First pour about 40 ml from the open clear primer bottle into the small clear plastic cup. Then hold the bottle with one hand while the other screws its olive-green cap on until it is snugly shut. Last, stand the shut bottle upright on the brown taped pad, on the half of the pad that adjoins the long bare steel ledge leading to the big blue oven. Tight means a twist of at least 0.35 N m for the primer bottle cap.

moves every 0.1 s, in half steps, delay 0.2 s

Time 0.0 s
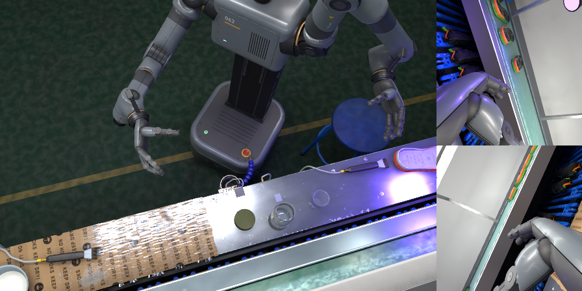C566 R475771359589483457460515410096t517487622i529606624m506607625r482607621e458820478 L629749379442483421431459560096t517513622i529394624m506393625r482393621e585683433

hold
R500506500 L500506500e500506500
R500518500e500518500 L500518500e500518500
R500534500e501534502 L500534500e502532499
R500548500e502542503 L500546500e507540497
R500550500e504544502 L500550500e512542496
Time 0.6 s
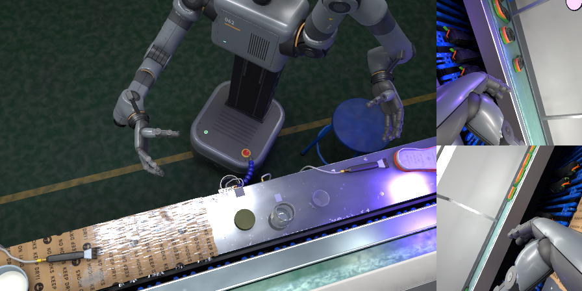C566 R475776360589483457460515410096t517487622i529606624m506607625r482607621e458824478 L629753379442483421431459560096t517513622i529394624m506393625r482393621e586687433

R500542500e503542500 L500544500e506540498
R500538500e500540500 L500540500e500540500
R500536500e497538500 L500534500e494540502
R500524500e493534498 L500524500e482538507
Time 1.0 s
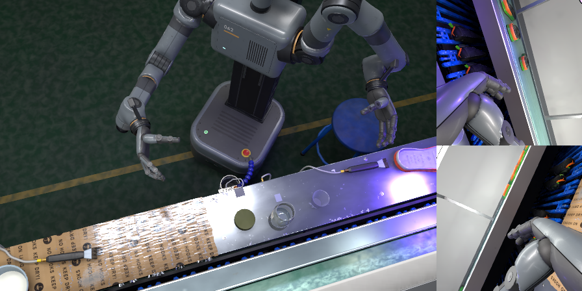C566 R475786360589483457460515410096t517487622i529606624m506607625r482607621e459833479 L629763379442483421431459560096t517513622i529394624m506393625r482393621e587696432

R500508500
hold
hold
hold
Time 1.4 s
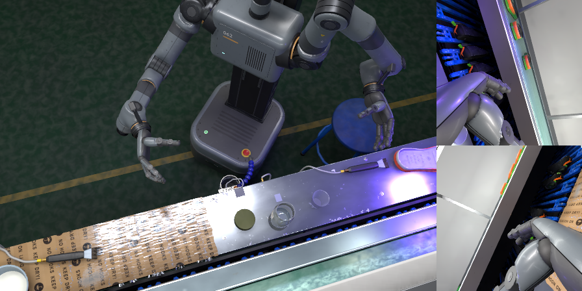C566 R474789359589483457460515410096t517487622i529606624m506607625r482607621e458838478 L629766378441483421431459560096t517513622i529394623m506393625r482393621e585701433

hold
L500498503e495502491
L502496509502500499500e489502493
L509490524506496495500e485492535
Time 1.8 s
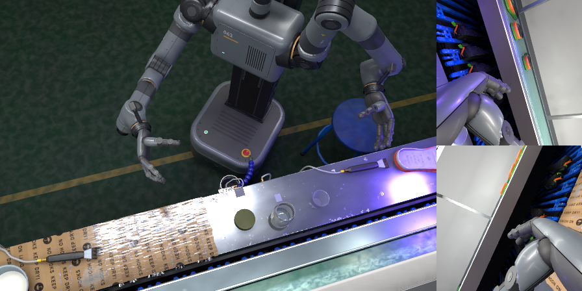C566 R475789359589483457460515410096t517487622i529606624m506607625r482607621e458838478 L630766379442483421431459560096t517513622i529394623m506393625r482393621e584701432

L515484542512494493500e467496529
L514480550514494492500e448522447
L511480545514494492500e449532426
L508484539512494493500e464522462
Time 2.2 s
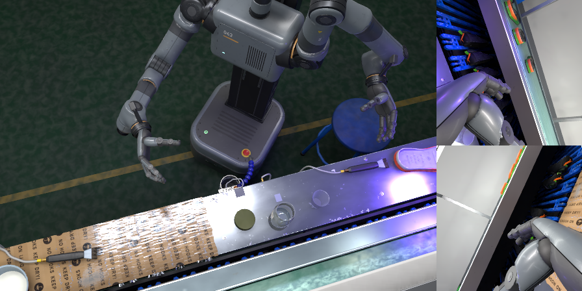C566 R475788360589483457460515410096t517487622i529606623m506607625r482607621e458838478 L632763387444491418427458554096t517513622i529394623m506393625r482393621e577702431

L513480548511494491500e476512489
L519470572516492488500e477508493
L523464589523488484500e479508493
L524464594526488484500
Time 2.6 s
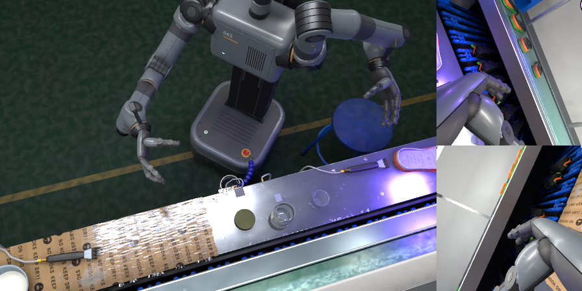C566 R475789360589483457460515410096t517487622i529606623m506607625r482607621e458838478 L636759398449505414421458545096t517513622i529394623m506393625r482393621e570706426

L522462592526488484500
L517462586525486483500e488504502
L507462569522484483500e471510502
L482462535518482481500
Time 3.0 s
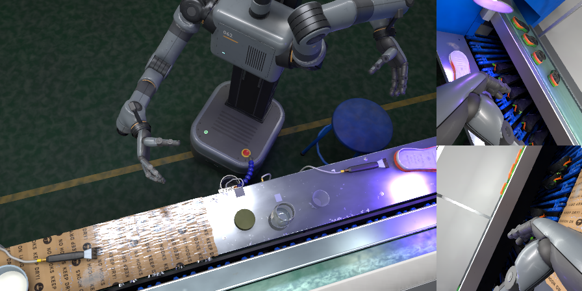C566 R475789359589483457460515410096t517487622i529606623m506607625r482607621e458838478 L641752418460528412412462528096t517513622i529394623m506393625r482393621e568707425

L456462497513478477500e423572429
L434462463507476477500e404620402
L421462443504474476500e397662406
L416462439503474475500
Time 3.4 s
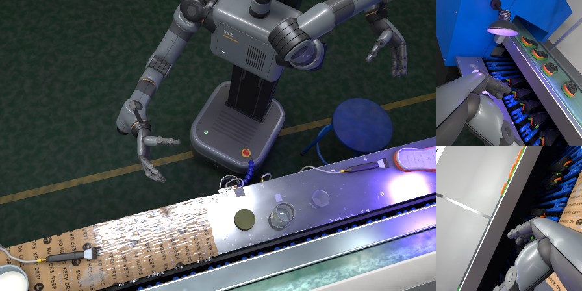C566 R475789360589483457459515410096t517487622i529606623m506607625r482607621e458838478 L633744420481541411404475509096t517513622i529394623m506393625r482393621e551722412

L416462439503476475500
L417464438501476476500
L418464435501474476500
L417468438501474476500
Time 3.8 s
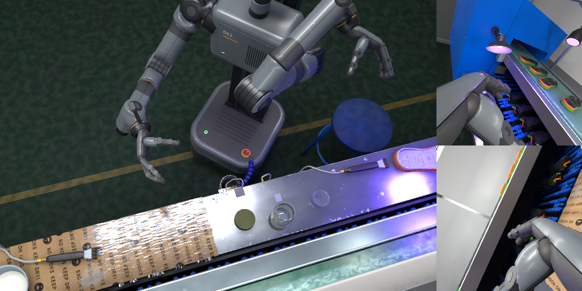C566 R474789360589483457459515410096t517487622i529606623m506607625r482607621e458838478 L615736406507544411401494489096t517513622i529394623m506393625r482393621e537765398

L419474440503478478500
L429496444501486482500
L443520448500492487500e536592500
L458550451499502496500e537592508
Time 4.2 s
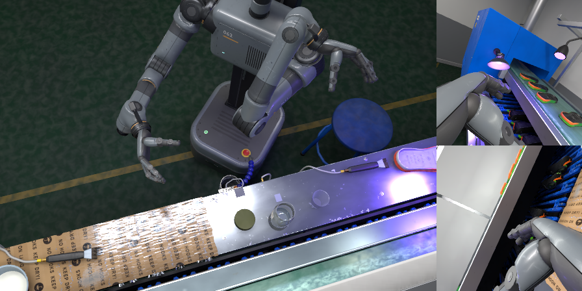C566 R474789359589483457460515410096t517487622i529606623m506607625r482607621e458838478 L599732393529543414404510472096t517513622i529394623m506393625r482393621e541794397

L471576454498510501500e543598519
L476590460500514503500e547606534
L477592462500514503500e558604541
L477594462501514504500e561600554
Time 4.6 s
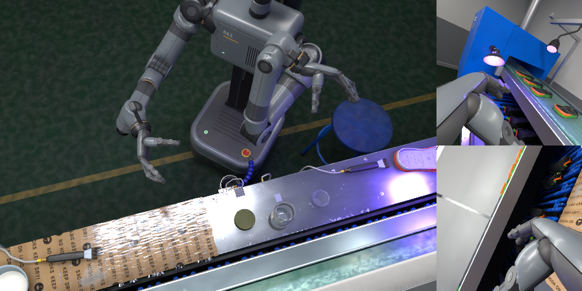C566 R475789359589483457460515410096t517487622i529606623m506607625r482607621e458838478 L591747383526541413403512477096t517513622i529394623m506393625r482393621e551817401

L479596461501516504500e562596571
L477596462501516504500
L477594462501514504500
L477594462499514506500
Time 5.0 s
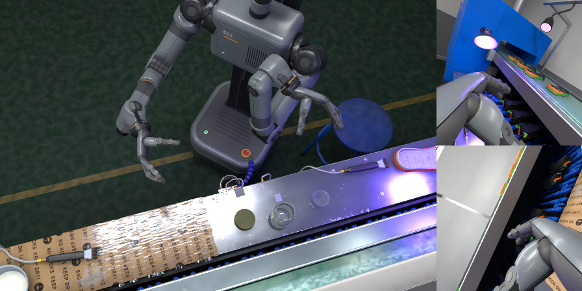C566 R475789359589483457460515410096t517487622i529606623m506607625r482607621e458838478 L586768374515542410401509487096t517513622i529394623m506393625r482393621e565839416

L477596462499516506500
L477596462501516504500
L477594462500514503500e580526574
L476594463500514503500e580516562
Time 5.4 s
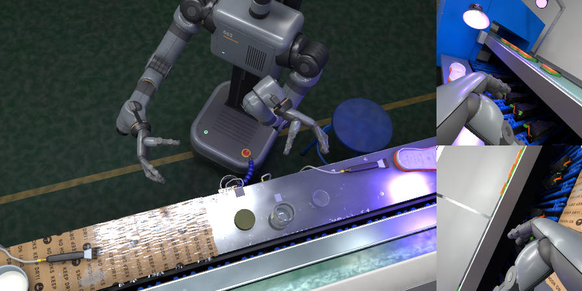C566 R475789359589483457460515410096t517487622i529606623m506607625r482607621e458838478 L580789366504542409400505498096t517513622i529394623m506393625r482393621e581851438

L477596462501514504500e564508561
L477592462499514506500e566502544
L477588465499514506500e581494512
L480574472500512503500e575492494
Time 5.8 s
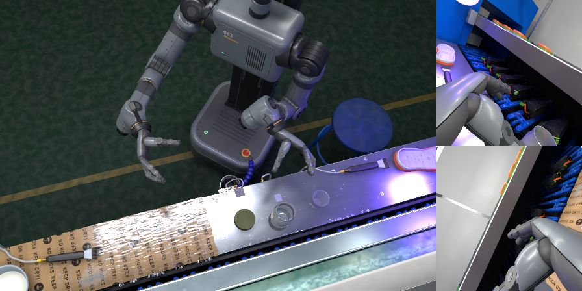C566 R475789360589483457460515410096t517487622i529606623m506607625r482607621e458838478 L575810357493541409400502508096t517513622i529394623m506393625r482393621e597853450

L487554480501508502500e546492499
L491530489501506502500e517496505
L496512498
hold
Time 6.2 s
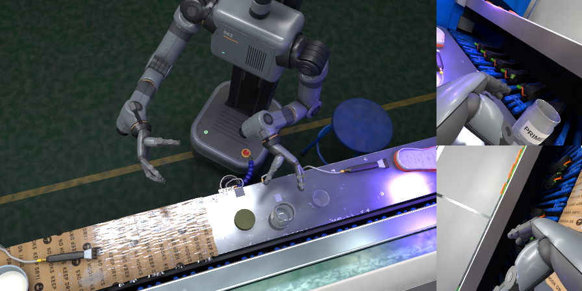C566 R475789359589483457460515410096t517487622i529606623m506607625r482607621e458838478 L571823353486541410401500515096t517513622i529394623m506393625r482393621e608851450

hold
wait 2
L501502494t500498501i500502501m500503500r500503500
L502510483t500497501m500501500r500505500
L504526463t500488503i500506502m500503501
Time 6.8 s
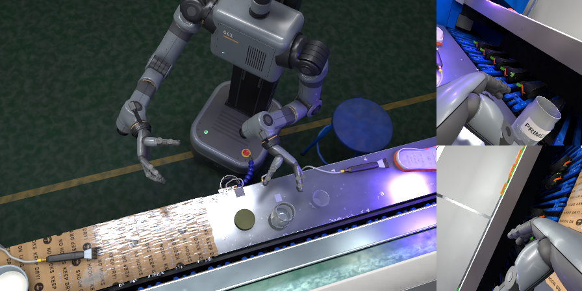C566 R475789360589483457460515410096t517487622i529606623m506607625r482607621e458838478 L571823352486541410401500515096t517512622i529394624m506394625r482394621e608851450

L506538444t500498501i500502501m500503500
L503540431
L499538429e496498460
L495534433
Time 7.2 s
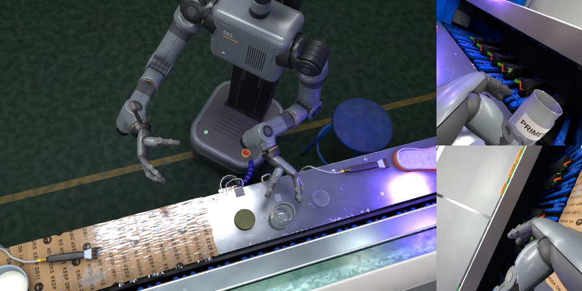C566 R475789359589483457460515410096t517487622i529606623m506607625r482607621e458838478 L572831341486541410401500515093t517507624i529399625m506398625r482398621e607851446

L491528438
L493522449
L493516462
L497508477
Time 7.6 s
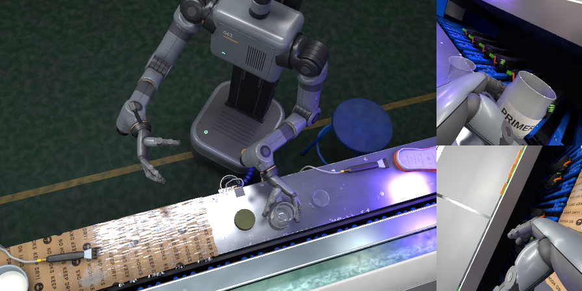C566 R475789359589483457459515410096t517487622i529606623m506607625r482607621e458838478 L570837327486541410401500515094t517509623i529399625m506398625r482398621e604851437

L498504491
L499502498
hold
hold
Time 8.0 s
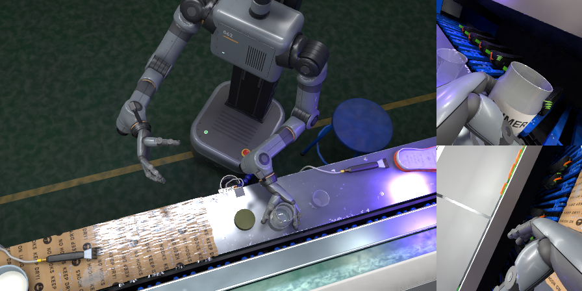C566 R475789359589483457460515410096t517487622i529606623m506607625r482607621e458838478 L570839324486541410401500515094t517509623i529399625m506398625r482398621e604850436

Lt500493500m500505500r500505500
L500500500
Lm500505500r500505500
Lt500495500m500505500r500505500
Lt500494500m500505500r500505500
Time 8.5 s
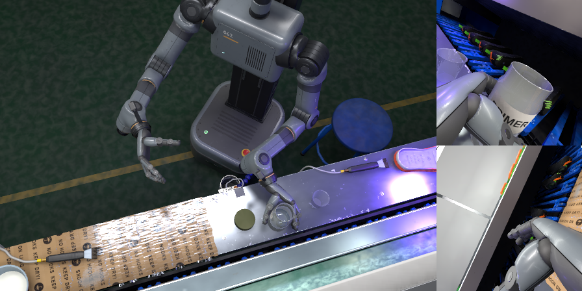C566 R475789359589483457460515410096t517487622i529606623m506607625r482607621e458838478 L570839324486541410401500515085t517502623i529399625m506403625r483403621e603850436

Lt500493500m500505500r500505500
Lt500494500m500505500r500505500
Lt500494500m500505500r500505500
Lt500495500m500505500r500505500
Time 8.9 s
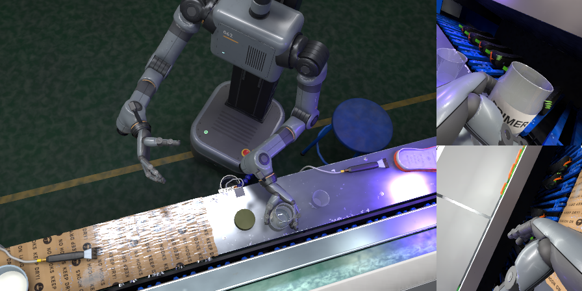C566 R475789359589483457460515410096t517487622i529606623m506607625r482607621e458838478 L570839324486541410401500515074t517495623i529399625m506409625r483409621e603850436

Lt500495500m500505500r500505500
Lt500501500m500505500r500505500
Lm500505500r500499500
Lm500505500r500499500
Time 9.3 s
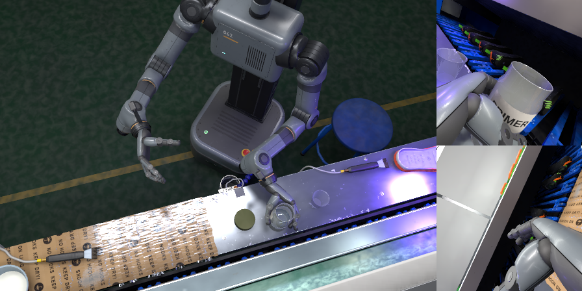C566 R475789359589483457460515410096t517487622i529606623m506607625r482607621e458838478 L570839324486541410401500515068t517492623i529399625m506415625r484414621e603850436

Lt500499500m500500499r500498500
Lt500487500i500505502m500502500r500499500
Lt501476498i499511503m500505499r500502500
Lt502470496i499515503m500509499r500504500
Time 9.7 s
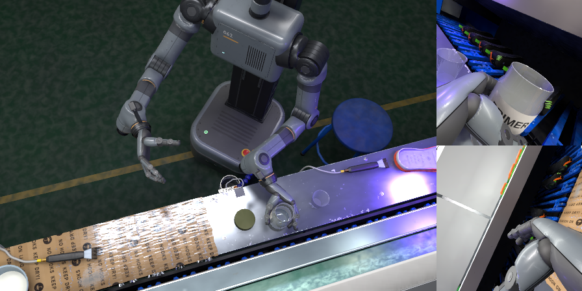C566 R475789359589483457460515410096t517487622i529606623m506607625r482607621e458838478 L570839324486541410401500515067t517491623i528400625m506417624r484413621e603850436

Lm500511498
Lt502472495i499512501m500512498r500505500
hold
Li500509501r500505500
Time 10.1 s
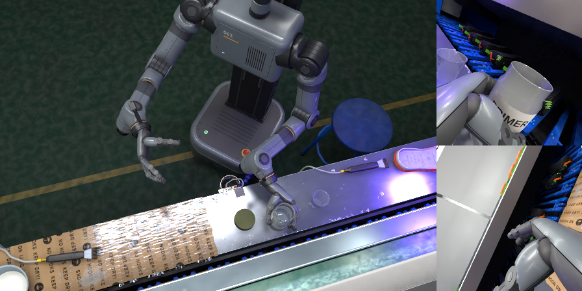C566 R475789359589483457460515410096t517487622i529606623m506607625r482607621e458838478 L570839324486541410401500515060t517488624i528406627m506417625r484414621e604850436

Li500503500m500512498
hold
R503500500t500501500i500499500r500497500 L500498500
R506500498501500504500t500508502i500496501m500497500 L500494500
R513502494502496512500t500501501i500499501m500498500 L503482500
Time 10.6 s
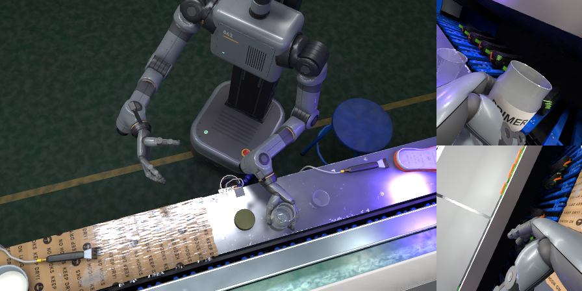C566 R475789359589483457460515410096t517487622i529606624m506607625r482607621e458838478 L570839324486541410401500515057t518487623i527410627m506417625r484413621e603850436

R524502488502494522500t500501500i500499500m500497500 L504462502499500498500e500496487
R535504483502492529500t500499500 L508444507502498496500e501494482
R541504480503490533500m500499500 L518430513503498495500
R542504479505490535500 L529426518504496492500
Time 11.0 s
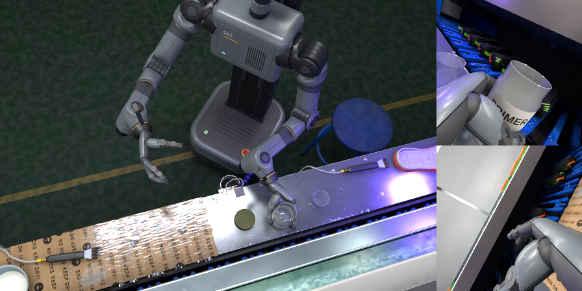C566 R479790357591494460461512409096t517490623i529602625m506604625r482604621e454834475 L570833324487541410401501515057t518487623i527410627m506417625r484413621e603850433

R542504479503492536500 L537428524506494488500
R542506479503492536500 L544442529508492484500
R543506481504490537500 L549458530509490480500t500474495i501504501e521494488
R543504481506490536500 L553470532511488476500i501504501e529492492
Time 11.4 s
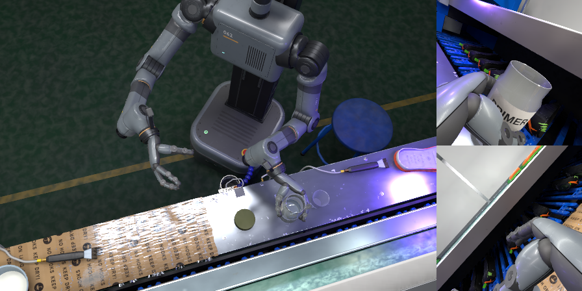C566 R488792353592519467465505406094t517491623i528599626m506604625r482604621e450826468 L578818329493545411401508512057t518487623i527410627m506417625r484413621e604849430

R544504478505490535500 L557480533513488474500i501504501e532494502
R545504479503490536500 L560490537511488476500i501505501e526500520
R545506479503492536500 L563498537511488476500i501505501e517506537
R545506479505492535500 L566506537513488474500i501505501
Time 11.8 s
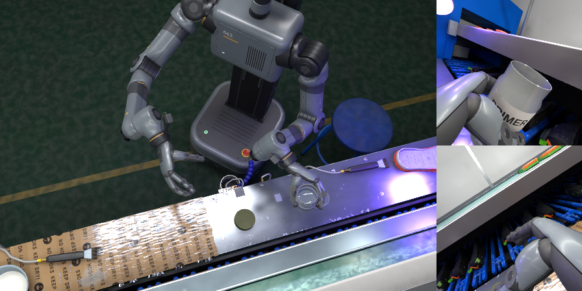C566 R498794348586545475472500404094t517491623i528599626m506604625r482604621e448816459 L590813336509553415403525505058t517487623i528408627m506417625r484413621e610848431

R545504479505490535500 L567508539513488474500i501505501
R545504479503490536500 L567508539513488474500i501506501e533498545
R548506480502490534500 L567510539513488474500i501506501e520502553
R546506481502490534500 L565510540513486474500i501506501r500505500e525496554
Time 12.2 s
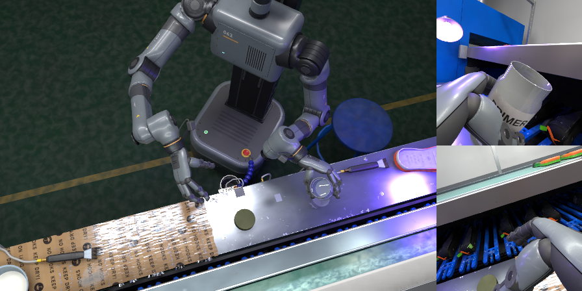C566 R507796344572567483480496402094t517491623i528599626m506604625r482604621e450804449 L606814345527557422410543500059t516488623i528407627m506417625r484413621e617848441

R546506481503492536500 L564510538513486474500i501506501e537488550
R547506478503492536500 L557516533513490474500i501506501r500505500e543482548
R549506478505490535500 L546528525514492476500i501506501r500505500e539482543
R548508480505490535500 L527538514514494476500i501506501r500505500
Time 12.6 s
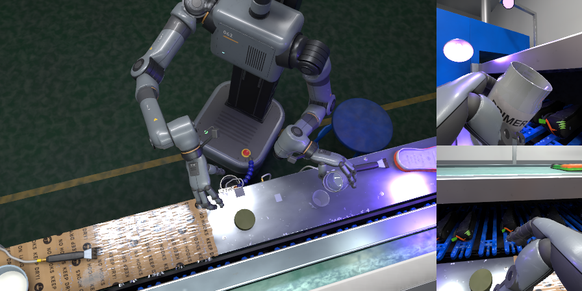C566 R517798339553584489488495401094t517491623i528599626m506604625r482604621e457793440 L621817354545557431420560497059t516488623i528407627m506417625r484413621e625846453

R547510478503490536500 L508552504517496476500t502473495i501506500r500505500
R545520479503492533500e554448472 L497556500515498478500i501506500r500505500
R542538482502492529500 L495548497513500482500i501504501r500505500
R540558483501492527500 L496534498510500487500i502502501r500506500
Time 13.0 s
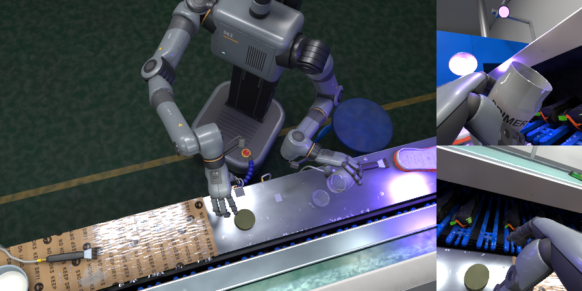C566 R527801335529596496497497400094t517491623i528599626m506604625r482604621e469781432 L626826356558555440432573502058t517487623i528409627m506417625r484413621e629843458

R539580484502494524500 L497518500i502503501r500506500
R536588484502496522500 L497506500502500499500i501506501r500505500
R534586485501494520500 Li501506501r500505500
R527566489500496516500 L500498500t502471494i499512500r500504500
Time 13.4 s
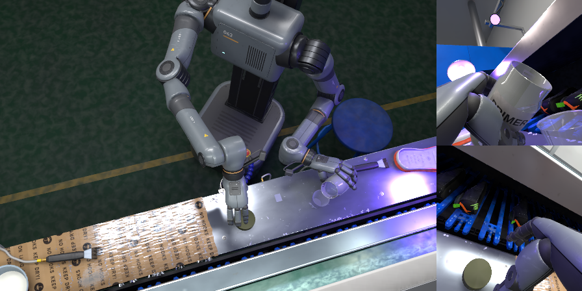C566 R535816331510600499503499400094t517491623i528599626m506604625r482604621e482781429 L626833356562553443439579507059t517487623i528407627m506417625r484413621e629843458

R513538494499498508500
R506516498e512496498
Lt502470494i500507500m500513498
hold
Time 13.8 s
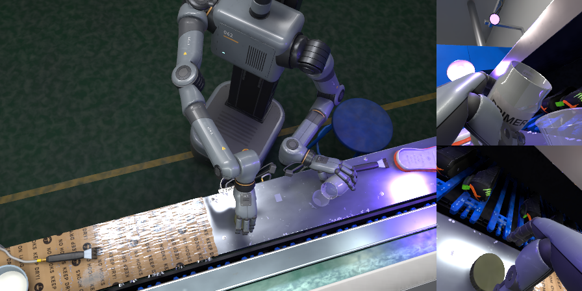C566 R540828329500600500506500400094t517491623i528599626m506604625r482604621e490781428 L626833356562554443439579507055t517487623i527414626m506417625r484413621e629843458

hold
R498500501 Lt502469494i500507500m500514498
R498500501
hold
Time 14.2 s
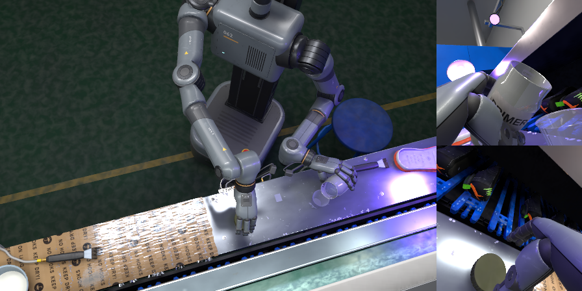C566 R540829328500600500506500400094t517491623i528599626m506604625r482604621e489781428 L626833356562554443439579507055t517487623i527415626m506417625r484413621e629843458

hold
hold
hold
hold
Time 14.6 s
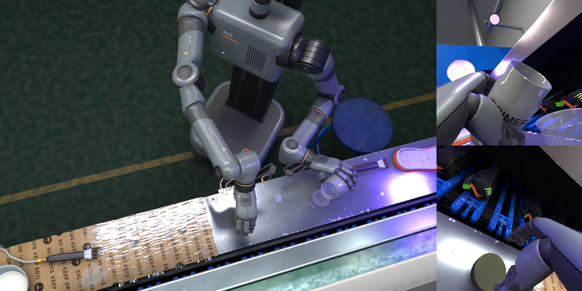C566 R540829328500600500506500400094t517491623i528599626m506604625r482604621e489781428 L626833356562554443439579507054t517487623i527416626m506417625r484413621e629843458

hold
hold
hold
hold
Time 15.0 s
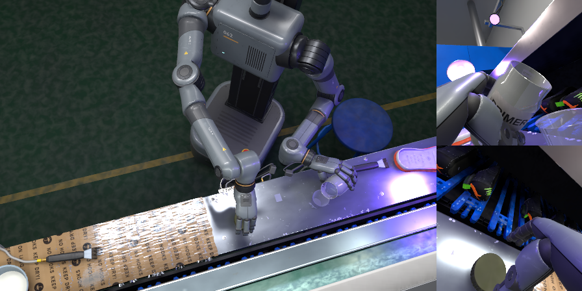C566 R540829328500600500506500400094t517491623i528599626m506604625r482604621e489781428 L625833356562554443439579507054t517487623i527416626m506417625r484413621e629843458

hold
hold
R500504500 L500498503503500498500
R501510502 L501496504505500493500
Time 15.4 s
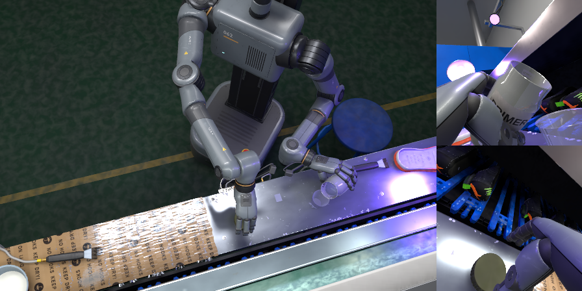C566 R540829328500600500506500400094t517491623i528599626m506604625r482604621e489781428 L626833356562554443439579507054t517487623i527416626m506417625r484413621e629843458

R501528502e503502500 L501494504507500489500
R502544503e504504499 L502494503510500487500
R502550503e507508499 L502492503513500484500
R501546502e507508499 L500490503512500483500
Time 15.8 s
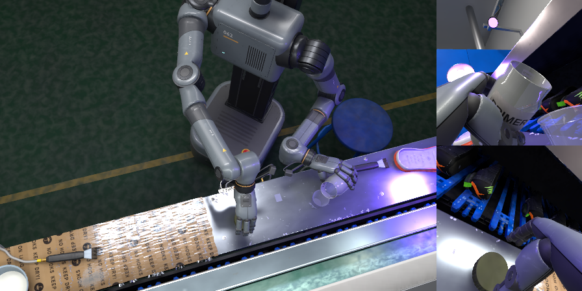C566 R540833329500600500505500400094t517491623i528599626m506604625r482604621e490782428 L626832357565552445443582510054t517487623i527416626m506417625r484413621e631841458

R500538500e507506499 L498490501510500484500
R498530501e506504498 L498492501510500487500
R498518501e506500501 L500492500508500491500e511490494
R497508500e504498499 L500494500505500493500
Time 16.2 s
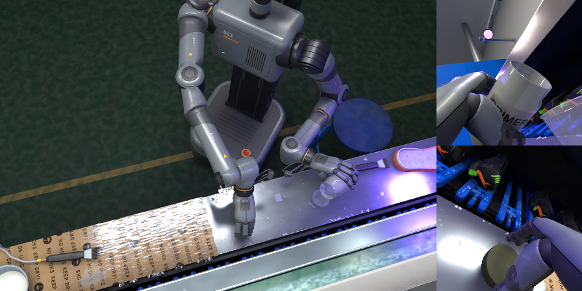C566 R540843329500600500506500400094t517491623i528599626m506604625r482604621e491783428 L626831357571549450454587518054t517487623i527416626m506417625r484413621e634841457

hold
L498498501502500499500
L498496501503500498500
hold
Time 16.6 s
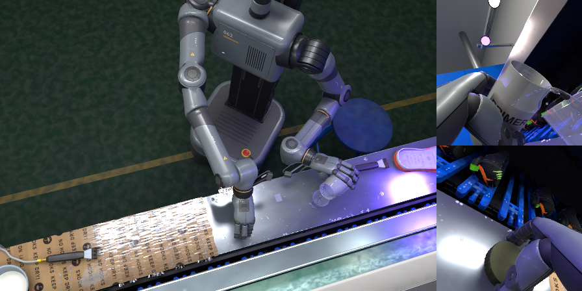C566 R540845329500600500506500400094t517491623i528599626m506604625r482604621e492783428 L626830357573547451457588521054t517487623i527416626m506417625r484413621e635840456

L500498500500500497500
L500498500
L498498501502500499500
hold
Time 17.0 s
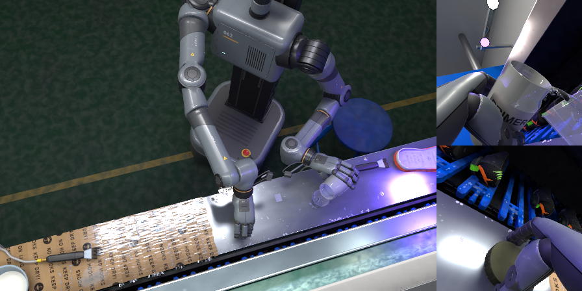C566 R540844329500600500506500400094t517491623i528599626m506604625r482604621e492783428 L626829357574546452459589522054t517487623i527416626m506417625r484413621e635840456

L498496501502500499500
L500496500503500498500
hold
hold
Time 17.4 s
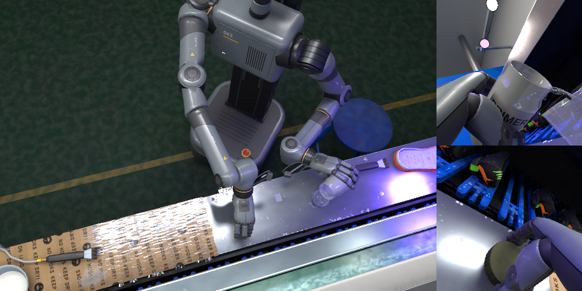C566 R540844329500600500506500400094t517491623i528599626m506604625r482604621e492783428 L626829357575546452460589523054t517487623i527416626m506417625r484413621e635839456

L498500501498500501500
L498502501495500507500
L501506502488500514500
L501510502485500520500
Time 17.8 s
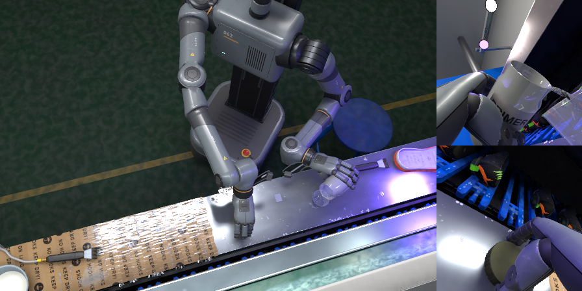C566 R540844329500600500506500400094t517491623i528599626m506604625r482604621e492783428 L626829357575546452460589523054t517487623i527416626m506417625r484413621e635840456

L500510500485500522500
L498510501485500522500
L498508501488500517500
L500504500490500510500
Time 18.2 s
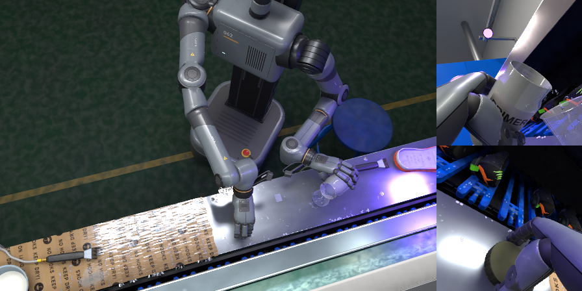C566 R540844329500600500506500400094t517491623i528599626m506604625r482604621e492783428 L626832357567552447447583513054t517487623i527415626m506417625r484413621e631842458

hold
hold
L498500501
hold
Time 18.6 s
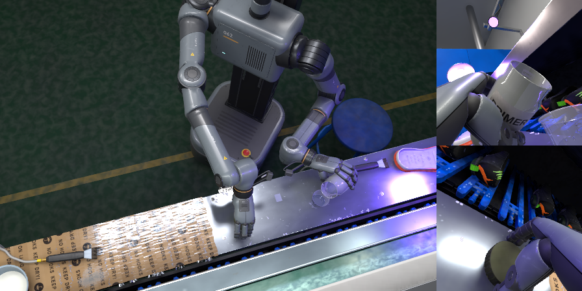C566 R540844329500600500506500400094t517491623i528599626m506604625r482604621e492783428 L626833357564553444441580509054t517487623i527415626m506417625r484413621e630842459

hold
hold
hold
hold
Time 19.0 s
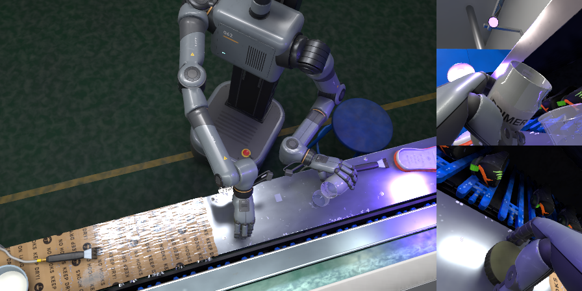C566 R540844329500600500506500400094t517491623i528599626m506604625r482604621e492783428 L626833357564553444441580509054t517487623i527415626m506417625r484413621e630842459

hold
hold
hold
hold
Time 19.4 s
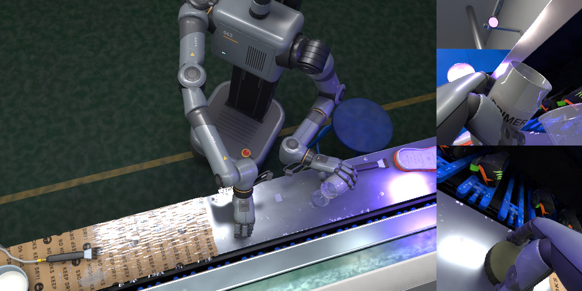C566 R540844329500600500506500400094t517491623i528599626m506604625r482604621e492783428 L626833357564553444441580509054t517487623i527415626m506417625r484413621e630842459

hold
hold
hold
hold
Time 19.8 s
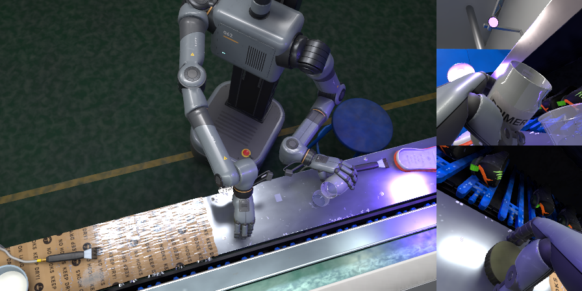C566 R540844329500600500506500400094t517491623i528599626m506604625r482604621e492783428 L626833357564553444441580509054t517487623i527415626m506417625r484413621e630842459

hold
Rt500503501i500501499m500497500r500497500 L500494500500502503500
Rt500505501i500499499m500495500r500495500 L502490499498504504500
Ri500500499m500495500 L505478496495508509500
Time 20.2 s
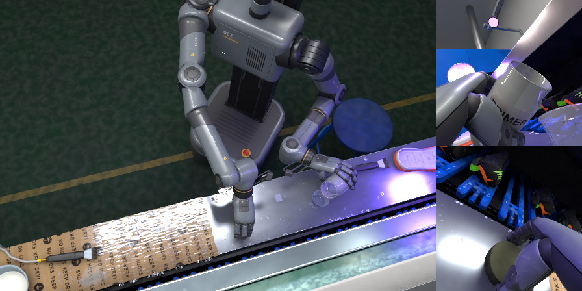C566 R540844329500600500506500400094t517491623i528599626m506604625r482604621e492783428 L626833357564553444441580509054t517487623i527415626m506417625r484413621e630842459

Rt500504500i500502498m500495500r500495500 L506466495491512515500e515488509
Rt500503499i500503498m500495500r500495500 L509460495489514519500e517486512
Rt500503500i500504498m500495500r500495500 L511458494489514519500
Rt500504500i501509498m500495500r500495500 L505458493489516519500
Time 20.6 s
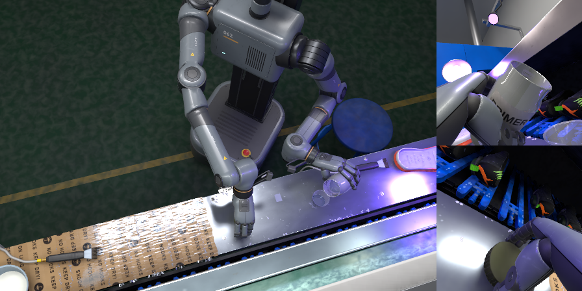C566 R540844329500600500506500400082t517497624i528594627m506597624r483597621e492783428 L627828355555555437435575509054t517487623i527415626m506417625r484413621e633840461

Rt500505500m500495500r500495500 L498460494489516519500
Rm500495500r500495500 L479470493492518522500
Rt500504500m500495500r500495500 L459480494495518522500
Rt500504500m500495500r500495500 L441488493497520522500e487510487
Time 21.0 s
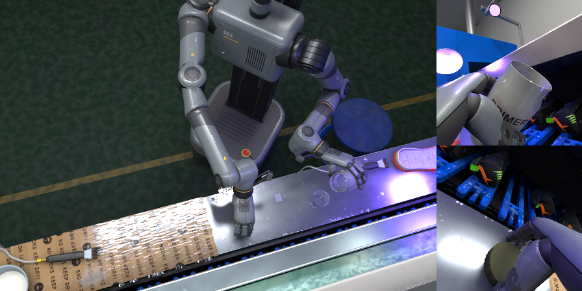C566 R540844329500600500506500400077t517502624i528600625m506591624r483591621e492783428 L627819353538557427425565512054t517487623i527415626m506417625r484413621e634840463

Rt500504500m500495500r500495500 L432492495497520522500e485512484
Rt500509500i500496501m500498500r500503500 L431494494497520522500e481514482
Rt500521499i499489502m500495499 L431494494499520524500e478514482
R500494500t501530497i499485503m500491499 L431494494499520524500e478514482
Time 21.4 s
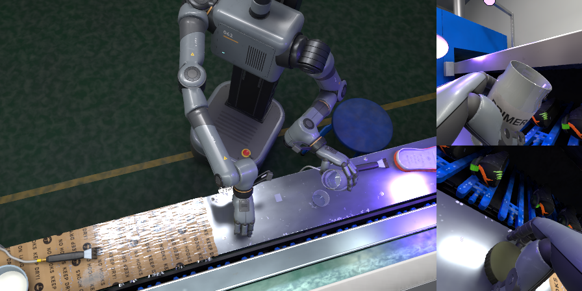C566 R540844329500600500506500400073t517504624i529601625m506587625r484585621e492783428 L613817352516560421418552522054t517487623i527415626m506417625r484413621e630842460

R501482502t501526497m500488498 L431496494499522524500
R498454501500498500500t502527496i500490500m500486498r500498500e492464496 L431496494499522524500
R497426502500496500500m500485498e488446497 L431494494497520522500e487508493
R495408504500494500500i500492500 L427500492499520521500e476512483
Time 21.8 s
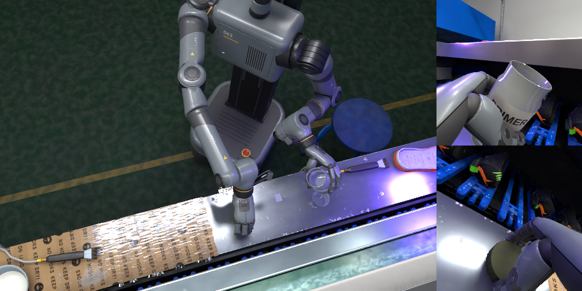C566 R540842329500600500506500400066t516509624i528592627m506589625r484590621e491779428 L597816350492559420414537535054t517487623i527415626m506417625r484413621e625845457

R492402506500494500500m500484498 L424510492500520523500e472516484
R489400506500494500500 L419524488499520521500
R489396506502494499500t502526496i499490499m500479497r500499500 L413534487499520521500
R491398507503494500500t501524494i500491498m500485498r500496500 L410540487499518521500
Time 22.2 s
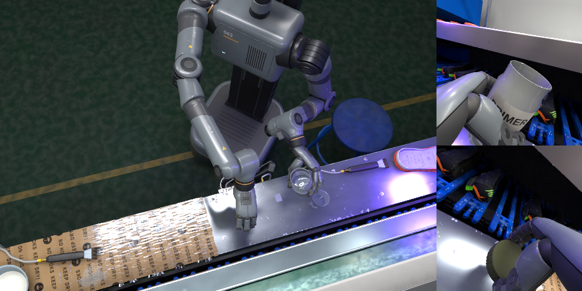C566 R539821330500600499510499401061t517512624i527587627m506592625r484588621e486768428 L579818348471555422415522548054t517487623i527415626m506417625r484413621e619848454

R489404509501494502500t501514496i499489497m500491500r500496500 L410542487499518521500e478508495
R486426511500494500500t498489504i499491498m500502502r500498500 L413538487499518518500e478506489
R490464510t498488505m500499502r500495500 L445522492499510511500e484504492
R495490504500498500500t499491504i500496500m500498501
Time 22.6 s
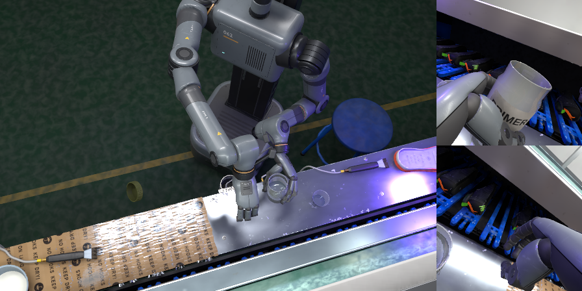C566 R537800331500600500515500401014t519541618i526574625m506570623r484584621e484760430 L559826345452549427420509559054t517487623i527415626m506417625r484413621e613850452

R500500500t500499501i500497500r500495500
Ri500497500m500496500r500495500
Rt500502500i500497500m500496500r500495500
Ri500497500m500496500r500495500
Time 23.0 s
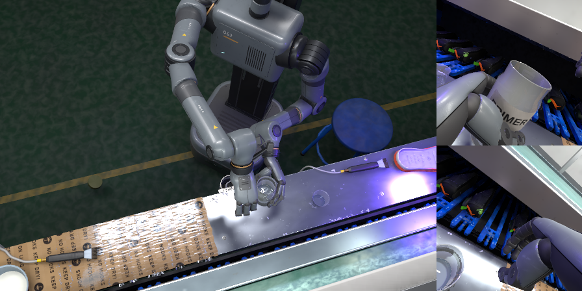C566 R536797332500600500516500401022t517530623i525568624m506568624r485579621e483759430 L554828344448546428421507561054t517487623i527415626m506417625r484413621e612850452

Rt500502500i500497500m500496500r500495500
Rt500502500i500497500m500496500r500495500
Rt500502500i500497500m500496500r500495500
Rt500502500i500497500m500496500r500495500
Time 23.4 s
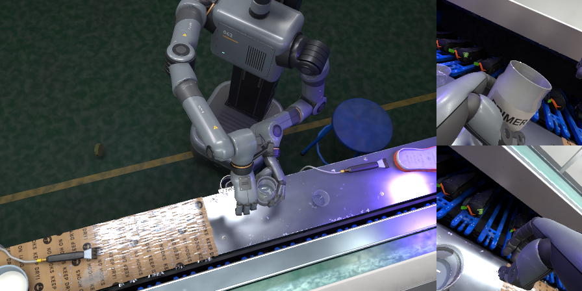C566 R536797332500600500516500401016t517532623i525564624m506563624r485573621e483759430 L554828344448546428421507561054t517487623i527415626m506417625r484413621e613850452

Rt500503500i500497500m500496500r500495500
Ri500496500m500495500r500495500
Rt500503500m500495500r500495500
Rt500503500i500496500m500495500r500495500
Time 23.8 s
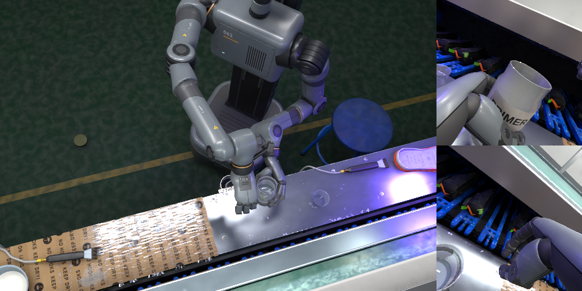C566 R536797332500600500516500401009t517534623i525561624m506558624r486566621e483759430 L554828344448546428421507561054t517487623i527415626m506417625r484413621e613850452

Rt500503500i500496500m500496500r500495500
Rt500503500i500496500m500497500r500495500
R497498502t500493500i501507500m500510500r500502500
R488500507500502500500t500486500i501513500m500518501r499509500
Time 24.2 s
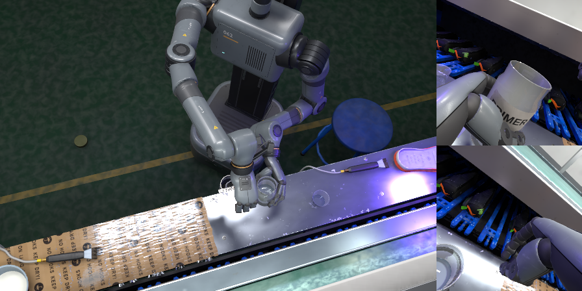C566 R536797332500600500516500401000t517538623i524556624m506552625r486560621e483759430 L554828344448546428421507561054t517487623i527415626m506417625r484413621e613850452

R467504519500506500500t500482500i501515500m500521500r499510500 L498498501
R438506534500512500500t499482500i502518500m500519500r499512500 L497496502
R417508546500518500500t499482500i502518500m500514499r499515500 L492490506500502500500
R406508552500520500500t500482500i502519500m500516500r498520500 L487482513500504500500
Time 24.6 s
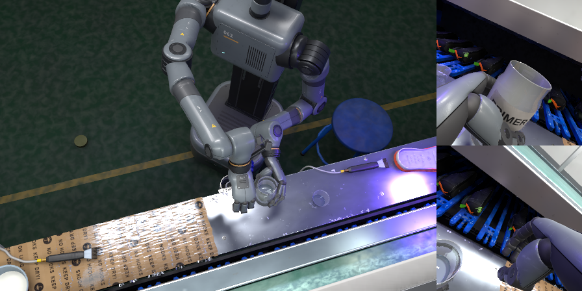C566 R531798335500600500513500401031t517523623i526569624m506571625r486568621e473758432 L554828344448546428421507561054t517487623i527415626m506417625r484413621e612850452

R403508555501520502500t500482500i502517500m500518500r499516501 L485478517500506500500
R403508555501520502500t501485500i502517500m500519500r498518500 L484476518500506500500
R402510553502520499500t500486499i501512500m500517500r499515499 L482474517501506502500
R400510554502520499500t500489498r499511499 L481472518501508502500
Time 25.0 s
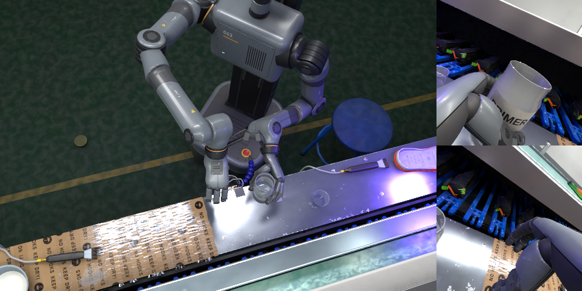C566 R510800346499600499498499400076t517501624i528594625m506593625r484590622e453755443 L551824347446546430423507564054t517487623i527415626m506417625r484413621e611850451

R402508553501520502500i500504499r499507499 L481474518500508500500
R404508553501520502500r500505500 L482474519500506500500e496500488
R404508553501520502500 L481478521501508502500e496500488
R403508552501520502500 L476484522501510502500e496502495
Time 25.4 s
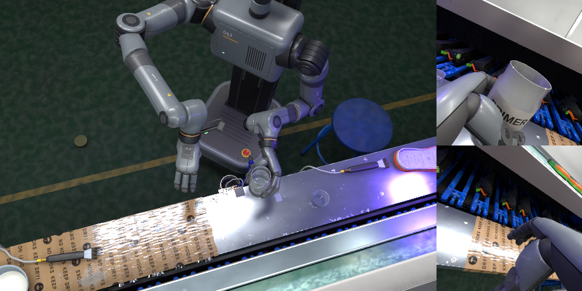C566 R488802358499600499483498402096t517488622i529604624m506607625r482605621e439754457 L547819351442546433427506568054t517487623i527415626m506417625r484413621e610851449

R403508552501520502500 L473490524500510500500e497502500
R402510553500520500500 L470494529500510500500e500500503
R403508555500520500500 L468498531500512503500e502500506
R404508553500520500500 L468500531500512503500e502500506
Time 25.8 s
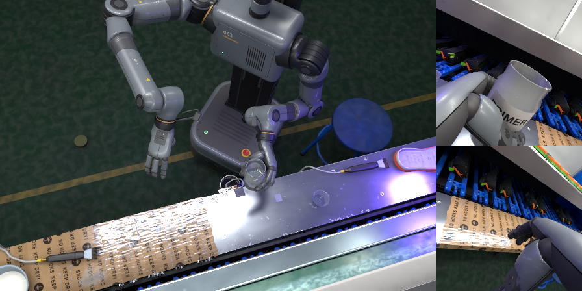C566 R467804369498600499468498405096t517487622i529606624m506607625r482607621e429754473 L541816356437546438432505573054t517487623i527415626m506417625r484413621e609851449

R407514554501520502500 L470500529501512502500e499500506
R411522556501520502500 L468498528501512502500e498500504
R419534559500522500500 L467498529501512502500e500500503
R426546564500522500500 L468498531500512500500
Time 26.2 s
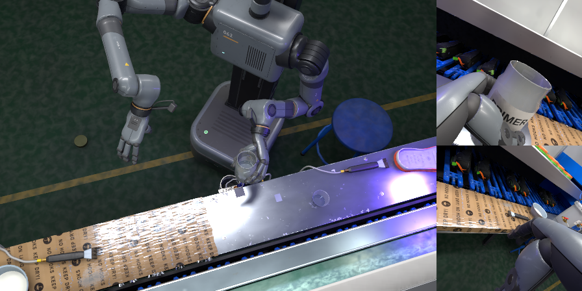C566 R446807382498600498453498412096t517487622i529606624m506607625r482607621e425755489 L534816363431545444439504579054t517487623i527415626m506417625r484413621e609851451

R432552565501522502500 L468500531500512500500
R433556566501522502500 L468500531501514502500
R434556568500524500500 L467500529501514502500
R434554568500524500500 L467500529501512502500
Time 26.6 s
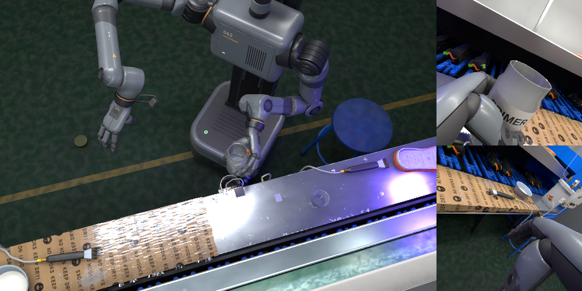C566 R429817396497600499439497421096t517487622i529606624m506607625r482607621e423757503 L526816370426545450446504584054t517487623i527415626m506417625r484413621e609851451

R433556566500522500500 L468500531501512502500e498500497
R433558566500522500500 L470500529501512502500e501500494
R433556566500524500500 L468500528501512502500e496502495
R433554566501524502500 L467500529500512500500
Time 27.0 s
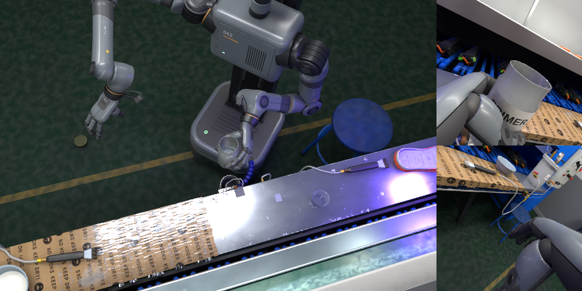C566 R414830410498600499426497432096t517487622i529606624m506607625r482607621e425758515 L519816376421544458454502589054t517487623i527415626m506417625r484413621e608851451

R433554566500522503500 L468498531498512501500
R432556569500522503500 L468498531500512503500
R432556569500524500500 L468500531501512502500
R433556566500524500500 L468500528501512502500
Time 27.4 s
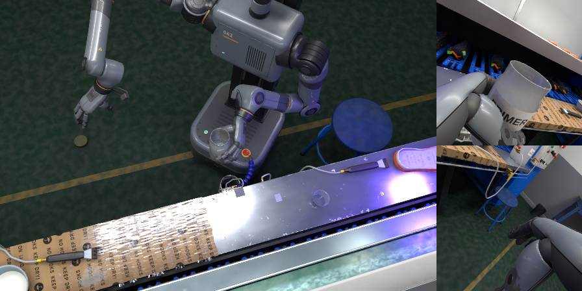C566 R399842425496600499416497447096t517487622i529606624m506607625r482607621e426759522 L511816383417543465462502593054t517487623i527415626m506417625r484413621e606851451

R433556566498522501500 L468500528501512502500e493502491
R433556566498522501500 L467500529501514502500e493502488
R433556566501524502500 L467500529500512500500e491500492
R433554566501524502500 L467500529500512500500e489500496
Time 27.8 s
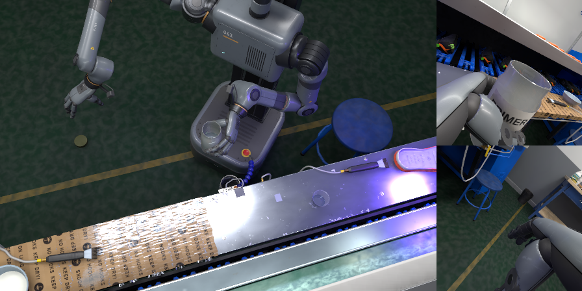C566 R384855440496600499408496462096t517487622i529606624m506607625r482607621e427761524 L504816390413542473471501596054t517487623i527415626m506417625r484413621e604852450

R431556568500522503500 L467498529501512502500e489502496
R433556566498522501500 L468498531501512502500e488504494
R434556568500524500500 L470500529501512502500
R433554566500524503500 L472500525501512502500e492502486
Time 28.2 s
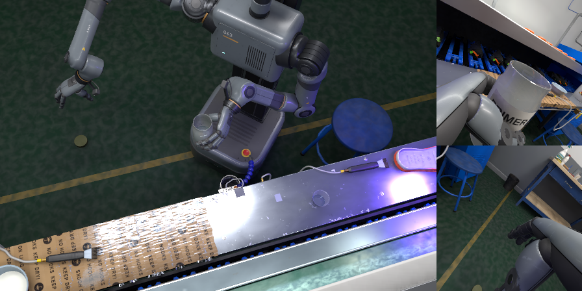C566 R369867455496600500402496479096t517487622i529606624m506607625r482607621e425765522 L496816396411542481480500598054t517487623i527415626m506417625r484413621e602852449

R433554566500522503500 L479498519500510500500e497500477
R433554566498522501500e489536470 L489500512500506500500e499500483
R434552565500522503500 L494500505e498500494
R438548560500520503500
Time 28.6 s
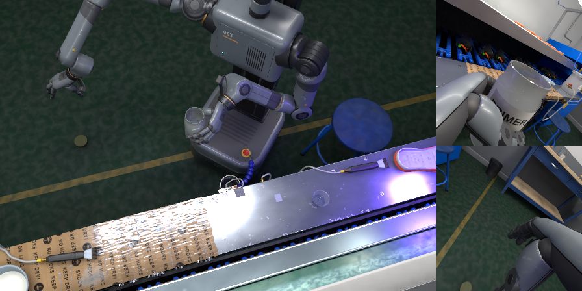C566 R354880470496600500400496497096t517487622i529606624m506607625r482607621e423772518 L491816402410541488487500599054t517487623i527415626m506417625r484413621e600852446

R452540549501516502500
R471522528500510500500
R486508511
R497502505501502502500
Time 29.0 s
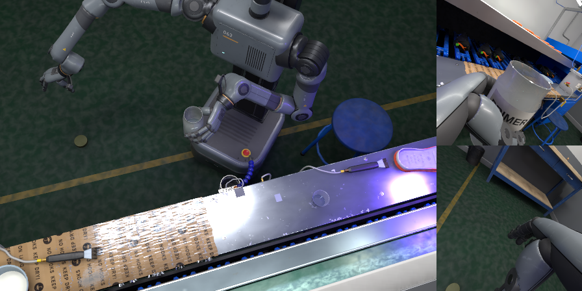C566 R342890482495600501401495510096t517487622i529606624m506607625r482607621e422781513 L490816402409541489488500599054t517487623i527415626m506417625r484413621e600852445

hold
hold
hold
hold
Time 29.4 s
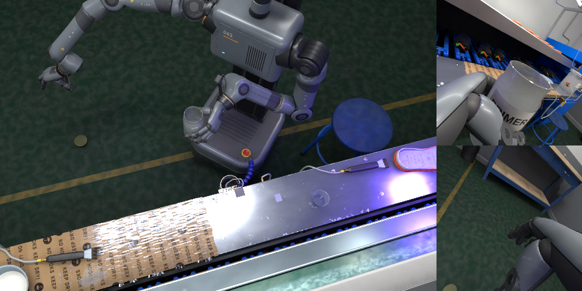C566 R341890483495600501401495512096t517487622i529606624m506607625r482607621e422782512 L490816402409541489488500599054t517487623i527415626m506417625r484413621e600852445

hold
hold
hold
hold
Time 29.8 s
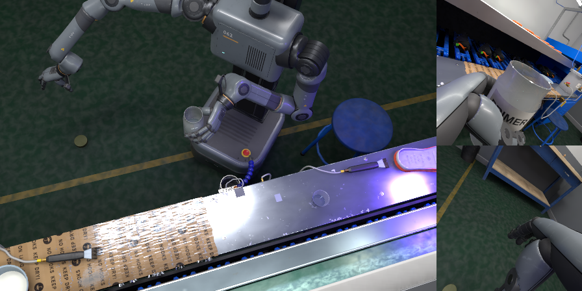C566 R341890483495600501401495512096t517487622i529606624m506607625r482607621e422782512 L490816402409541489488500599054t517487623i527415626m506417625r484413621e600852445

hold
hold
hold
hold
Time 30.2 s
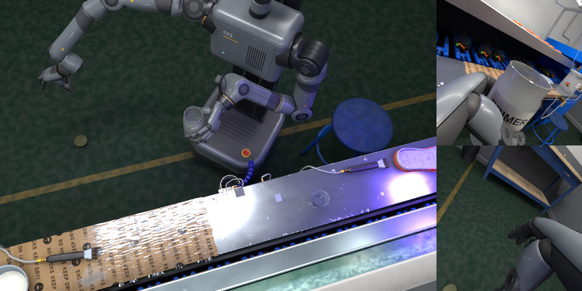C566 R341890483495600501401495512096t517487622i529606624m506607625r482607621e422782512 L490816402409541489488500599054t517487623i527415626m506417625r484413621e600852445

hold
hold
hold
hold
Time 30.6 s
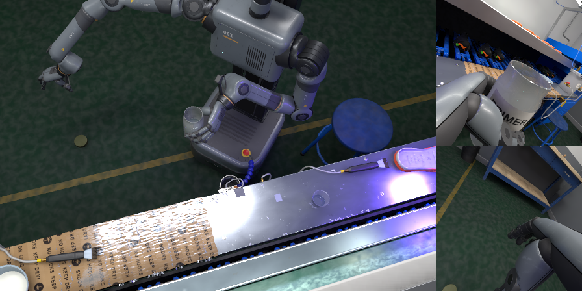C566 R341890483495600501401495512096t517487622i529606624m506607625r482607621e422782512 L490816402409541489488500599054t517487623i527415626m506417625r484413621e600852445

hold
hold
hold
hold
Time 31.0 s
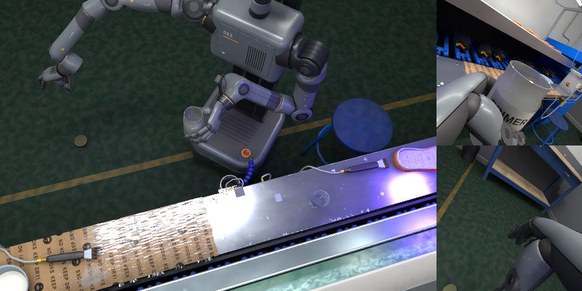C566 R341890483495600501401495512096t517487622i529606624m506607625r482607621e422782512 L490816402409541489488500599054t517487623i527415626m506417625r484413621e600852445

Le505498481
Le513492452
Le516486433
Le514486438
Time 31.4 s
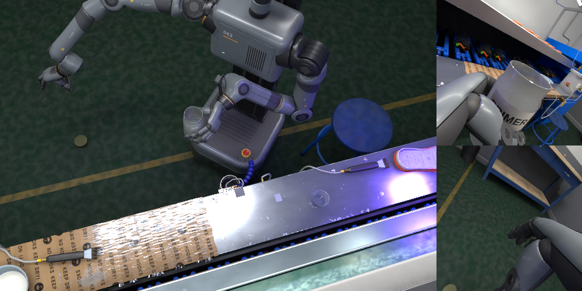C566 R341890483495600501401495512096t517487622i529606624m506607625r482607621e422782512 L490816402409541489488500599054t517487623i527415626m506417625r484413621e601851441

hold
hold
hold
hold
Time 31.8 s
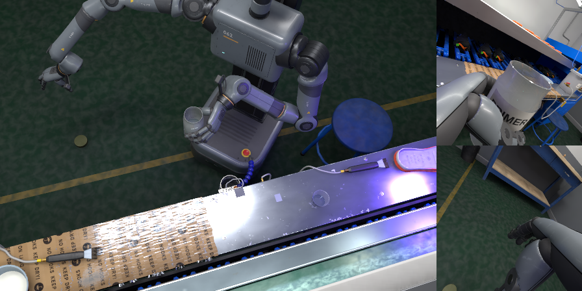C566 R341890483495600501401495512096t517487622i529606624m506607625r482607621e422782512 L490816402409541489488500599054t517487623i527415626m506417625r484413621e603850433

hold
hold
R500504500 L500504500e502502493
R500510500e500510500 L500510500e502510493
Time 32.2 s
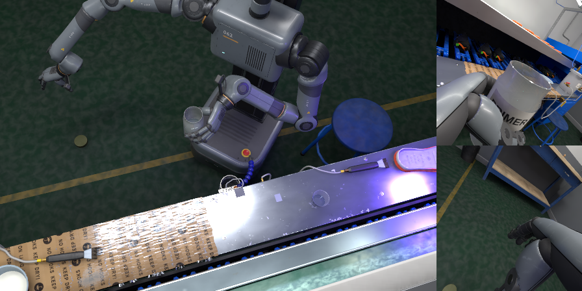C566 R341890483495600501401495512096t517487622i529606624m506607625r482607621e422782512 L490816402409541489488500599054t517487623i527415626m506417625r484413621e603850433

R502518499e501518502 L502516499e500518497
R500522500e501524502 L501522502e499524498
R500528500e500528500 L501528502e499530498
R500534500e500534500 L500534500e497538500
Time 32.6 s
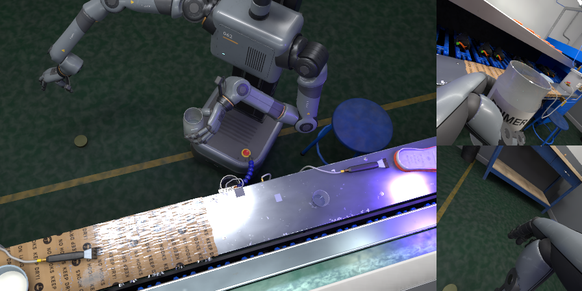C566 R341893483495600501401495512096t517487622i529606624m506607625r482607621e422785512 L490819402409541489488500599054t517487623i527415626m506417625r484413621e603853432

R500540500e500540500 L502540499e498542501
R500546500e500546500 L500546500e501542502
R500550500e500550497 L500550500e507540502
R500548500e500546497 L501546502e505540503
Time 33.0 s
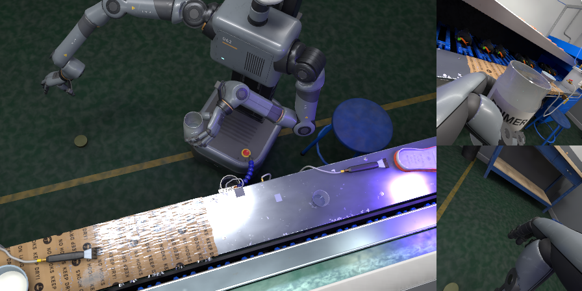C566 R341902483495600501401495512096t517487622i529606624m506607625r482607621e422794512 L490828402409541489488500599054t517487623i527415626m506417625r484413621e604862432

R500544500e500542497 L501542502e502540503
R500540500e500540500 L500540500e500540500
R500538500e500538500 L502540499e499540498
R501538502e500538500 L502538499e499540498
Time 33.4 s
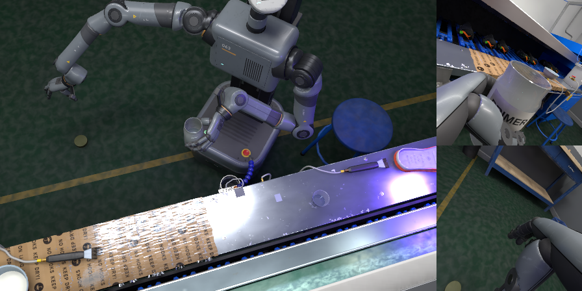C566 R341912483495600501401495512096t517487622i529606624m506607625r482607621e422804512 L490838402409541489488500599054t517487623i527415626m506417625r484413621e605870433

R500538500e500538503 L500536500e497540500
R498538501e500540500 L500538500e500540500
R498538501e500538500 L500538500e500540500
R502538499e501538502 L503538500e499540498
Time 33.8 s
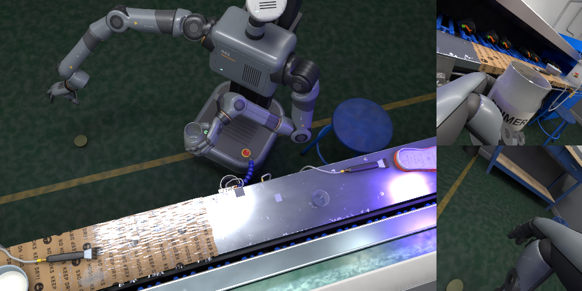C566 R341921483495600501401495512096t517487622i529606624m506607625r482607621e422813512 L490847402409541489488500599054t517487623i527415626m506417625r484413621e604879433

R503540500e501540502 L501538502e499542498
R500540500e500540500 L500540500e499542498
R498542501e500542500 L500542500e500540500
R500540500e500542500 L500540500e500540500
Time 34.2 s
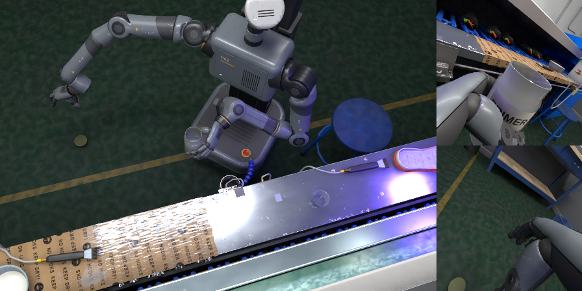C566 R341930483495600501401495512096t517487622i529606624m506607625r482607621e422822512 L490856402409541489488500599054t517487623i527415626m506417625r484413621e604888432

R500538500e500538500 L500538500e500540500
R500538500e500538500 L500538500e500540500
R500538500e500538500 L501538502e500540500
R500538500e500538500 L501538502e500540500
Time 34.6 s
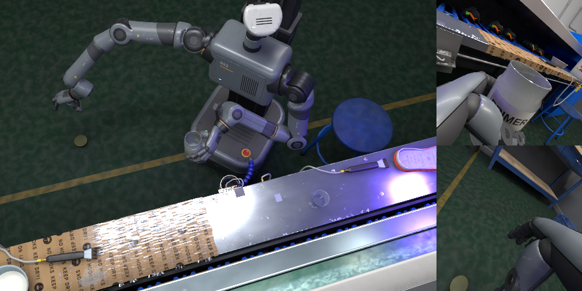C566 R341939483495600501401495512096t517487622i529606624m506607625r482607621e422831512 L490865402409541489488500599054t517487623i527415626m506417625r484413621e604897433

R500538500e501538502 L502538499e500540500
R500538500e501538502 L502536499e499540498
R500542500e500540500 L500540500e500540500
R500540500e500540500 L500540500e500540500
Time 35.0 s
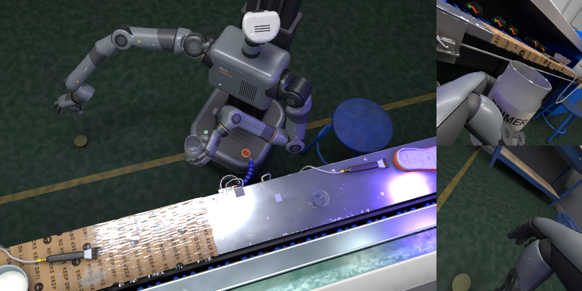C566 R341948483495600501401495512096t517487622i529606624m506607625r482607621e422840512 L490873402409541489488500599054t517487623i527415626m506417625r484413621e604906433

R500538500e501538502 L500538500e499540498
R500536500e500536503 L501536502e497540500
R501540502e500538500 L501538502e500540500
R500538500e500538500 L500538500e500540500
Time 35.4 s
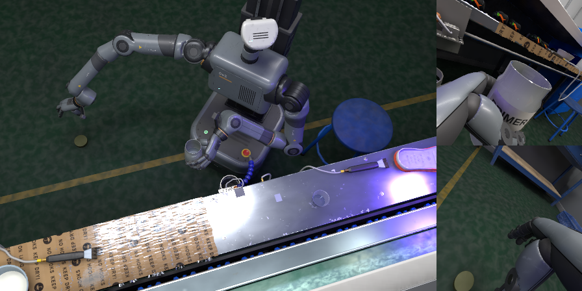C566 R341956483495600501401495512096t517487622i529606624m506607625r482607621e422848512 L490882402409541489488500599054t517487623i527415626m506417625r484413621e604915432

R500538500e500538500 L500538500e500540500
R500540500e500540500 L500540500e500540500
R500540500e500540500 L500540500e500540500
R500538500e501538502 L500538500e499540498
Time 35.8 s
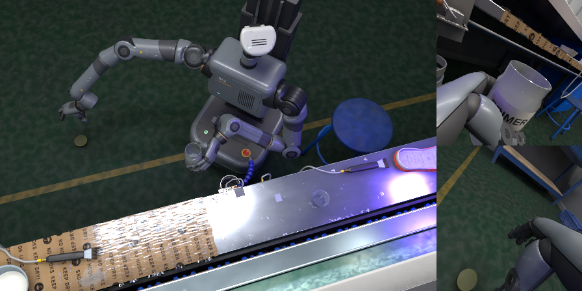C566 R341965483495600501401495512096t517487622i529606624m506607625r482607621e422857512 L490891402409541489488500599054t517487623i527415626m506417625r484413621e604923433

R500538500e500538500 L502538499e500540500
R500540500e500540500 L500538500e500540500
R500538500e500538500 L501538502e500540500
R500538500e501538502 L501538502e499540498
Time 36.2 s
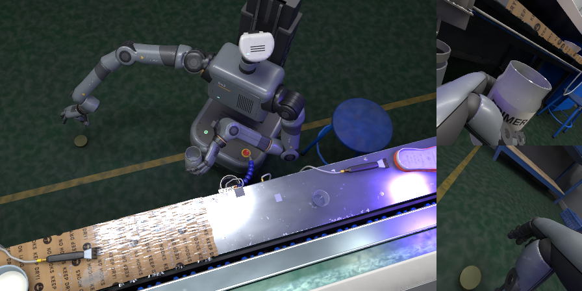C566 R341974483495600501401495512096t517487622i529606624m506607625r482607621e422866512 L490900402409541489488500599054t517487623i527415626m506417625r484413621e604932433

R500538500e501540502 L500538500e499540498
R500540500e500540500 L500538500e500540500
R500538500e500538500 L500536500e498540501
R500532500e500532503 L502532499e496540498
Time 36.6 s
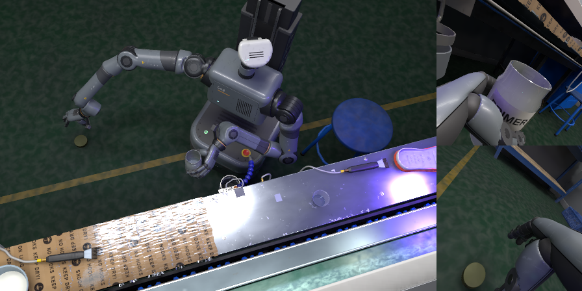C566 R341983483495600501401495512096t517487622i529606624m506607625r482607621e422875512 L490908402409541489488500599054t517487623i527415626m506417625r484413621e604941432

R500524500e499526506 L500524500e491538495
R500518500e501520504 L500518500e495528497
R502512499 L501510502e499514498
L501504502
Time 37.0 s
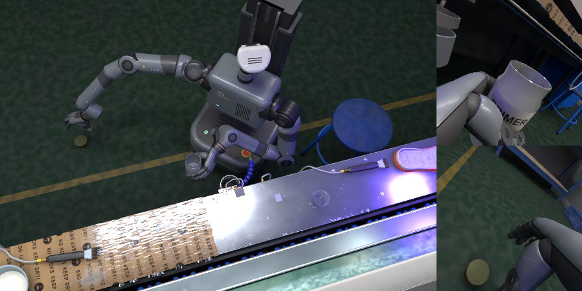C566 R341989483495600501401495512096t517487622i529606624m506607625r482607621e422881513 L490915402409541489488500599054t517487623i527415626m506417625r484413621e603949432

L500502500
hold
hold
hold
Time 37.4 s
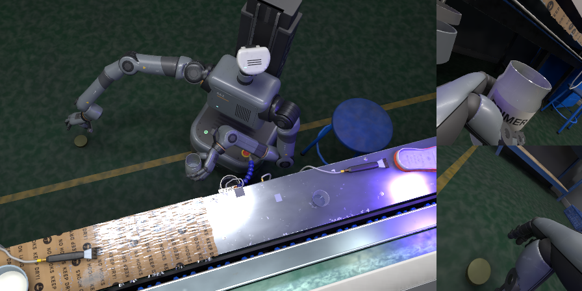C566 R341990483495600501401495512096t517487622i529606624m506607625r482607621e422881513 L490916402409541489488500599054t517487623i527415626m506417625r484413621e603949432

hold
hold
hold
hold
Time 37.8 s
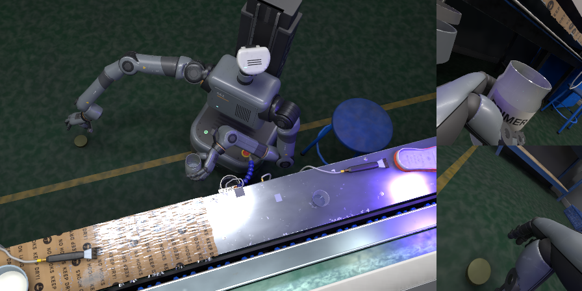C566 R341990483495600501401495512096t517487622i529606624m506607625r482607621e422881513 L490916402409541489488500599054t517487623i527415626m506417625r484413621e603949432

hold
hold
hold
hold
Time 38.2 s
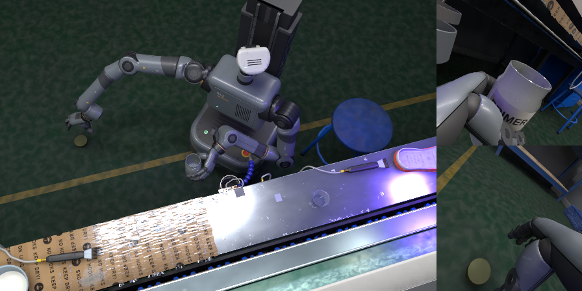C566 R341990483495600501401495512096t517487622i529606624m506607625r482607621e422882513 L490916402409541489488500599054t517487623i527415626m506417625r484413621e603949432

hold
hold
hold
hold
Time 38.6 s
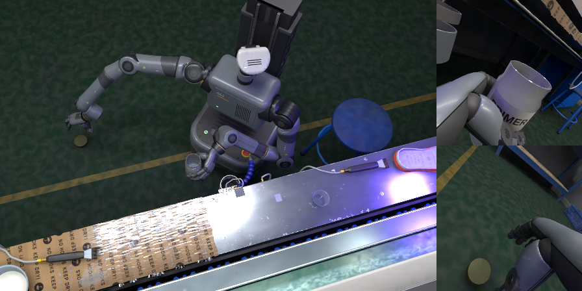C566 R341990483495600501401495512096t517487622i529606624m506607625r482607621e422882513 L490916402409541489488500599054t517487623i527415626m506417625r484413621e603949432

hold
hold
hold
hold
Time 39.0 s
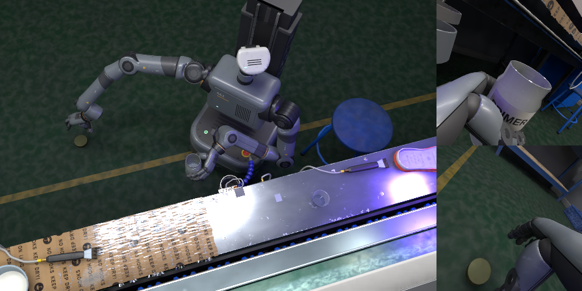C566 R341990483495600501401495512096t517487622i529606624m506607625r482607621e422882513 L490916402409541489488500599054t517487623i527415626m506417625r484413621e603949432

hold
hold
hold
hold
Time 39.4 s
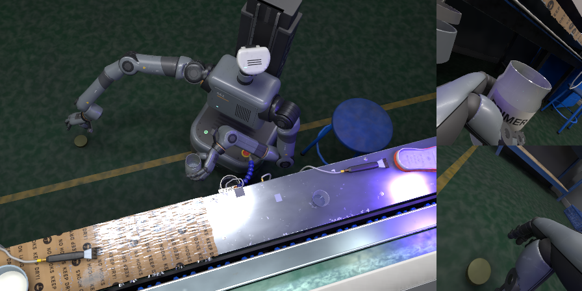C566 R341990483495600501401495512096t517487622i529606624m506607625r482607621e422882512 L490916402409541489488500599054t517487623i527415626m506417625r484413621e603949432

hold
hold
hold
hold
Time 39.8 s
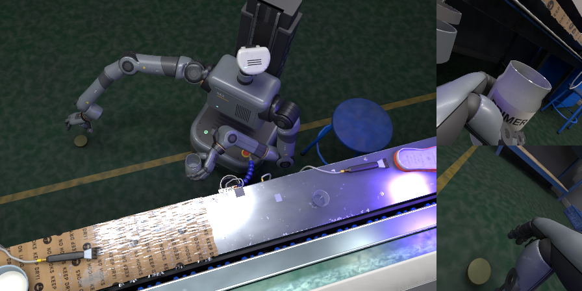C566 R341990483495600501401495512096t517487622i529606624m506607625r482607621e422882512 L490916402409541489488500599054t517487623i527415626m506417625r484413621e603949432

hold
hold
hold
hold
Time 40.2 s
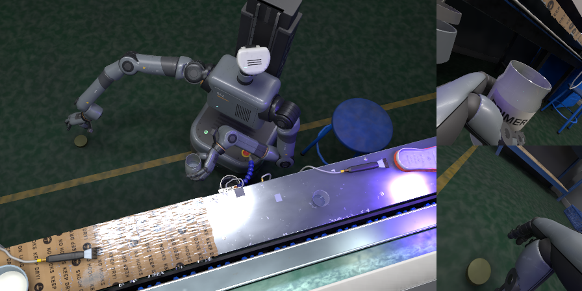C566 R341990483495600501401495512096t517487622i529606624m506607625r482607621e422882512 L490916402409541489488500599054t517487623i527415626m506417625r484413621e603949432

hold
hold
hold
R500500500 L500500500
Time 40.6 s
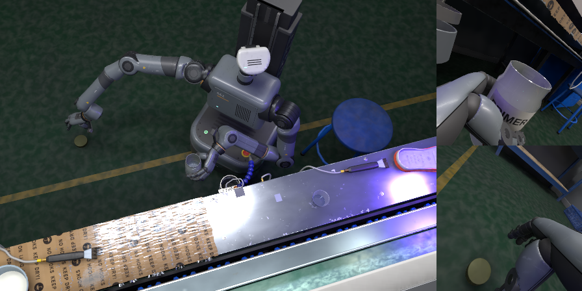C566 R341990483495600501401495512096t517487622i529606624m506607625r482607621e422882512 L490916402409541489488500599054t517487623i527415626m506417625r484413621e603949432

R500510500e500510500 L500510500e500512500
R500526500e500526500 L501524502e500528500
R500542500e500540500 L500540500e501538502
R500550500e500548497 L500550500e507540502
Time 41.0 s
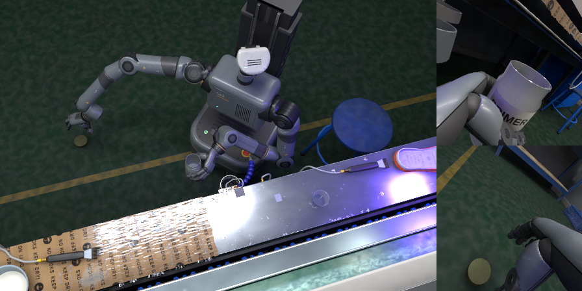C566 R341992483495600501401495512096t517487622i529606624m506607625r482607621e422884512 L490918402409541489488500599054t517487623i527415626m506417625r484413621e603952432

R500548500e500546497 L500548500e505540503
R500542500e500542500 L500542500e501540502
R498536501e500538500 L502536499e499540498
R498538501e500538500 L502538499e499540498
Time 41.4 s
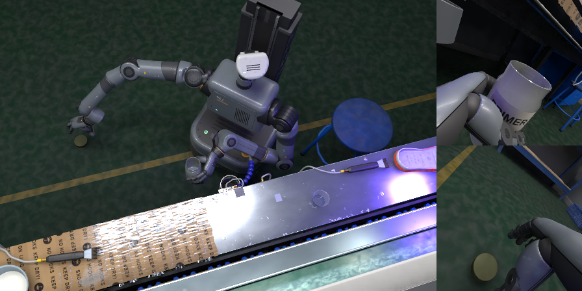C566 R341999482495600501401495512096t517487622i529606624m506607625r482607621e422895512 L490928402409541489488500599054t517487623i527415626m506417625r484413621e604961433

R500536500e500536503 L501536502e497540500
R500526500e501528507 L501524502e489540496
L500508500e491524495
hold
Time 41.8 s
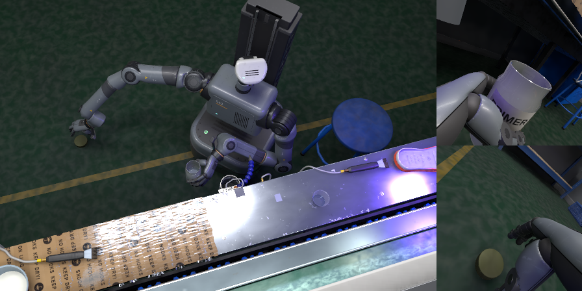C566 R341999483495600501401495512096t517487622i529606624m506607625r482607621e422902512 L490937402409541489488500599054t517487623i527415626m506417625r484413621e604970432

hold
hold
hold
hold
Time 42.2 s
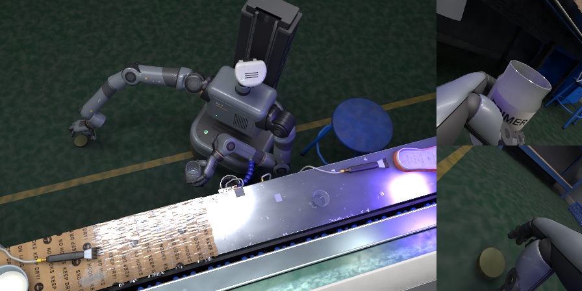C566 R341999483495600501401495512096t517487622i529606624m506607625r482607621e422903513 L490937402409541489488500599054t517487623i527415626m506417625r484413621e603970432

hold
hold
hold
hold
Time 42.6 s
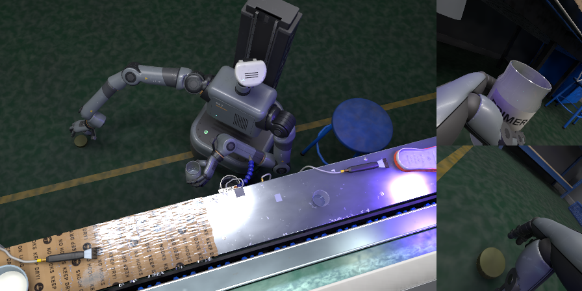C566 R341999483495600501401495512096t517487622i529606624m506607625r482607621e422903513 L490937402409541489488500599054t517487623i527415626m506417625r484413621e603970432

hold
hold
hold
hold
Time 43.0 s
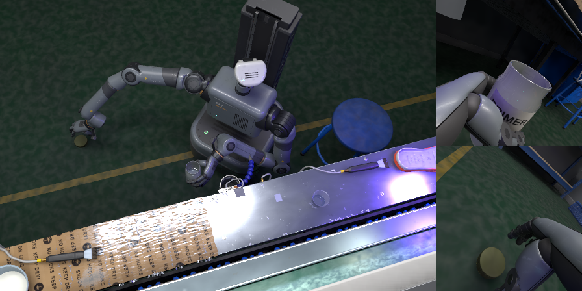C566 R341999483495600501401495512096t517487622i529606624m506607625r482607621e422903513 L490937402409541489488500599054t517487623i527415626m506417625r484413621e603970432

hold
hold
hold
hold
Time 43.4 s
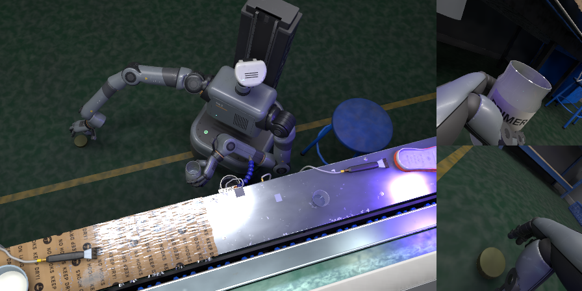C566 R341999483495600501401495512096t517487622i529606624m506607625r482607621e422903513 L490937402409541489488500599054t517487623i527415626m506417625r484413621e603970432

hold
hold
hold
hold
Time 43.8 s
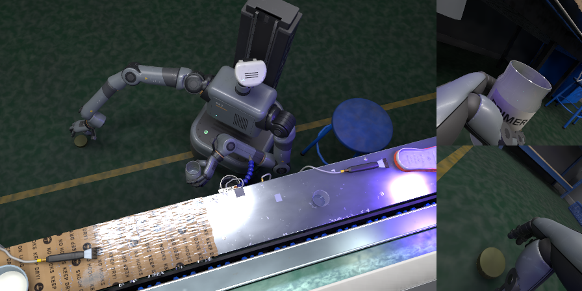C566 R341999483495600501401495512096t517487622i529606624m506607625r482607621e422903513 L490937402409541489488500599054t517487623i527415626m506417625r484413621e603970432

hold
hold
hold
hold
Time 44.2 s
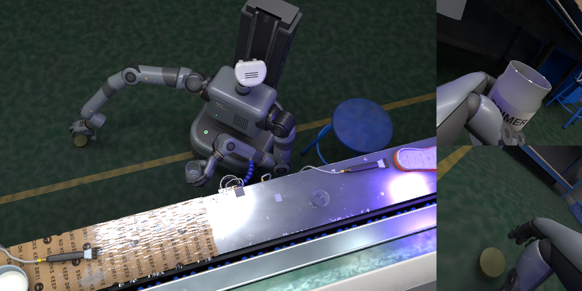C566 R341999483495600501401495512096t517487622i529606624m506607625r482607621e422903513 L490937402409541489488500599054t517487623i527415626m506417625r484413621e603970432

hold
hold
hold
hold
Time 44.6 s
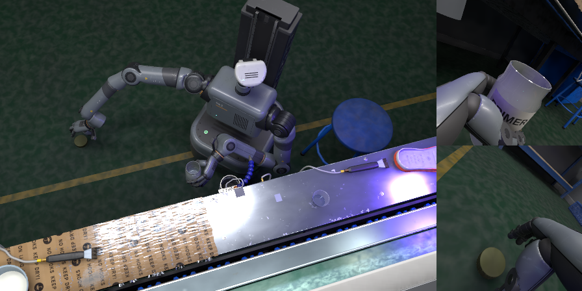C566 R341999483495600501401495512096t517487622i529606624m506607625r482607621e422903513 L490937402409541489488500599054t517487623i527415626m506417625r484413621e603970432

hold
hold
hold
hold
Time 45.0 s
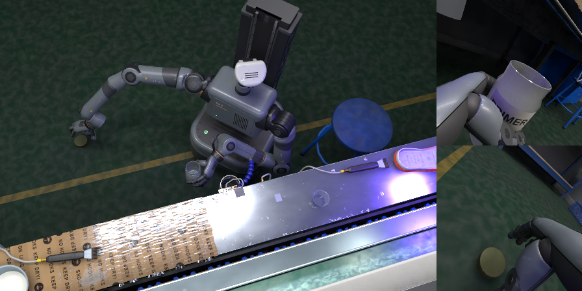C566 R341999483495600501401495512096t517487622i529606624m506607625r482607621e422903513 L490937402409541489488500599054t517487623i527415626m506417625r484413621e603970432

hold
hold
hold
hold
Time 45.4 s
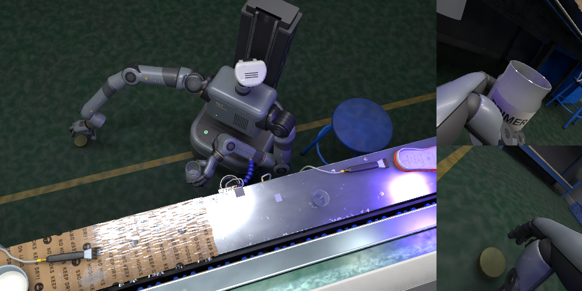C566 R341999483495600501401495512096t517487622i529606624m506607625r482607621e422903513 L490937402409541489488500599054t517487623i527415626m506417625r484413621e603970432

hold
hold
R498502501
R493508501499498498500
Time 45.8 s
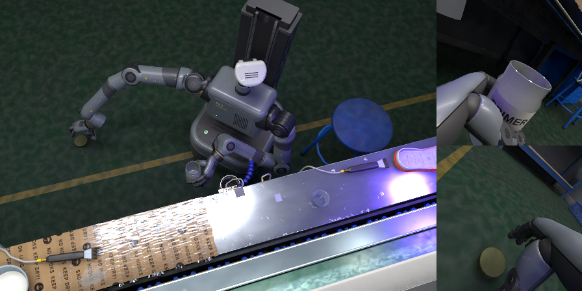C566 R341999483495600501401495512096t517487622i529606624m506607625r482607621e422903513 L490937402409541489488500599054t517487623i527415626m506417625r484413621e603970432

R484524500499496496500
R474538500499494496500
R467546501499492496500
R467546501499494496500
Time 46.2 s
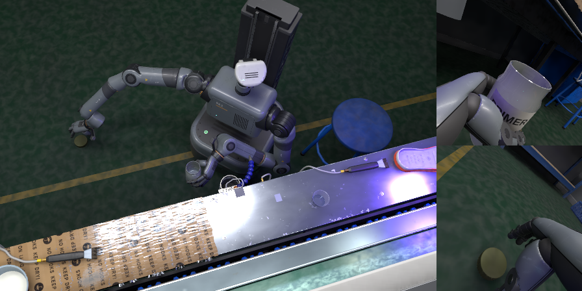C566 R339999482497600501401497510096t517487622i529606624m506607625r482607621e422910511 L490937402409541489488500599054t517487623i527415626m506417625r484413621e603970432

R480544503499496498500
R493538503
R497532500
R500530497
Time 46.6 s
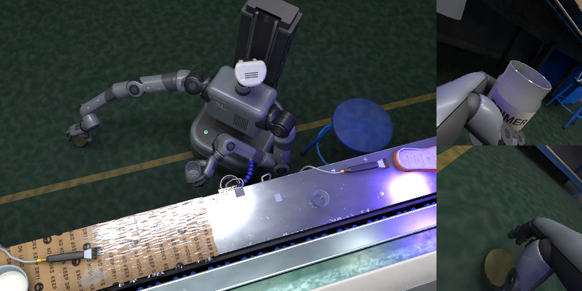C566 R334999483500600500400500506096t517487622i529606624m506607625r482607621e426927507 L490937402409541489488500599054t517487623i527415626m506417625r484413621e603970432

R502528499
R503522500
R503516500500500500500
R500506500
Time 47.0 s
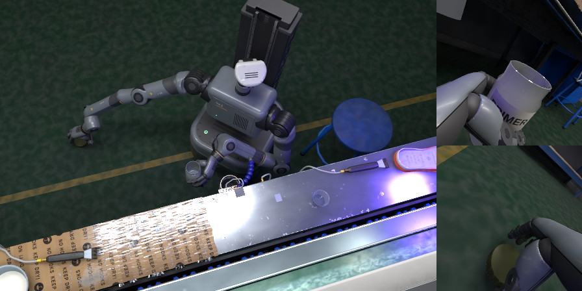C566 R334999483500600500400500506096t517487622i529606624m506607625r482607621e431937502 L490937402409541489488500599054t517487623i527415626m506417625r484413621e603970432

hold
R500500500
hold
hold
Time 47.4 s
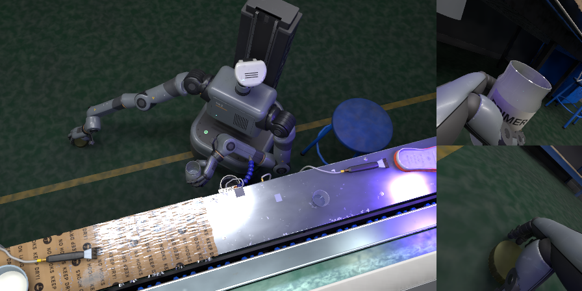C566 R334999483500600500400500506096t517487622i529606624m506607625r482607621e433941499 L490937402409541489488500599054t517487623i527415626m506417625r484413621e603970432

hold
hold
R499498498e505506493
Re505508491
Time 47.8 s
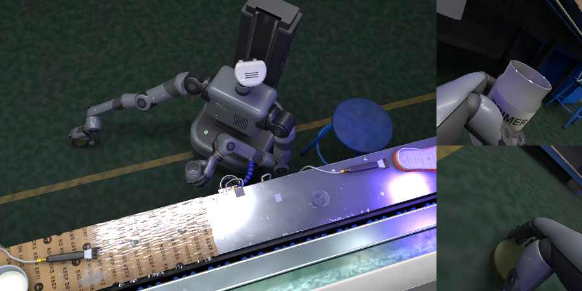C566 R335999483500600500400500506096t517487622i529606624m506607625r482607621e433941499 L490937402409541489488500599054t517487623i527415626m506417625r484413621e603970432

R499498498
hold
hold
hold
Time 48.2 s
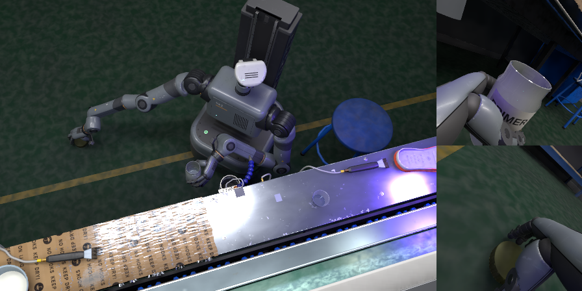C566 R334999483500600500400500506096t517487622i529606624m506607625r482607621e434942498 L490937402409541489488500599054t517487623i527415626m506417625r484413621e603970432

hold
hold
hold
hold
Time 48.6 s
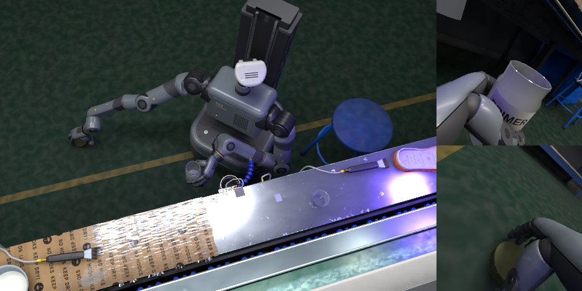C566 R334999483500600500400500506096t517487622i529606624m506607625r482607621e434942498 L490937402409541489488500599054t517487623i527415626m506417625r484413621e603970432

hold
hold
hold
hold
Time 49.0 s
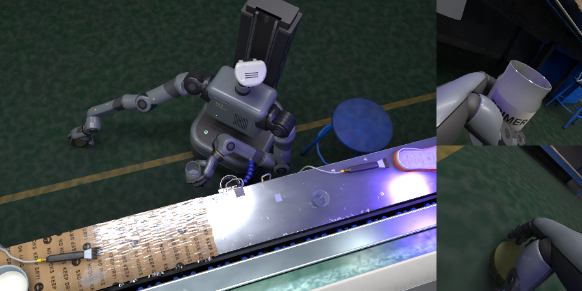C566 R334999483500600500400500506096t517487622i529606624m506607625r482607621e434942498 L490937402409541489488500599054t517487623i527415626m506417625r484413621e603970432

R501502502t500510502i500497501m500497500r500497500
R502502503t500511502i500495501m500495500r500495500e493492513
R504502502t500510501r500495500e489486519
R502500503t500506500i499495500m500496500r500495500e491488515
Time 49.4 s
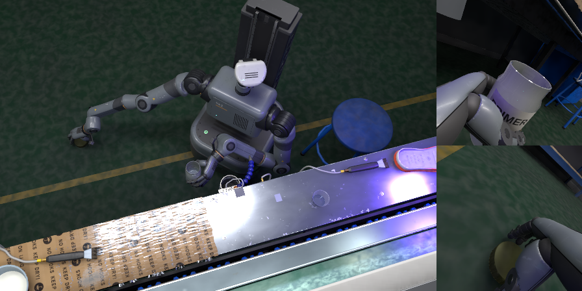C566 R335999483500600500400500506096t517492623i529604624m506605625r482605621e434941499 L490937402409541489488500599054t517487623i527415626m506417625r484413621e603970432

R501502502t500505500i500495500m500496500r500495500e495494507
Rt500506500i500495500m500496500r500495500e498498504
Rt500507500i500495500m500496500r500495500
Rt500508500i500495500m500496500r500495500
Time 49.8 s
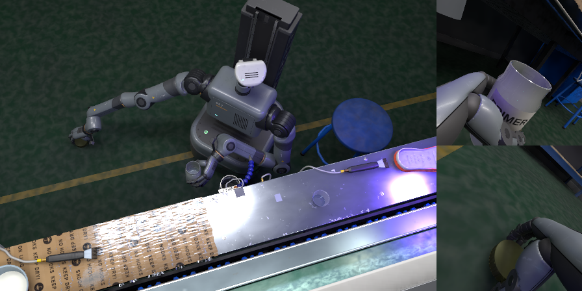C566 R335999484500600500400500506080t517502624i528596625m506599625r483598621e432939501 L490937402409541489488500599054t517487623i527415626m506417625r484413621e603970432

Rt500507500i500495500m500496500r500495500
Rt500506500i500495500m500495500r500495500
Rt500499500i500499500m500495500r500495500
Rt500499500m500501500r500496500
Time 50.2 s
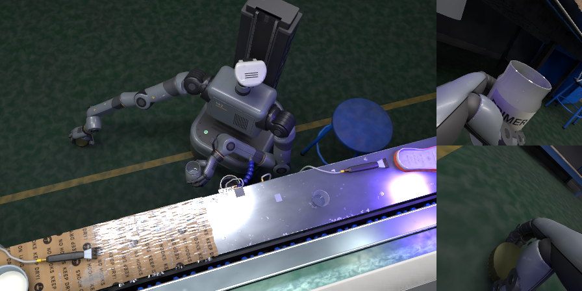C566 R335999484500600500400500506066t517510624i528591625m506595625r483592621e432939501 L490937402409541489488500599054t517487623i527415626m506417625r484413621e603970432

Rt500505500i500498500m500501500
Rt500511500i500495501m500499500
Rt501511500i500494501m500497500r500499500
hold
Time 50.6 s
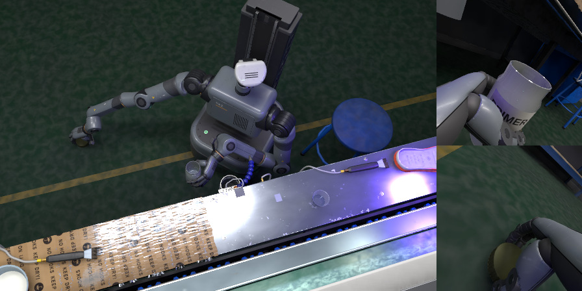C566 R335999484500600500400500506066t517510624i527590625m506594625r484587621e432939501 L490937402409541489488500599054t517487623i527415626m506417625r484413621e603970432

Ri499493500m500496500
hold
hold
R500496500e500496500 L500496500
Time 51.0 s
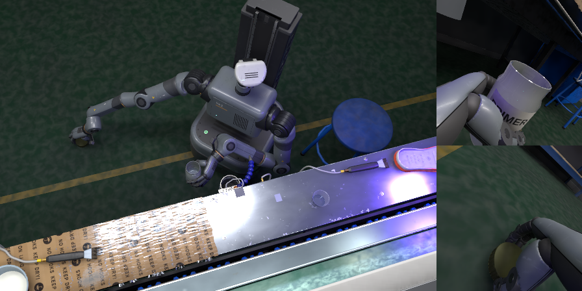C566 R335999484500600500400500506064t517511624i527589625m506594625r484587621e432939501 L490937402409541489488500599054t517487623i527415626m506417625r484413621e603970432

R500484500e500484500 L500484500e500484500
R500466500e497464502 L500466500e500468500
R502452499e489440512 L501452502e497458500
R502444499e482424519 L501446502e493458498
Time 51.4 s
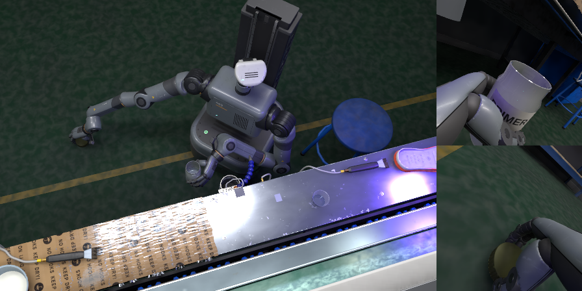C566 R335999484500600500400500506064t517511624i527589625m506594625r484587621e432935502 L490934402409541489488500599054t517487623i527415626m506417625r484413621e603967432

R500448500e487438513 L500452500e494460499
R500458500e497456502 L502458499e500460500
R501464502e503466498 L502462499e503460500
R500462500e502464499 L500462500e503460500
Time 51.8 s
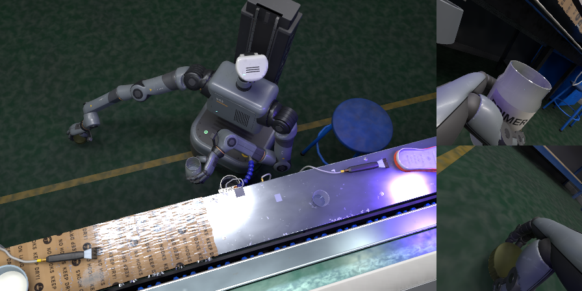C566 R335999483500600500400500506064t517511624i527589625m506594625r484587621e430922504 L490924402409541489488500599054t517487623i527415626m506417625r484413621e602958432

R501468502e509476493 L500468500e506460501
R500480500e519502479 L500480500e510468503
Le507486502
hold
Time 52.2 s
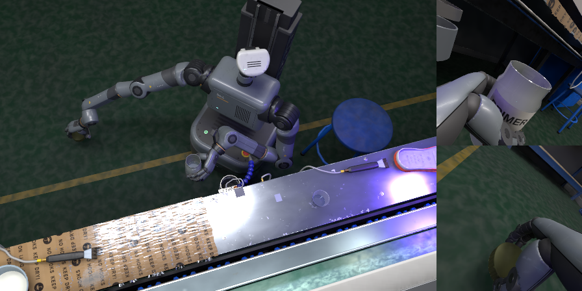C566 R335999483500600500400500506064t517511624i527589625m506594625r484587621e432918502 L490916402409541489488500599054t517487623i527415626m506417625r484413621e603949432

hold
hold
hold
R500496500
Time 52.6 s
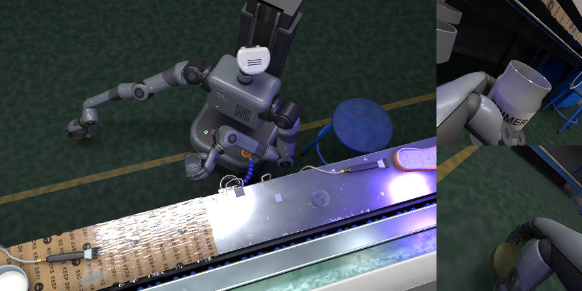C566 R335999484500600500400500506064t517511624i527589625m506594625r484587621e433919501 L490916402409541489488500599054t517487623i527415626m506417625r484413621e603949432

R500492500e498490504 L500492500e500494500
R500486500e503490498 L500484500e500486500
R502480499e503482498 L500478500e500480500
R500474500e500474500 L501474502e500474500
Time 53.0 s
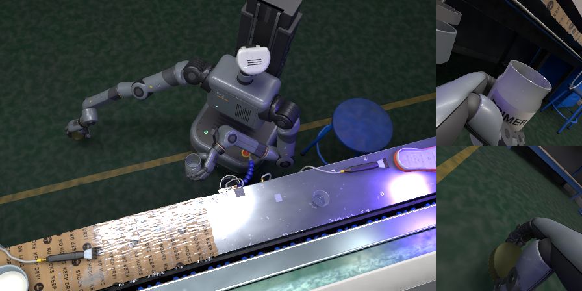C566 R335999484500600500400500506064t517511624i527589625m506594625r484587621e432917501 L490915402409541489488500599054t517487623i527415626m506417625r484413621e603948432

R500468500e500468500 L501468502e502468499
R500460500e498460501 L500462500e500462500
R500454500e495448507 L500454500e497458500
R500450500e487436513 L502450499e496458498
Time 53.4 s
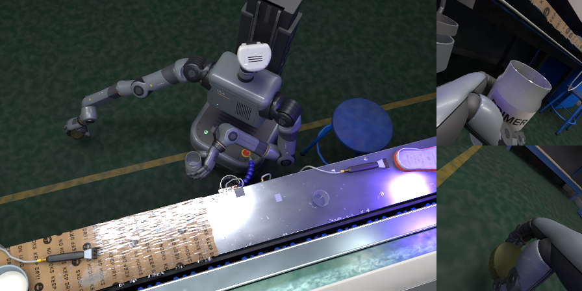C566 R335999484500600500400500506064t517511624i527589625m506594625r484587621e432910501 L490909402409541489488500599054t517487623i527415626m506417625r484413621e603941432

R500448500e484432515 L502448499e493460498
R501452502e490444510 L500452500e494460499
R500458500e500458503 L500456500e500458500
R500458500e498458501 L500458500e500458500
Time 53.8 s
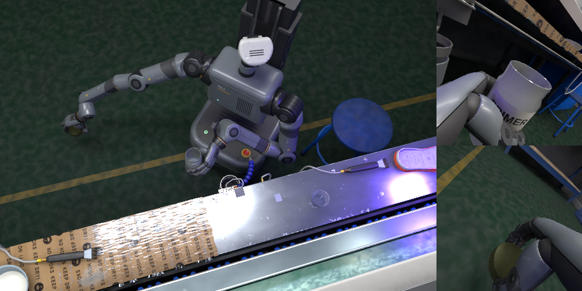C566 R335994483500600500400500506064t517511624i527589625m506594625r484587621e430896504 L490898402409541489488500599054t517487623i527415626m506417625r484413621e602932432

R500456500e497456502 L501458502e500460500
R500458500e500462500 L501460502e502460499
R503462500e500462500 L500460500e500460500
R500460500e498456501 L500458500e498460501
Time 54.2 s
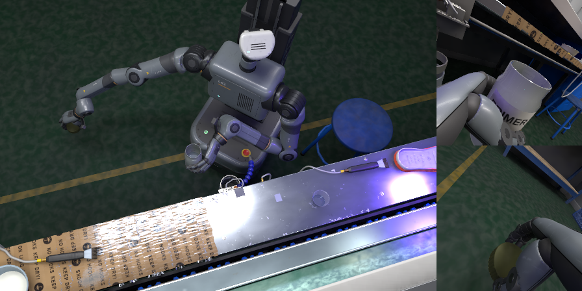C566 R335985483500600500400500506064t517511624i527589625m506594625r484587621e430887504 L490888402409541489488500599054t517487623i527415626m506417625r484413621e602923432

R498458501e500458500 L500458500e500460500
R500460500e503464498 L500462500e503460500
R502460499e501460502 L500458500e502458499
R500458500e500460500 L501458502e500458500
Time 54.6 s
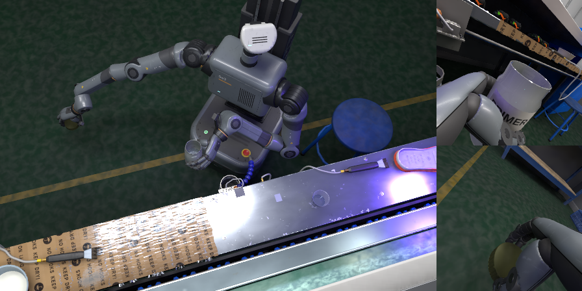C566 R335976483500600500400500506064t517511624i527589625m506594625r484587621e430878504 L490880402409541489488500599054t517487623i527415626m506417625r484413621e602914432

R500460500e502462499 L502460499e503460500
R500462500e502464499 L500462500e503460500
R500458500e498456504 L500458500e497460500
R500456500e497454505 L500456500e497460500
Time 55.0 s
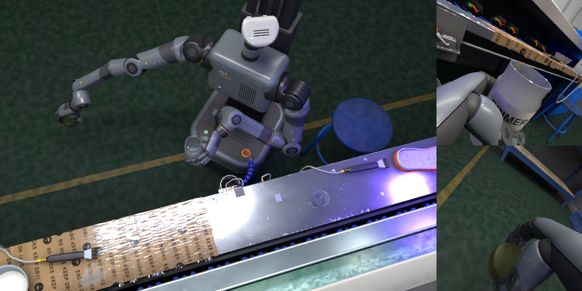C566 R335967483500600500400500506064t517511624i527589625m506594625r484587621e430869504 L490871402409541489488500599054t517487623i527415626m506417625r484413621e602905432

R501458502e498458501 L501458502e500460500
R501462502e502464499 L501460502e503458500
R500462500e503466498 L500460500e503458500
R499456498e500458500 L500458500e500460500
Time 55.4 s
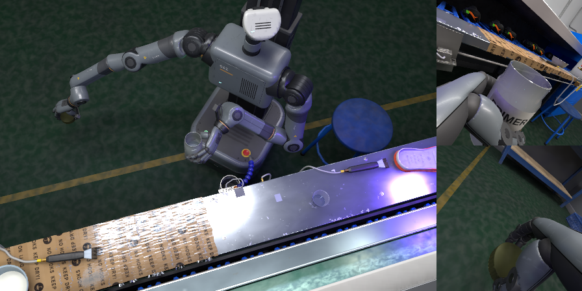C566 R335958484500600500400500506064t517511624i527589625m506594625r484587621e430860504 L490862402409541489488500599054t517487623i527415626m506417625r484413621e602896432

R500456500e498458501 L502458499e500460500
R500456500e498456501 L502456499e499460498
R500460500e500460500 L500458500e500460500
R500458500e498458501 L500458500e498460501
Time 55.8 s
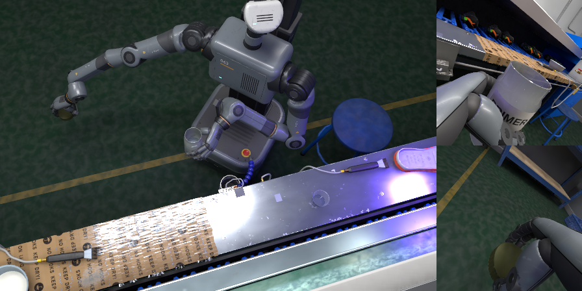C566 R335949484500600500400500506064t517511624i527589625m506594625r484587621e430851504 L490853402409541489488500599054t517487623i527415626m506417625r484413621e602887432

R502462499e502462499 L501460502e501460502
R500460500e502462499 L501460502e502460499
R500460500e500460500 L500460500e499460498
R500458503e498458501 L500458500e499460498
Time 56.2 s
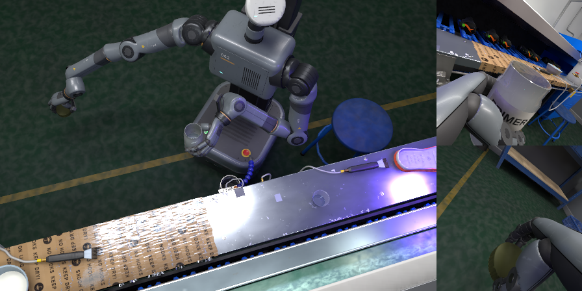C566 R335940483500600500400500506064t517511624i527589625m506594625r484587621e430842504 L490844402409541489488500599054t517487623i527415626m506417625r484413621e602878432

R500460500e502462499 L500460500e500460500
R500460500e500460500 L500458500e500460500
R500460500e498458501 L502458499e500460500
R500458500e500460500 L503458500e500460500
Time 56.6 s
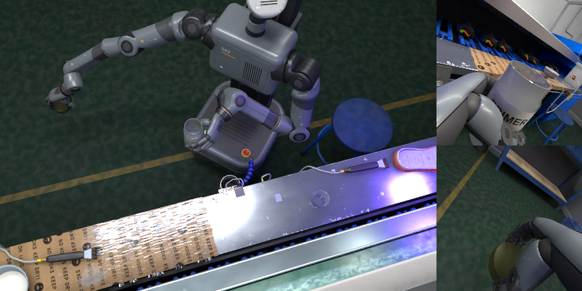C566 R335931483500600500400500506064t517511624i527589625m506594625r484587621e430833504 L490835402409541489488500599054t517487623i527415626m506417625r484413621e602869432

R502460499e501462502 L501460502e501460502
R501460502e500460500 L500460500e500460500
R500460500e502462499 L500460500e502460499
R500460500e505468496 L500462500e503458500
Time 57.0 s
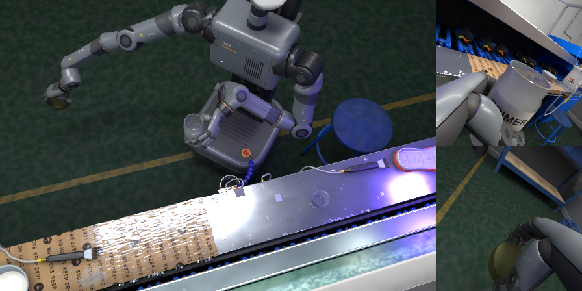C566 R335923483500600500400500506064t517511624i527589625m506594625r484587621e430825504 L490826402409541489488500599054t517487623i527415626m506417625r484413621e602860432

R501468502e513482487 L501466502e507458502
R500474500e518492481 L501472502e508462501
R500480497e511492488 L500480500e506474501
R499484498e503488498 L500486500e500486500
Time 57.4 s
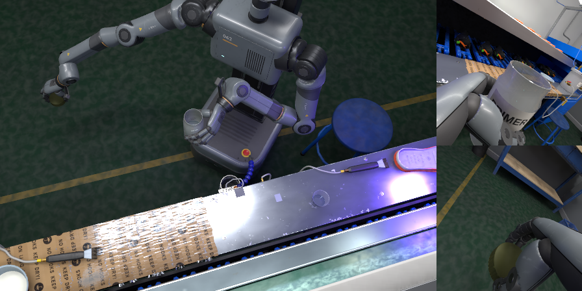C566 R335915484500600500400500506064t517511624i527589625m506594625r484587621e432820502 L490818402409541489488500599054t517487623i527415626m506417625r484413621e603851432

Re498492501
hold
hold
L502496499
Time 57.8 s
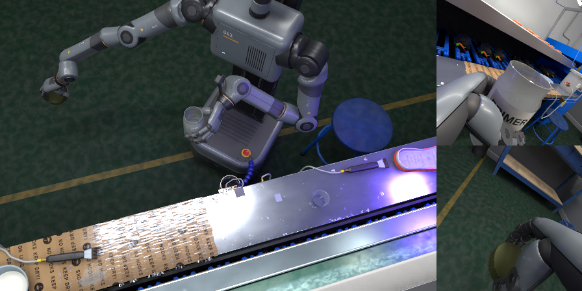C566 R335912484500600500400500506064t517511624i527589625m506594625r484587621e432818501 L490816402409541489488500599054t517487623i527415626m506417625r484413621e603849432

hold
hold
R503498498 L502498499500498500500
R511494494500498500500 L503500495
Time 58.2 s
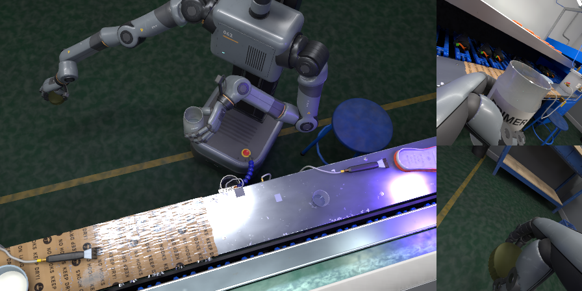C566 R335912484500600500400500506064t517511624i527589625m506594625r484587621e432818501 L490816402409541489488500599054t517487623i527415626m506417625r484413621e603849432

R519482482500492500500e466434535 L507502487500496500500
R536470471500488500500e462416536 L513502477500492500500
R546462461500486500500e467404523 L516504469500490500500
R559456455500484497500 L520506461500486500500
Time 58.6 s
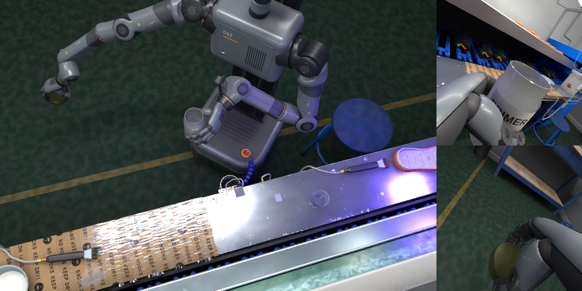C566 R338910480500600500400500502064t517511624i527589625m506594625r484587621e426805508 L491817400410541487485500599054t517487623i527415626m506417625r484413621e604849432

R571448448500482497500 L522508454500484500500
R576444444502480499500 L524508453500484500500
R578444440502480499500 L525508452499484498500e510496497
R578444438500478497500e502448529 L525508452500484500500e508496494
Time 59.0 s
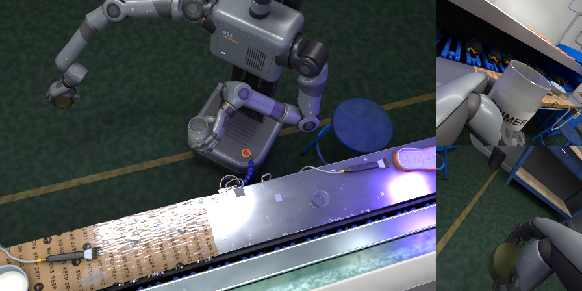C566 R351900470499600500401499489064t517511624i527589625m506594625r484587621e422785510 L496818390412541477475500597054t517487623i527415626m506417625r484413621e606849433

R575444437500478497500 L523508451500484500500e505498496
R575446440502478499500 L523508451500482500500e502500499
R574446439500478500500 L524506453500482500500
R574446439500480497500 L524508453500484500500
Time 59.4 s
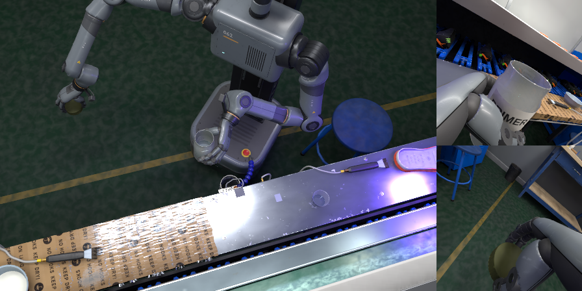C566 R367888456500600500404500473064t517511624i527589625m506594625r484587621e422774516 L501820379415541467463500593054t517487623i527415626m506417625r484413621e607849432

R574446439500480497500 L523508451500484500500
R574446439500478500500 L523508451499484498500
R575448440500478500500 L523508451499484498500e497498490
R574446439500478497500 L523508451500484500500e497498490
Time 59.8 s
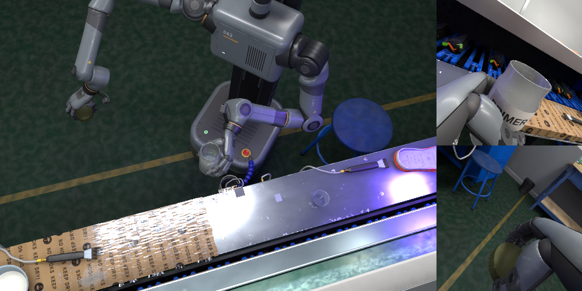C566 R384876443500600500409500458064t517511624i527589625m506594625r484587621e423769518 L506823368420541456452500588054t517487623i527415626m506417625r484413621e607849432

R572446440500480497500 L524508453500484500500e495498491
R572446440500480500500 L524508453500482500500e493500491
R572448440500478500500 L523508451500482500500
R572446440499478498500 L523506451500484500500
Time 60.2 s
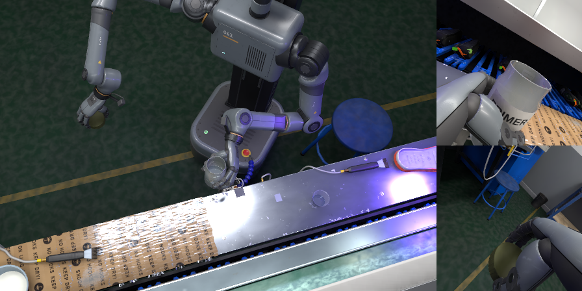C566 R400864430500600500417500444064t517511624i527589625m506594625r484587621e423766517 L511825357426541447442500581054t517487623i527415626m506417625r484413621e606848430

R572446440499478498500 L523508451500484500500
R572446440500478500500 L522508454500484500500
R572446440502480499500 L521510455500484500500
R574446439502480499500 L517518466500488500500e500496490
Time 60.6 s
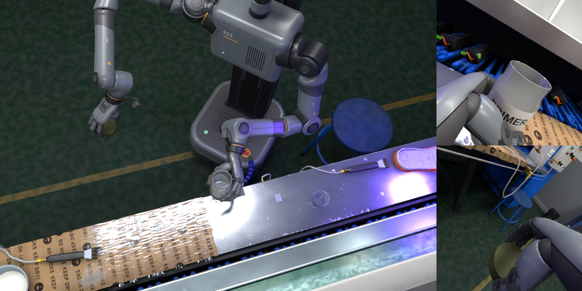C566 R416852416500600500428500431064t517511624i527589625m506594625r484587621e423765512 L517827346433541438432500573054t517487623i527415626m506417625r484413621e603848428

R572446440499478498500 L511528478500494500500
R572446440499478498500e498492453 L505534491
R572446440500480500500e500490446 L502538499499498498500
R572446440500480500500 L500532500
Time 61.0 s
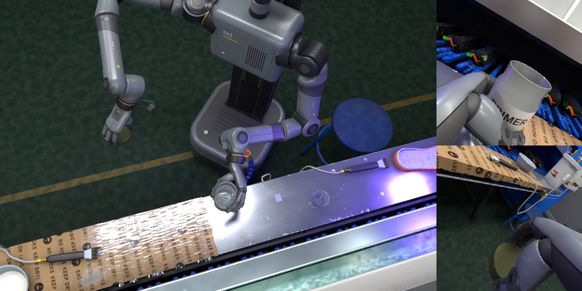C566 R432840403500600500440500420064t517511624i527589625m506594625r484587621e422764503 L520832339438541433427500568054t517487623i527415626m506417625r484413621e604848427

R572446440500478500500 L500522500
R572446440499478498500 L501510502
R572446440499478498500 L501504502
R572446440498480501500
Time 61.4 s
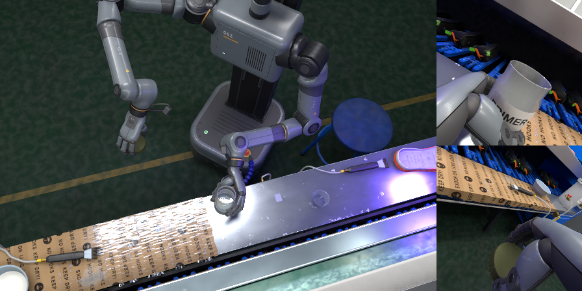C566 R448828389500600500453500412064t517511624i527589625m506594625r484587621e423763489 L520838339438541433426500568054t517487623i527415626m506417625r484413621e604848428

R574446439498480501500
R574446439499478498500
R572446440499478498500
R571448441498480501500
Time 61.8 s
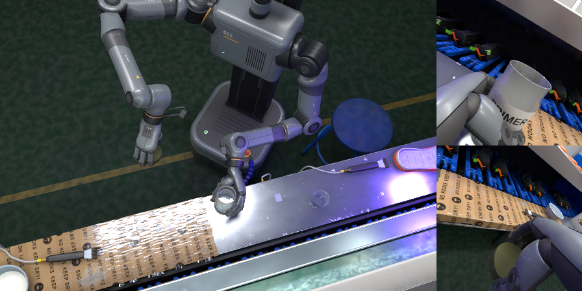C566 R465816376500600500468500405064t517511624i527589625m506594625r484587621e427762474 L520838339438541433426500568054t517486623i527415626m506417625r484413621e605848429

R573452441498478501500 Lm500515497
R580464444499476498500e543488435
R588480447499472498500e547486440
R592496452500470500500
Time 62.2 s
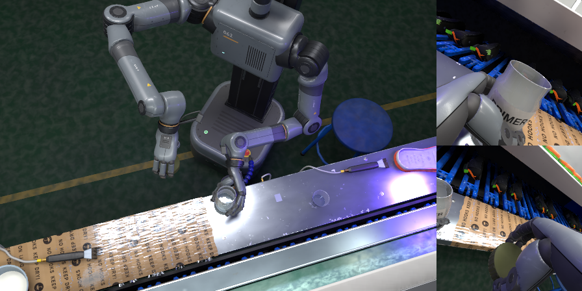C566 R481806363500600500485500401064t517511624i527589625m506594625r484587621e436760459 L520838339438541433426500568054t517486623i527415626m506417625r484413621e605848429

R595504455500470500500
R596506454497468500500
R595506455497468500500
R592506458499470498500
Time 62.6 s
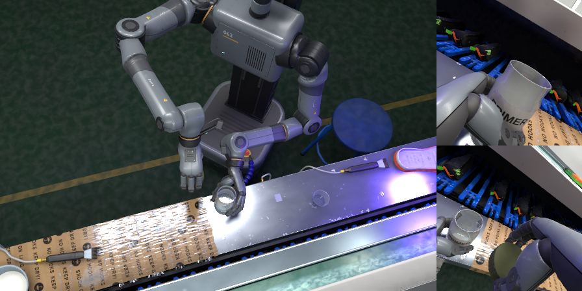C566 R502805352500600501508501400064t517511624i527589625m506594625r484587621e448761446 L520838339438541433426500568054t518486623i527415626m506417625r484413621e605848429

R584506461499474498500
R558504474497482500500
R528502488497490500500
R509498495
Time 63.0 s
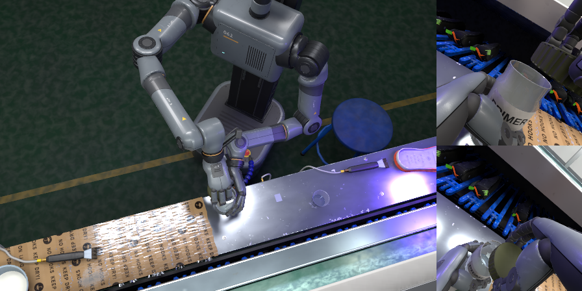C566 R521806343500600501529501404064t517511624i527589625m506594625r484587621e461765436 L520838339438541433426500568054t518486623i527415626m506417625r484413621e605848429

hold
R500500500
hold
hold
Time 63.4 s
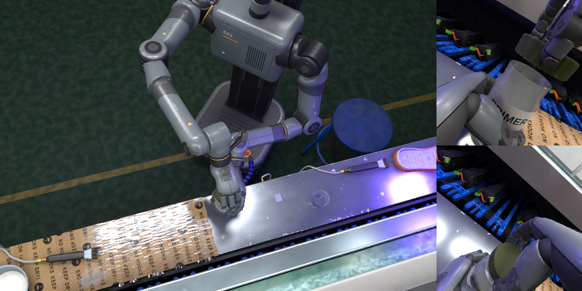C566 R523806342500600500531500405064t517511624i527589625m506594625r484587621e462765436 L520838339438541433426500568054t518486623i527415626m506417625r484413621e605848429

hold
R500502500t501511499i500493500
R501504502t501514498i500492500m499495500
R502510503i500491500
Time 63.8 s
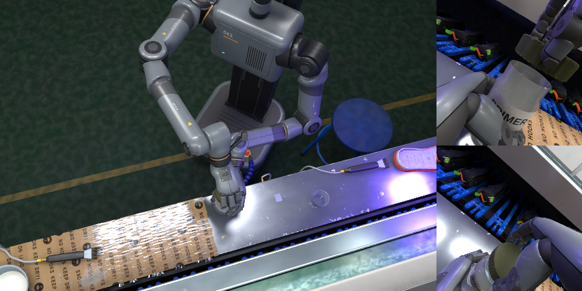C566 R523806342500600499531499405064t517511624i527589625m506594625r484587621e462765436 L520838339438541433426500568054t518486623i527415626m506417625r484413621e605848429

R501516502t501515498i500490500m500494500r500499500
R501520502
R501524502
R500524500
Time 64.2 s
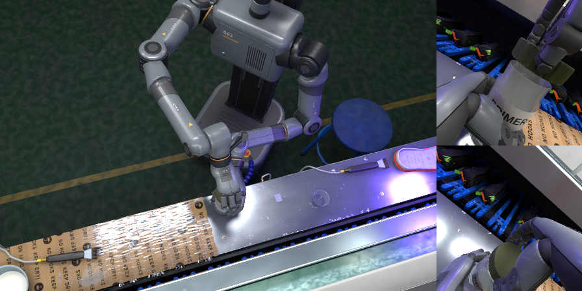C566 R523809343500600499531499405063t517512623i527589625m506593625r484587621e461766436 L520838339438541433426500568054t518486623i527415626m506417625r484413621e605848429

R500520500
R500512500
R500506500500504500500 Lt500469493
R500504500500524500500
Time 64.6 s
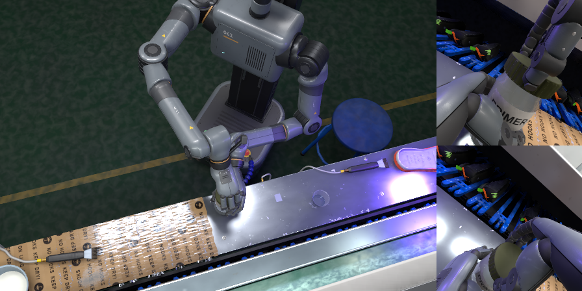C566 R524814343500600500531500405062t517512623i527588625m506593625r484587621e461768436 L520838339438541433426500568054t518486623i527415626m506417625r484413621e605848429

R500502497501548502500i500492500r500498500
R501502494501576502500
R501502492501596502500
R500502490500604503500
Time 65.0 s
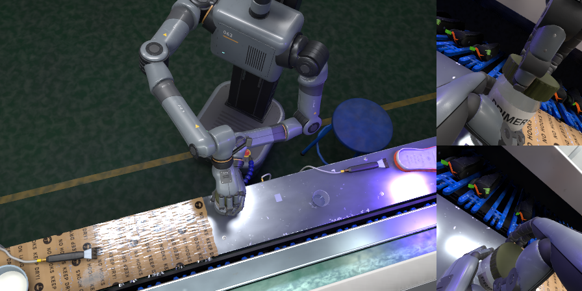C566 R524814342500600500506500400062t517512623i527588625m506593625r484587621e466762434 L520838339438541433427500568054t517486623i527415626m506417625r484413621e604848428

R498500491500602503500
R498500491500588503500
R498500494498568501500
R499498498498538501500 L502502499501500502500
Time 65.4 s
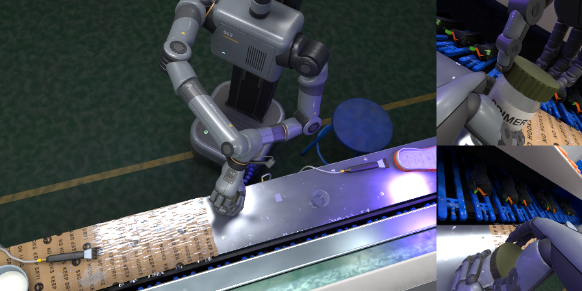C566 R524814341500600500436500423062t517512623i527588625m506593625r484586621e487758429 L520838339438541433427501568054t517486623i527415626m506417625r484412621e604848428

hold
hold
R497498500500496500500t501512499i500494500m500496500
R500498500500494500500t500504500i500498500m500499500r500499500
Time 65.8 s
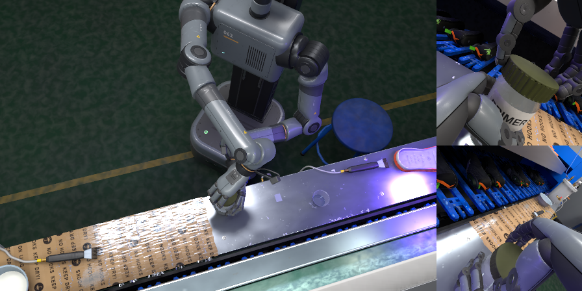C566 R524814340500600500419500441062t517512623i527588625m506593625r484586621e493759429 L520838339438541433427500568054t516486623i527415626m506417625r484412621e604848428

R500498500500494500500t500499500i500501500m500501500r500501500 Lt503469493
R500500500500494500500i500501500m500502500r500502500
R500500500500492500500t499499500i500502500m500502500r500503500
R498500501500488500500t499498500i500503500m500503500r500503500
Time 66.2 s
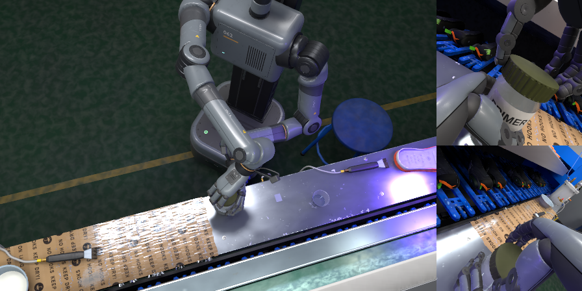C566 R524814340500600500421500438065t518510623i527589625m506594625r484587621e492759429 L520838339438541433427500568054t517486623i527415626m506417625r484412621e604848428

R498500504500472500500t499493500i501505500m500506500r499506500 L500502500
R498500504502452499500t499484500i501507501m500511500r499510500
R498500504502428499500t499485500i501509500r499510500
R497502505502410499500m500505499r499507500
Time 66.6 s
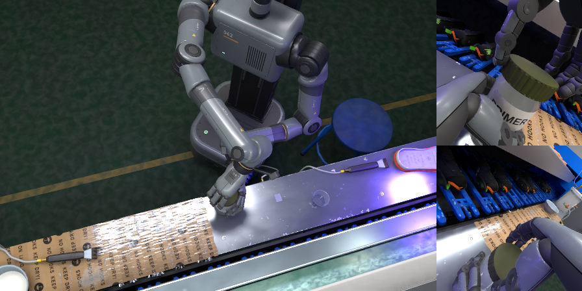C566 R524814341500600500432500426076t517504624i528594625m506599625r483592621e484758430 L520838339438541433426500568054t517486623i527415626m506417625r484412621e604848429

R497502505502402499500m500500499
R495500504500404497500t501500500m500497500
R496500501500418497500t500501500m500496500
R497500500499436498500
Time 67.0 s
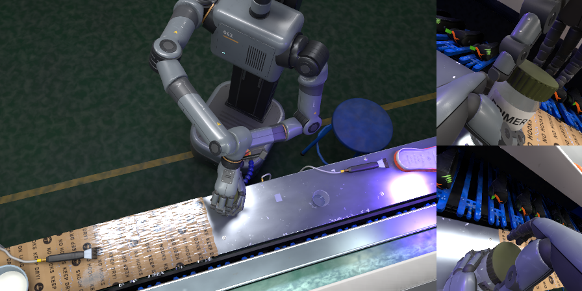C566 R523814342499600501493501400095t516492623i529601625m506605624r483601621e465762434 L520838339438541433427500568054t517486623i527415626m506417625r484412621e605848429

R500500500499464498500m500498500
hold
hold
hold
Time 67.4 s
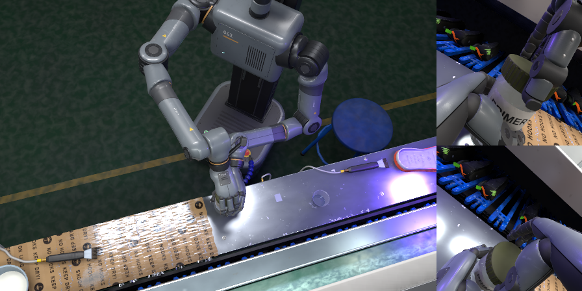C566 R523814342500600500532500405092t517493623i529601625m506602625r483601621e461768435 L520838339438541433427500568054t517486623i527415626m506417625r484412621e605848429

hold
hold
R500502500
hold
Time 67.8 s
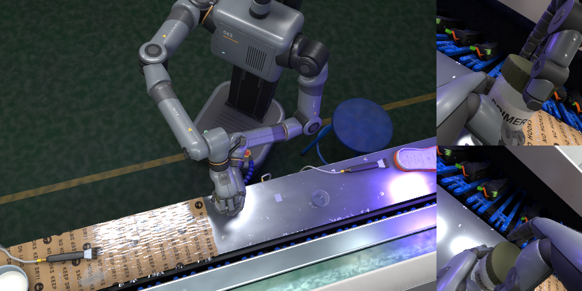C566 R523814342500600500531500405092t517493623i529601625m506601625r483601621e461768435 L520838339438541433427500568054t517486623i527415626m506417625r484412621e604848429

hold
hold
Rt500506500i500495500m500495500r500496500
hold
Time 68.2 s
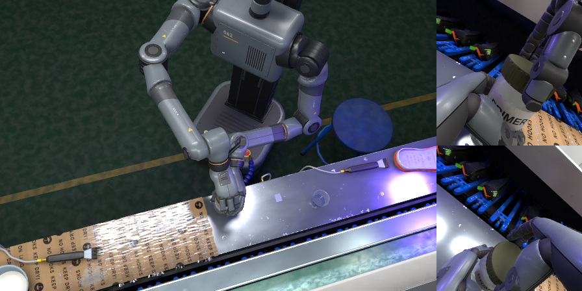C566 R523814342500600500531500405092t517493623i529601625m506601625r483601621e461768435 L520838339438541433427500568054t517486623i527415626m506417625r484412621e604848429

Rt500505500i500496500m500495500r500496500
Rt500505500i500496500m500495500r500496500
Rt500506500i500496500m500495500r500496500
Rt500506500i500496500m500495500r500496500
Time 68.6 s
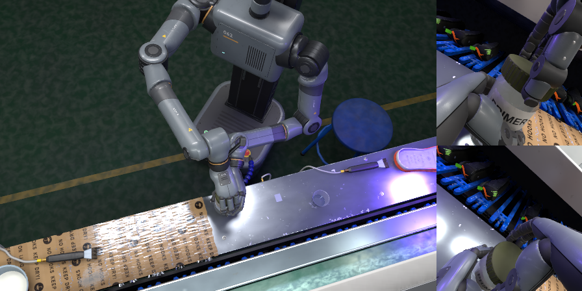C566 R523814342500600500531500405080t517499623i528596625m506596625r483597621e461768435 L520838339438541433427500568054t517486623i527415626m506417625r484412621e604848429

Rt500505500i500496500m500495500r500496500 Lt501470493i500507500
Rt500505500i500496500m500499500r500496500
Rt500505500i500496500m500501500r500496500
Rt500499500i500496500r500496500
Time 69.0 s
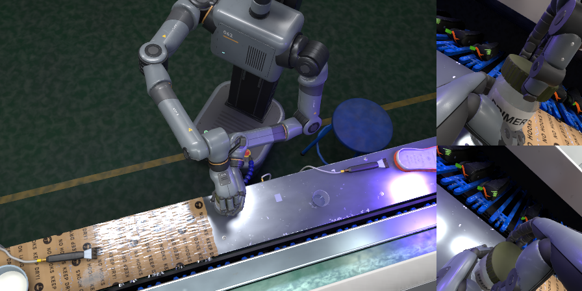C566 R523814342500600500531500405068t517506623i528590625m506591625r483591621e461768435 L520838339438541433427500568054t517486623i527415626m506417625r484412621e604848429

Rt500510500i500495500m500496500r500495500
R500500500t501521498i499489500m500493499
Rt502531496i499484500m500490499
Rt502529496
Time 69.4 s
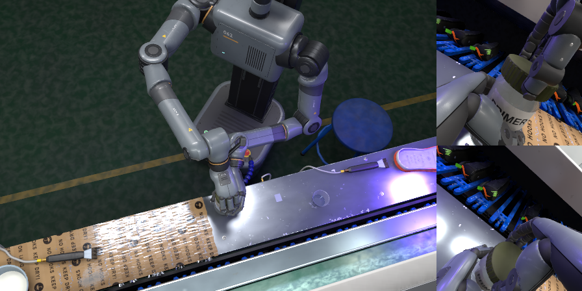C566 R523814342500600500531500405066t517508624i527589625m506591625r484586621e461768435 L520838339438541433427500568054t517486623i527416626m506417625r484412621e604848429

R502500499500512500500t503530495i499482499m500488499r500498500
R502502499500536500500t503529495
R502502499500562500500
R502502496501588502500
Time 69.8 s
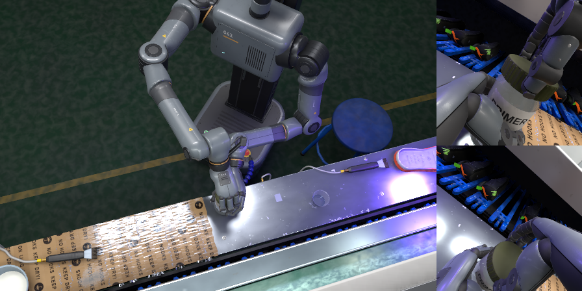C566 R523814342500600500524500403063t516510624i527588625m506591624r484584621e462765435 L520838339438541433427500568054t517486623i527415626m506417625r484412621e604848429

R501502494501602502500
R499500493498606501500
R498500494498596501500
R499500496500580503500
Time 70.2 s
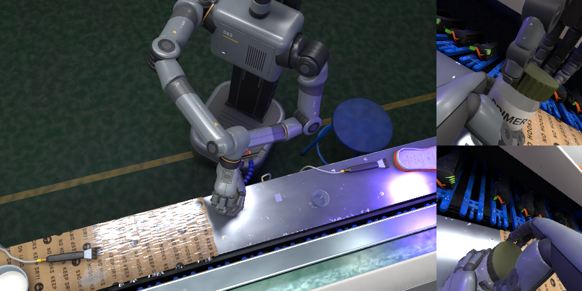C566 R523815341501600500459501409063t516510623i527588625m506591624r484583621e478757431 L520838339438541433427500568054t517486623i527415626m506417625r484412621e604848428

R500500497500554503500
hold
R497500500500504500500
Rt505530495
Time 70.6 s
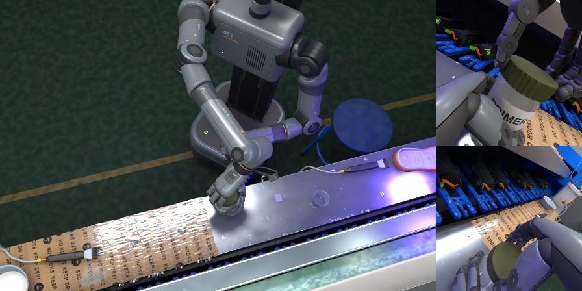C566 R524815341500600500420500440063t515509623i527588625m506591625r484583621e492759429 L520838339438541433427500568054t517486623i527415626m506417625r484412621e604848428

hold
Rt502515499i499491500m500494500
R500500500498496501500t499500500i500499500m500500501
R500500500498494501500t499499500i500501500m500501500r500501500
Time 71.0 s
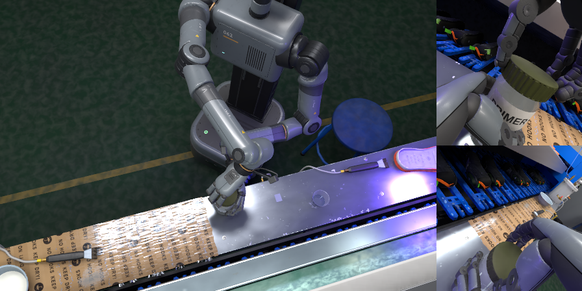C566 R523815341500600500420501441064t516509624i527588625m506590625r484583621e492759429 L520838339438541433427500568054t517486623i527415626m506417625r484412621e604848428

R500500500500494500500t499499500i500502500m500502500r500502500
R500500500500494500500t499499500i500502500m500503499r500503500
R500500500500494500500t500499500i500503500m500503500r500504500
R500500500500482500500t500489500i501508500m500508500r499511500
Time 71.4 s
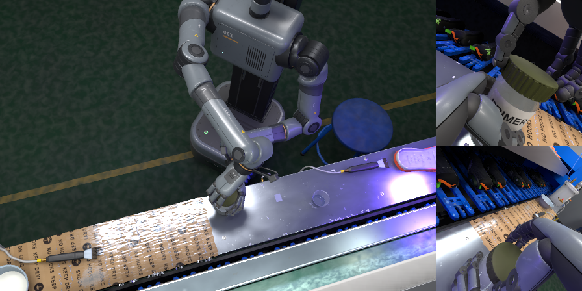C566 R523815341500600500422500438069t516506623i527589625m506592625r484585621e490758429 L520838339438541433427500568054t517486623i527415626m506417625r484412621e604848429

R501502502502462499500t501485499i501510500m500510500r499512500
R500502503502440499500t501490500i501506500m500506500r499509500
R500500503502418499500t501498500i500501500m500501500
R498500504500404497500m500497500e404522521
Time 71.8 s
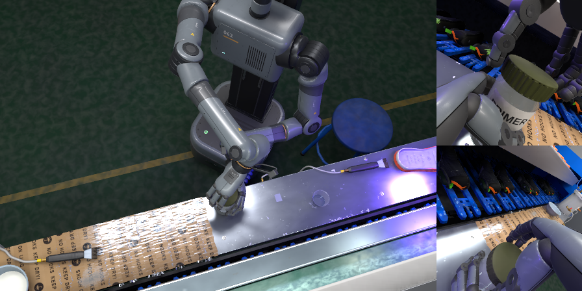C566 R524815341500600500437500423091t516494623i528599625m506602625r483596622e481757431 L520838339438541433427500568054t517486623i527415626m506417625r484412621e604848429

R498500504500402497500
R498500504499410498500t500501500
R501500502499426498500
R499500498500450497500
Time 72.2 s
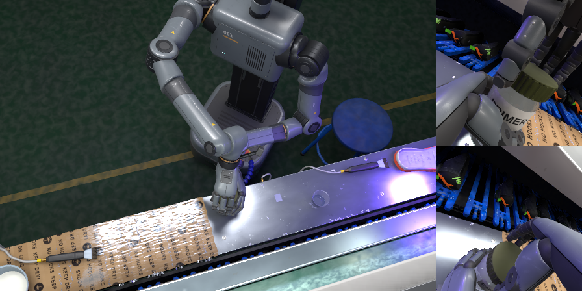C566 R523815342500600500502500400089t517494624i528599625m506600625r483598622e464763435 L520838339438541433427500568054t517486623i527415626m506417625r484412621e605848429

hold
R500500500500496500500
hold
hold
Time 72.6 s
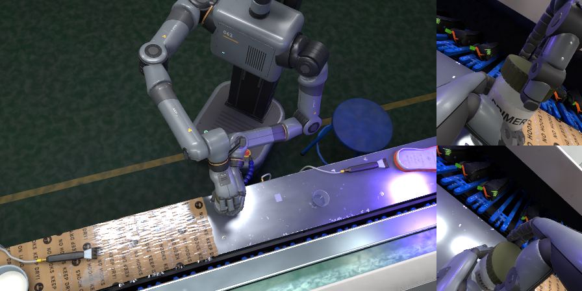C566 R523815342500600500532500405088t517495624i528599625m506599625r483598622e461768435 L520838339438541433427500568054t517486623i527415626m506417625r484412621e605848429

Rt500505500i500496500m500495500r500497499
hold
Rt500504500i500496500m500495500r500496500
Rt500504500i500496500m500495500r501494500
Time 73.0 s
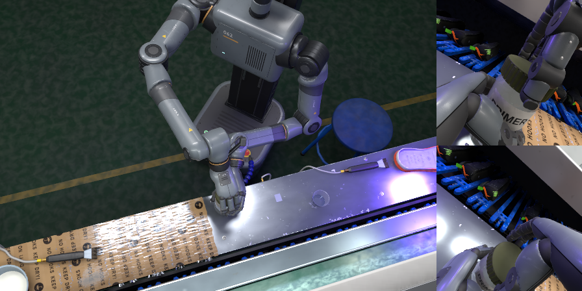C566 R523815342500600500532500405082t517498624i528596625m506597625r483596621e461768435 L520838339438541433427500568054t517486623i527415626m506417625r484412621e604848429

Rt500504500m500495500
Rt500504500i500496500m500495500r500495500
Rt500504500i500496500m500495500r500495500
Rt500504500m500501500r500495500
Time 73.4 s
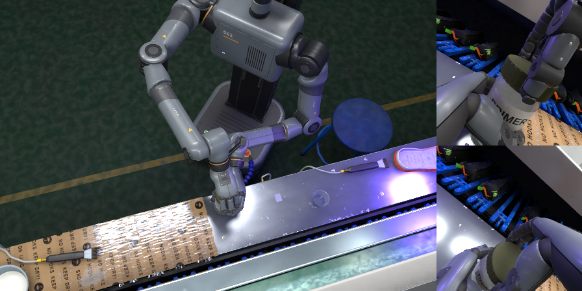C566 R523815342500600500531500405072t517503624i528592625m506591625r484590621e461768435 L520838339438541433427500568054t517486623i527415626m506417625r484412621e604848429

Rt500504500i500496500m500501500r500495500
Rt500504500i500498500m500498500r500498500 Lt500470494
Rt501515499i499492500m500494499
Rt501526498i499486500m500491499
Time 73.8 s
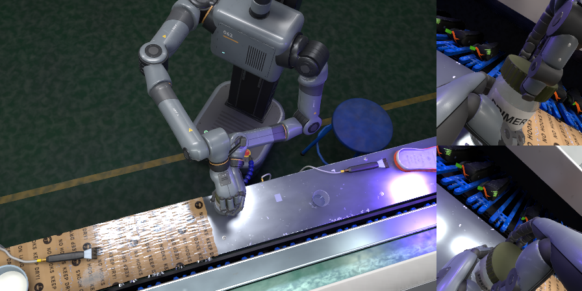C566 R523815342500600500531500405068t517506624i527589625m506591625r484584621e462768435 L520838339438541433427500568054t517486623i527416626m506417625r484412621e604848429

R500500500500514500500t502529497i499484499m500490499
R500500500500538500500t502529496i499482499m500488499r500499500
R502502499500564500500t503529496r500498500
R502502496501588502500
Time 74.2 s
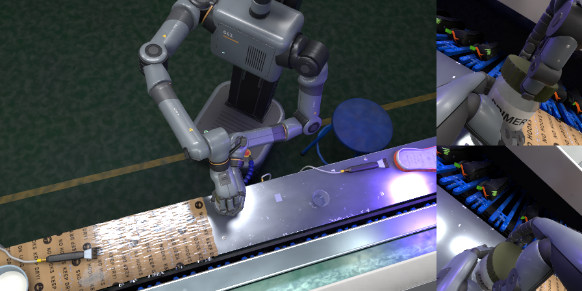C566 R523815342500600500524500403064t516508624i527588625m506590625r484584621e462765435 L520838339438541433427500568054t517486623i527416626m506417625r484412621e604848429

R501502494501604502500
R499500493498610501500
R501500494498600501500
R499500496498580501500
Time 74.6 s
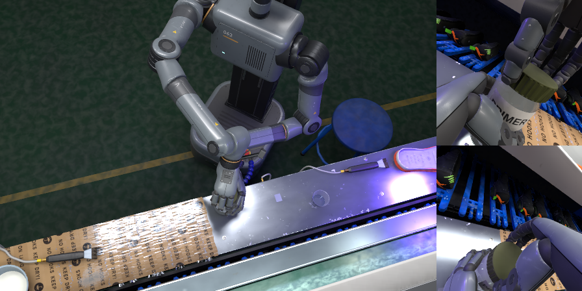C566 R523815341501600500457501410064t516508624i527588625m506590625r484582621e479757431 L520838339438541433427500568054t517486623i527416626m506417625r484412621e604848429

R498500497500554503500
R499500498
R500500500500506500500t505529496
hold
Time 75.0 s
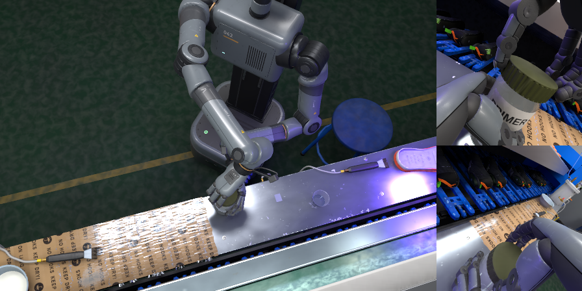C566 R524815341500600500418500443064t515508624i527588625m506590625r484582621e494759429 L520838339438541433427500568054t517486623i527416626m506417625r484412621e604848429

hold
R502500499498496501500t502515499i499491500m500494500
R499500498498494501500t499500500i500499500m500501500
R499498498500494500500t499499500i500501500r500501500
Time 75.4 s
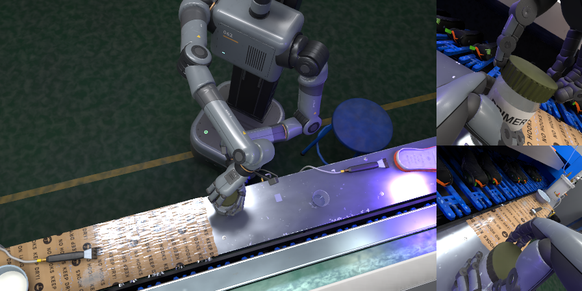C566 R523815341500600500417501444064t517508624i527588625m506590625r484582621e493759429 L520838339438541433427500568054t517486623i527416626m506417625r484412621e604848429

R499500498500494500500t499499500i500502500m500502500r500502500
R500500500500494500500t499499500i500503500m500502500r500503500
R501500502500490500500t499499500i500503500m500503500r500504500
R501500502500472500500t500490500i501508500m500508500r499513500
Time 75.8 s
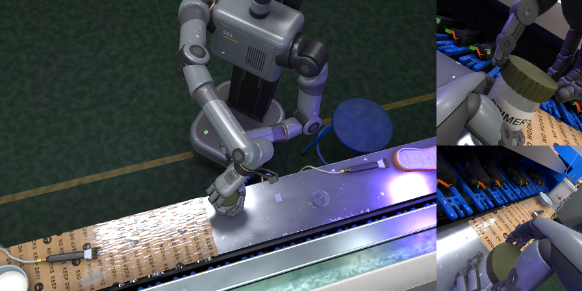C566 R523815341500600500420500440069t516505624i527589625m506591625r484584621e492759429 L520838339438541433427500568054t517486623i527416626m506417625r484412621e604848429

R500502503500450500500t501489500i501508500m500508500r499512500
R500502503502426499500t501493500m500504500r499510500
R500500503502408499500i500501500
R498500504502400499500
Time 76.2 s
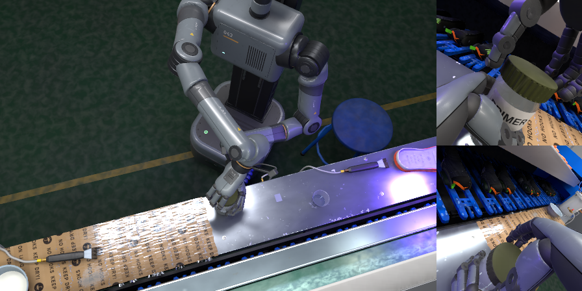C566 R524815341500600500440500420088t516495624i528598625m506599625r483596621e480757431 L520838339438541433427500568054t517486623i527416626m506417625r484412621e604848429

R498500504500400497500
R497500502500416497500
R498500501499436498500
R500500500499464498500 Lt502470493
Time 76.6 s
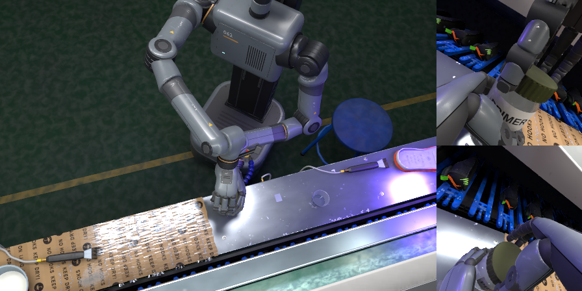C566 R523815342499600500509500400088t517494624i528599625m506599625r483599621e463764435 L520838339438541433427500568054t517486623i527416626m506417625r484412621e604848429

hold
hold
hold
Rt500504500i500496500m500496500r500495500
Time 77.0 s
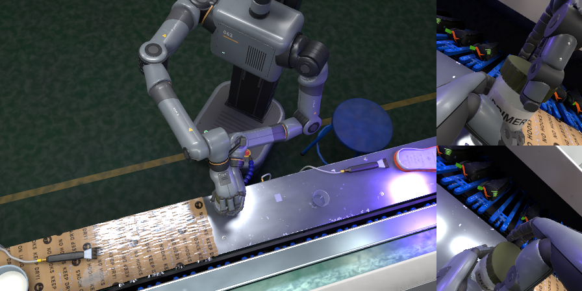C566 R523815342500600499531500405088t517494624i528599625m506599625r483599621e461767436 L520838339438541433427500568054t517486623i527416626m506417625r484412621e604848429

hold
Ri500496500m500496500r500495500
Rt500503500i500496500m500496500r500495500
Rt500503500i500496500m500496500r500495500
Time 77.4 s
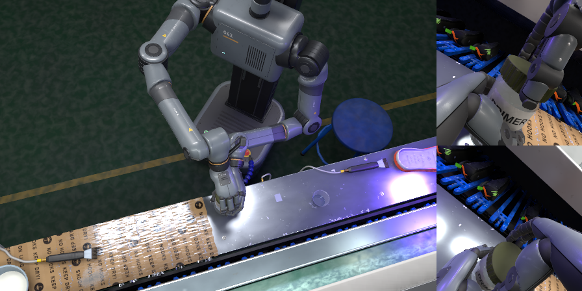C566 R523815342500600500531500405081t517498624i528595625m506596625r483595621e461767436 L520838339438541433427500568054t517486623i527416626m506417625r484412621e604848429

Rt500503500i500496500m500495500r500495500
Rt500503500i500496500m500495500r500495500
Rt500503500i500496500m500495500r500495500
Ri500501500m500501500r500495500
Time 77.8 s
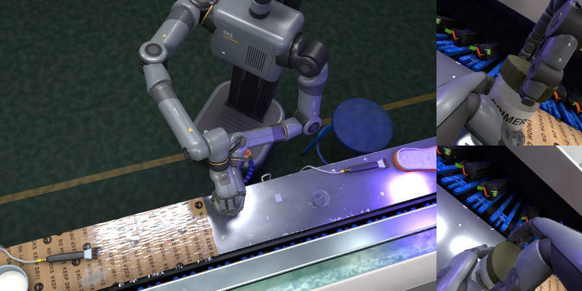C566 R523815342500600500531500405072t517502624i527590625m506591625r484589621e461767436 L520838339438541433427500568054t517486623i527416626m506417625r484412621e604848429

Rt500503500r500495500
Rr500495500
Rt500503500r500495500
Ri500501500r500495500
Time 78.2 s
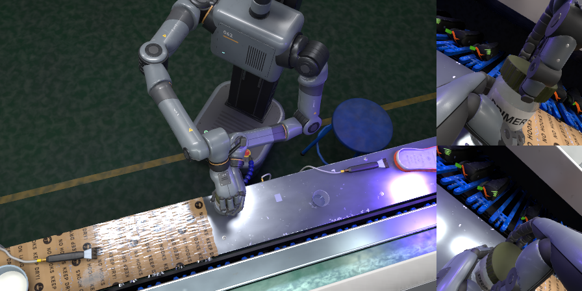C566 R523815342500600500531500405069t517505624i528590625m506591625r484582621e461767436 L520838339438541433427500568054t517486623i527416626m506417625r484412621e604848429

Rt500499500r500495500
Rt500509500i500495500m500497500r499507500
Rt501520498i499488500m500494499
Rt501529496i499484500m500491499
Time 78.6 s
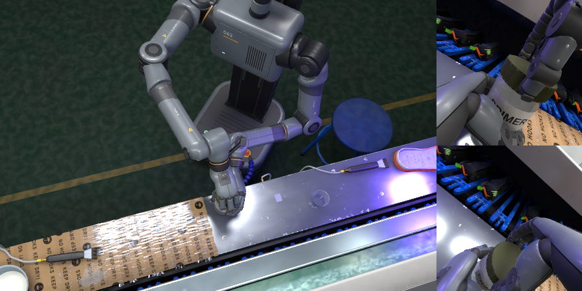C566 R523815342500600500531500405069t517505624i528591625m506591625r485579621e461767436 L520838339438541433427500568054t517486623i527416626m506417625r484412621e604848429

Rr500501500
R500500497500512500500t502528496i499481499m500488499r500496500
R500502497500534500500m500487499
R502502499501560502500r500496500
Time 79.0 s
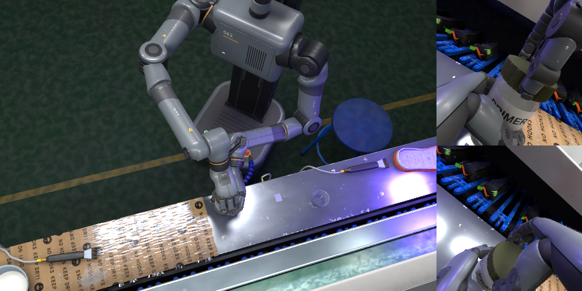C566 R523815342500600500530500405064t516510624i527589625m506591625r484585621e462766435 L520838339438541433427500568054t518486623i527415626m506417625r484412621e604848429

R500502497501584502500m500488499r500496499e552460484
R501502494501598502500r500498500
R499502493498602501500r500501500
R499500496498594501500t504529496i499483499
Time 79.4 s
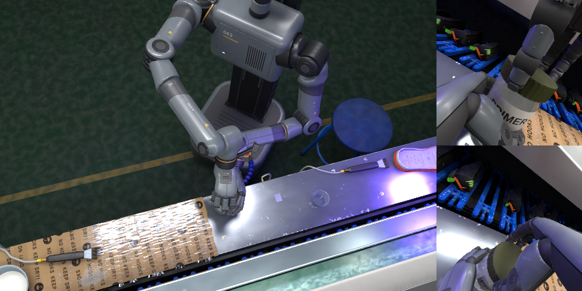C566 R523815342500600500480500402063t516509624i527588625m506590625r484581621e472759433 L520838339438541433427500568054t517486623i527415626m506417625r484412621e604848429

R498500497500578503500t507529496r500499500
R498500497501554502500t510529496r500495500 L503502500
R497500500500526500500
Rt513530496r500496499
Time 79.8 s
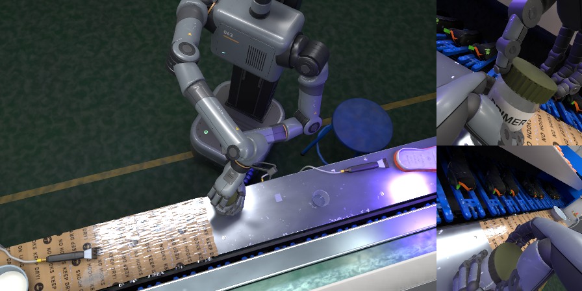C566 R524815341500600500426500433063t511509623i527587625m506590625r484582621e490759429 L520838339437541434428500569054t516486623i527416626m506417625r484412621e605848429

hold
Rt515530496r500498500
Rt508515500i499493500m500494500r500499500 Lt505469494r501504500
R500500500500502500500t499500500i500499500m500500501r500500501
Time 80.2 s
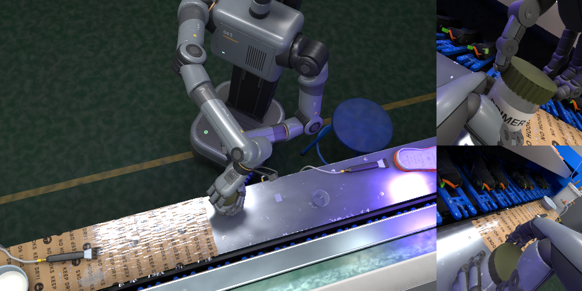C566 R523815341500600500423500436063t511509623i527586625m506590625r484582621e490758429 L520838339436541435428500570054t515486623i527416626m506417625r484412621e605848429

R498500501500500500500t499499500i500501500m500501500r500501500
R498500501501500502500t499499500i500502500m500502500r500502500 L502502499
R500500500501498502500t500499500i500502500m500503499r500503500
R502500499500496500500t500499500i500503500m500503500r500503500
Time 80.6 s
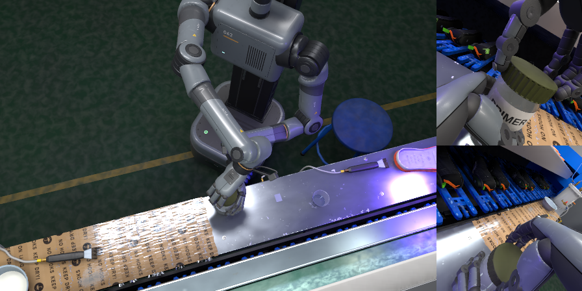C566 R523815341500600500424500435067t510506623i527587625m506591625r484583621e489758429 L520838339437541434428500569054t517486623i527416626m506417625r484412621e605848429

R500498500500496500500t503491500i501508500m500508500r499512500
R500492500t505486500i501513500m500512500r499514499
R500476500t505487499i501508500m500511499r499512499
R500454500t503494500i500504500m500504500r499509500
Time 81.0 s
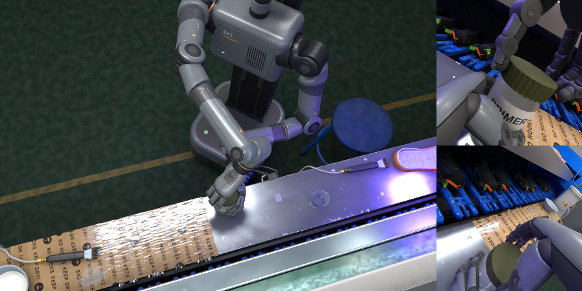C566 R523815341500600500425500433080t512499624i528594625m506598625r483592622e489758429 L520838339438541433427500568054t518486623i527415626m506417625r484412621e605848429

R488442507497496500500t502499500i500502500m500499500
R468440515494494502500r500502500
R446448525489490506500 L500498500
R426458536487486510500 L500494500
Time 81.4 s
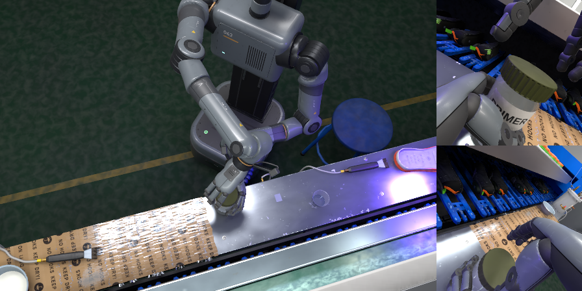C566 R521804342499600498427498432096t516490623i529602625m506604625r482603621e484751432 L520838339438541433427500568054t518486623i527415626m506417625r484412621e604848429

R414464543486486511500 L496482498
R411464543483486511500 L488464494500504500500
R411464543483484511500 L471464482500510500500e482492468
R413466544485484510500 L448476464500516500500e474486454
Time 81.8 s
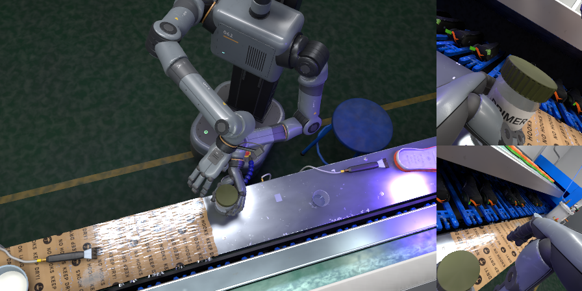C566 R505795349492599487434485426095t517491623i529601625m506603625r482603621e463742443 L520836338438541433427500568054t518486623i527415626m506417625r484412621e603848427

R414468543486486511500 L430488451499520498500e465482446
R413466541486486511500 L421494446499524498500e459478446
R414466540485484510500 L417498444500526500500e459474446
R422468540485486510500 L417498444500526500500e458470447
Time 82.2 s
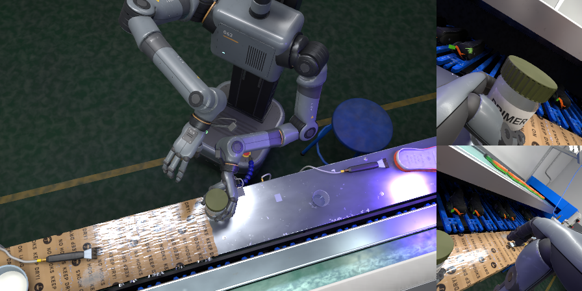C566 R485787358486595473445470422095t517491623i529601625m506603625r482603621e445738461 L507832330430541442436500577054t518486623i527415626m506417625r484412621e596844416

R438476531489490509500 L426504449500522500500e459470456
R465486517494494505500 L443516461500518500500e468476469
R485494507 L464524475500512500500t501470494e481488482
L486528488e492498496
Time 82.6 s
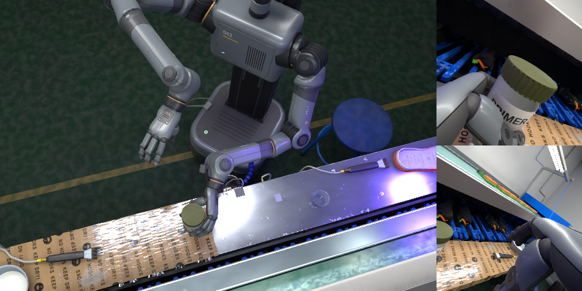C566 R469781365483591462455458421095t517491623i529601625m506603625r482603621e436738476 L489832319420541455451500587054t518486623i527415626m506417625r484412621e587838407

L496522498
L501512502
L501504502
R500500500
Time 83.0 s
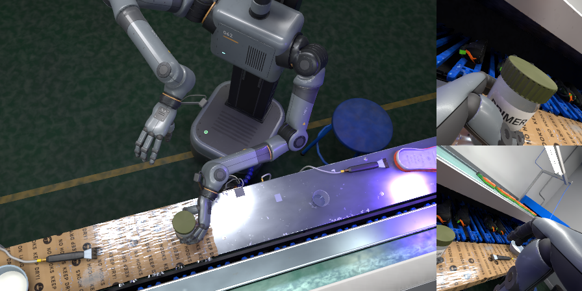C566 R468780365483591461456458421095t517491623i529601625m506603625r482603621e435738477 L486838317419541458454500589054t517486623i527415626m506417625r484412621e586838407

hold
hold
hold
Lt501484498i500503500m500508499r500502500
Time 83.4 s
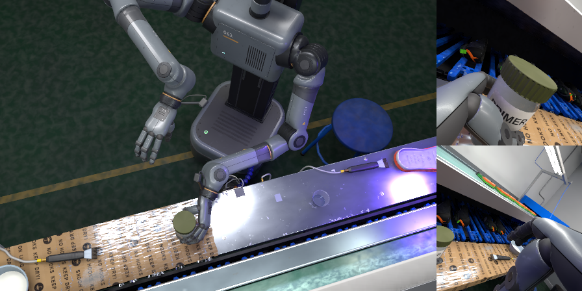C566 R468780365483591461456458421095t517491623i529601625m506603625r482603621e435738476 L486838317419540458454500589054t517486623i527415626m506417625r484412621e586838407

L501500502t499500500i500501500m500501500r500501500
Lt500501500i500499500m500499500r500499500
L503500500t500501500i500498500m500499500r500498500
L503500500t500501500i500497500m500498500r500497500
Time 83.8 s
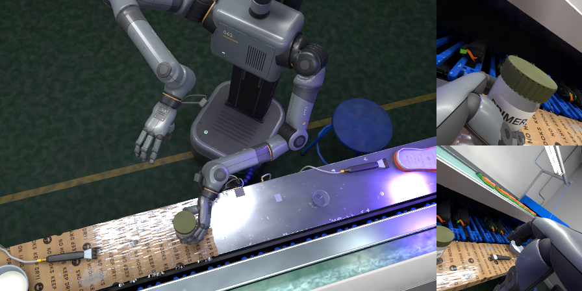C566 R468780365483591461456458421095t517491623i529601625m506603625r482603621e435738476 L486838317419540458454500589057t517488623i527415626m506416625r484412621e586838407

L501498502t500502500i500497500m500497500r500497500
L501498502t499512500i501492500m500492499r499492500
L504498502t499516500i502483498m500488500r499490500
L507496502t500513500i502483497m500485499r499490500
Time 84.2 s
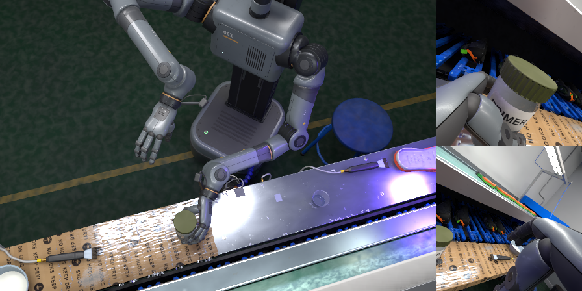C566 R468780365483591461456458421095t517491623i529601625m506603625r482603621e435738476 L486838317419541458454500589062t517491623i527411626m506413625r483408621e587838407

L511494507t500514498i501491498m500486500r499493500
L525488516r499494500
L543480522
L552472527
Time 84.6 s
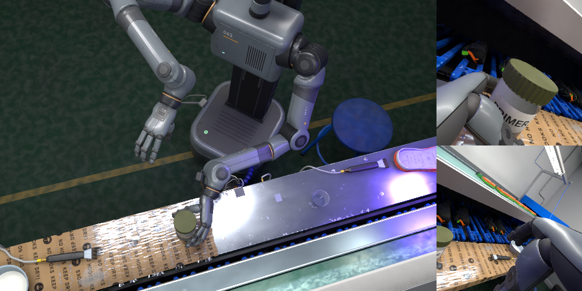C566 R468780365483591461456458421095t517491623i529601625m506603625r482603621e435738476 L489837318419541458454500589096t517510622i529394623m506395625r482396621e590839408

L557470529t501500500e557504513
L559464532
L561460531
L561456531
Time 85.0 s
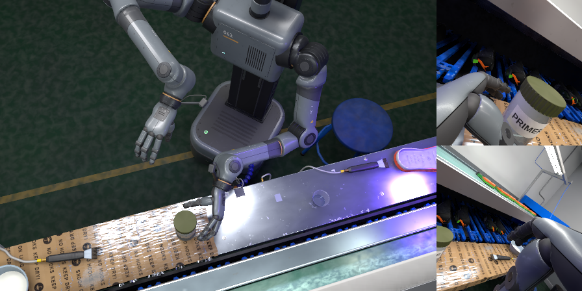C566 R468780365483591461456458421095t517491623i529601625m506603625r482603621e435738476 L500830324419541458454500589096t517513622i529394623m506393625r482393621e601840412

L554456529e549494510
L536468520
L517484509
L507494502
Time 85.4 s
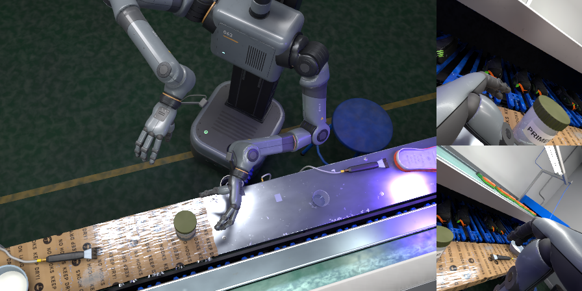C566 R469780366483591461456458421095t517491623i529601625m506603625r482603621e435738476 L513821331419541458454500589096t517513622i529394623m506393625r482393621e611840414

hold
hold
hold
hold
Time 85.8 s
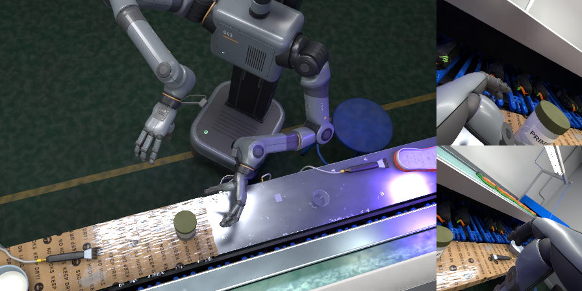C566 R468780365483591461456458421095t517491623i529601625m506603625r482603621e435738476 L514820331419541458454500589096t517513622i529394623m506393625r482393621e612840414

hold
hold
hold
L500500500
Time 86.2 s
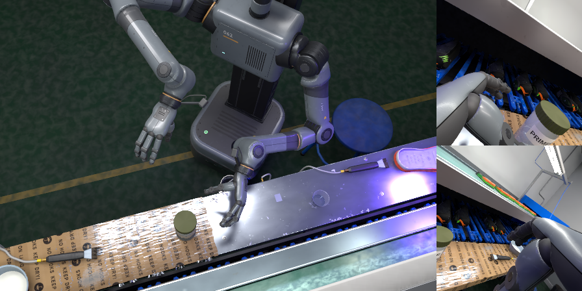C566 R468780366483591461456458421095t517491623i529601625m506603625r482603621e435738476 L514820331419541458454500589096t517513622i529394623m506393625r482393621e612840414

hold
hold
hold
hold
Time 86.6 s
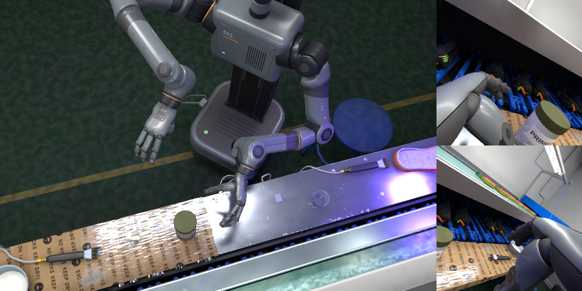C566 R468780365483591461456458421095t517491623i529601625m506603625r482603621e435738476 L514820331419541458454500589096t517513622i529394623m506393625r482393621e612840414

hold
hold
hold
hold
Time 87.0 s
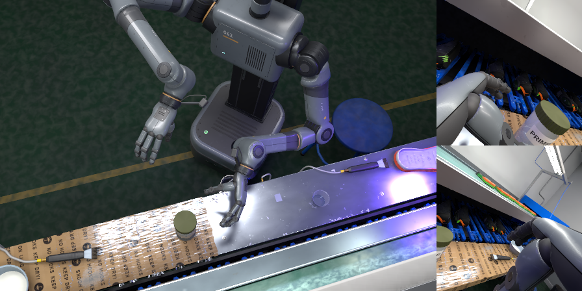C566 R468780365483591461456458421095t517491623i529601625m506603625r482603621e435738476 L514820331419541458454500589096t517513622i529394623m506393625r482393621e612840414

hold
hold
hold
hold
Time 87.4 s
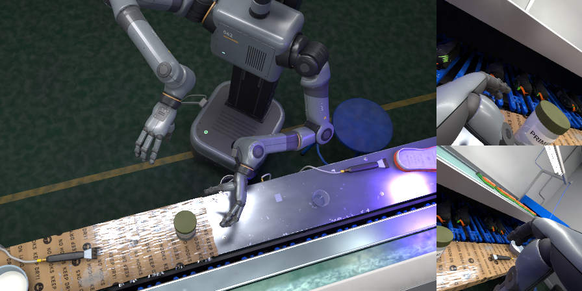C566 R468780365483591461456458421095t517491623i529601625m506603625r482603621e435738476 L514820331419541458454500589096t517513622i529394623m506393625r482393621e612840414

hold
hold
hold
hold
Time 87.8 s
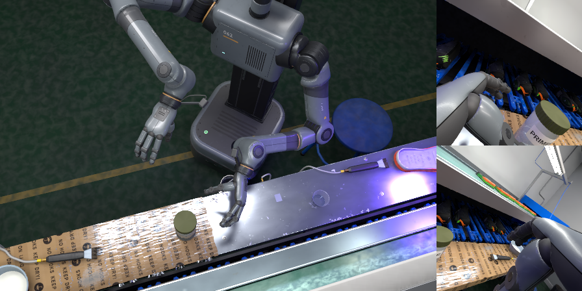C566 R468780365483591461456458421095t517491623i529601625m506603625r482603621e435738476 L514820331419541458454500589096t517513622i529394623m506393625r482393621e612840414

hold
hold
hold
hold
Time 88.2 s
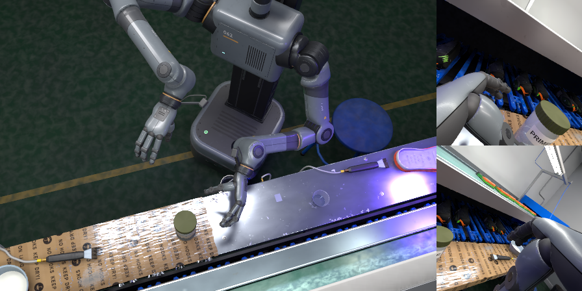C566 R468780365483591461456458421095t517491623i529601625m506603625r482603621e435738476 L514820331419541458454500589096t517513622i529394623m506393625r482393621e612840414

done
